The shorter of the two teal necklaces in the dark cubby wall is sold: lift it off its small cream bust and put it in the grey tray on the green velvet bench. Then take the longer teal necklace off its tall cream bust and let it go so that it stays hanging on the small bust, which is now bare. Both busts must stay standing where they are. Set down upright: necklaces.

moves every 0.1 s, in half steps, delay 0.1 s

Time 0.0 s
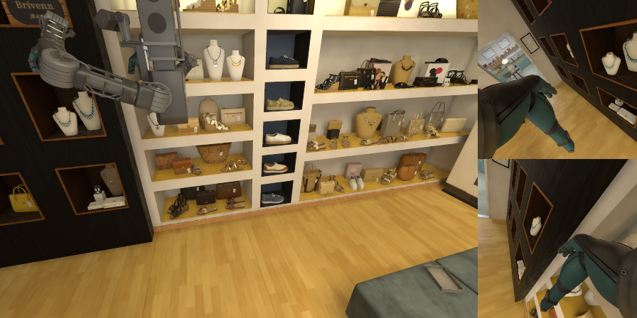C527 R329526611486599495415490552096t515488623i521606624m504606625r487607622e403509674 L272516518492599509600508499096t515512623i521394624m504394625r487393622e341511442

hold
Rm500498500
Ri498500500m500481499r500489501
Ri496500500m500456485r500458494
Ri495500500m502445462r502437467
Rm502459456r503449447
Ri498500500m502482469r502478457
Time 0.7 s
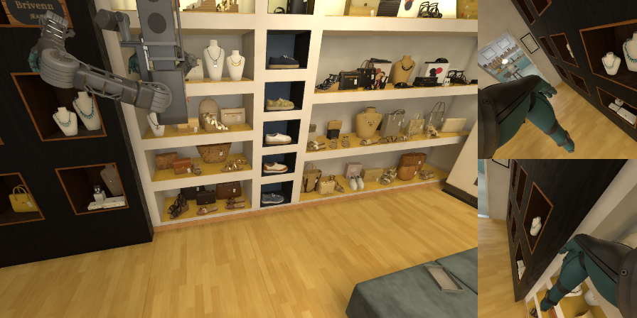C527 R329526611486599495415490552074t515488623i516605624m505548591r489543591e403509674 L272516518492599509600508498096t515512623i521394624m504394625r487393622e341511442

Rr501496479
Rm500499494r500499493
Rm500500495r500500495
Lm500502500
Li498500500m500519499r500511501
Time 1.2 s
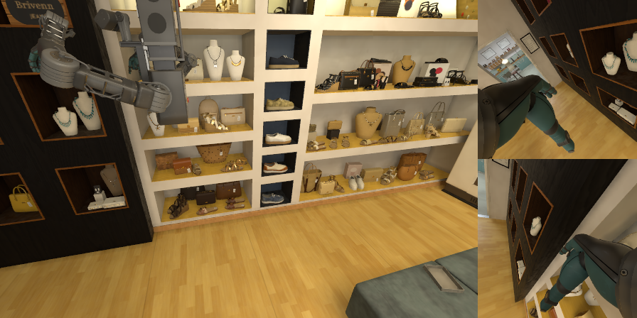C527 R329526611486599495415490552072t515488623i516605624m506544574r490540567e403509674 L272516518492599509600508498096t515512623i521394624m504394625r487393622e341511442

Li496500500m500544485r500542494
Li495500500m502555462r502563467
Lm502541456r503551448
Li498500500m502518469r503524456
hold
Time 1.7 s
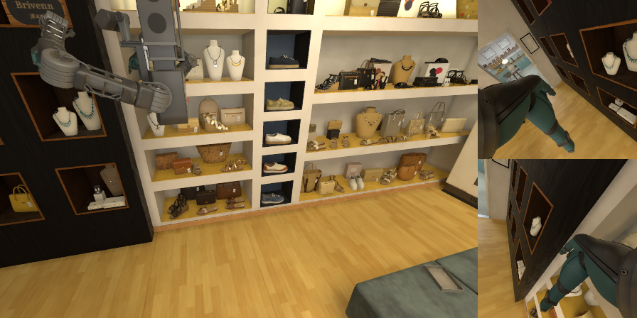C527 R329526611486599495415490552072t515488623i516605624m506544574r490540566e403509674 L272516518492599509600508498071t515512623i516396624m506456581r490460575e341511442

Lm500501494r500500492
Rt500501500i500499500 Lt500499500i500501500m500500495r500499495
Rt500512501i500489501 L494508503t500488501i500511501
R498498500t500512501i500488501 L489518506t500486501i500512501
Rt500513499i500485495 L487520508t500487499i499515495
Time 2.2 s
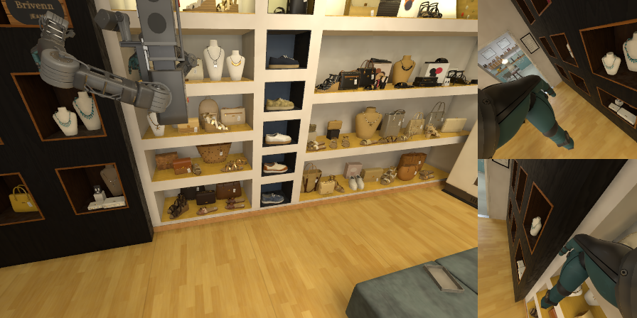C527 R328525611486599495415490552058t515497624i516596625m506544574r490540566e403509674 L271517518493599509600508498057t515502624i516405625m506457574r490460566e341512443

R498498500t500511493i500486487 L493512505t500489493i500514488
Rt500513486i500486484 Lt501487485i501513483
Rt501511484i501489488 Lt500489485i501510488
Rt501512489i501490495 Lt501489489i501510494
Rt501512495i501491499 Lt501486495i501510499
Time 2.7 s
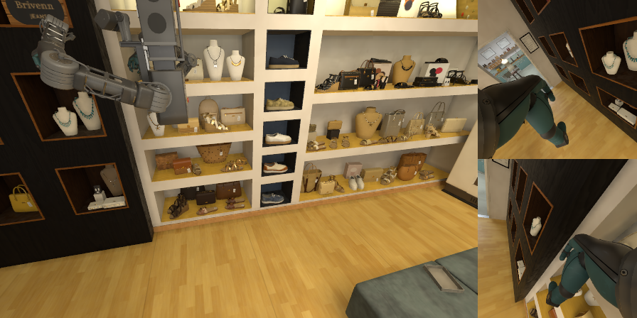C527 R328525611486599495415490552028t516516608i516574608m506544574r490540566e403509674 L270519519492599509600508498028t516484608i516425608m506457574r490460566e340513443

Rt501510498i501489500 Li501507500
Rt501510499i501495499 Lt500495498i500503498m500500499r500500499
Ri501495500 Lt500501500i500505500m500500501r500500501
Lt500497500i500503500m500500501r500500501
Rt500496499i501494498r500500499 Lt500499499i501507498m500500499r500500499
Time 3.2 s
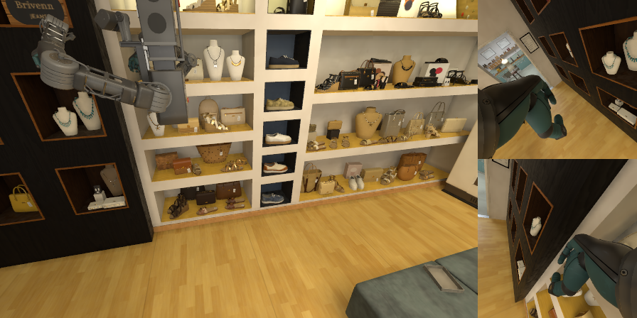C527 R328525611486599495415490552009t517530606i518564608m506543574r490540566e403509674 L270519519492599509600508498013t517474606i517434608m506457574r490460566e340513443

Rt500497500i500499500r501500500 L498502500t500497500i500502500m500499500r499500500
Rt500500499i500498499r500500499 L498506502502502500500t501500500i500502500
Rt500507498i500495498m500500497r500500498 L497510507504502499500t501494498i501505498m500500498r500500498
Rt500501500i499500500m500500501r499500500 L495516509506504499500t500499500i500501500m500500501r501500500
Rt500501501i499503501m500500501r500500501 L492520511508504497500t501495499i501504499m500500499r500500498
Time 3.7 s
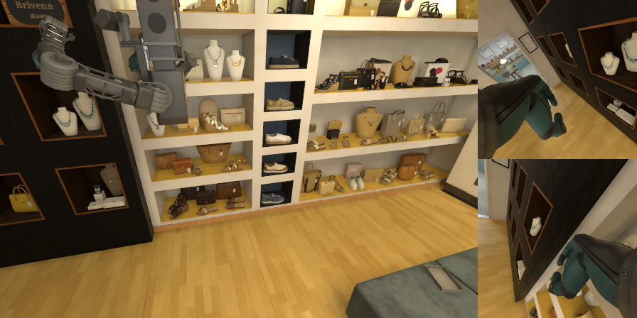C527 R328525611486599495415490552005t517531605i518559606m506543572r490540565e403509674 L269521520493599511600507497006t518468605i518440606m506457573r490460565e340514443

L490526514510506496500t500501502i499497502m500500502r500500502e488526500
L490528516512506498500t500501501r500500501e486534498
L489532518514506498500e486538498
L489536518515506495500e486542498
L487540522515508495500e488544498
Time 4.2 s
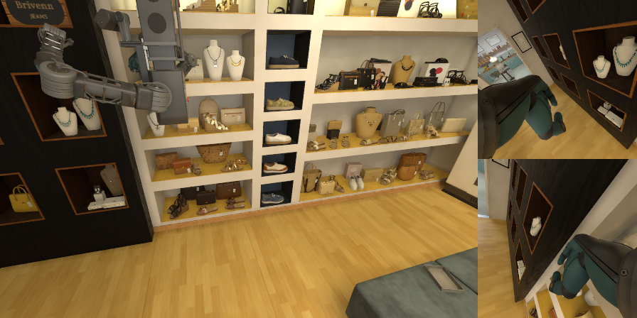C527 R328525611486599495415490552008t517531606i518564608m506543574r490540566e403509674 L267528525497598521600505493008t518469606i518437608m506457574r490460566e336523442

L488542524518508497500e486554498
L488544524522508496500e488556498
L488548524523506494500e491560495
L490550524523506494500e491564497
L490550526525506494500e492572501
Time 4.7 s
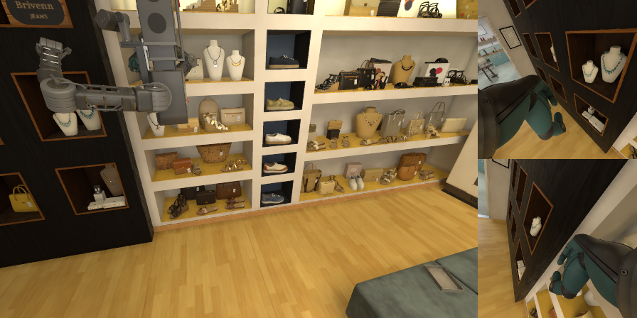C527 R328525611486599495415490552008t517531606i518564608m506543574r490540566e403509674 L264539531503592538599503487008t518469606i518437608m506457574r490460566e334537442

Re500504498 L492552526530506495500e498576498
L492556524530504495500e502578498
L491552522532504495500e506580499
L493556519533502493500e510584500
L495558517535500492500e515590504
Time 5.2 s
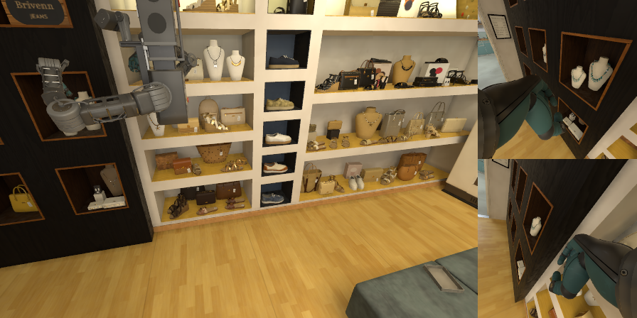C527 R328525611486599495415490552008t517531606i518564608m506543574r490540566e403509674 L263552538509579561599501484008t518469606i518437608m506457575r490460566e334557441

L494554513535498492500e521592505
L496556511536496494500e527592506
L497558505536494494500e534592507
L496558501537492492500e540590508
L495558495537490492500e546590511
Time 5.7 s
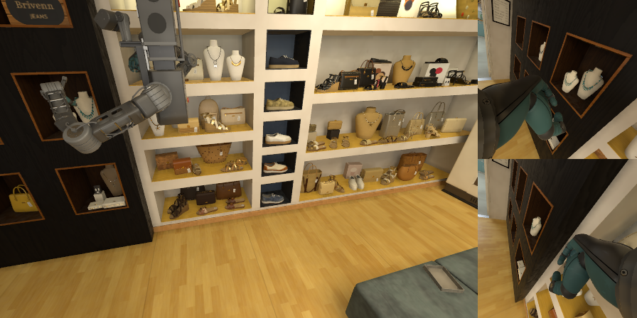C527 R328525611486599495415490552008t517531606i518564608m506543574r490540566e403509674 L262565541511555583599499488008t518469606i518437608m506457575r490460566e341580443

L498560488537488492500e555590511
L501564482537484492500e563588512
L502566475535482492500e569582513
L503568471533480493500e573578514
L506570465533478493500e580572515
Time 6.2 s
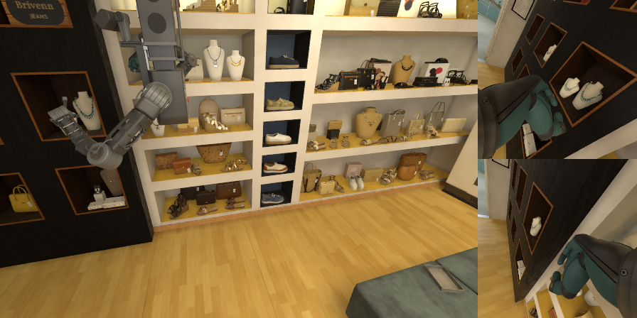C527 R328525611486599495415490552008t517531606i518564608m506543574r490540566e403509674 L261579537501527596600495501008t518469606i518437608m506457575r490460566e357601446

L509576458533476491500e586568516
L514578451529474491500e590560518
L518582448525472492500e594556519
L523586444521470492500e597548521
L529590441515470495500e601540522
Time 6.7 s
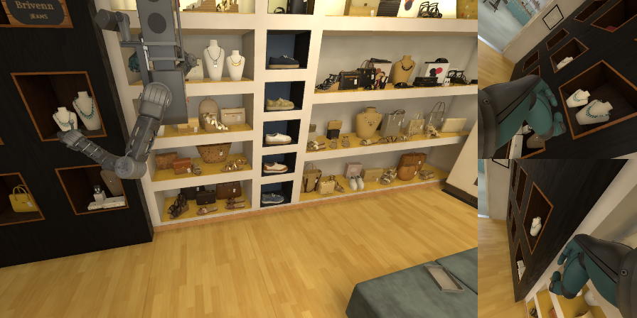C527 R328525611486599495415490552008t517531606i518564608m506543574r490540566e403509674 L264598525479503598597485521008t518469606i518437608m506457575r490460566e380616450

L536596437506470499500e603532522
L545602438492470503500e605524521
L555608438479470508500e605516519
L561610441465472510500e603508520
L570612442453476512500e601502522
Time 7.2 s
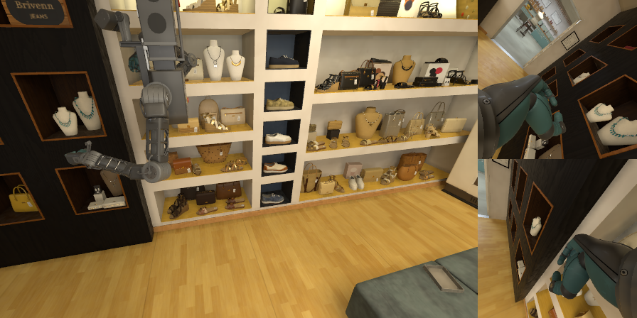C527 R328525611486599495415490552008t517531606i518564608m506543574r490540566e403509674 L275624509454511588588492547008t518469606i518437608m506457575r490460566e406621455

L576608445445480511500e599496522
L585604448439486510500e597490521
L590598453435490509500e592482519
L592590457432492507500
L595582460432496507500
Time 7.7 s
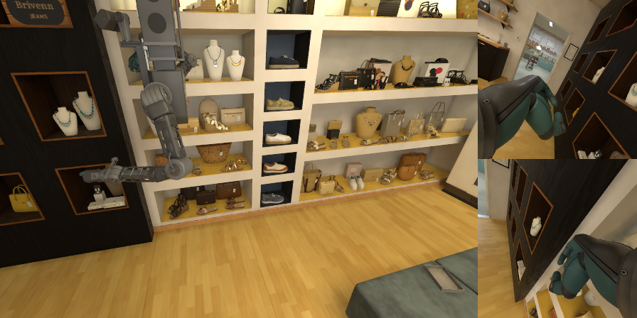C527 R328525611486599495415490552008t517531606i518564608m506543574r490540566e403509674 L295651495442548566581528552008t518469606i518437608m506457575r490460566e430618460

L597574462434500505500
R500500498 L597564464436504502500
L596554470438506502500
L593548473441508501500
L589542475445510501500
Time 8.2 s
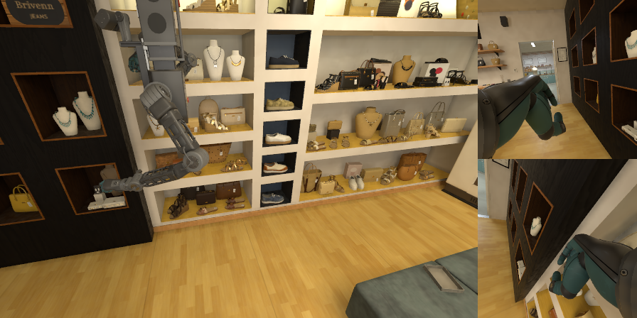C527 R328525611486599495415490552008t517531606i518564608m506543574r490540566e403509674 L320668485441574533580553526008t518469606i518437608m506457575r490460566e448609464

L586534478447512501500
L582528480451512500500
L576522483455512499500
L571518488459512499500
L563514490463512498500
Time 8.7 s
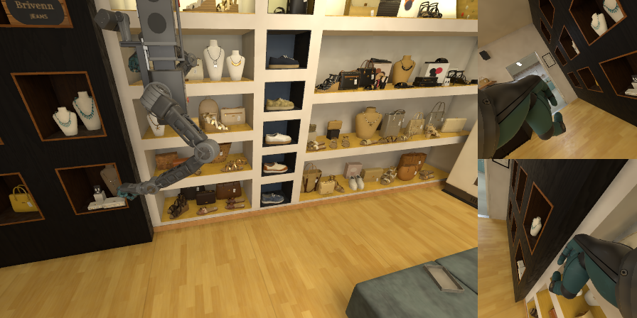C527 R328525611486599495415490552008t517531606i518564608m506543574r490540566e403509674 L340675479443582506581558494008t518469606i518437608m506457575r490460566e460599466

L558512493467512499500
L551508492472512501500
L546506495476512500500
L538504496480510499500
L530504497484508499500
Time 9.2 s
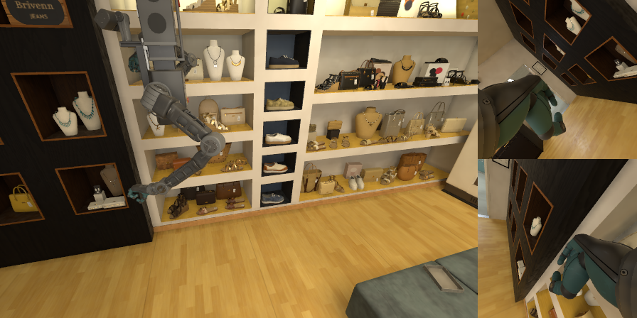C527 R328525611486599495415490552008t517531606i518564608m506543574r490540566e403509674 L353677477443581491580553472008t518469606i518437608m506457575r490460566e467592467

L524502498488506498500
L516500497490504500500
L508500499
hold
hold
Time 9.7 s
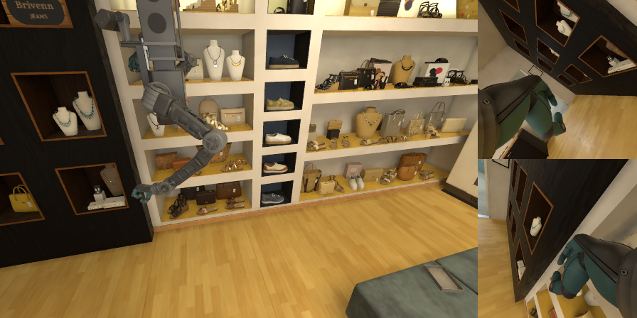C527 R328525611486599495415490552008t517531606i518564608m506543574r490540566e403509674 L356677476442581487579551466008t518469606i518437608m506457575r490460566e468590467

hold
B500500499
B500500495
B500500488
B500500481
B500500475
B500500469
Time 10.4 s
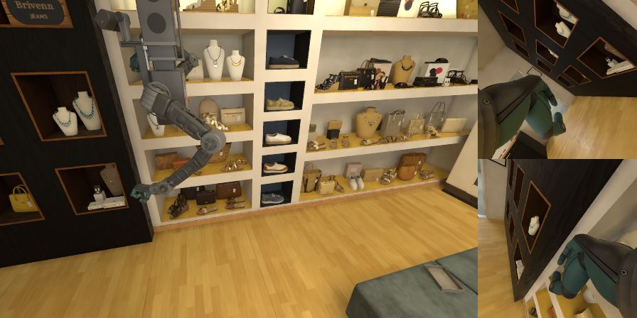C527 R331525613486599496417490555008t517531606i518564608m506543574r490540566e409509673 L354677478442581490578551464008t518469606i518437608m506457575r490460566e464590464

B500500463
B500500457
L502500499 B500500451
B500500445
B500500440
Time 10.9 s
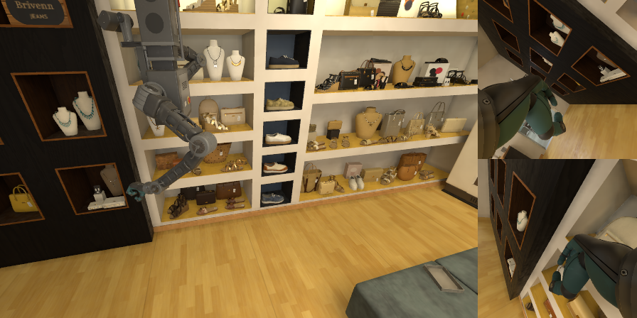C527 R341525623485599498426490566008t517531606i518564608m506543574r490540566e428509670 L344677485441581498572551453008t518469606i518437608m506457575r490460566e451590455

B500500435
B500500431
B500500427
B500500423
B500500419
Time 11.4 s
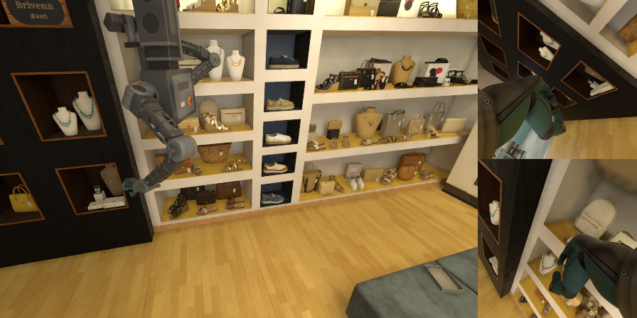C527 R360525634485599501443490582008t517531606i518564608m506543574r490540566e457509660 L331677500442581512559551437008t518469606i518437608m506457575r490460566e427590445

B500500416
B500500414
B500500412
B500500410
B500500408
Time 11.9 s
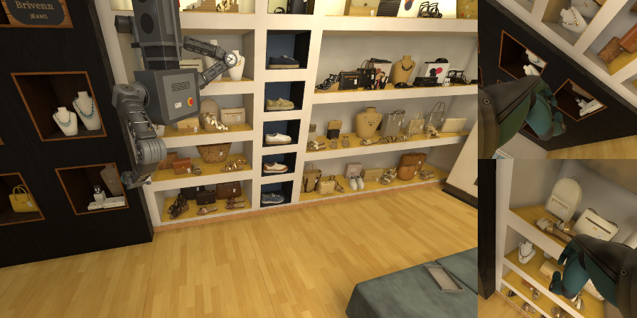C527 R388525642486599506470490595008t517531606i518564608m506543574r490540566e488509637 L320677522448581528537551423008t518469606i518437608m506457575r490460566e395590442

B500500407
B500500407
B500500408
B500500409
B500500410
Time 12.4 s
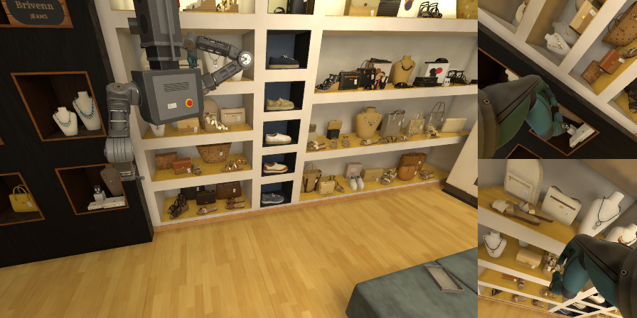C527 R419525640489599510502490600008t517531606i518564608m506543574r490540566e512509604 L316677549460581543511551415008t518469606i518437608m506457575r490460566e362590448

B500500411
B500500413
B500500415
B500500418
B500500422
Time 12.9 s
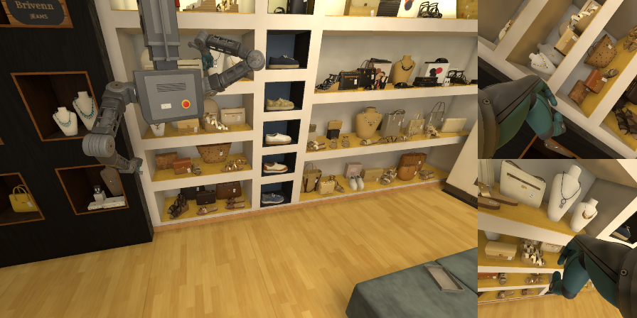C527 R446525630492599513532490594008t517531606i518564608m506543574r490540566e524509567 L321677574475581553484551415008t518469606i518437608m506457575r490460566e334590464

B500500426
B500500430
B500500434
B500500439
B500500444
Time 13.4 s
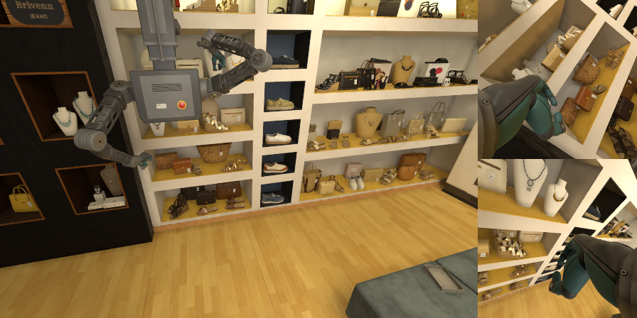C527 R465525616496599514554490583008t517531606i518564608m506543574r490540566e525509536 L330677592489581558464551422008t518469606i518437608m506457575r490460566e316590482

B500500449
B500500455
B500500461
B500500467
B500500473
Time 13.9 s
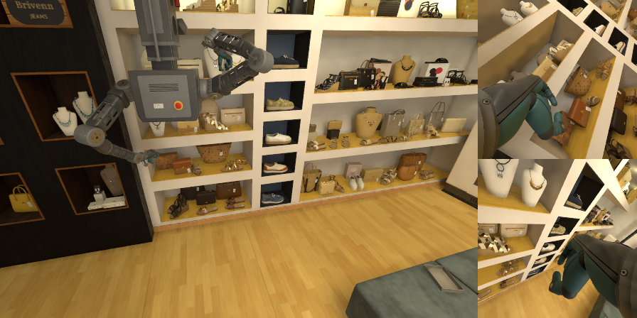C527 R475525604498599515567490573008t517531606i518564608m506543574r490540566e522509517 L338677603499581559452551429008t518469606i518437608m506457575r490460566e307590496

B500500480
B500500486
B500500493
hold
hold
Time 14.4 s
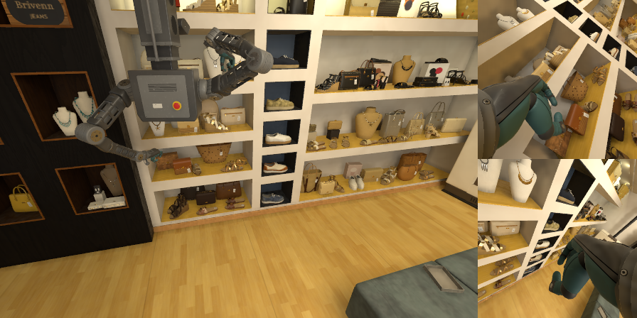C527 R478525600499599515571490570008t517531606i518564608m506543574r490540566e520509512 L341677606502581559448551432008t518469606i518437608m506457575r490460566e304590500

hold
R501500506500496500500
R501500522500490500500
R501502543500480500500
R502506565499472498500
R500512585501462497500e543506568
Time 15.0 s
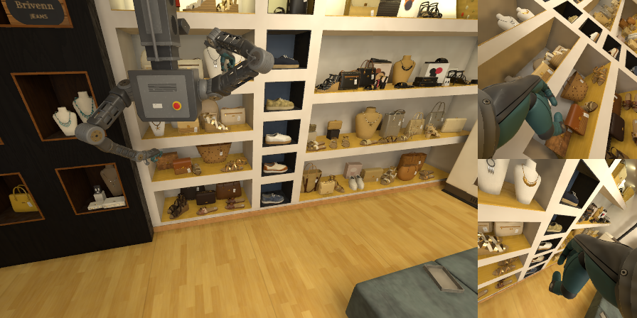C527 R478525605498599514564491576008t517531606i518564608m506543574r490540566e524508518 L341677606502581559448551432008t518469606i518437608m506457575r490460566e304590500

R501520602504456498500e550518583
R501532616506450499500e554534594
R500548624508448499500e551544596
R498564630510448498500e548558599
R498580630512448497500e543572597
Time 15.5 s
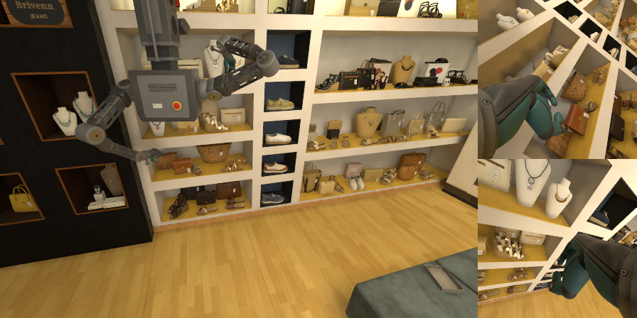C527 R478533633493599515528487595008t517531606i518564608m506543574r490540566e536516541 L341677606502581559448551432008t518469606i518437608m506457575r490460566e304590500

R499596621514452498500e536590587
R497608608516456497500e528598573
R495616594517460495500e518604562
R493618578517466495500
R491614559515472495500e503592531
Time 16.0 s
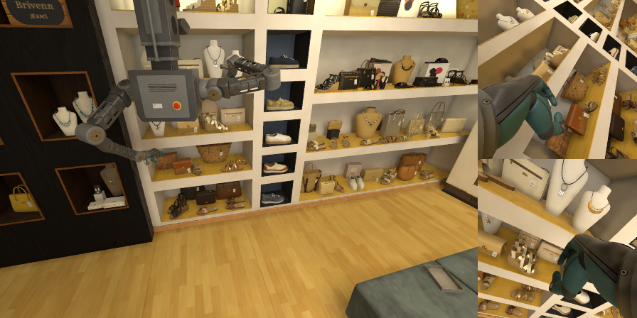C527 R477558660488597523490476597008t517531606i518564608m506543574r490540566e543539558 L341677606502581559448551432008t518469606i518437608m506457575r490460566e305590500

R490602542514476496500e499584518
R491584530511482495500e497566512
R495562518509488496500e494546507
R496536511e498522501
R499518503502498499500e499514498
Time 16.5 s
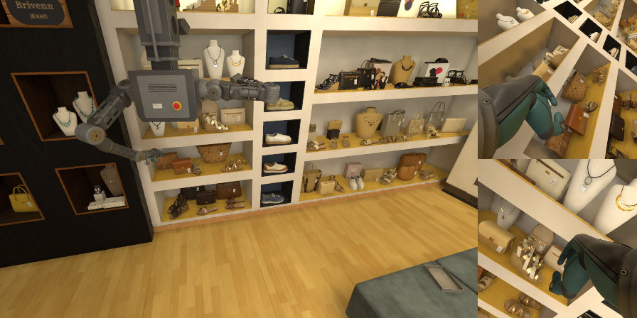C527 R475579669487595530473468591008t517531606i518564608m506543574r490540566e542554561 L341677606502581559448551432008t518469606i518437608m506457575r490460566e304590500

Re501504497
hold
R500500500
hold
R500502500
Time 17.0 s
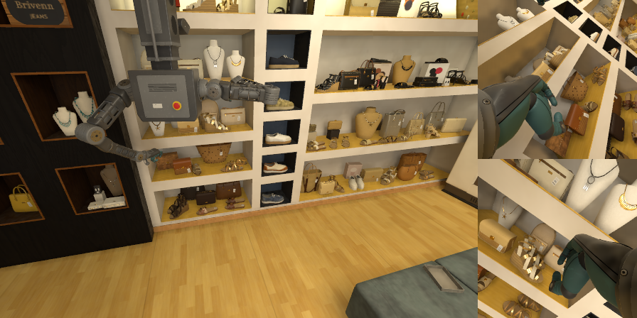C527 R474580669487594530473467590008t517531606i518564608m506543574r490540566e542555561 L341677606502581559448551432008t518469606i518437608m506457575r490460566e304590500

R499512503502498499500
R496532506504494498500
R492558508507490497500e493540499
R490582507510486493500e489558494
R484608503512484493500e484576488
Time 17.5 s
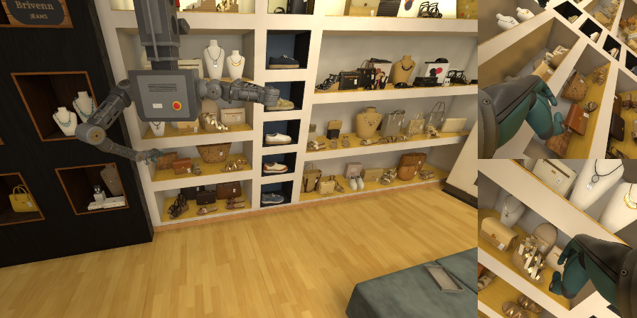C527 R474588671487594533468465588008t517531606i518564608m506543574r490540566e541562560 L341677606502581559448551432008t518469606i518437608m506457575r490460566e304590500

R475630493514480492500e477586477
R469650479517478488500e469596464
R461660460520478487500e459598451
R449664439521478484500e449596435
R439660420521476484500e442588423
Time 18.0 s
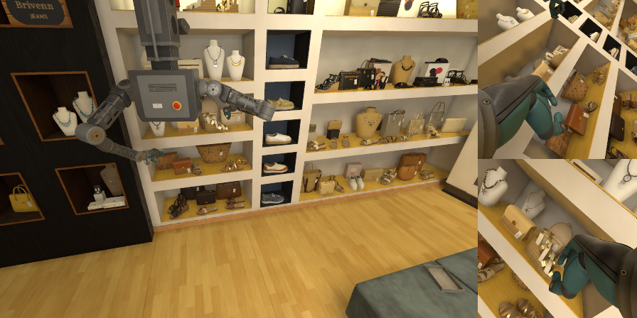C527 R466622667489589544450457575008t517531606i518564608m506543574r490540566e532585550 L341677606502581559448551432008t518469606i518437608m506457575r490460566e304590500

R430650402521476484500e435578413
R425636389521478484500
R420614382521480484500
R421590384520482485500
R426568393517484488500
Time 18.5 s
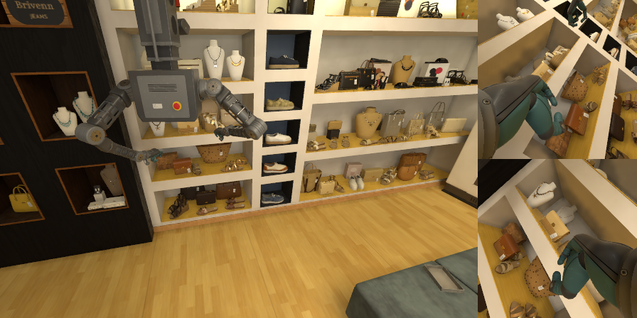C527 R448656642491581559431453555008t517531606i518564608m506543574r490540566e515600527 L341677606502581559448551432008t518469606i518437608m506457575r490460566e304590500

R434550405514486492500
R447534425512488493500
R461520447508492494500
R479508472
R492502491502498499500
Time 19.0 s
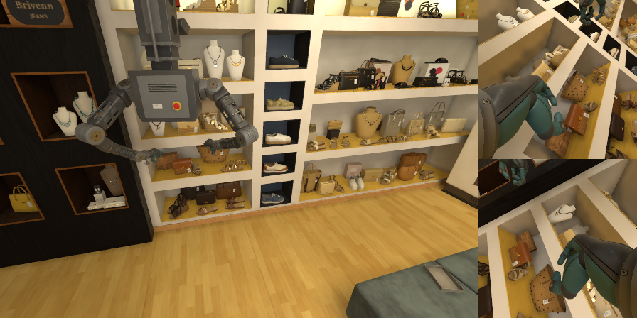C527 R435665623491574566423453543008t517531606i518564608m506543574r490540566e505601514 L341677606502581559448551432008t518469606i518437608m506457575r490460566e304590500

hold
R501500502
hold
hold
B500502499
B498507500
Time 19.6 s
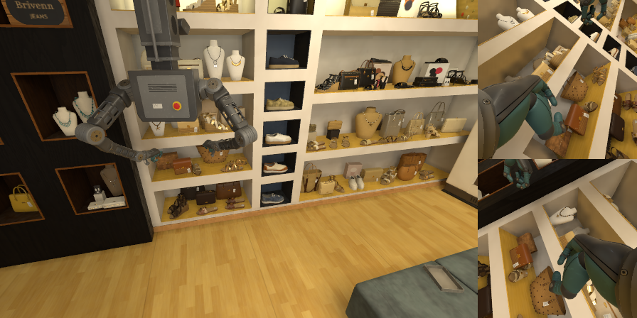C527 R434665623491574567423453542008t517531606i518564608m506543574r490540566e505601515 L341677606502581559448551432008t518469606i518437608m506457575r490460566e304590500

B496513500
B495520500
B494526500
B491533501
B490539501
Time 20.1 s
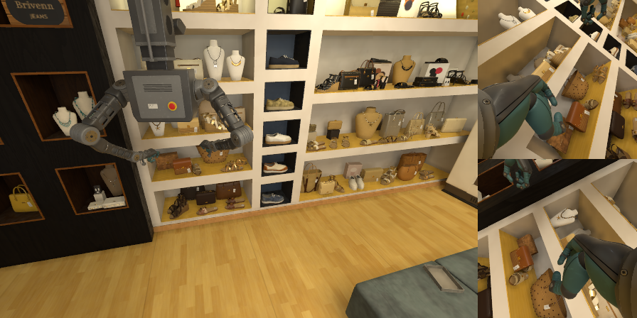C527 R426665621491574567423453542008t517531606i518564608m506543574r490540566e494601512 L332677604502581559448551432008t518469606i518437608m506457575r490460566e294590497

B489544501
B487549500
B486554501
B485559501
B484563501
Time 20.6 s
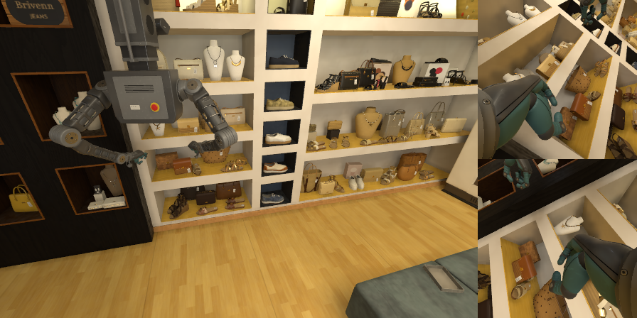C527 R401665615491574566423453542008t517531606i518564608m506543574r490540566e469601507 L308678598502581559448551431008t518469606i518437608m506457575r490460566e268590491

B483566501
B482569501
R500500500 B482572501
B482575501
B481576501
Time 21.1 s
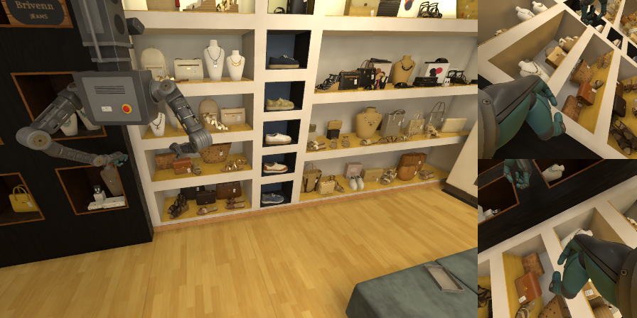C527 R366666608490574566422453542008t517531606i518564608m506543574r490540566e433601500 L273678591502581559448551431008t518469606i518437608m506457575r490460566e233590484

B480576501
B480577501
B481577501
B482576501
B482574501
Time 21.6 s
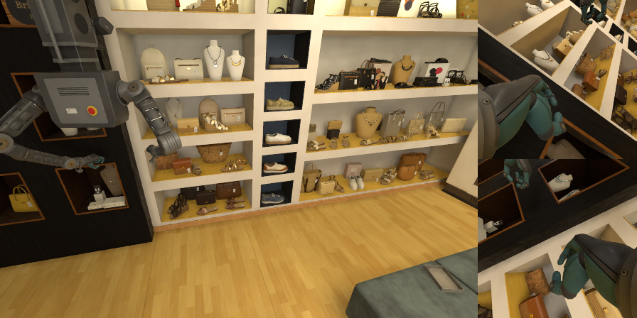C527 R326665599490574566422453541008t517531606i518564608m506543574r490540566e394601492 L233677582501581559448551431008t518469606i518437608m506457575r490460566e194590475

B482572501
B482570501
B483568501
B484564501
B486560501
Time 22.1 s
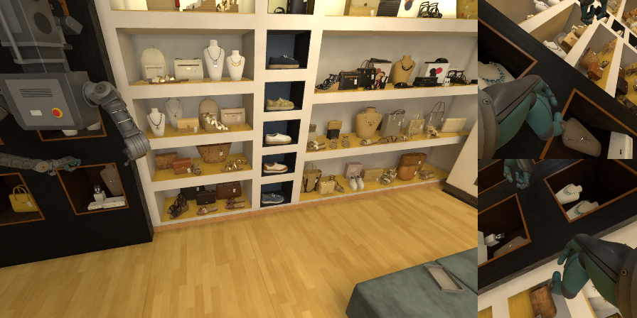C527 R290666592490574566422453541008t517531606i518564608m506543574r490540566e359601484 L197678574501581559449551431008t518469606i518437608m506457575r490460566e159590467

B487555501
B488550501
B489545501
B490539500
B492533500
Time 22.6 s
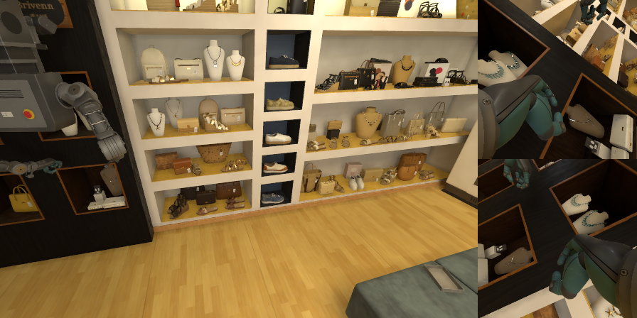C527 R264665586490574566422453541008t517531606i518564608m506543574r490540566e335601479 L171677568501581559449551431008t518469606i518437608m506457575r490460566e134590461

B494527500
B495521501
B496515501
B498508500
hold
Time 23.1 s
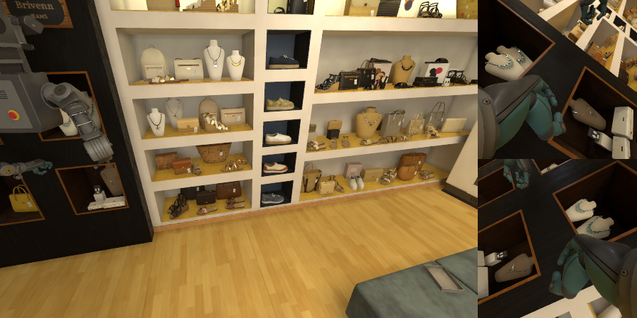C527 R252666584490574566422453541008t517531606i518564608m506543574r490540566e325601477 L159677565501581559449551431008t518469606i518437608m506457575r490460566e124590459

hold
hold
hold
hold
hold
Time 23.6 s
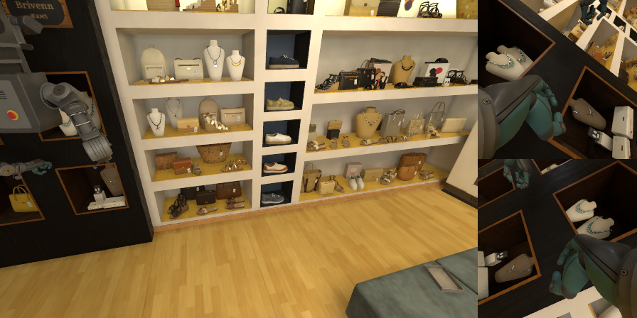C527 R252665584490574566422453541008t517531606i518564608m506543574r490540566e325601477 L159677566501581559449551431008t518469606i518437608m506457575r490460566e125590459

E508503
E530512
E564526
E598540
E624550
E634554
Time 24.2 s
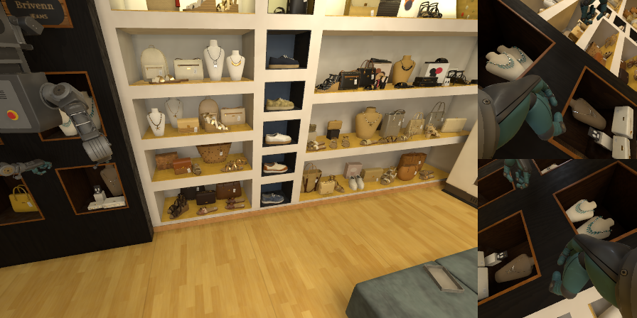C527 R252665584490574566422453541008t517531606i518564608m506543574r490540566e325601477 L159677566501581559449551431008t518469606i518437608m506457575r490460566e124590459

E627552
E603542
E567527
hold
hold
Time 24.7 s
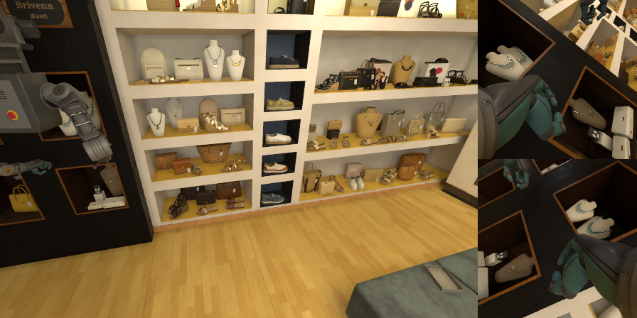C527 R252665584490574566422453541008t517531606i518564608m506543574r490540566e325601477 L159677566501581559449551431008t518469606i518437608m506457575r490460566e124590459

hold
hold
hold
hold
R466476506507496494500
R432452512511494490500
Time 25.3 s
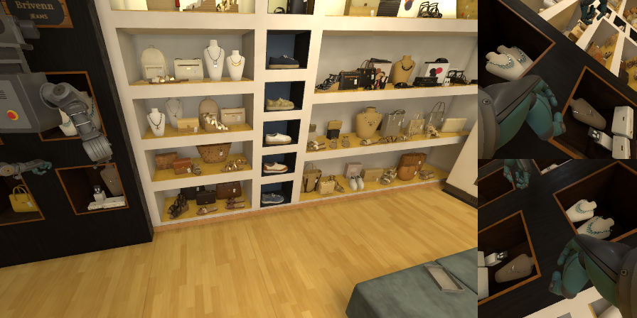C527 R251664584490573567421453540008t517530606i518564608m506543574r490540566e324602477 L160678566501581559449551431008t518469606i518437608m506457575r490460566e124590459

R412436518515492487500
R413438517515492487500
R415436517516492485500
R415436517515492487500
R415438517515490487500
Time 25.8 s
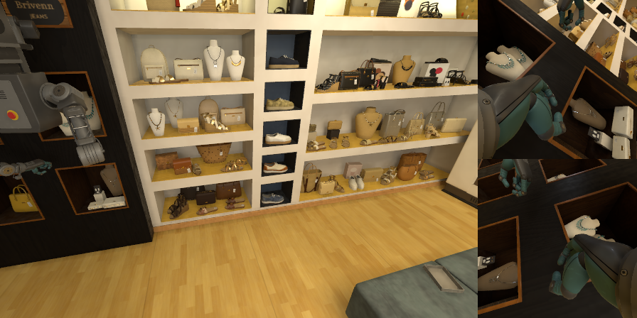C527 R229648589494565576414458529008t517530606i518564608m506543574r490540566e311610478 L159677566501581559449551431008t518469606i518437608m506457575r490460566e125590459

R415440516515490487500
R415438516516492485500
R415436517515492487500
R415438517515492487500
R416438518515490487500
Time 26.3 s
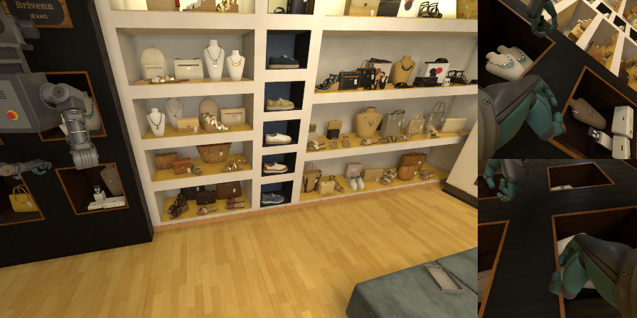C527 R208631593496555583408466518008t517530606i518564608m506543574r490540566e297619486 L159677566501581559449551431008t518469606i518437608m506457575r490460566e125590459

R415438516515490487500
R416438518517492488500
R416438518517492488500
R416440518516492485500e425514551
R418438519516490485500e428510555
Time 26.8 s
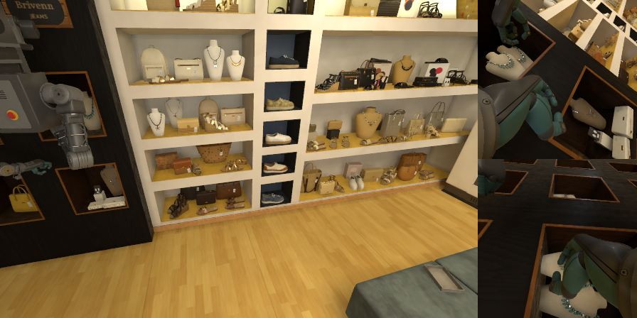C527 R187615598496544590403476507008t517530606i518564608m506543574r490540566e279625498 L159677566501581559449551431008t518469606i518437608m506457575r490460566e125590459

R420440520516490485500e441510574
R425444522518490486500e464510609
R430446527518490484500e480504637
R434448529519490483500e483492644
R435450531519490483500e480478641
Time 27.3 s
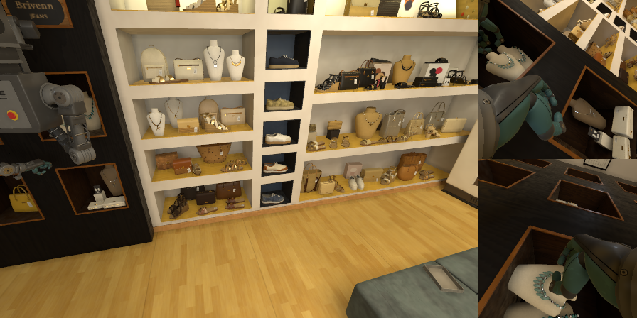C527 R168600603494530595401489497008t517530606i518564608m506543574r490540566e269625525 L159677566501581559449551431008t518469606i518437608m506457575r490460566e125590459

R443458533516492485500e483468631
R454468538512492488500e489462618
R469482543508494493500e498462598
R480492543504496495500e504468577
R491500529e504480544
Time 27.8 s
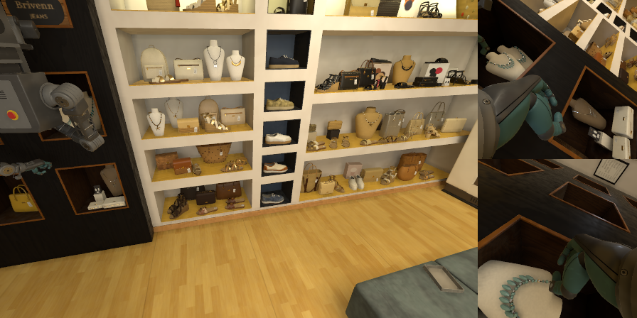C527 R157593613491521597400500491008t517530606i518564608m506543574r490540566e267617552 L159677566501581559449551431008t518469606i518437608m506457575r490460566e125590459

Re503492517
hold
hold
R500498500
hold
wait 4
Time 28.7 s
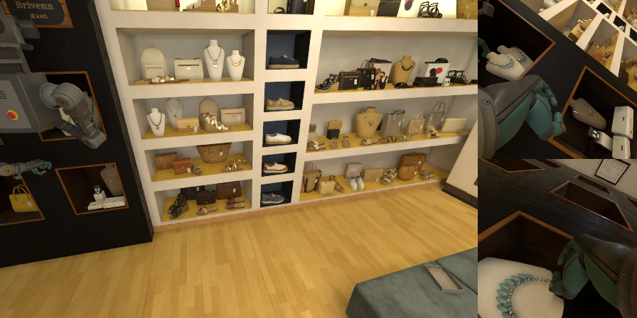C527 R157593614490521597400500490008t517530606i518564608m506543574r490540566e267616554 L159677566501581559449551431008t518469606i518437608m506457575r490460566e124590459

hold
R507496528500496500500e523480541
R513492552500492500500e537466566
R514494560e534466560
R504504539e516476536
R498508523e508482526
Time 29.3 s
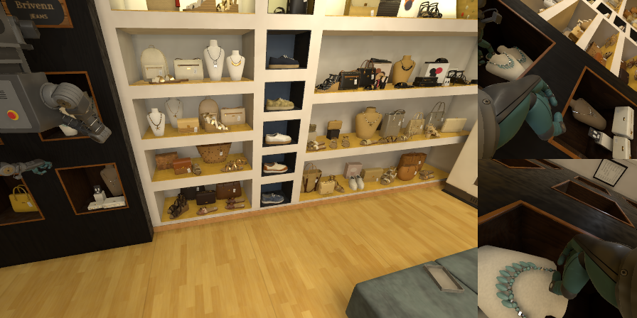C527 R158592623487521597401500486008t517530606i518564608m506543574r490540566e272610565 L159677566501581559449551431008t518469606i518437608m506457575r490460566e124590459

R498504519e507484523
R500502513
R498502508
hold
hold
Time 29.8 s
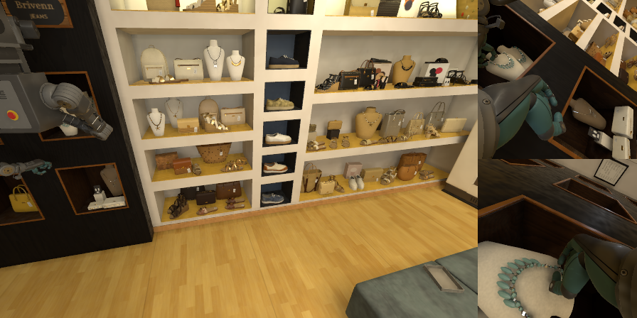C527 R158593626487521597401500486008t517530606i518564608m506543574r490540566e273608568 L159677566501581559449551431008t518469606i518437608m506457575r490460566e124590459

hold
Rt500505500i500495500
hold
Ri501495500
Ri501495500
Rt500501500i501495500
Rt500497500i500495500
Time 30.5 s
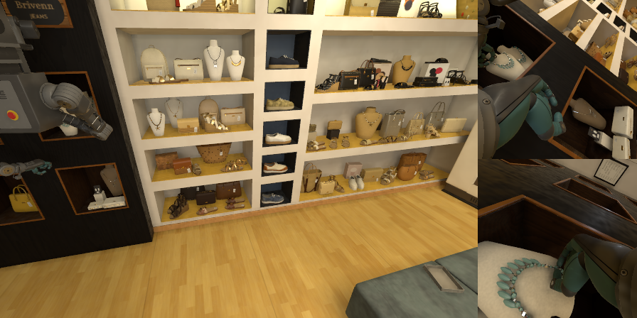C527 R158593626487521597401500486000t517536606i519557608m506543574r490540566e273608568 L159677566501581559449551431008t518469606i518437608m506457575r490460566e124590459

Rt500496500i500495499
Rt500502499i500497498
Rt501510496i502492495m500500497r500500498
Rt502516492i503488491r500500497
R500498500502500496500t502515492i503487492m500500497
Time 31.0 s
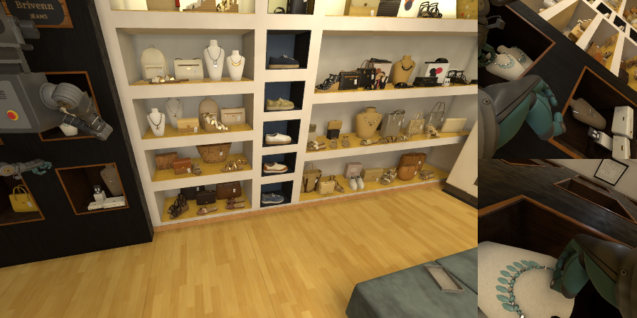C527 R158593626487521597401500486000t517536606i520552607m506543572r490540565e273608568 L159677566501581559449551431008t518469606i518437608m506457575r490460566e124590459

R500496500504500491500t502515492i502487492m500500497r500500497
R500492500506500483500t503515492m500500497r500500497
R500488500508500477500t503516491i503487491m500500497e496470531
R500484500508500477500i503486491m500500497r500500497e498456546
R499482502508500477500e500444551
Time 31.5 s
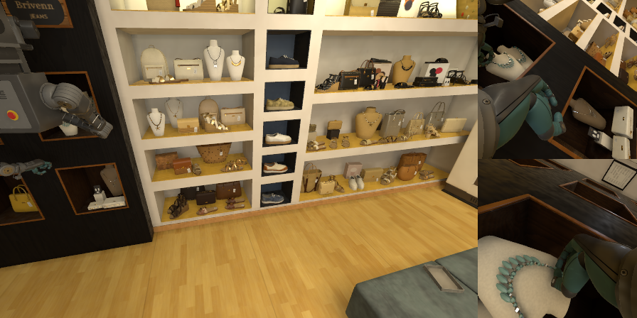C527 R158591626489518598402513487000t517537606i519551607m506543568r490540560e272602574 L159677566501581559449551431008t518469606i518437608m506457575r490460566e125590459

R499480502507500481500m500500497r500501497e499446548
R499476502504500486500e498454537
R500480500e498470523
Rm500501498r500501499
hold
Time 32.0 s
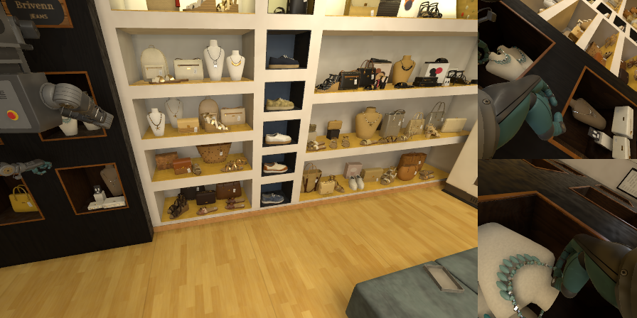C527 R158587626491515598404525487000t517537606i519551608m506543564r490541557e272592582 L159677566501581559449551431008t518469606i518437608m506457575r490460566e124590459

hold
R500484500498502504500m500501499r500501499e499486511
R498472499498504510500e500474518
R500466491497504512500e500478513
R505474480498502510500
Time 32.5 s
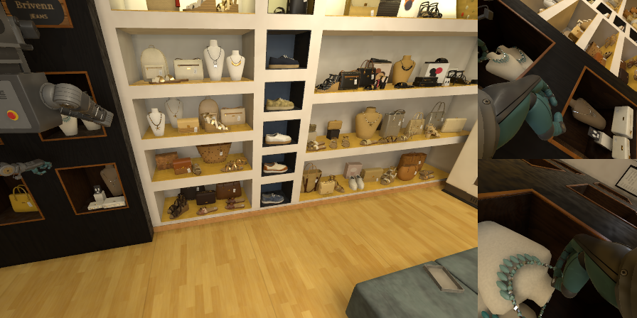C527 R158583626492516598403521489000t517537606i519551608m506545562r490543556e272589584 L159677566501581559449551431008t518469606i518437608m506457575r490460566e124590459

R511480463
R518488451
R525500441496504498500
R531512439490506498500
R537526436485510495500
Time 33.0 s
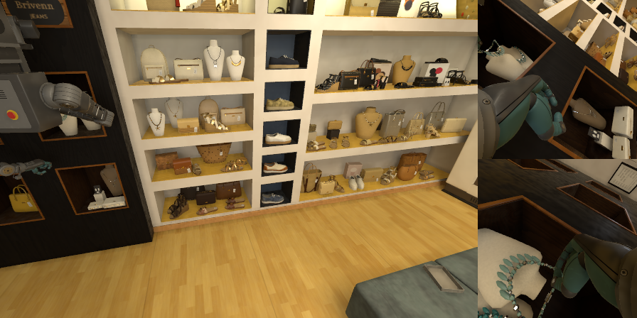C527 R162580615493518598402518490000t517537606i519551608m506545562r490543556e274592582 L159677566501581559449551431008t518469606i518437608m506457575r490460566e125590459

R545538437479512492500
R549548437477514493500
R549552443477514493500
R552562456477514493500
R555570473478512494500
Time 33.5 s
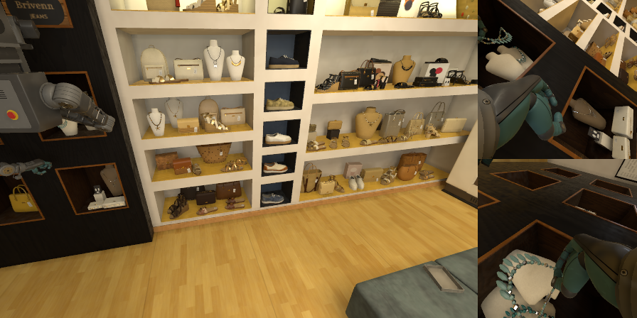C527 R174592599504536593402521496000t517537606i519551608m506545562r490543556e277600576 L159677566501581559449551431008t518469606i518437608m506457575r490460566e124590459

R558580490480510495500
R558584499484508497500
R558588503484508497500
R560588504484506497500e569524462
R559588506484506497500
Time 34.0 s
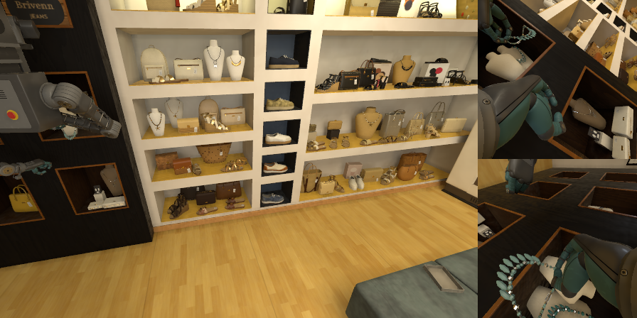C527 R189613597513550586403524500000t517537606i519551608m506545562r490543556e293607568 L159677566501581559449551431008t518469606i518437608m506457575r490460566e124590459

R562586505484508497500
R567578507486508498500
R575570511486508498500
R584558513487506499500
R593548515489506499500
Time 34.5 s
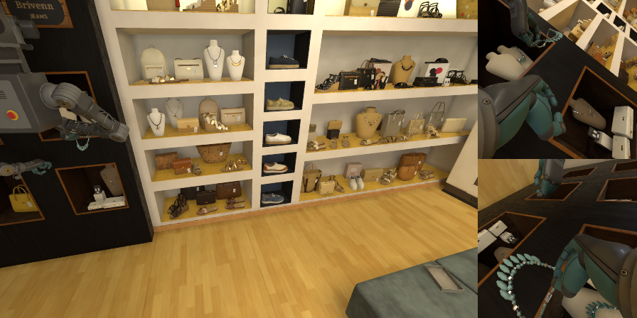C527 R206633599519560578404526503000t517537606i519551608m506545562r490543556e311608559 L159677565501581559449551431008t518469606i518437608m506457575r490460566e124590459

R597544515491506500500
R598542517492508498500
R598542517492508498500
R596542516492508498500
R598542517491506500500e570450469
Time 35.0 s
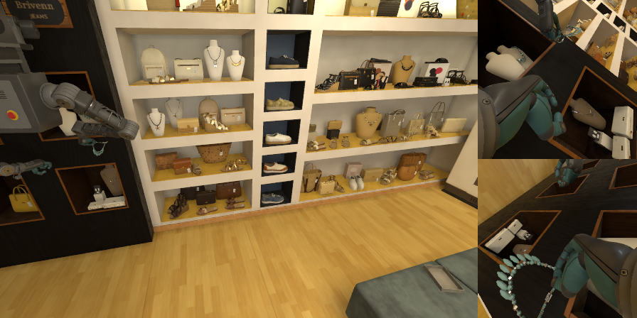C527 R230645603523566572404527506000t517537606i519551608m506545562r490543556e332599550 L159677566501581559449551431008t518469606i518437608m506457575r490460566e124590459

R592540516491506500500e561452473
R561526511e537468482
hold
R500500500
hold
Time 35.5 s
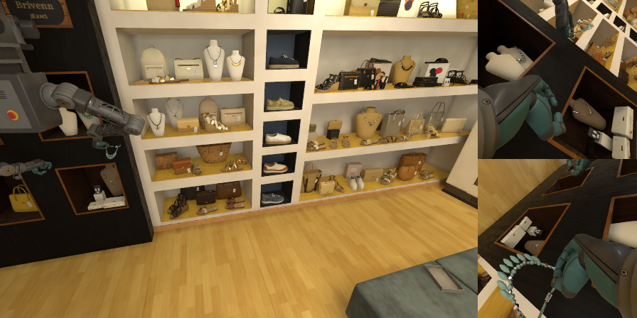C527 R245651606525569568404527508000t517537606i519551608m506545562r490543556e340593546 L159677566501581559449551431008t518469606i518437608m506457575r490460566e124590459

hold
hold
E498500
E486499
E464496
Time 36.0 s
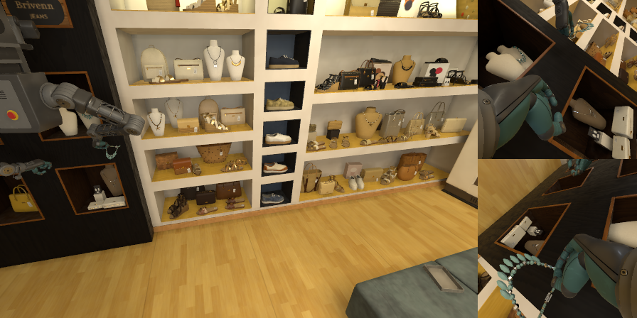C527 R245651606526569568404527508000t517537606i519551608m506545562r490543556e340593546 L159677566501581559449551431008t518469606i518437608m506457575r490460566e124590459

E434492
E402488
E374485
E351483
E336481
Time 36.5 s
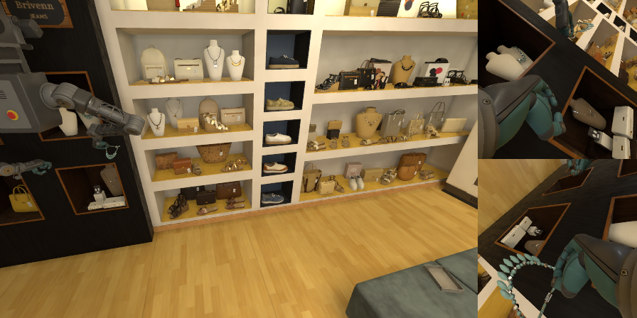C527 R245651606526569568404528508000t517537606i519551608m506545562r490543556e340593546 L159677566501581559449551431008t518469606i518437608m506457575r490460566e125590459

E328480
E329480
E338481
E356483
E381485
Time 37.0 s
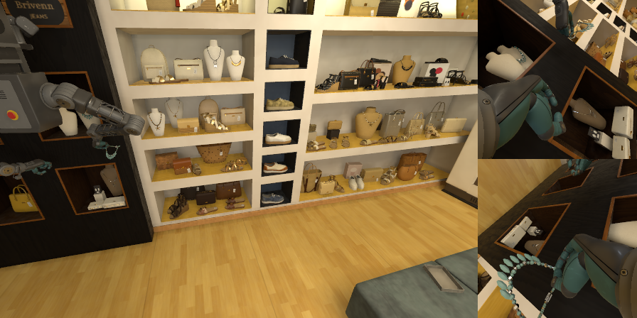C527 R245651606526569568404528508000t517537606i519551608m506545562r490543556e340593546 L159677566501581559449551431008t518469606i518437608m506457575r490460566e124590459

E412489
E445493
hold
hold
hold
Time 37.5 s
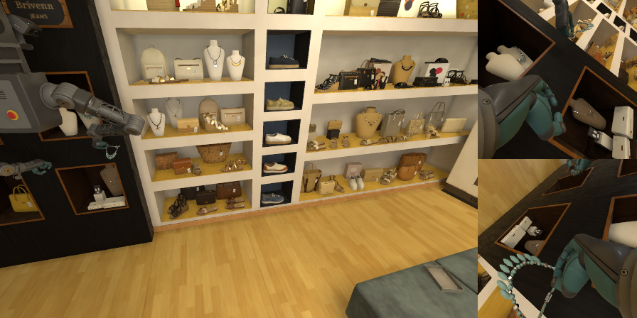C527 R245651606526569568404527508000t517537606i519551608m506545562r490543556e340593546 L159677566501581559449551431008t518469606i518437608m506457575r490460566e124590459

hold
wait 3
B501498499
B501494498
B502489496
B504484494
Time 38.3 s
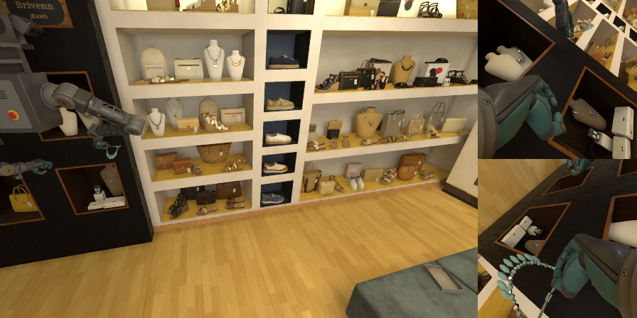C527 R247651606526569568404528509000t517537606i519551608m506545562r490543556e342593545 L162677566501581559449551431008t518469606i518437608m506457575r490460566e126590460

B506479491
B506475489
B507470487
B509466486
B511461485
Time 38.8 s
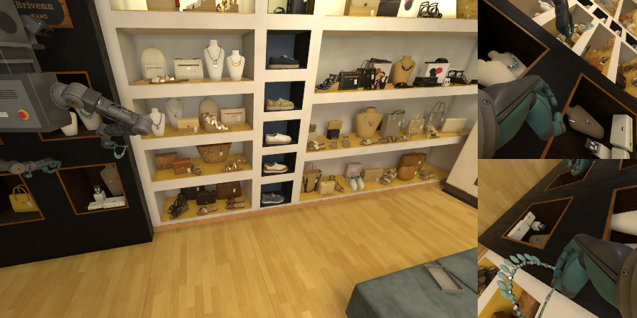C527 R264651608529569566405527512000t517537606i519551608m506545562r490543556e357593544 L177677571504581559446551433008t518469606i518437608m506457575r490460566e138590466

B513457483
B514453481
B516450479
B517446478
B520443476
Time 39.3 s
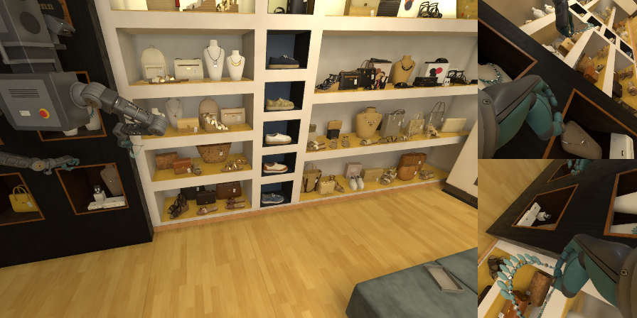C527 R295651611533569564406527519000t517537606i519551608m506545562r490543556e383593541 L206677581508581558441551437008t518469606i518437608m506457575r490460566e159590478

B522440475
B524437474
B526435473
B528433472
B530432471
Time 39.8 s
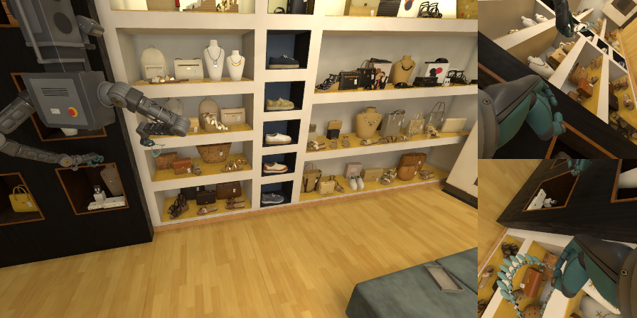C527 R337651614539569561408527527000t517537606i519551608m506545562r490543556e418593536 L245677592513581557436551443008t518469606i518437608m506457575r490460566e190590495

B533430471
B535430470
B537429470
B539430469
B541430469
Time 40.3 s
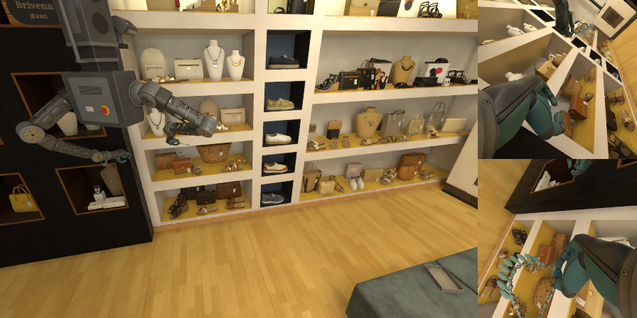C527 R385651617545569557411527537000t517537606i519551608m506545562r490543556e458593531 L292677605519581556430551450008t518469606i518437608m506457575r490460566e226590514

B542430469
B543431469
B545433470
B546436470
B546438470
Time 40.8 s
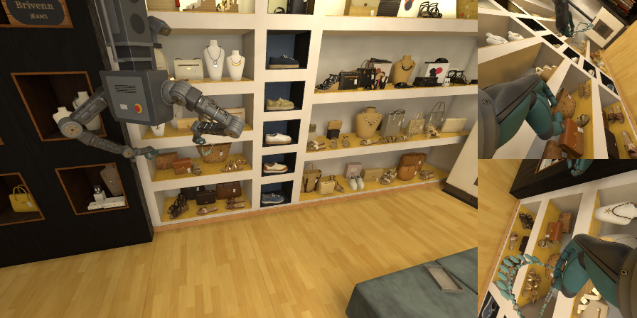C527 R434651620551569552416527546000t517537606i519551608m506545562r490543556e497593526 L340677618525581553425551457008t518469606i518437608m506457575r490460566e264590534

B546440471
B546442472
B546445473
B545448473
B544451474
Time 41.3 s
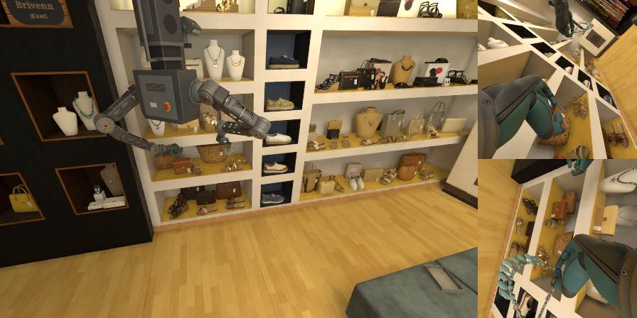C527 R478651621556569546421527554000t517537606i519551608m506545562r490543556e531593522 L383677628530581551421551465008t518469606i518437608m506457575r490460566e300590552

B542454476
B541458477
B539462479
B536465480
B533468482
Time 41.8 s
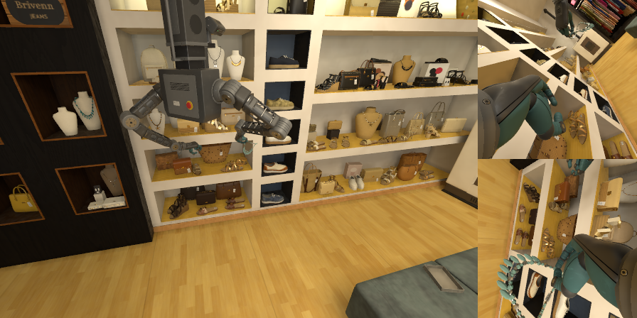C527 R512651621559569542425527561000t517537606i519551608m506545562r490543556e557593518 L418677636534581548419551471008t518469606i518437608m506457575r490460566e329590567

B531472483
B529475485
B525478487
B521481489
B518485491
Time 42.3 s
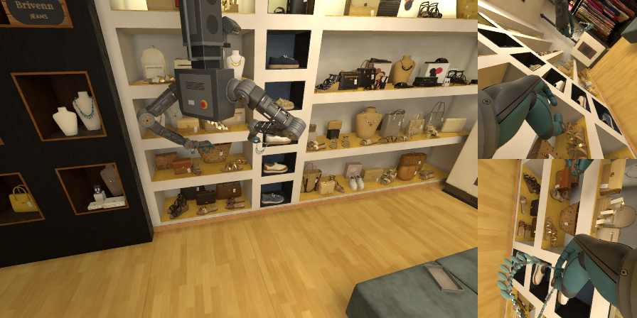C527 R533651621561569539428528564000t517537606i519551608m506545562r490543556e573593516 L441677640536581546418551476008t518469606i518437608m506457575r490460566e348590576

B515489492
B511492494
B506494496
hold
B502498499
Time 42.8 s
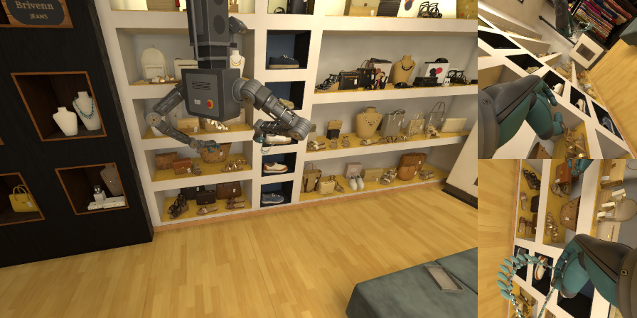C527 R540651620562569537430528566000t517537606i519551608m506545562r490543556e578593515 L448678642537581545417551477008t518469606i518437608m506457575r490460566e355590579

B505497498
B509493496
B513490493
B517486491
B522483489
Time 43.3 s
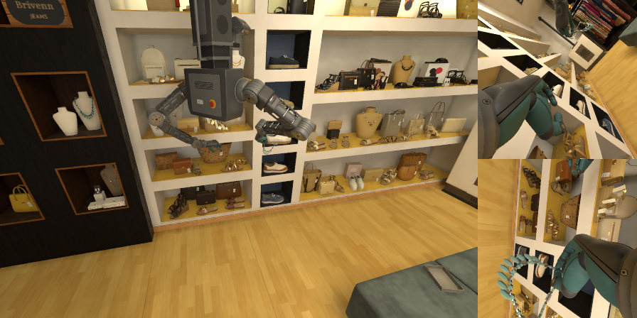C527 R547651621563569536431527567000t517537606i519551608m506545562r490543556e583593514 L455677643538581545417551479008t518469606i518437608m506457575r490460566e361590582

B526481487
B529479485
B532476484
B536473482
B540472480
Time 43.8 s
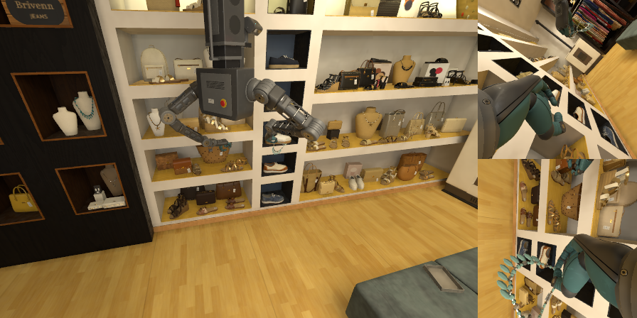C527 R568651620564569533434527570000t517537606i519551608m506545562r490543556e599593512 L478677648540581543416551483008t518469606i518437608m506457575r490460566e380590592

B544470478
B548469477
B552467476
B555466475
B558465473
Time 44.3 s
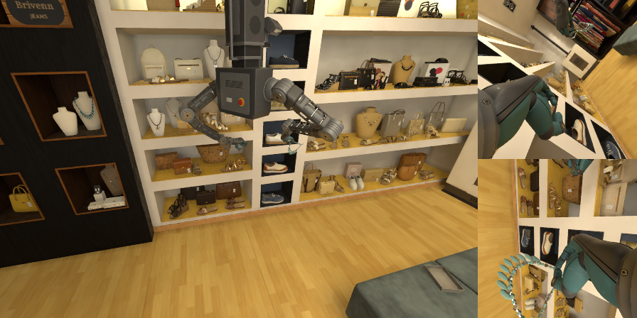C527 R601651619567569528440527575000t517537606i519551608m506545562r490543556e622593509 L513677654544581539415551490008t518469606i518437608m506457575r490460566e412590606

B561465472
B564465471
B567466471
B569466470
B571466469
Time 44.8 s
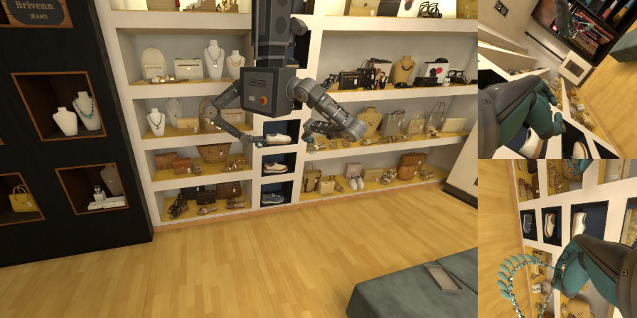C527 R642651618569569521448527581000t517537606i519551608m506545562r490543556e652593506 L558677662547581535414551499008t518469606i518437608m506457575r490460566e452590624

B573467469
B575469469
B575471469
B576472468
B576474468
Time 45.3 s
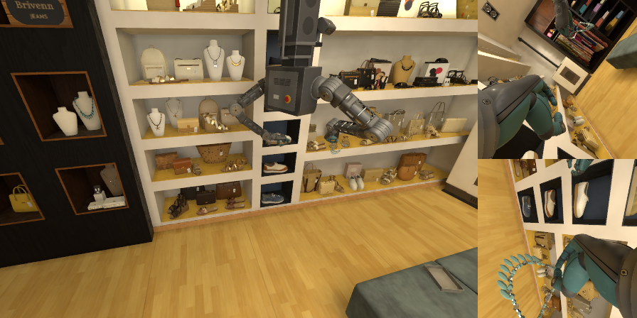C527 R685651616571569513458527586000t517537606i519551608m506545562r490543556e683593504 L606677668551581529414551508008t518469606i518437608m506457575r490460566e497590643

B577476468
B576478469
B575480470
B573482471
B571484471
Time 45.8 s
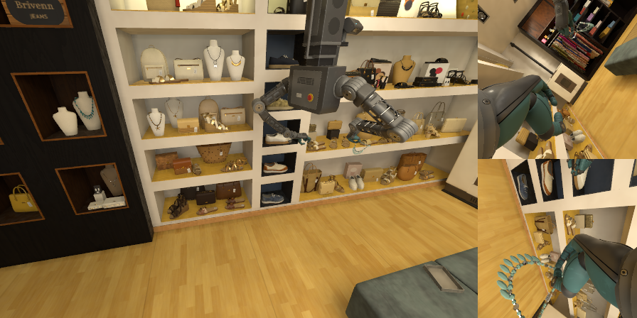C527 R726651614572569505467527590000t517537606i519551608m506545562r490543556e712593502 L654677674554581524416551517008t518469606i518437608m506457575r490460566e542590661

B569486472
B567488473
B565490474
B561491475
B557493477
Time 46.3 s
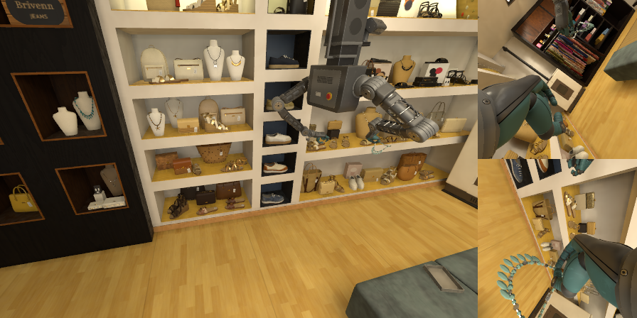C527 R761651611572569499476527593000t517537606i519551608m506545562r490543556e736593502 L694677679556581519418551525008t518469606i518437608m506457575r490460566e582590676

B553495479
B550496480
B546496481
B542497483
B537498485
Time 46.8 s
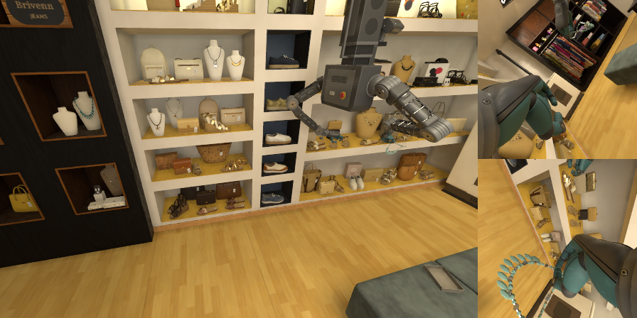C527 R785651609572569493482528595000t517537606i519551608m506545562r490543556e752593502 L724677681557581515420551531008t518469606i518437608m506457575r490460566e611590686

B532499487
B527500489
B522500491
B517500493
Rt504515491 B512500495
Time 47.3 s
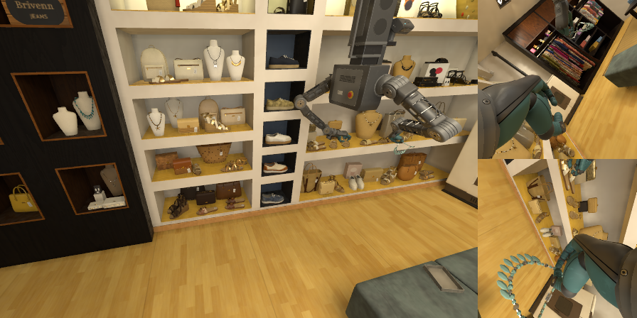C527 R798651609572569491486528595000t517537606i519551608m506545562r490543556e761593502 L739677683558581512421551534008t518469606i518437608m506457575r490460566e627590692

B508500497
hold
hold
hold
hold
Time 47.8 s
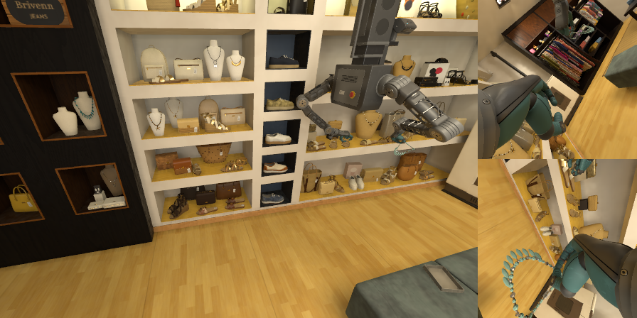C527 R799651609572569490486528595000t519537606i519551608m506545562r490543556e763593502 L741677683557581512421551534008t518469606i518437608m506457575r490460566e629590693

hold
hold
R500504500 L500504500
R500510500e500510500 L500510500e500510500
R500518500e500520500 L500518500e500520500
R500526500e500528500 L500526500e497528501
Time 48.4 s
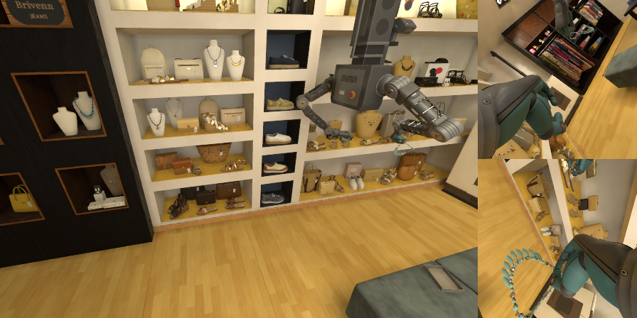C527 R800653609572569490486527595000t519537606i519551608m506545562r490543556e763595503 L741679683558581512421551534008t518469606i518437608m506457575r490460566e629592693

R500530500e500532500 L500532500e500532500
R500538500e500538500 L500538500e500538500
R500544500e500542500 L500544500e500544500
R500552500e500546500 L500550500e503548499
R500552500e499546502 L500552500e503550499
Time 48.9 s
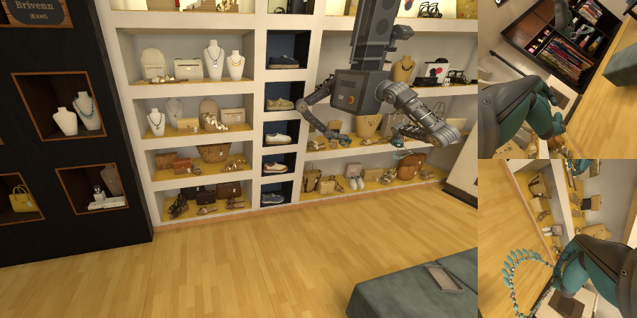C527 R800662609572569490486527595000t519537606i519551608m506545562r490543556e762604503 L741688683558581512421551534008t518469606i518437608m506457575r490460566e630602693

R500550500e497546501 L500550500e503548499
R500544500e498544499 L500544500e500544500
R500544500t501515492i504486489e500544500 L500544500e500544500
R500544500e500544500 L500544500e500544500
R498542499e500544500 L500542500e500544500
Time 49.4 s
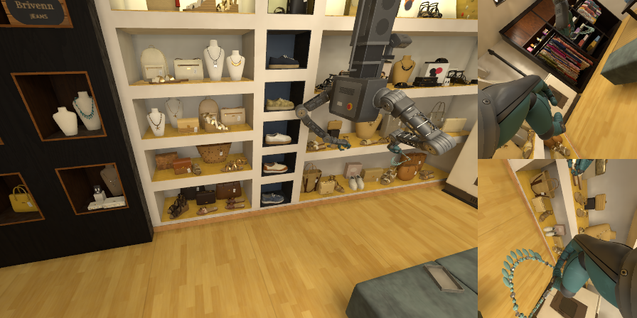C527 R800675609572569490486528595000t519538606i519551608m506545562r490543556e762616503 L741701683558581512421551534008t518469606i518437608m506457575r490460566e630613692

R500542500e500544500 L500542500e500544500
R500544500e500544500 L500546500e500544500
R500544500e500544500 L500544500e500544500
R499544502e500544500 L500544500e500544500
R500544500e500544500 L500544500e500544500
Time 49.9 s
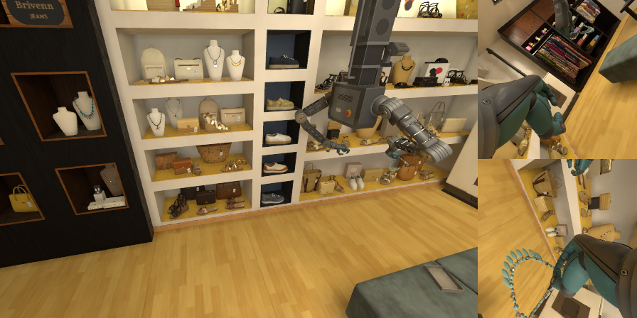C527 R800686609572569490486527595000t519538606i519551608m506545562r490543556e762627503 L741712683558581512421551534008t518469606i518437608m506457575r490460566e630624692

R500542500e500542500 L500544500e500544500
R500542500e501542498 L500542500e500542500
R500542500e500542500 L500542500e499542502
R500542500e500542500 L500542500e499542502
R500542500e500542500 L500542500e500542500
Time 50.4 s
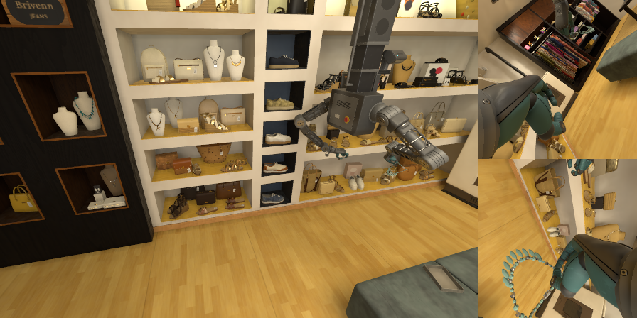C527 R800697609572569490486527595000t519538606i519551608m506545562r490543556e762638503 L741723683558581512421551534008t518469606i518437608m506457575r490460566e630635693

R500542500e500542500 L500542500e500542500
R500542500e500542500 L500542500e500542500
R500542500e500542500 L500542500e500542500
R500542500e500542500 L500542500e500542500
R500542500e500542500 L500542500e500542500
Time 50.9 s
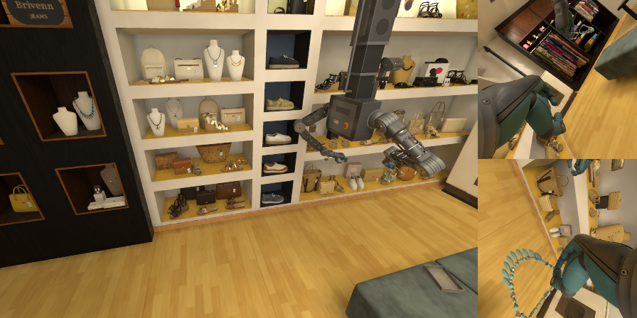C527 R800707609572569490486527595000t519538606i519551608m506545562r490543556e762648503 L741733683558581512421551534008t518469606i518437608m506457575r490460566e630646693

R500542500e500542500 L500542500e500542500
R500542500e500542500 L500542500e500542500
R500540500e500542500 L500542500e500542500
R500540500t500514492i504485488e500542500 L500540500e498542499
R500542500e500544500 L500542500e500544500
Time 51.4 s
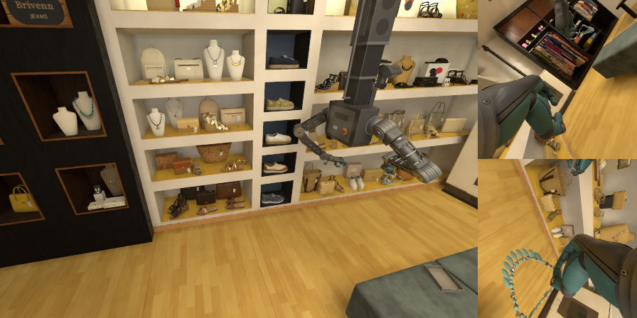C527 R800718609572569490486527595000t519538606i519551608m506545562r490543556e762659503 L741744683558581512421551534008t518469606i518437608m506457575r490460566e630657693

R500546500e500544500 L500544500e500544500
R500542500e500542500 L500544500e500544500
R500542500e500542500 L500542500e500542500
R500540500e500542500 L500542500e500542500
R498542499e500542500 L500542500e500542500
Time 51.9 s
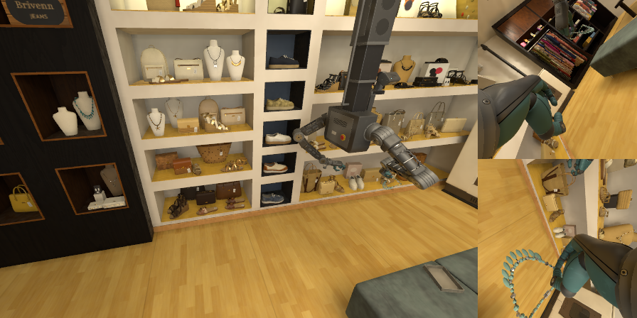C527 R800729609572569490486528595000t519538606i519551608m506545562r490543556e762670503 L741755683558581512421551534008t518469606i518437608m506457575r490460566e630667693

R500542500e500542500 L500542500e500542500
R500542500e500542500 L500540500e499542502
R500542500e500544500 L500542500e500542500
R499542502e500544500 L500544500e500544500
R500544500e500544500 L500544500e500544500
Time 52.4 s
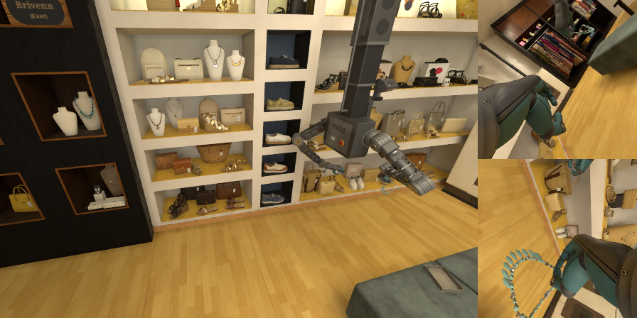C527 R800739609572569490486527595000t519538606i519551608m506545562r490543556e762681503 L741765683558581512421551534008t518469606i518437608m506457575r490460566e630678693

R500542500e500544500 L500542500e500544500
R500540500e501542498 L500540500e497542501
R500534500e504540498 L500534500e497538501
R500528500e504534498 L500528500e496532502
R500520500e501524498 L500520500e497522501
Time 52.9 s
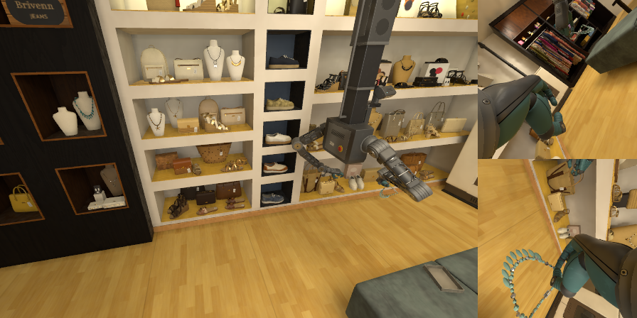C527 R799749609572569490486527595000t519538606i519551608m506545562r490543556e763691503 L741775683558581512421551534008t518469606i518437608m506457575r490460566e629688693

R500512500e500514500 L500514500e500514500
hold
hold
hold
R500506500 L500506500
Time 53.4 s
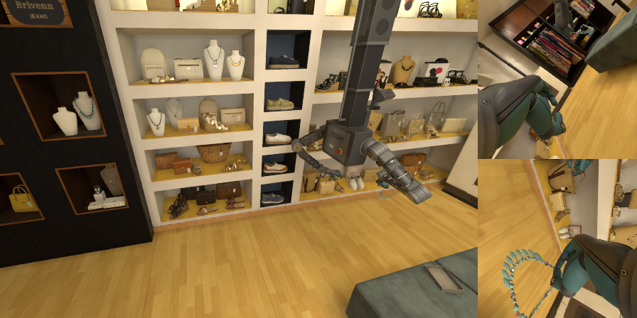C527 R799751609572569490486528595000t519538606i519551608m506545562r490543556e763693502 L741777683558581512421551534008t518469606i518437608m506457575r490460566e629690693

R500520500e500518500 L500518500e500518500
R500538500e500536500 L500536500e500536500
R500550500e500548500 L500550500e500548500
R500550500e500546500 L500550500e503548499
R500544500e500544500 L500544500e500544500
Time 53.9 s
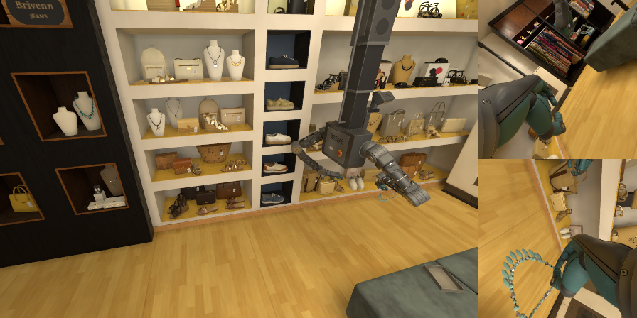C527 R800759609572569490486527595000t519538606i519551608m506545562r490543556e762701503 L741785683558581512421551534008t518469606i518437608m506457575r490460566e630698693

R500530500e501536498 L500530500e497534501
hold
Rt499514492i504485487
hold
hold
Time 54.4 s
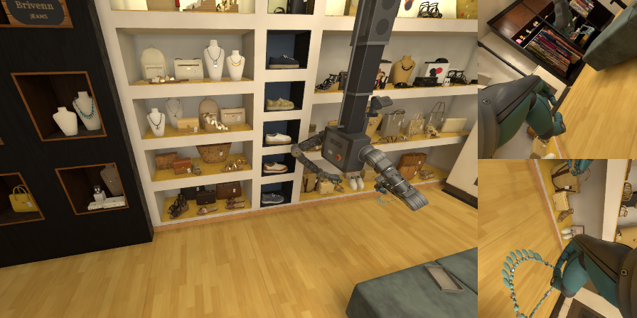C527 R800764609572569490486528595000t518538606i519551608m506545562r490543556e763705502 L741790683558581512421551534008t518469606i518437608m506457575r490460566e629702693

hold
R525506469502514504500
R553510437503530509500
R569512416505538510500
R568512418505538510500
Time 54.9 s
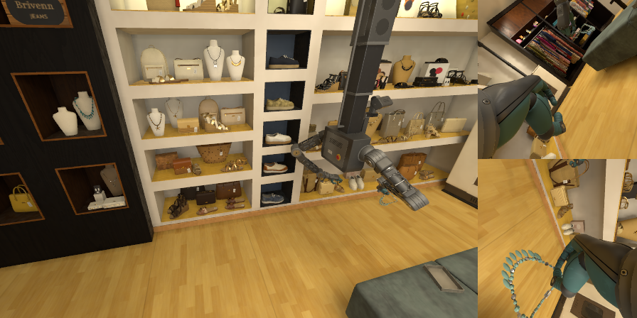C527 R806765601567572483498526597000t518538606i519551608m506545562r490543556e761702498 L741790683558581512421551534008t518469606i518437608m506457575r490460566e629702693

R565514418505536510500
R563512417503536509500
R559514412503536509500
R553516408503538509500
R544518402505536510500
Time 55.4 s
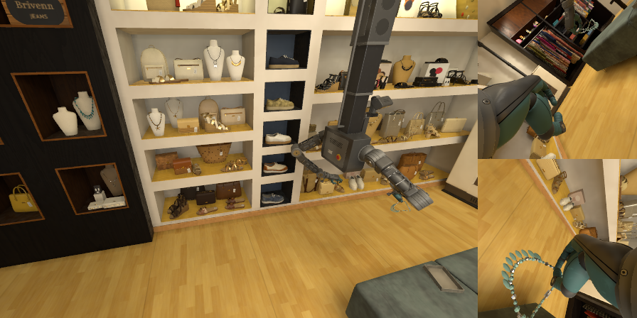C527 R821769579552579467526523594000t518538606i519551608m506545562r490543556e758695492 L741790683558581512421551534008t518469606i518437608m506457575r490460566e629702693

R538518401505536510500
R539520396503534509500
R537520395503534509500
R532520395503534509500
R525522395503534509500
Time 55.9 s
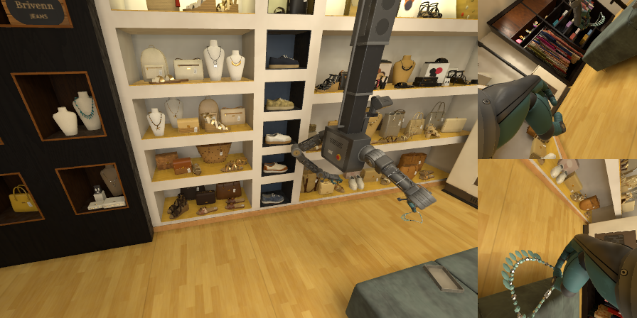C527 R830774553533584457551523583000t518538606i519551608m506545562r490543556e755688486 L741790683558581512421551534008t518469606i518437608m506457575r490460566e629702693

R518526395503534509500
R510526392503532509500e491474485
R505526393503530509500e493474486
R504526391503530509500
R501530391505532508500
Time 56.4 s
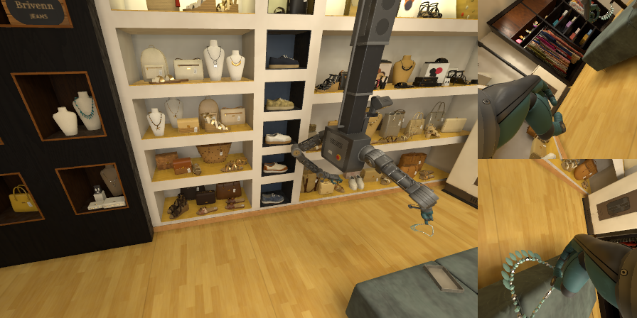C527 R833781526513588453570525567000t518538606i519551608m506545562r490543556e752683483 L741790683558581512421551534008t518469606i518437608m506457575r490460566e629702693

R500530393505532508500
R495530394503530509500
R492528395503528509500
R483530394503528507500
R475532395503528507500
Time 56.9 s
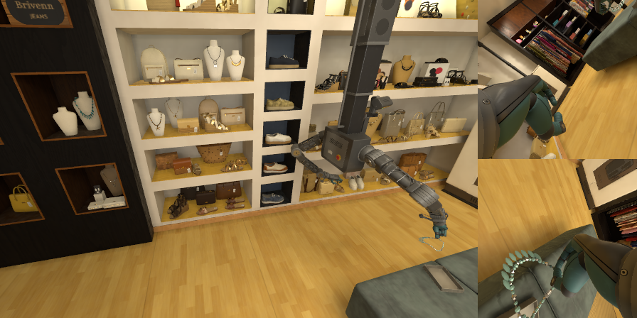C527 R832789499493590456583529547000t518538606i519551608m506545562r490543556e750681481 L741790683558581512421551534008t518469606i518437608m506457575r490460566e629702693

R469532397502528508500
R468532398502528508500
R468532398503528507500
R468532398503528507500
R469532397503528507500
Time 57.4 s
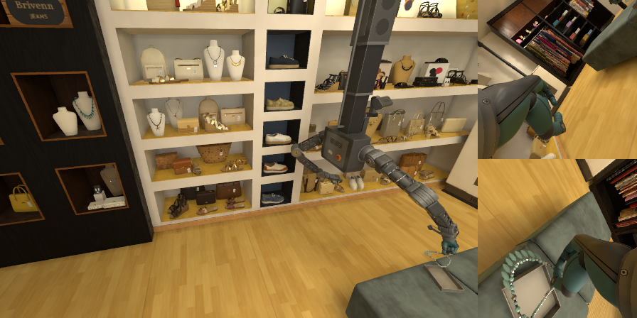C527 R824798474477590462590534527000t518538606i519551608m506545562r490543556e749683482 L741790683558581512421551534008t518469606i518437608m506457575r490460566e629702693

R470530402503526507500
R481520438501516506500
R492508476501506503500t499514492i504484486
hold
hold
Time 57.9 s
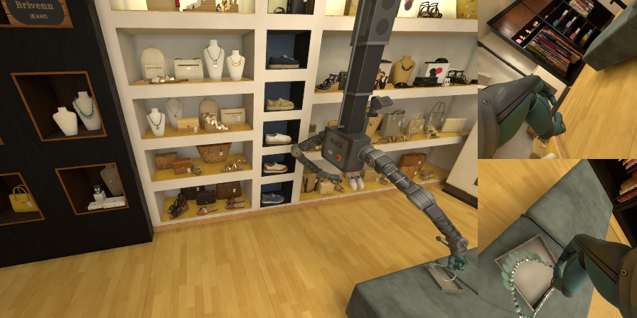C527 R818803458468589468591538514000t518538606i519551608m506545562r490543556e750687484 L741790683558581512421551534008t518469606i518437608m506457575r490460566e629702693

hold
hold
hold
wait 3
R500504500 L500504500
R500516500e504512500 L500516500e500516500
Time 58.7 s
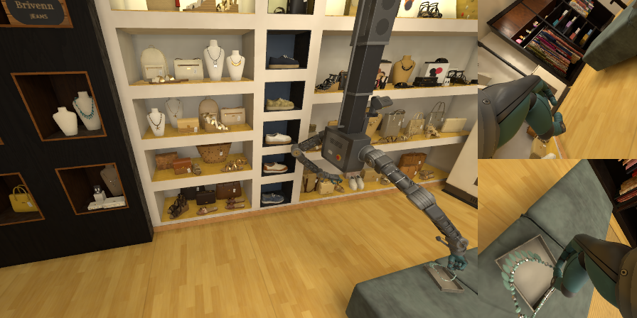C527 R818803458468589468591538514000t518538606i519551608m506545562r490543556e750687484 L741790683558581512421551534008t518469606i518437608m506457575r490460566e629703693

R500530500e504528500 L500530500e500530500
R500536500e501536498 L500536500e500538500
R500526500e498528499 L500528500e500528500
hold
hold
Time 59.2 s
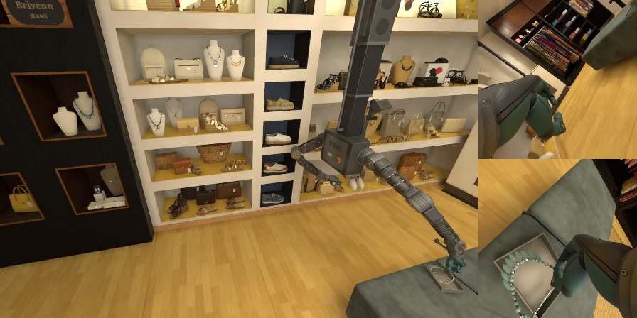C527 R818810458468589468591538514000t518538606i519551608m506545562r490543556e750693484 L741797683558581512421551534008t518469606i518437608m506457575r490460566e629709693

hold
R500502500
hold
Rt498513493
R512504493498504503500
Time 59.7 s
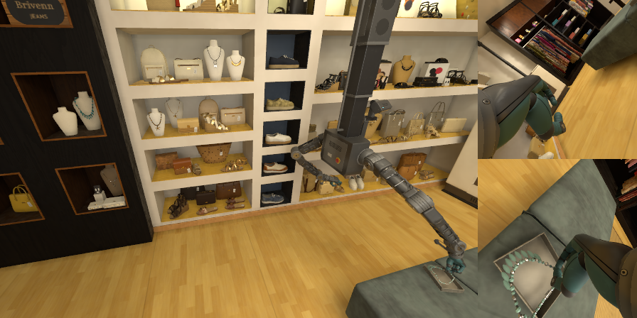C527 R818810458468589468591538514000t518538606i519551608m506545562r490543556e751694484 L741797683558581512421551534008t518469606i518437608m506457575r490460566e629709693

R530510484494508506500
R533516486492508505500
R522522493493506503500
R507526497
R499528497
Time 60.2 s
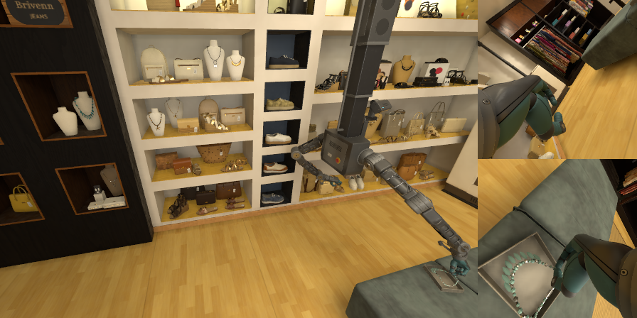C527 R824814456463587466591542508000t517537606i519551608m506545562r490543556e757702491 L741797683558581512421551534008t518469606i518437608m506457575r490460566e629709693

R499526497
R501526498
R502522501
R498520503
R492518505
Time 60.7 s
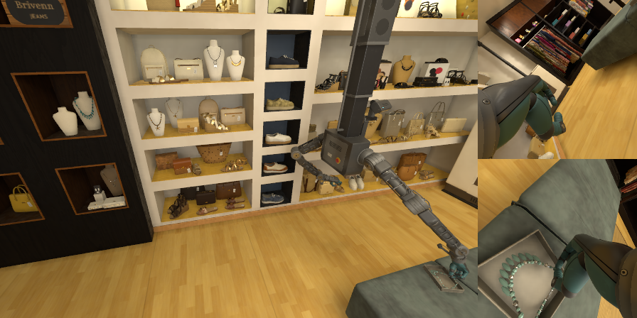C527 R825819455464587466591541508000t516537606i519551608m506545562r490543556e759707496 L742797683558581512421551534008t518469606i518437608m506457575r490460566e629709693

R490518505
Rt504516492i503489492
Rt504513494i502492494m500500501
Rt503510496i501495496m500499502r500500501
R486518507t502506498i501497498
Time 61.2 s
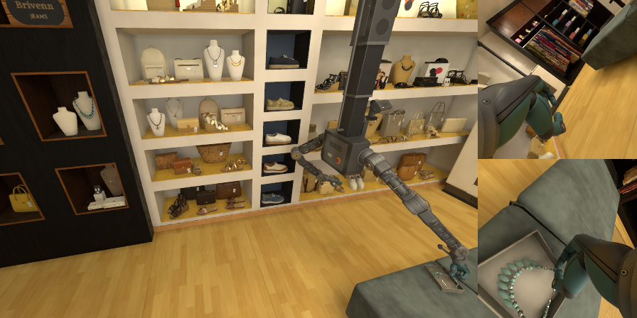C527 R825819455465587466591540508000t516535606i520549607m506545563r490543556e759708496 L742797682558581512421551534008t518469606i518437608m506457575r490460566e629709693

R480524509498500506500t500502500i500499500m500500499
R477526514499498509500t499499500i499502501r500500499
R476514515t499497500i499504501r500500499
R477496514t499494500i498510501m500500501r500499500
R480476513t500493501i498513501m500500504r500498505
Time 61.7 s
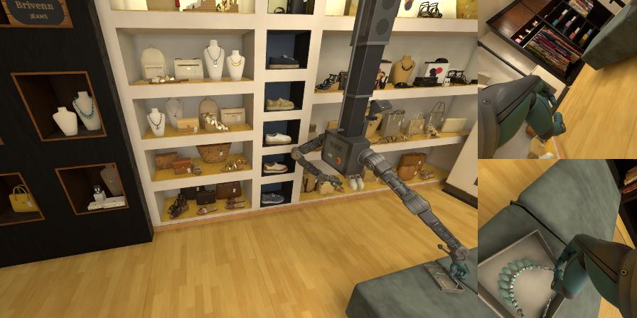C527 R824819455464587466591541508000t516533606i519551606m506545562r490543556e758706494 L742797682558581512421551534008t518469606i518437608m506457575r490460566e629709693

R487458513t501497500i498513501m500497506r500497506
R489444517498498499500t502503500i499506500m500499509r500498506
R482444531500496496500t502505500i500500501r500500505
R464450555501492491500i500497500m500501505r500500504
R451460576502490489500
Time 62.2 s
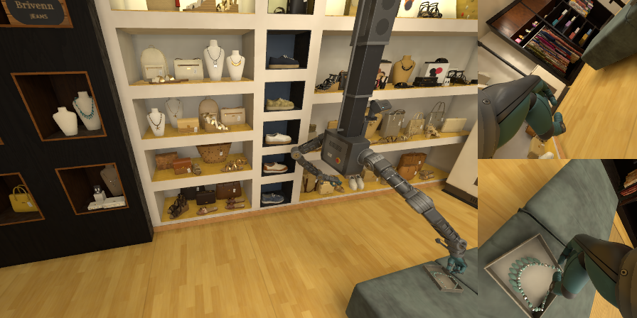C527 R820807460465587464591541510007t517532606i518563608m506543572r490540564e750690482 L742797682558581512421551534008t518469606i518437608m506457575r490460566e629709693

R446464587503488488500m500500502
R448466588503488488500i500499500
R448464588503488488500
R448466588503488488500
R445466588503488488500
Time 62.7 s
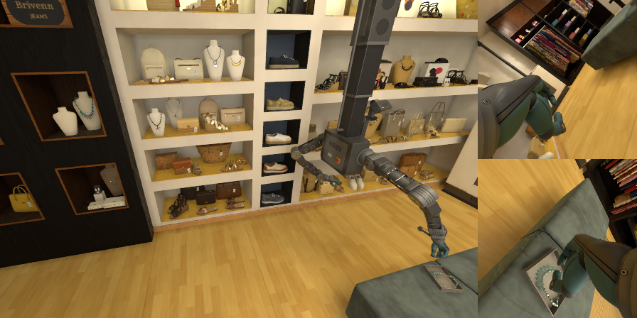C527 R807798481479590462593530520005t518533606i518561608m506543574r490540565e742673476 L741797683558581512421551534008t518469606i518437608m506457575r490460566e629709693

R445466588503488488500
R446464587501488487500
R447466585501488487500
R447466585500488488500
R447466585500488488500
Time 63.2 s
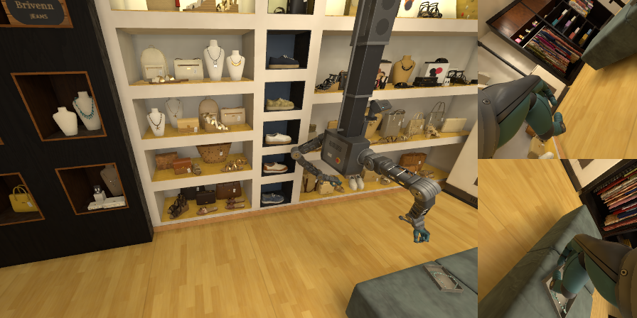C527 R794789503494592462594518530005t518533606i518561608m506543574r490540566e740663474 L741797683558581512421551534008t518469606i518437608m506457575r490460566e629709693

R447466585501486487500
R446466584501486487500
R446466584501488487500
R454470575502490489500
R472484546502494494500
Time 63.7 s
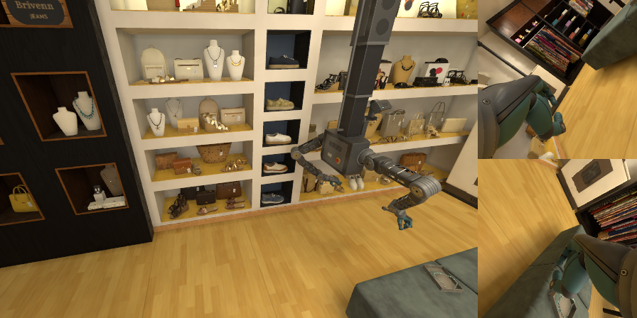C527 R781779524509593463591507540005t518533606i518561608m506543574r490540566e739663474 L741797683558581512421551534008t518469606i518437608m506457575r490460566e629709693

hold
R500500500
hold
hold
R500498500 L499498502
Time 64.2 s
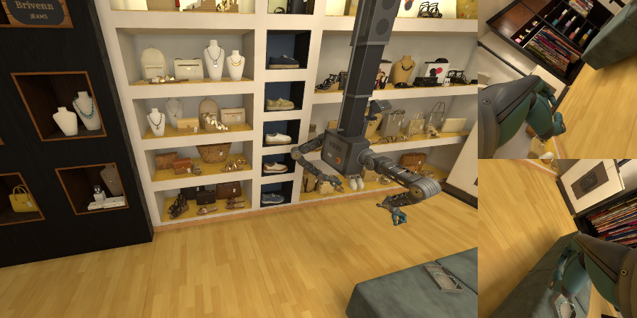C527 R778778528511592464591505542005t518533606i518561608m506543574r490540566e739664474 L741797683558581512421551534008t518469606i518437608m506457575r490460566e629709693

R500492500e496494500 L500492500e500492500
R501484498e496486500 L500484500e500484500
R500476500e498478499 L501476498e500476500
R498470499e500470500 L500470500e500470500
R500462500e500462500 L500460500e500462500
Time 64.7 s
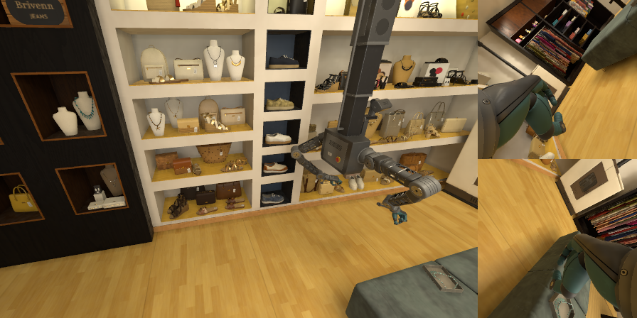C527 R778774528512592464591505542005t518533606i518561608m506543574r490540566e738659474 L741793683558581512421551534008t518469606i518437608m506457575r490460566e629705693

R500454500e500454500 L500454500e498454499
R500448500e500448500 L500448500e497450501
R500448500e500448500 L500448500e497450501
R500450500e500450500 L500450500e497452501
R500454500e500454500 L500454500e500456500
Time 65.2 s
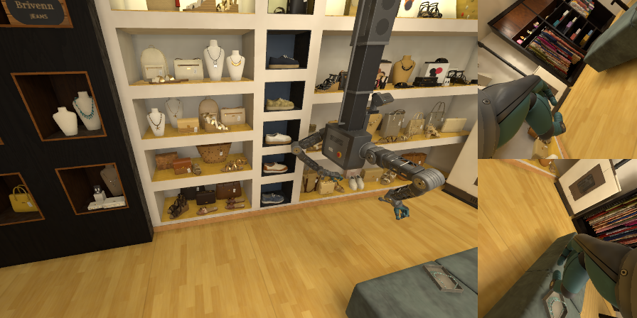C527 R778762528511592464591505542005t518533606i518561608m506543574r490540566e738646474 L741781683557581512421551534008t518469606i518437608m506457575r490460566e629693693

R500456500e500458500 L500456500e500456500
R500458500e500458500 L500456500e500456500
R500456500e500456500 L500456500e500456500
R500458500e500458500 L500458500e500458500
R500458500e500460500 L500460500e500458500
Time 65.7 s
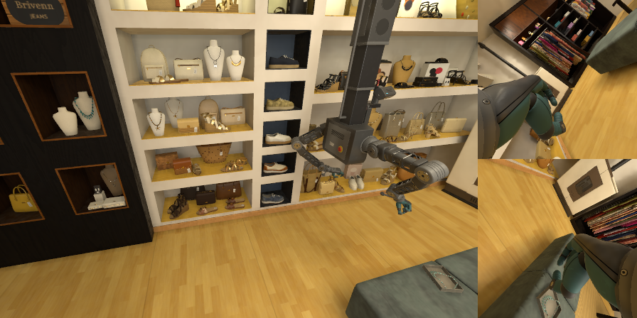C527 R778750528511592464591505542005t518533606i518561608m506543574r490540566e738635474 L741769683558581512421551534008t518469606i518437608m506457575r490460566e629681693

R500458500e500458500 L500458500e500456500
R500456500e500456500 L500456500e500456500
R500458500e500458500 L500456500e500456500
R500456500e500456500 L500454500e500456500
R500454500e500454500 L500454500e500454500
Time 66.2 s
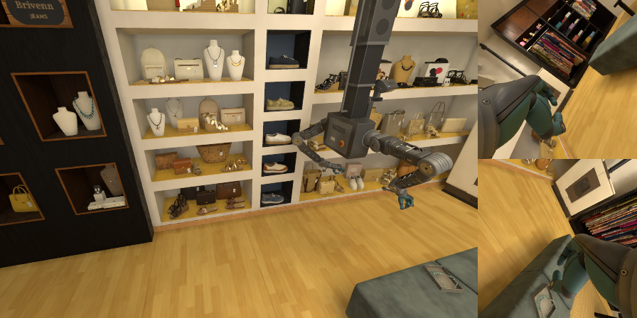C527 R778740528511592464591505542005t518533606i518561608m506543574r490540566e738624474 L741759683558581512421551534008t518469606i518437608m506457575r490460566e629670693

R500456500e500456500 L500458500e500456500
R500458500e500458500 L500460500e501458498
R500456500e500456500 L500456500e500456500
R500454500e500454500 L500454500e500454500
R500454500e500454500 L500452500e500454500
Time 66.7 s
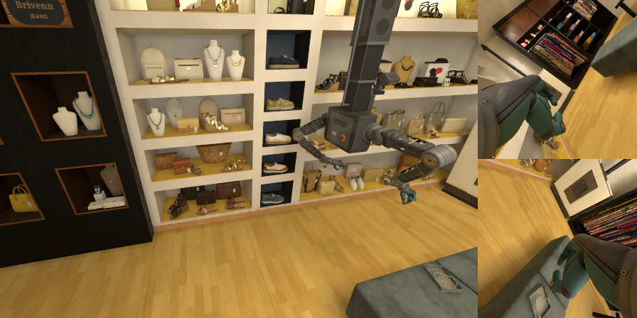C527 R778728528511592464591505542005t518533606i518561608m506543574r490540566e738613474 L741747683558581512421551534008t518469606i518437608m506457575r490460566e629659693

R500456500e500456500 L500456500e500456500
R500458500e500458500 L500458500e500458500
R500458500e500458500 L500458500e500458500
R500458500e500458500 L500458500e500458500
R500458500e500458500 L500458500e500458500
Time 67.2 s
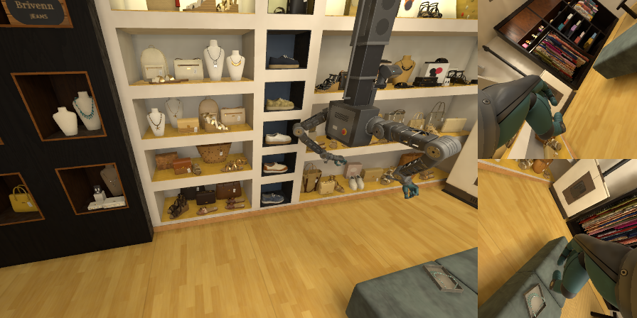C527 R778717528511592464591505542005t518533606i518561608m506543574r490540566e738602474 L741736683558581512421551534008t518469606i518437608m506457575r490460566e629648693

R500458500e500458500 L500458500e500458500
R500458500e500458500 L500456500e500456500
R500456500e500456500 L500456500e500456500
R500458500e500458500 L500460500e500458500
R500460500e500458500 L500460500e500460500
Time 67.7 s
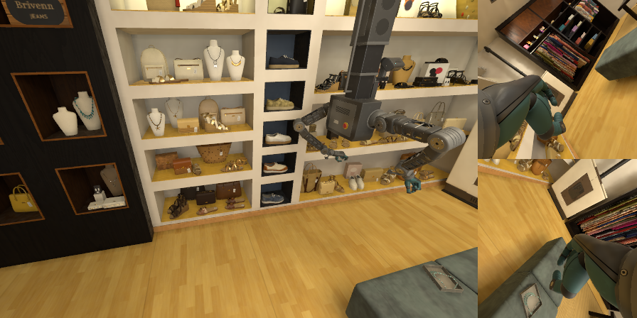C527 R778707528511592464591505542005t518533606i518561608m506543574r490540566e738591474 L741725683558581512421551534008t518469606i518437608m506457575r490460566e629637693

R500462500e500462500 L500460500e500460500
R500458500e500458500 L500458500e500458500
R500456500e500458500 L500458500e500458500
R500460500e500460500 L500462500e501460498
R500468500e502468501 L500468500e503464499
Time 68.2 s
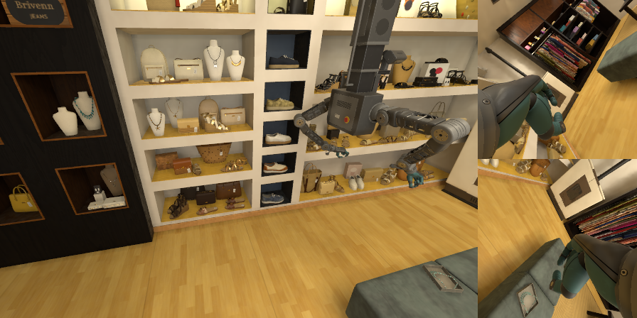C527 R778696528511592464591505542005t518533606i518561608m506543574r490540566e738581474 L741715683558581512421551534008t518469606i518437608m506457575r490460566e629627693

R500476500e503474499 L500474500e506470499
R500484500 L500482500e503480499
R500490500 L500492500e500490500
L500498500
hold
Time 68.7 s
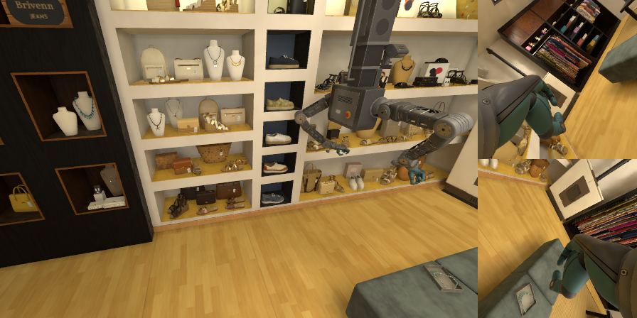C527 R778692528511592464591505542005t518533606i518561608m506543574r490540566e738577474 L741711683558581512421551534008t518469606i518437608m506457575r490460566e629623693

hold
hold
E504500
R500500500 E522499
E552498
E588497
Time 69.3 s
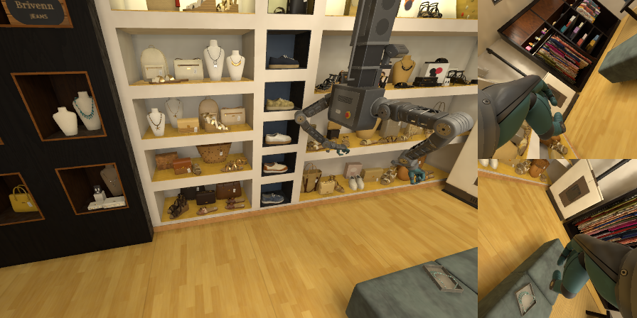C527 R778692528511592464591505542005t518533606i518561608m506543574r490540566e738577474 L741711683558581512421551534008t518469606i518437608m506457575r490460566e629623693

E619496
E639495
E645495
E636495
E613496
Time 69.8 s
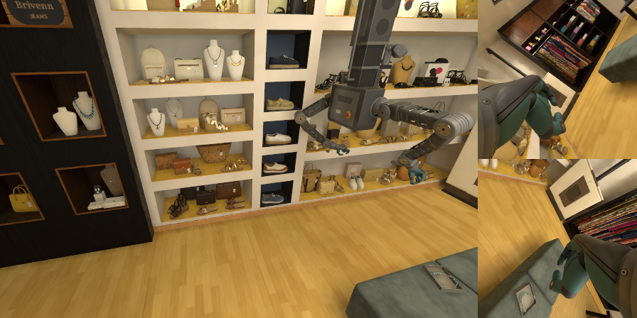C527 R778692528511592464591505542005t518533606i518561608m506543574r490540566e738577474 L741711683558581512421551534008t518469606i518437608m506457575r490460566e629623693

E577498
hold
hold
hold
hold
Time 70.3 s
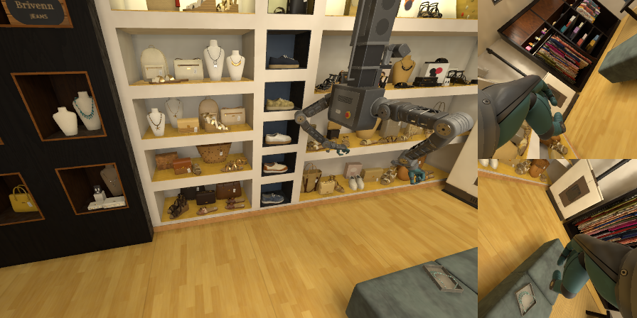C527 R778692528511592464591505542005t518533606i518561608m506543574r490540566e738577474 L741711683558581512421551534008t518469606i518437608m506457575r490460566e629623693

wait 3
B499500501
B496500503
B491500505
B486500508
B481500511
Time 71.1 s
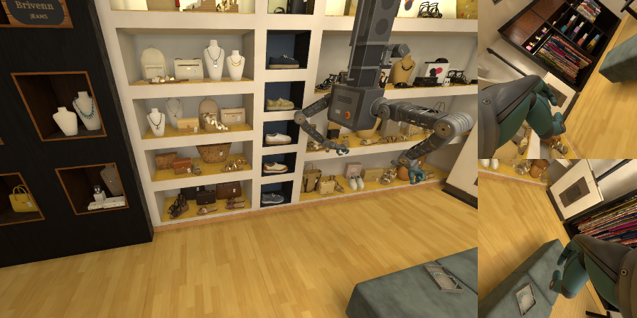C527 R777692528512592464590505542005t518533606i518561608m506543574r490540566e737577474 L739710683557581513421551533008t518469606i518437608m506457575r490460566e625623691

B476500514
B472500516
B467501519
B463501521
B458502524
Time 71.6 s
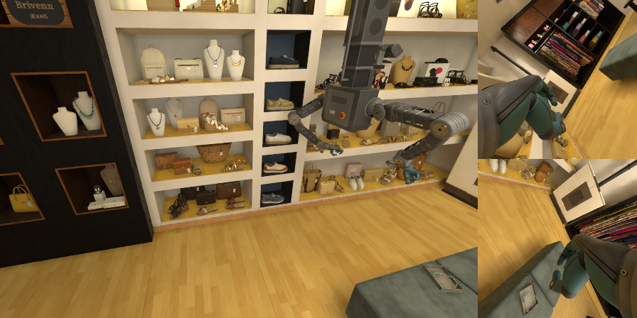C527 R769691530514592464588505547005t518533606i518561608m506543574r490540566e731577474 L721710682557581516419551529008t518469606i518437608m506457575r490460566e606623684

B454503526
B450504528
B446505530
B442507533
B439509535
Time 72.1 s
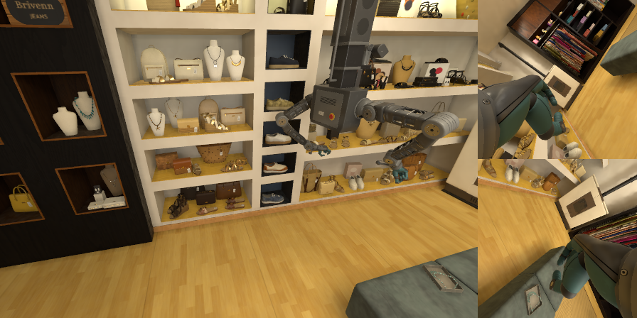C527 R752691533517592466583505556005t518533606i518561608m506543574r490540566e719577474 L690710680555581521417551521008t518469606i518437608m506457575r490460566e574623670

B436511536
B433513537
B430515538
B428517540
B427520541
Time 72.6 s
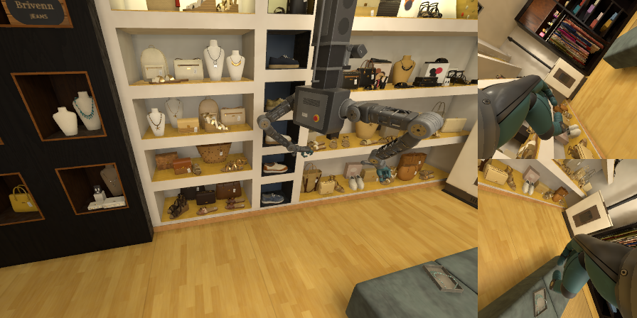C527 R727692539521592468575505566005t518533606i518561608m506543574r490540566e702577476 L646710676552581528415551510008t518469606i518437608m506457575r490460566e532623651

B426523542
B425526542
B425528542
B425530543
B426532543
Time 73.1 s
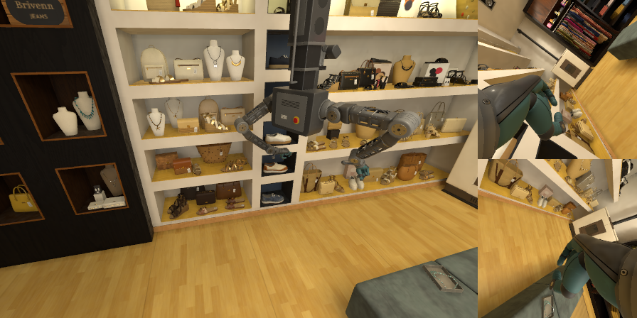C527 R695692546526592472565505576005t518533606i518561608m506543574r490540566e679577481 L596710670547581535414551497008t518469606i518437608m506457575r490460566e486623629

B427535543
B429537542
B431539542
B433540542
B436540541
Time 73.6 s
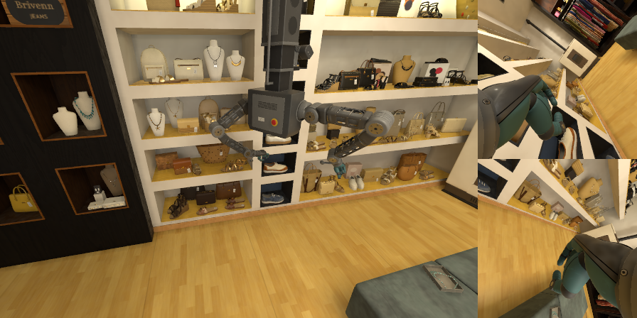C527 R661692554530592476552505585005t518533606i518561608m506543574r490540566e655577488 L544710662541581542415551485008t518469606i518437608m506457575r490460566e441623606

B439541540
B443542538
B446542537
B449540535
B453539534
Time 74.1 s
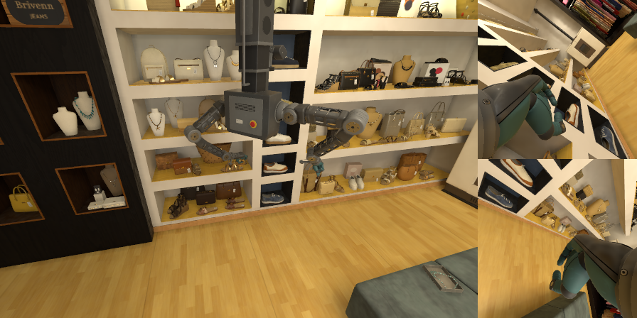C527 R628692562533592480540505591005t518533606i518561608m506543574r490540566e631577496 L497710653535581547418551473008t518469606i518437608m506457575r490460566e404623584

B457539532
B461537530
B464535528
B468532526
B472530524
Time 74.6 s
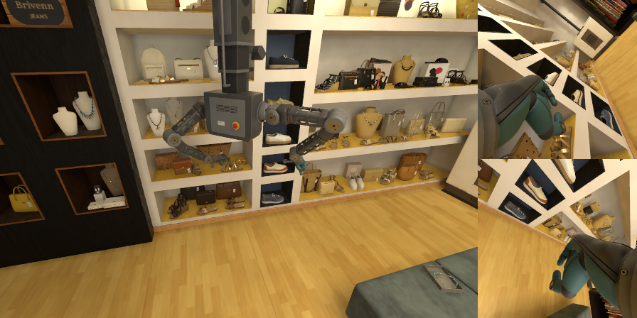C527 R601692568535592484530505595005t518533606i518561608m506543574r490540566e612577503 L461711645530581551422551465008t518469606i518437608m506457575r490460566e377623567

B476527521
B479524519
B482521516
B485518513
B488514510
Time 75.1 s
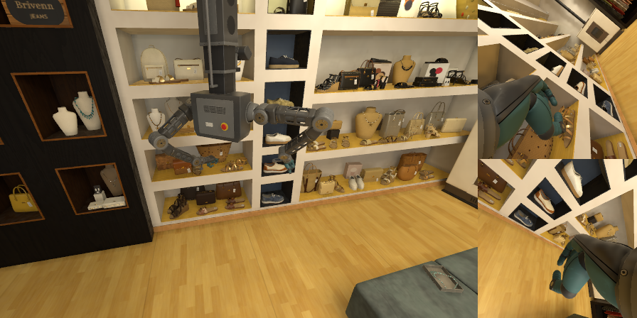C527 R584692573536592486524505597005t518533606i518561608m506543574r490540566e601577508 L440710640526581553424551459008t518469606i518437608m506457575r490460566e362623558

B492510508
B495507506
hold
B498502502
B497504503
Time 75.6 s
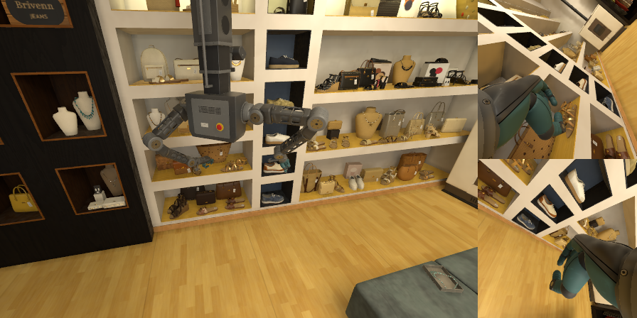C527 R579692574536592487522505597005t518533606i518561608m506543574r490540566e598577510 L433710638525581553425551458008t518469606i518437608m506457575r490460566e358623555

B494508506
B491513509
B487517512
B484520515
B482524518
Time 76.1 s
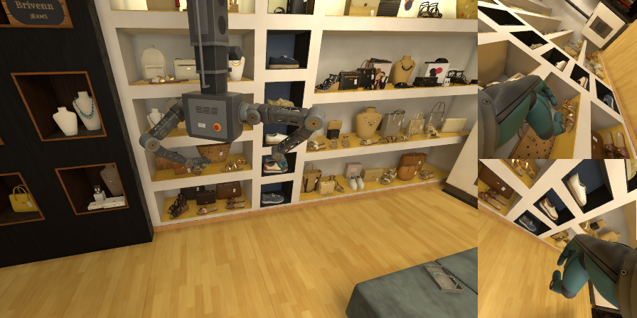C527 R572691576536592488519505598005t518533606i518561608m506543574r490540566e591577513 L424710636524581554426551456008t518469606i518437608m506457575r490460566e350623549

B481528520
B478531523
B476535525
B474540527
B473544529
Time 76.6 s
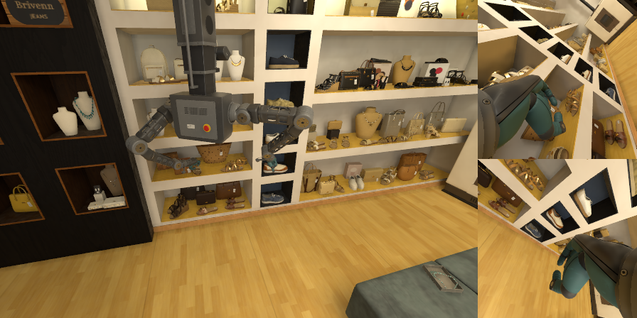C527 R552691581537592491511505599005t518533606i518561608m506543574r490540566e575577520 L401711629519581555430551450008t518469606i518437608m506457575r490460566e332623537

B471547532
B471551534
B470555536
B470559537
B470563539
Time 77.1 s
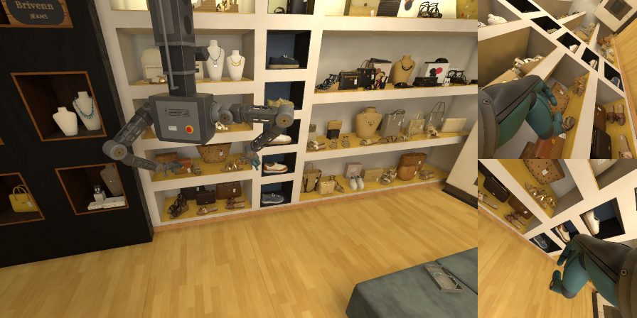C527 R520691588538592495500505600005t518533606i518561608m506543574r490540566e549577530 L363710618513581558436551442008t518469606i518437608m506457575r490460566e305623518

B471566540
B471569541
B473571542
B474574543
B476576543
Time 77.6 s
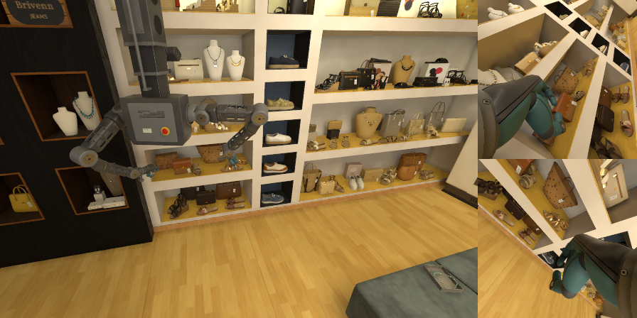C527 R477692595538592501485505599005t518533606i518561608m506543574r490540566e513577543 L318711602504581559445551434008t518469606i518437608m506457575r490460566e274623495

B478578543
B481579544
B483579544
B485579544
B488579543
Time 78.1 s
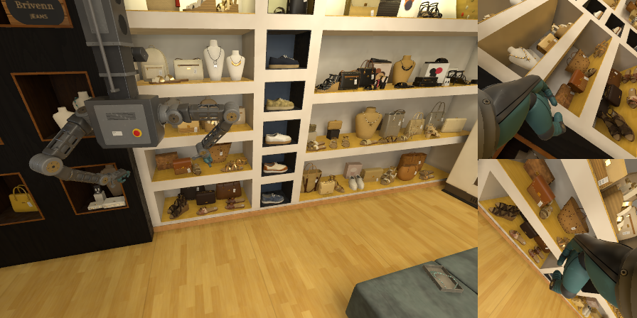C527 R428692602537592507470505595005t518533606i518561608m506543574r490540566e471577556 L269710585495581559456551426008t518469606i518437608m506457575r490460566e242623473

B491578543
B493577542
B495575541
B498572540
B500569539
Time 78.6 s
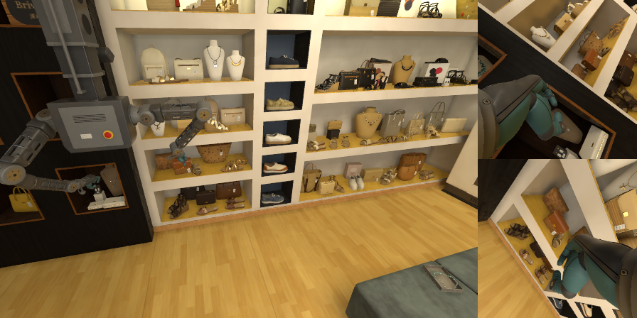C527 R378692606536592512457505590005t518533606i518561608m506543574r490540566e429577569 L224710566487581557467551420008t518469606i518437608m506457575r490460566e214623452

B501567537
B503564535
B505560533
B506555532
B506551530
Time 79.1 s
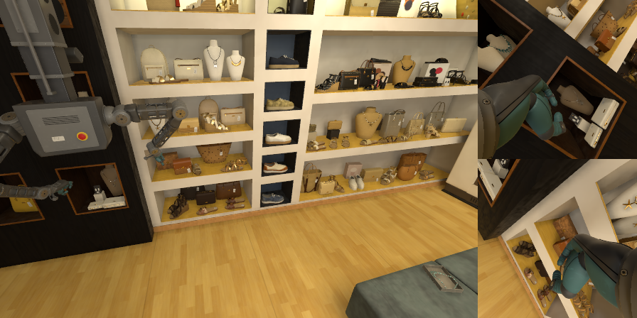C527 R335692610534592517446505584005t518533606i518561608m506543574r490540566e391577578 L187710550480581555478551417008t518469606i518437608m506457575r490460566e192623437

B507547528
B508543525
B508538523
B507534520
B506529517
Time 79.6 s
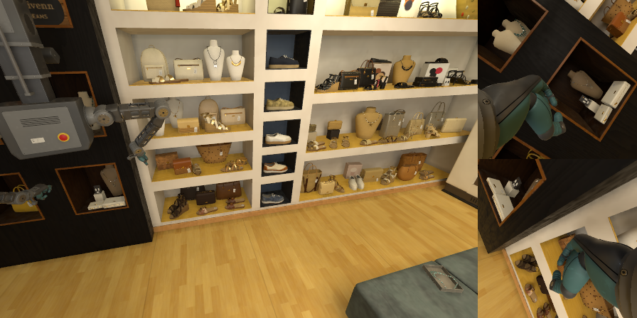C527 R305692611533592520438505578005t518533606i518561608m506543574r490540566e365577585 L163710538475581553485551415008t518469606i518437608m506457575r490460566e179623426

B505524515
B505519512
B504515509
B503511506
hold
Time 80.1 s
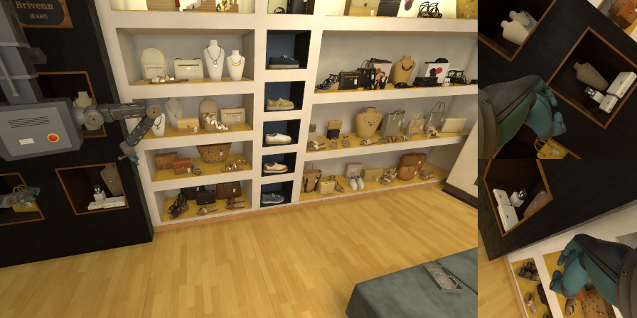C527 R290691611532592521435505576005t518533606i518561608m506543574r490540566e352577588 L151710533472581552489551415008t518469606i518437608m506457575r490460566e173623422

hold
hold
hold
hold
hold
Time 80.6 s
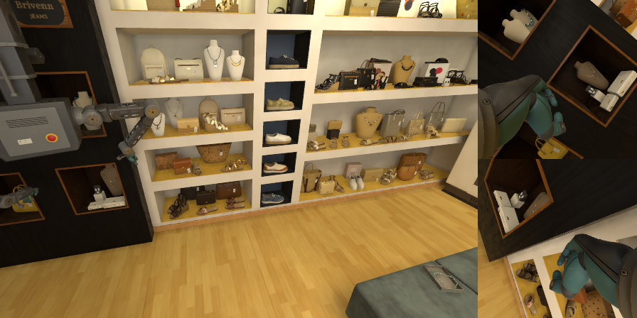C527 R289692611532592521435505575005t518533606i518561608m506543574r490540566e352577588 L151710532472581552489551415008t518469606i518437608m506457575r490460566e173623422

hold
L514470529501504504500
L529440558501506511500
L540422578502508513500
L540424576500508513500
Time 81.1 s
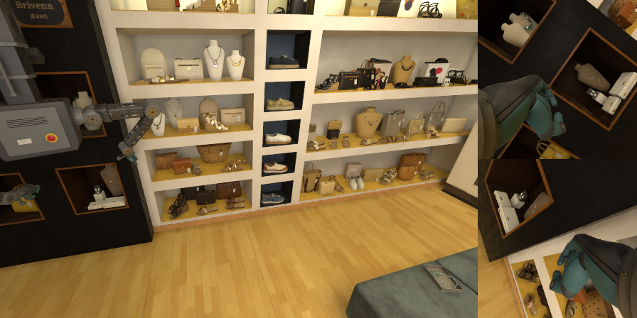C527 R289692611532592521435505575005t518533606i518561608m506543574r490540566e352577588 L154703539470579553485551415008t518469606i518437608m506457575r490460566e176624422

L539424574500510513500
L537424573502510513500
L538424576502508513500
L538424576503508511500
L538424576503508511500
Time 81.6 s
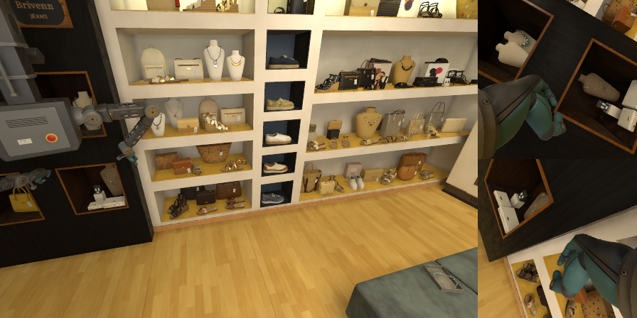C527 R289692611532592521435505575005t518533606i518561608m506543574r490540566e352577588 L164683558465575556473549417008t518469606i518437608m506457575r490460566e180630428

L537426573502510513500
L536426575502510513500
L538424576500510513500
L538424576501508511500
L538424576503508511500e496558580
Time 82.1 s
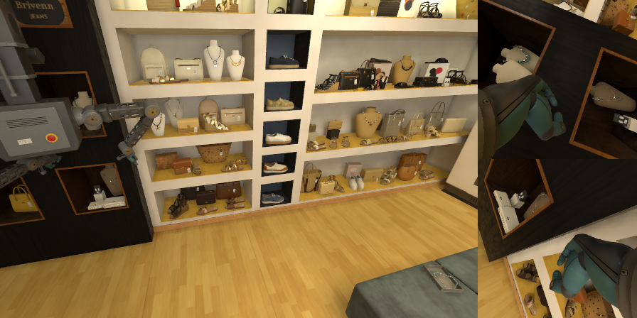C527 R289692611532592521435505575005t518533606i518561608m506543574r490540566e352577588 L173664577462570560461546420008t518469606i518437608m506457575r490460566e181643441

L536424575503510511500e467562592
L535422573502510513500e438560605
L535418564502510513500e434552612
L538416555502510515500e437540617
L538410540502510515500e439530618
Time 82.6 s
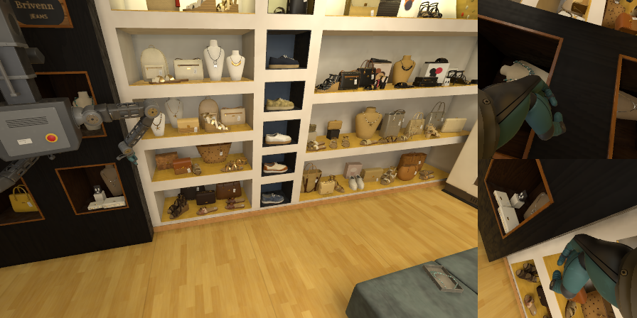C527 R289692611532592521435505575005t518533606i518561608m506543574r490540566e352577588 L182644595459564564450543425008t518469606i518437608m506457575r490460566e169657468

L537404530502512515500e430518626
L538400521503512518500e437506632
L539398517503512518500e442494643
L541396516503512518500e443476654
L539396517501514517500e440456664
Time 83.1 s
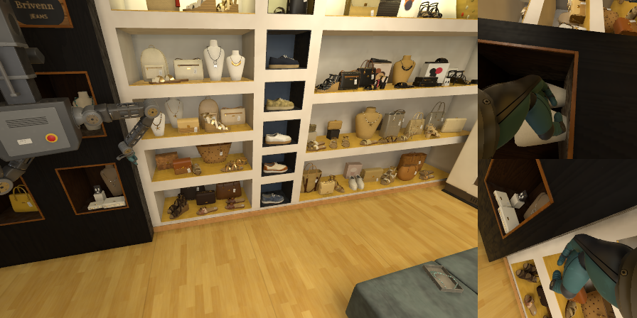C527 R289692611532592521435505575005t518533606i518561608m506543574r490540566e352577588 L192620601456556570437536431008t518469606i518437608m506457575r490460566e154657502

L536398519501514517500e448436664
L536400519501512517500e466426655
L536408527503512518500e472414638
L532420541503512518500e472408617
L524436559501512517500e473412592
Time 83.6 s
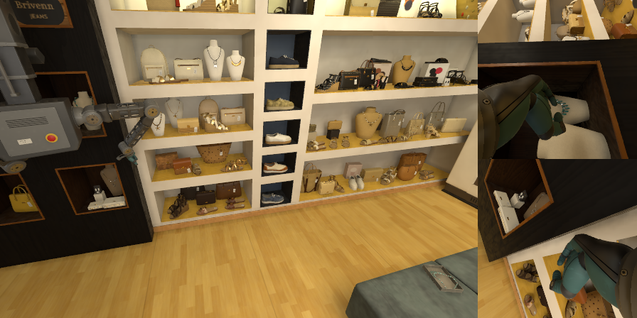C527 R289692611532592521435505575005t518533606i518561608m506543574r490540566e352577588 L202595607455548576425525440008t518469606i518437608m506457575r490460566e144638538

L519448570501512517500e473416571
L516460580501512517500e482430553
L515466586503512518500e490440543
L516468590504514516500e484430541
L516468590504514516500e484428539
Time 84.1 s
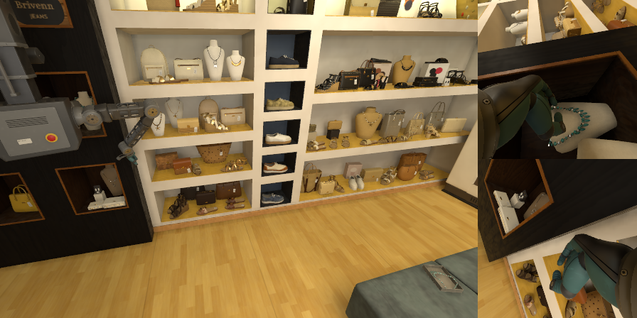C527 R289692611532592521435505575005t518533606i518561608m506543574r490540566e352577588 L207584626456540581416514448008t518469606i518437608m506457575r490460566e140619553

L514468589502512515500
L515470586502512515500
L511476582502512515500
L503484576502510513500
L496494565502506509500
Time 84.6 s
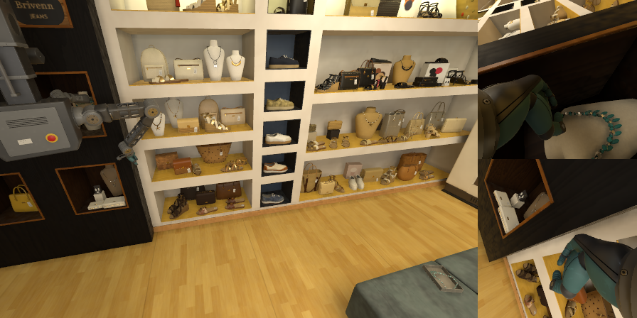C527 R289692611532592521435505575005t518533606i518561608m506543574r490540566e352577588 L210576648459533585410502456008t518469606i518437608m506457575r490460566e142606561

L490502555
L492504533501502502500
L496502513
hold
hold
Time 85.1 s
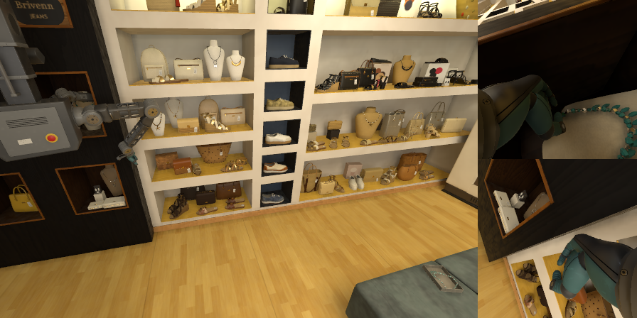C527 R289692611532592521435505575005t518533606i518561608m506543574r490540566e352577588 L209576658460531586409500458008t518469606i518437608m506457575r490460566e142604562

hold
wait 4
L501516517500494500500e495484503
L500530535500490500500e492470506
L495528540500492500500e490468505
L489516530e491476504
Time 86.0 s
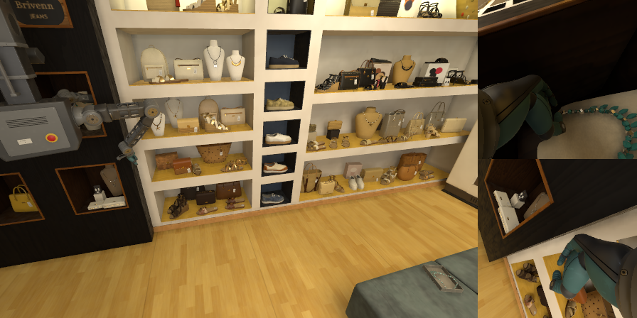C527 R289692611532592521435505575005t518533606i518561608m506543574r490540566e352577588 L208580662456531585411500454008t518469606i518437608m506457575r490460566e142599563

L488508521e494490500
L489506516e496498499
L495504511e498498499
hold
hold
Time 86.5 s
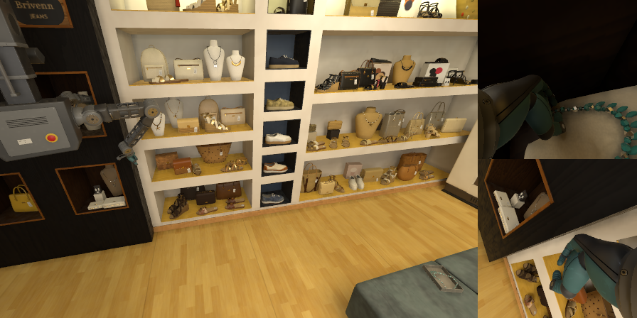C527 R289692611532592521435505575005t518533606i518561608m506543574r490540566e352577588 L206582666456531584411500454008t518469606i518437608m506457575r490460566e141598563

L500500500
Lt500495500i501505500
hold
L500500500i501505500
Lt500498500i500505500
Li500505500
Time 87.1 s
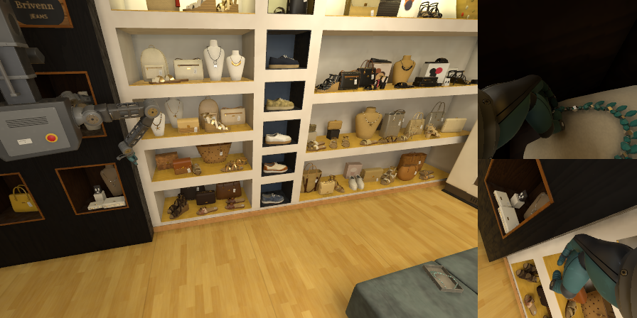C527 R289692611532592521435505575005t518533606i518561608m506543574r490540566e352577588 L206582667456531584411500454001t517465607i519442608m506457574r490460566e141598563

Lt500503499i500501499
Lt501496497i501505496m500500498r500500499
Lt501489494i502510493m500500497r500500497
Lt502485492i503513492m500500497
Lm500500497r500500497
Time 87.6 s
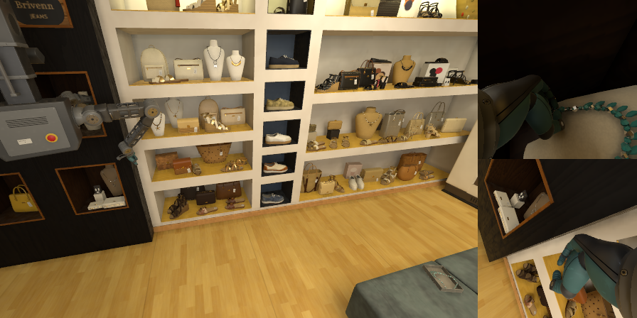C527 R289692611532592521435505575005t518533606i518561608m506543574r490540566e352577588 L206582667456531584411500454000t517464605i519445606m506457572r490460564e141598563

L501498498499500504500t503485492i503513493m500500497r500500497
L502496499497500510500m500500497
L503492497495500517500m500500497r500500497
L503490497494500521500m500500497
L503486497493500523500t502485491m500500497r500499497e502456509
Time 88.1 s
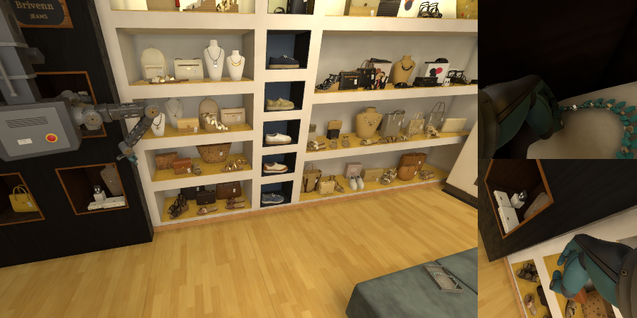C527 R289692611532592521435505575005t518533606i518561608m506543574r490540566e352577588 L206581666454529584412491454000t518464606i519446607m506456568r490460560e141594564

L503484497491500522500e498442508
L503478497492500519500m500500497r500499498e500436508
L501476496496500513500e497448503
L501480498m500499498r500499499e498462501
L500490500499500502500e498484499
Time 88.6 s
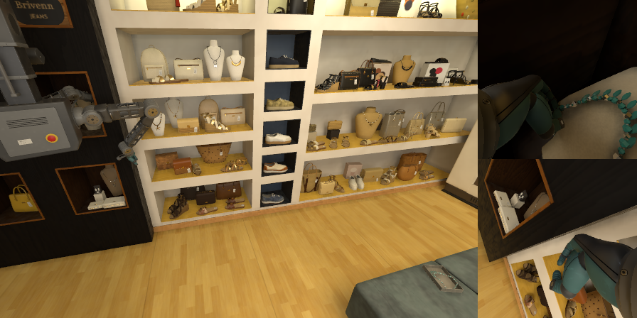C527 R289691611532592521435505575005t518533606i518561608m506543574r490540566e352577588 L206576665449525582414475455000t518464606i519446607m506456563r490459557e141581566

hold
Lm500499500r499499499
hold
L501496498
L502484499501498502500
L502472499505498506500e502468501
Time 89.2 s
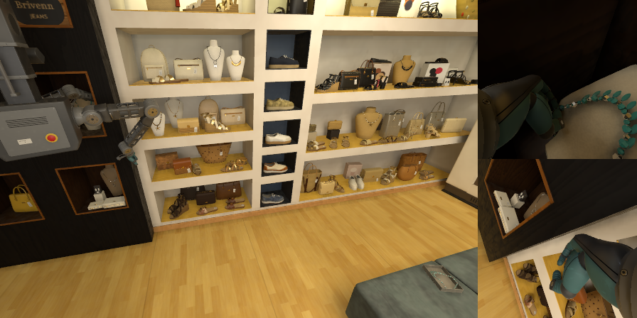C527 R289692611532592521435505575005t518533606i518561608m506543574r490540566e352577588 L206575665449525582414475455000t518464606i519446607m506455563r489457555e141580566

L502464499506498508500e497454497
L501462498508498509500e499456498
L501466496507498506500
L502468492507500506500
L506476479
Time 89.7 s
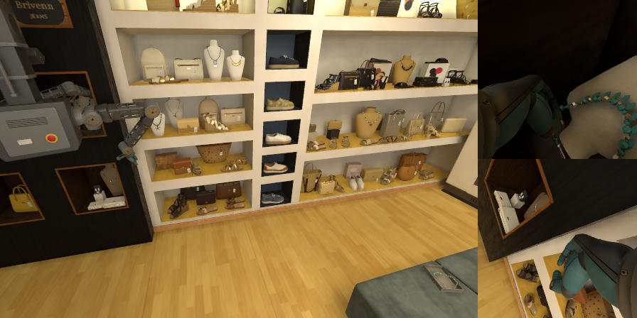C527 R289691611532592521435505575005t518533606i518561608m506543574r490540566e352577588 L207567665447518583417473452000t518464606i519446607m506455563r489457555e141571565

L508480465503500503500
L511490449
L509496440
L502506434500496500500
L493512431500494500500
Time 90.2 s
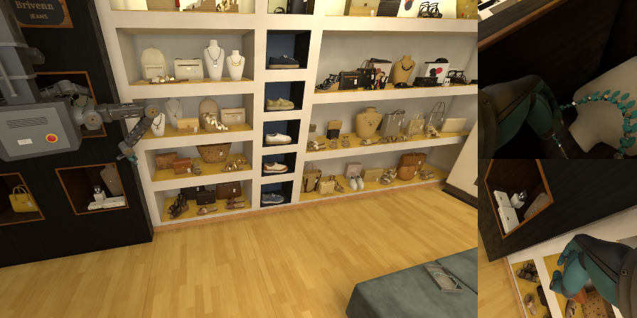C527 R289692611532592521435505575005t518533606i518561608m506543574r490540566e352577588 L209563654447515583417472452000t518464605i519446607m506455563r489457555e137571564

L481522430500492500500
L472526431500490500500
L460532443
L451534454499494502500
L441538466
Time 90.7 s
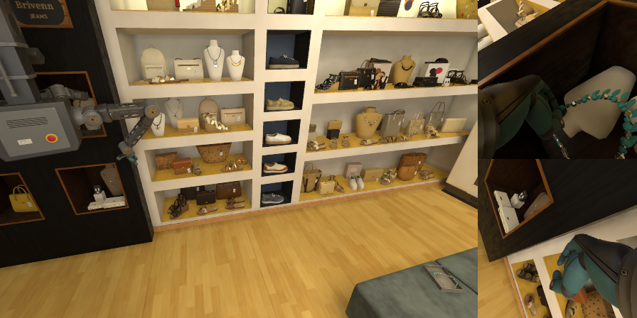C527 R289692611532592521435505575005t518533606i518561608m506543574r490540566e352577588 L202569637442515580420472447000t518464605i519446607m506455563r489457555e127575559

L439540474
L438542478e444538457
L441540481
L452540486
L464540494
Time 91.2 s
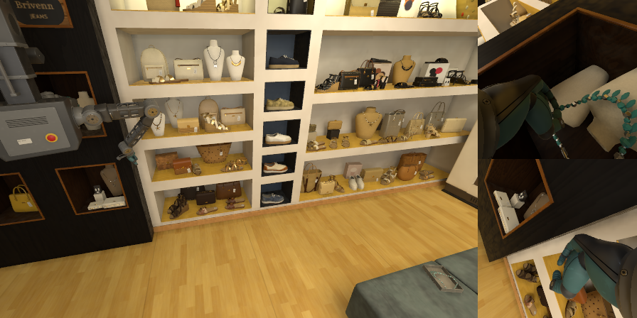C527 R289691611532592521435505575005t518533606i518561608m506543574r490540566e352577588 L187579631441515579421472446000t518464605i519446607m506455563r489457555e114583548

L480540503
L490536507
L496526507
hold
hold
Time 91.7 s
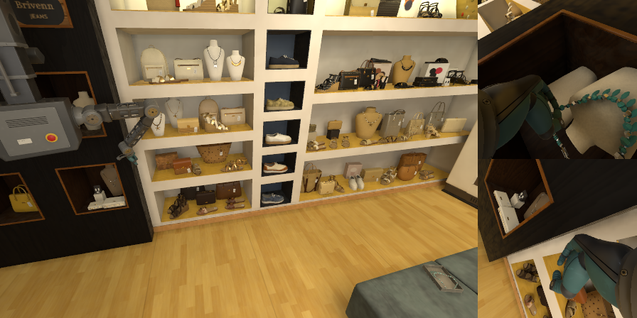C527 R289692611532592521435505575005t518533606i518561608m506543574r490540566e352577588 L183588631441515579421472446000t518464605i519446607m506455563r489457555e112587546

hold
L499514502501502496500
L499530504502506492500
L498542506505508491500
L498540506504508493500
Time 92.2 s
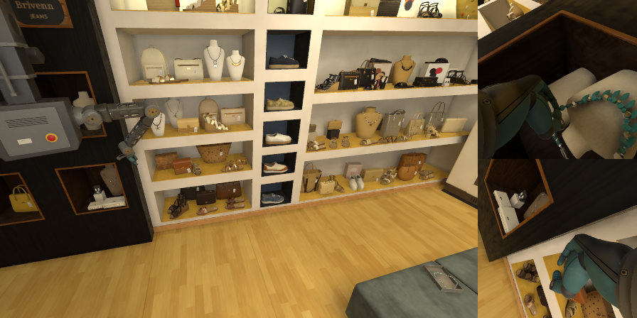C527 R289692611532592521435505575005t518533606i518561608m506543574r490540566e352577588 L183591632443516581419475448000t518464605i519446607m506455563r489457555e111591543

L498538506504508493500
L497534503504506495500
L498530501505504497500
L499526502
L499524502502500499500
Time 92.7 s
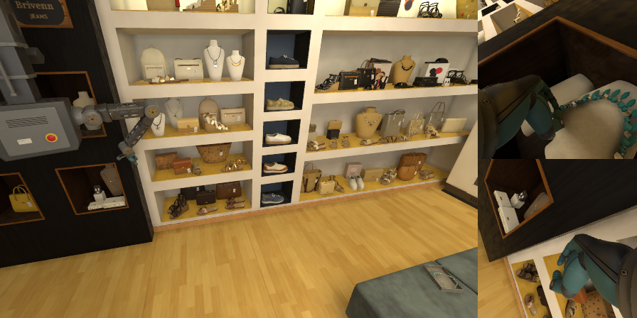C527 R289692611532592521435505575005t518533606i518561608m506543574r490540566e352577588 L183600633448516584415481451000t518464605i519446607m506455563r489457555e109598539

L499522502502500499500
L499516502
hold
hold
L501502498
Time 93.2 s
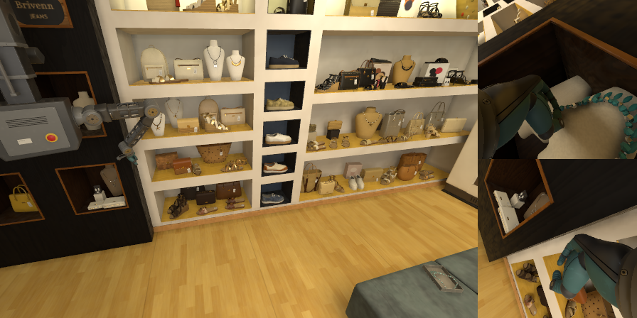C527 R289692611532592521435505575005t518533606i518561608m506543574r490540566e352577588 L183604634448515584415482451000t518463605i519446607m506455563r489457555e109600538

hold
hold
hold
Lt500493496i501507496
Lt500500499i500501500
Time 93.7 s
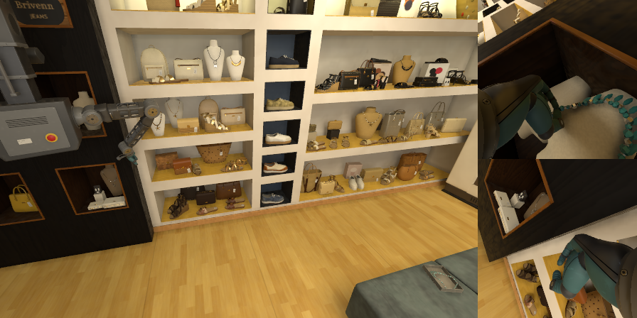C527 R289692611532592521435505575005t518533606i518561608m506543574r490540566e352577588 L183604633448515584415482451000t518463605i519446607m506455563r489457555e109600538

Lt500502500i500498500
Lt500504500i499496500
Lt500505501i499496499
Lt500503500i500497500
Lt500499500i499496500m500501504r500502504
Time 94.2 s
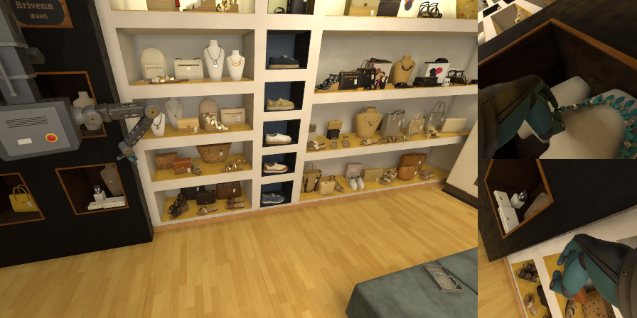C527 R289692611532592521435505575005t518533606i518561608m506543574r490540566e352577588 L183604633448515584415482451006t518469606i518441607m506455563r489457555e109600538

Lt500499500m500502507r500501505
L504498495m500502507r500500506
L508498486m500500506r501501506
L515496475m500500505
L520496468m500500502r501501504
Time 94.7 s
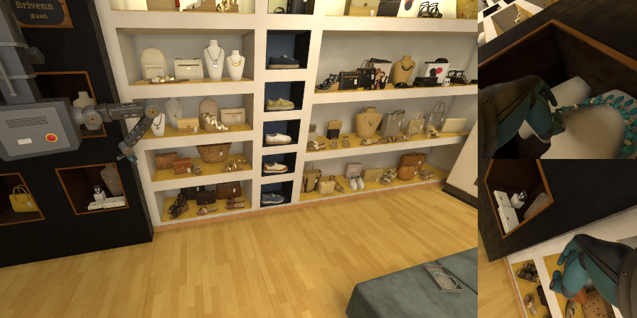C527 R289692611532592521435505575005t518533606i518561608m506543574r490540566e352577588 L184604631448515584415482451006t518468606i518438607m506457571r490459563e109601538

L522496459m500500502e505498506
L523500448r500500501
L524506440
L521512433
L518518430
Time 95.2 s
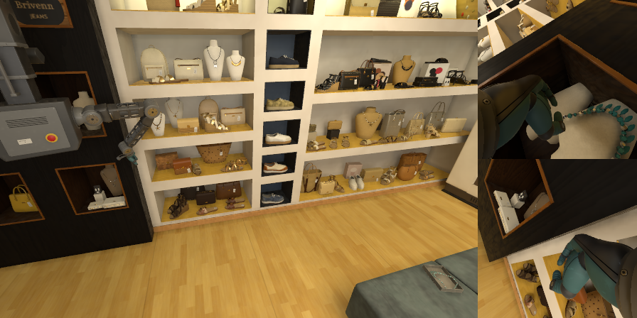C527 R289692611532592521435505575005t518533606i518561608m506543574r490540566e352577588 L189604619448515584415482451006t518468606i518438608m507457574r490459566e110602538

L515522427
L513518441
L507510469
Le501496502
hold
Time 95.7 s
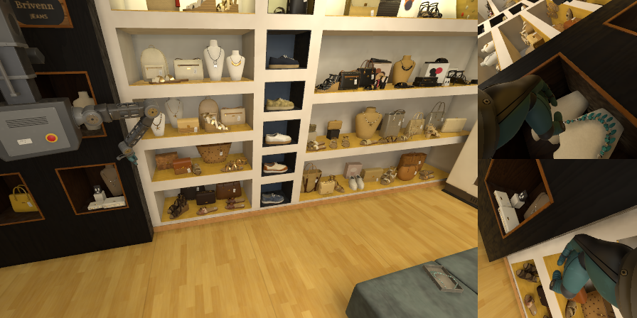C527 R289692611532592521435505575005t518533606i518561608m506543574r490540566e352577588 L192607606448515584415482451006t518468606i518438608m507457574r490459566e110606536

hold
hold
hold
hold
hold
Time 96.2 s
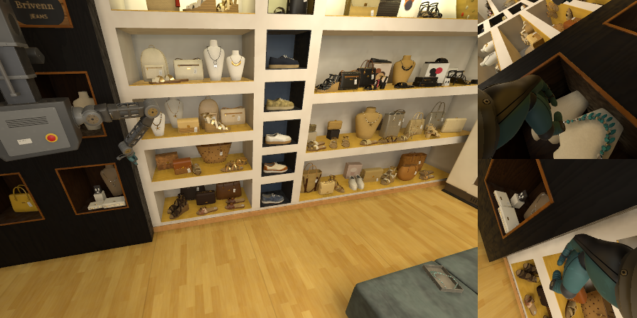C527 R289692611532592521435505575005t518533606i518561608m506543574r490540566e352577588 L192607606448515584415482451006t518468606i518438608m507457574r490459566e110605536

hold
hold
hold
hold
hold
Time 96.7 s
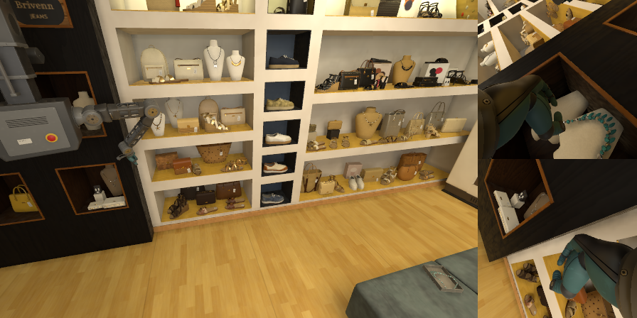C527 R289692611532592521435505575005t518533606i518561608m506543574r490540566e352577588 L192607606448515584415482451006t518468606i518438608m507457574r490459566e110605536

done
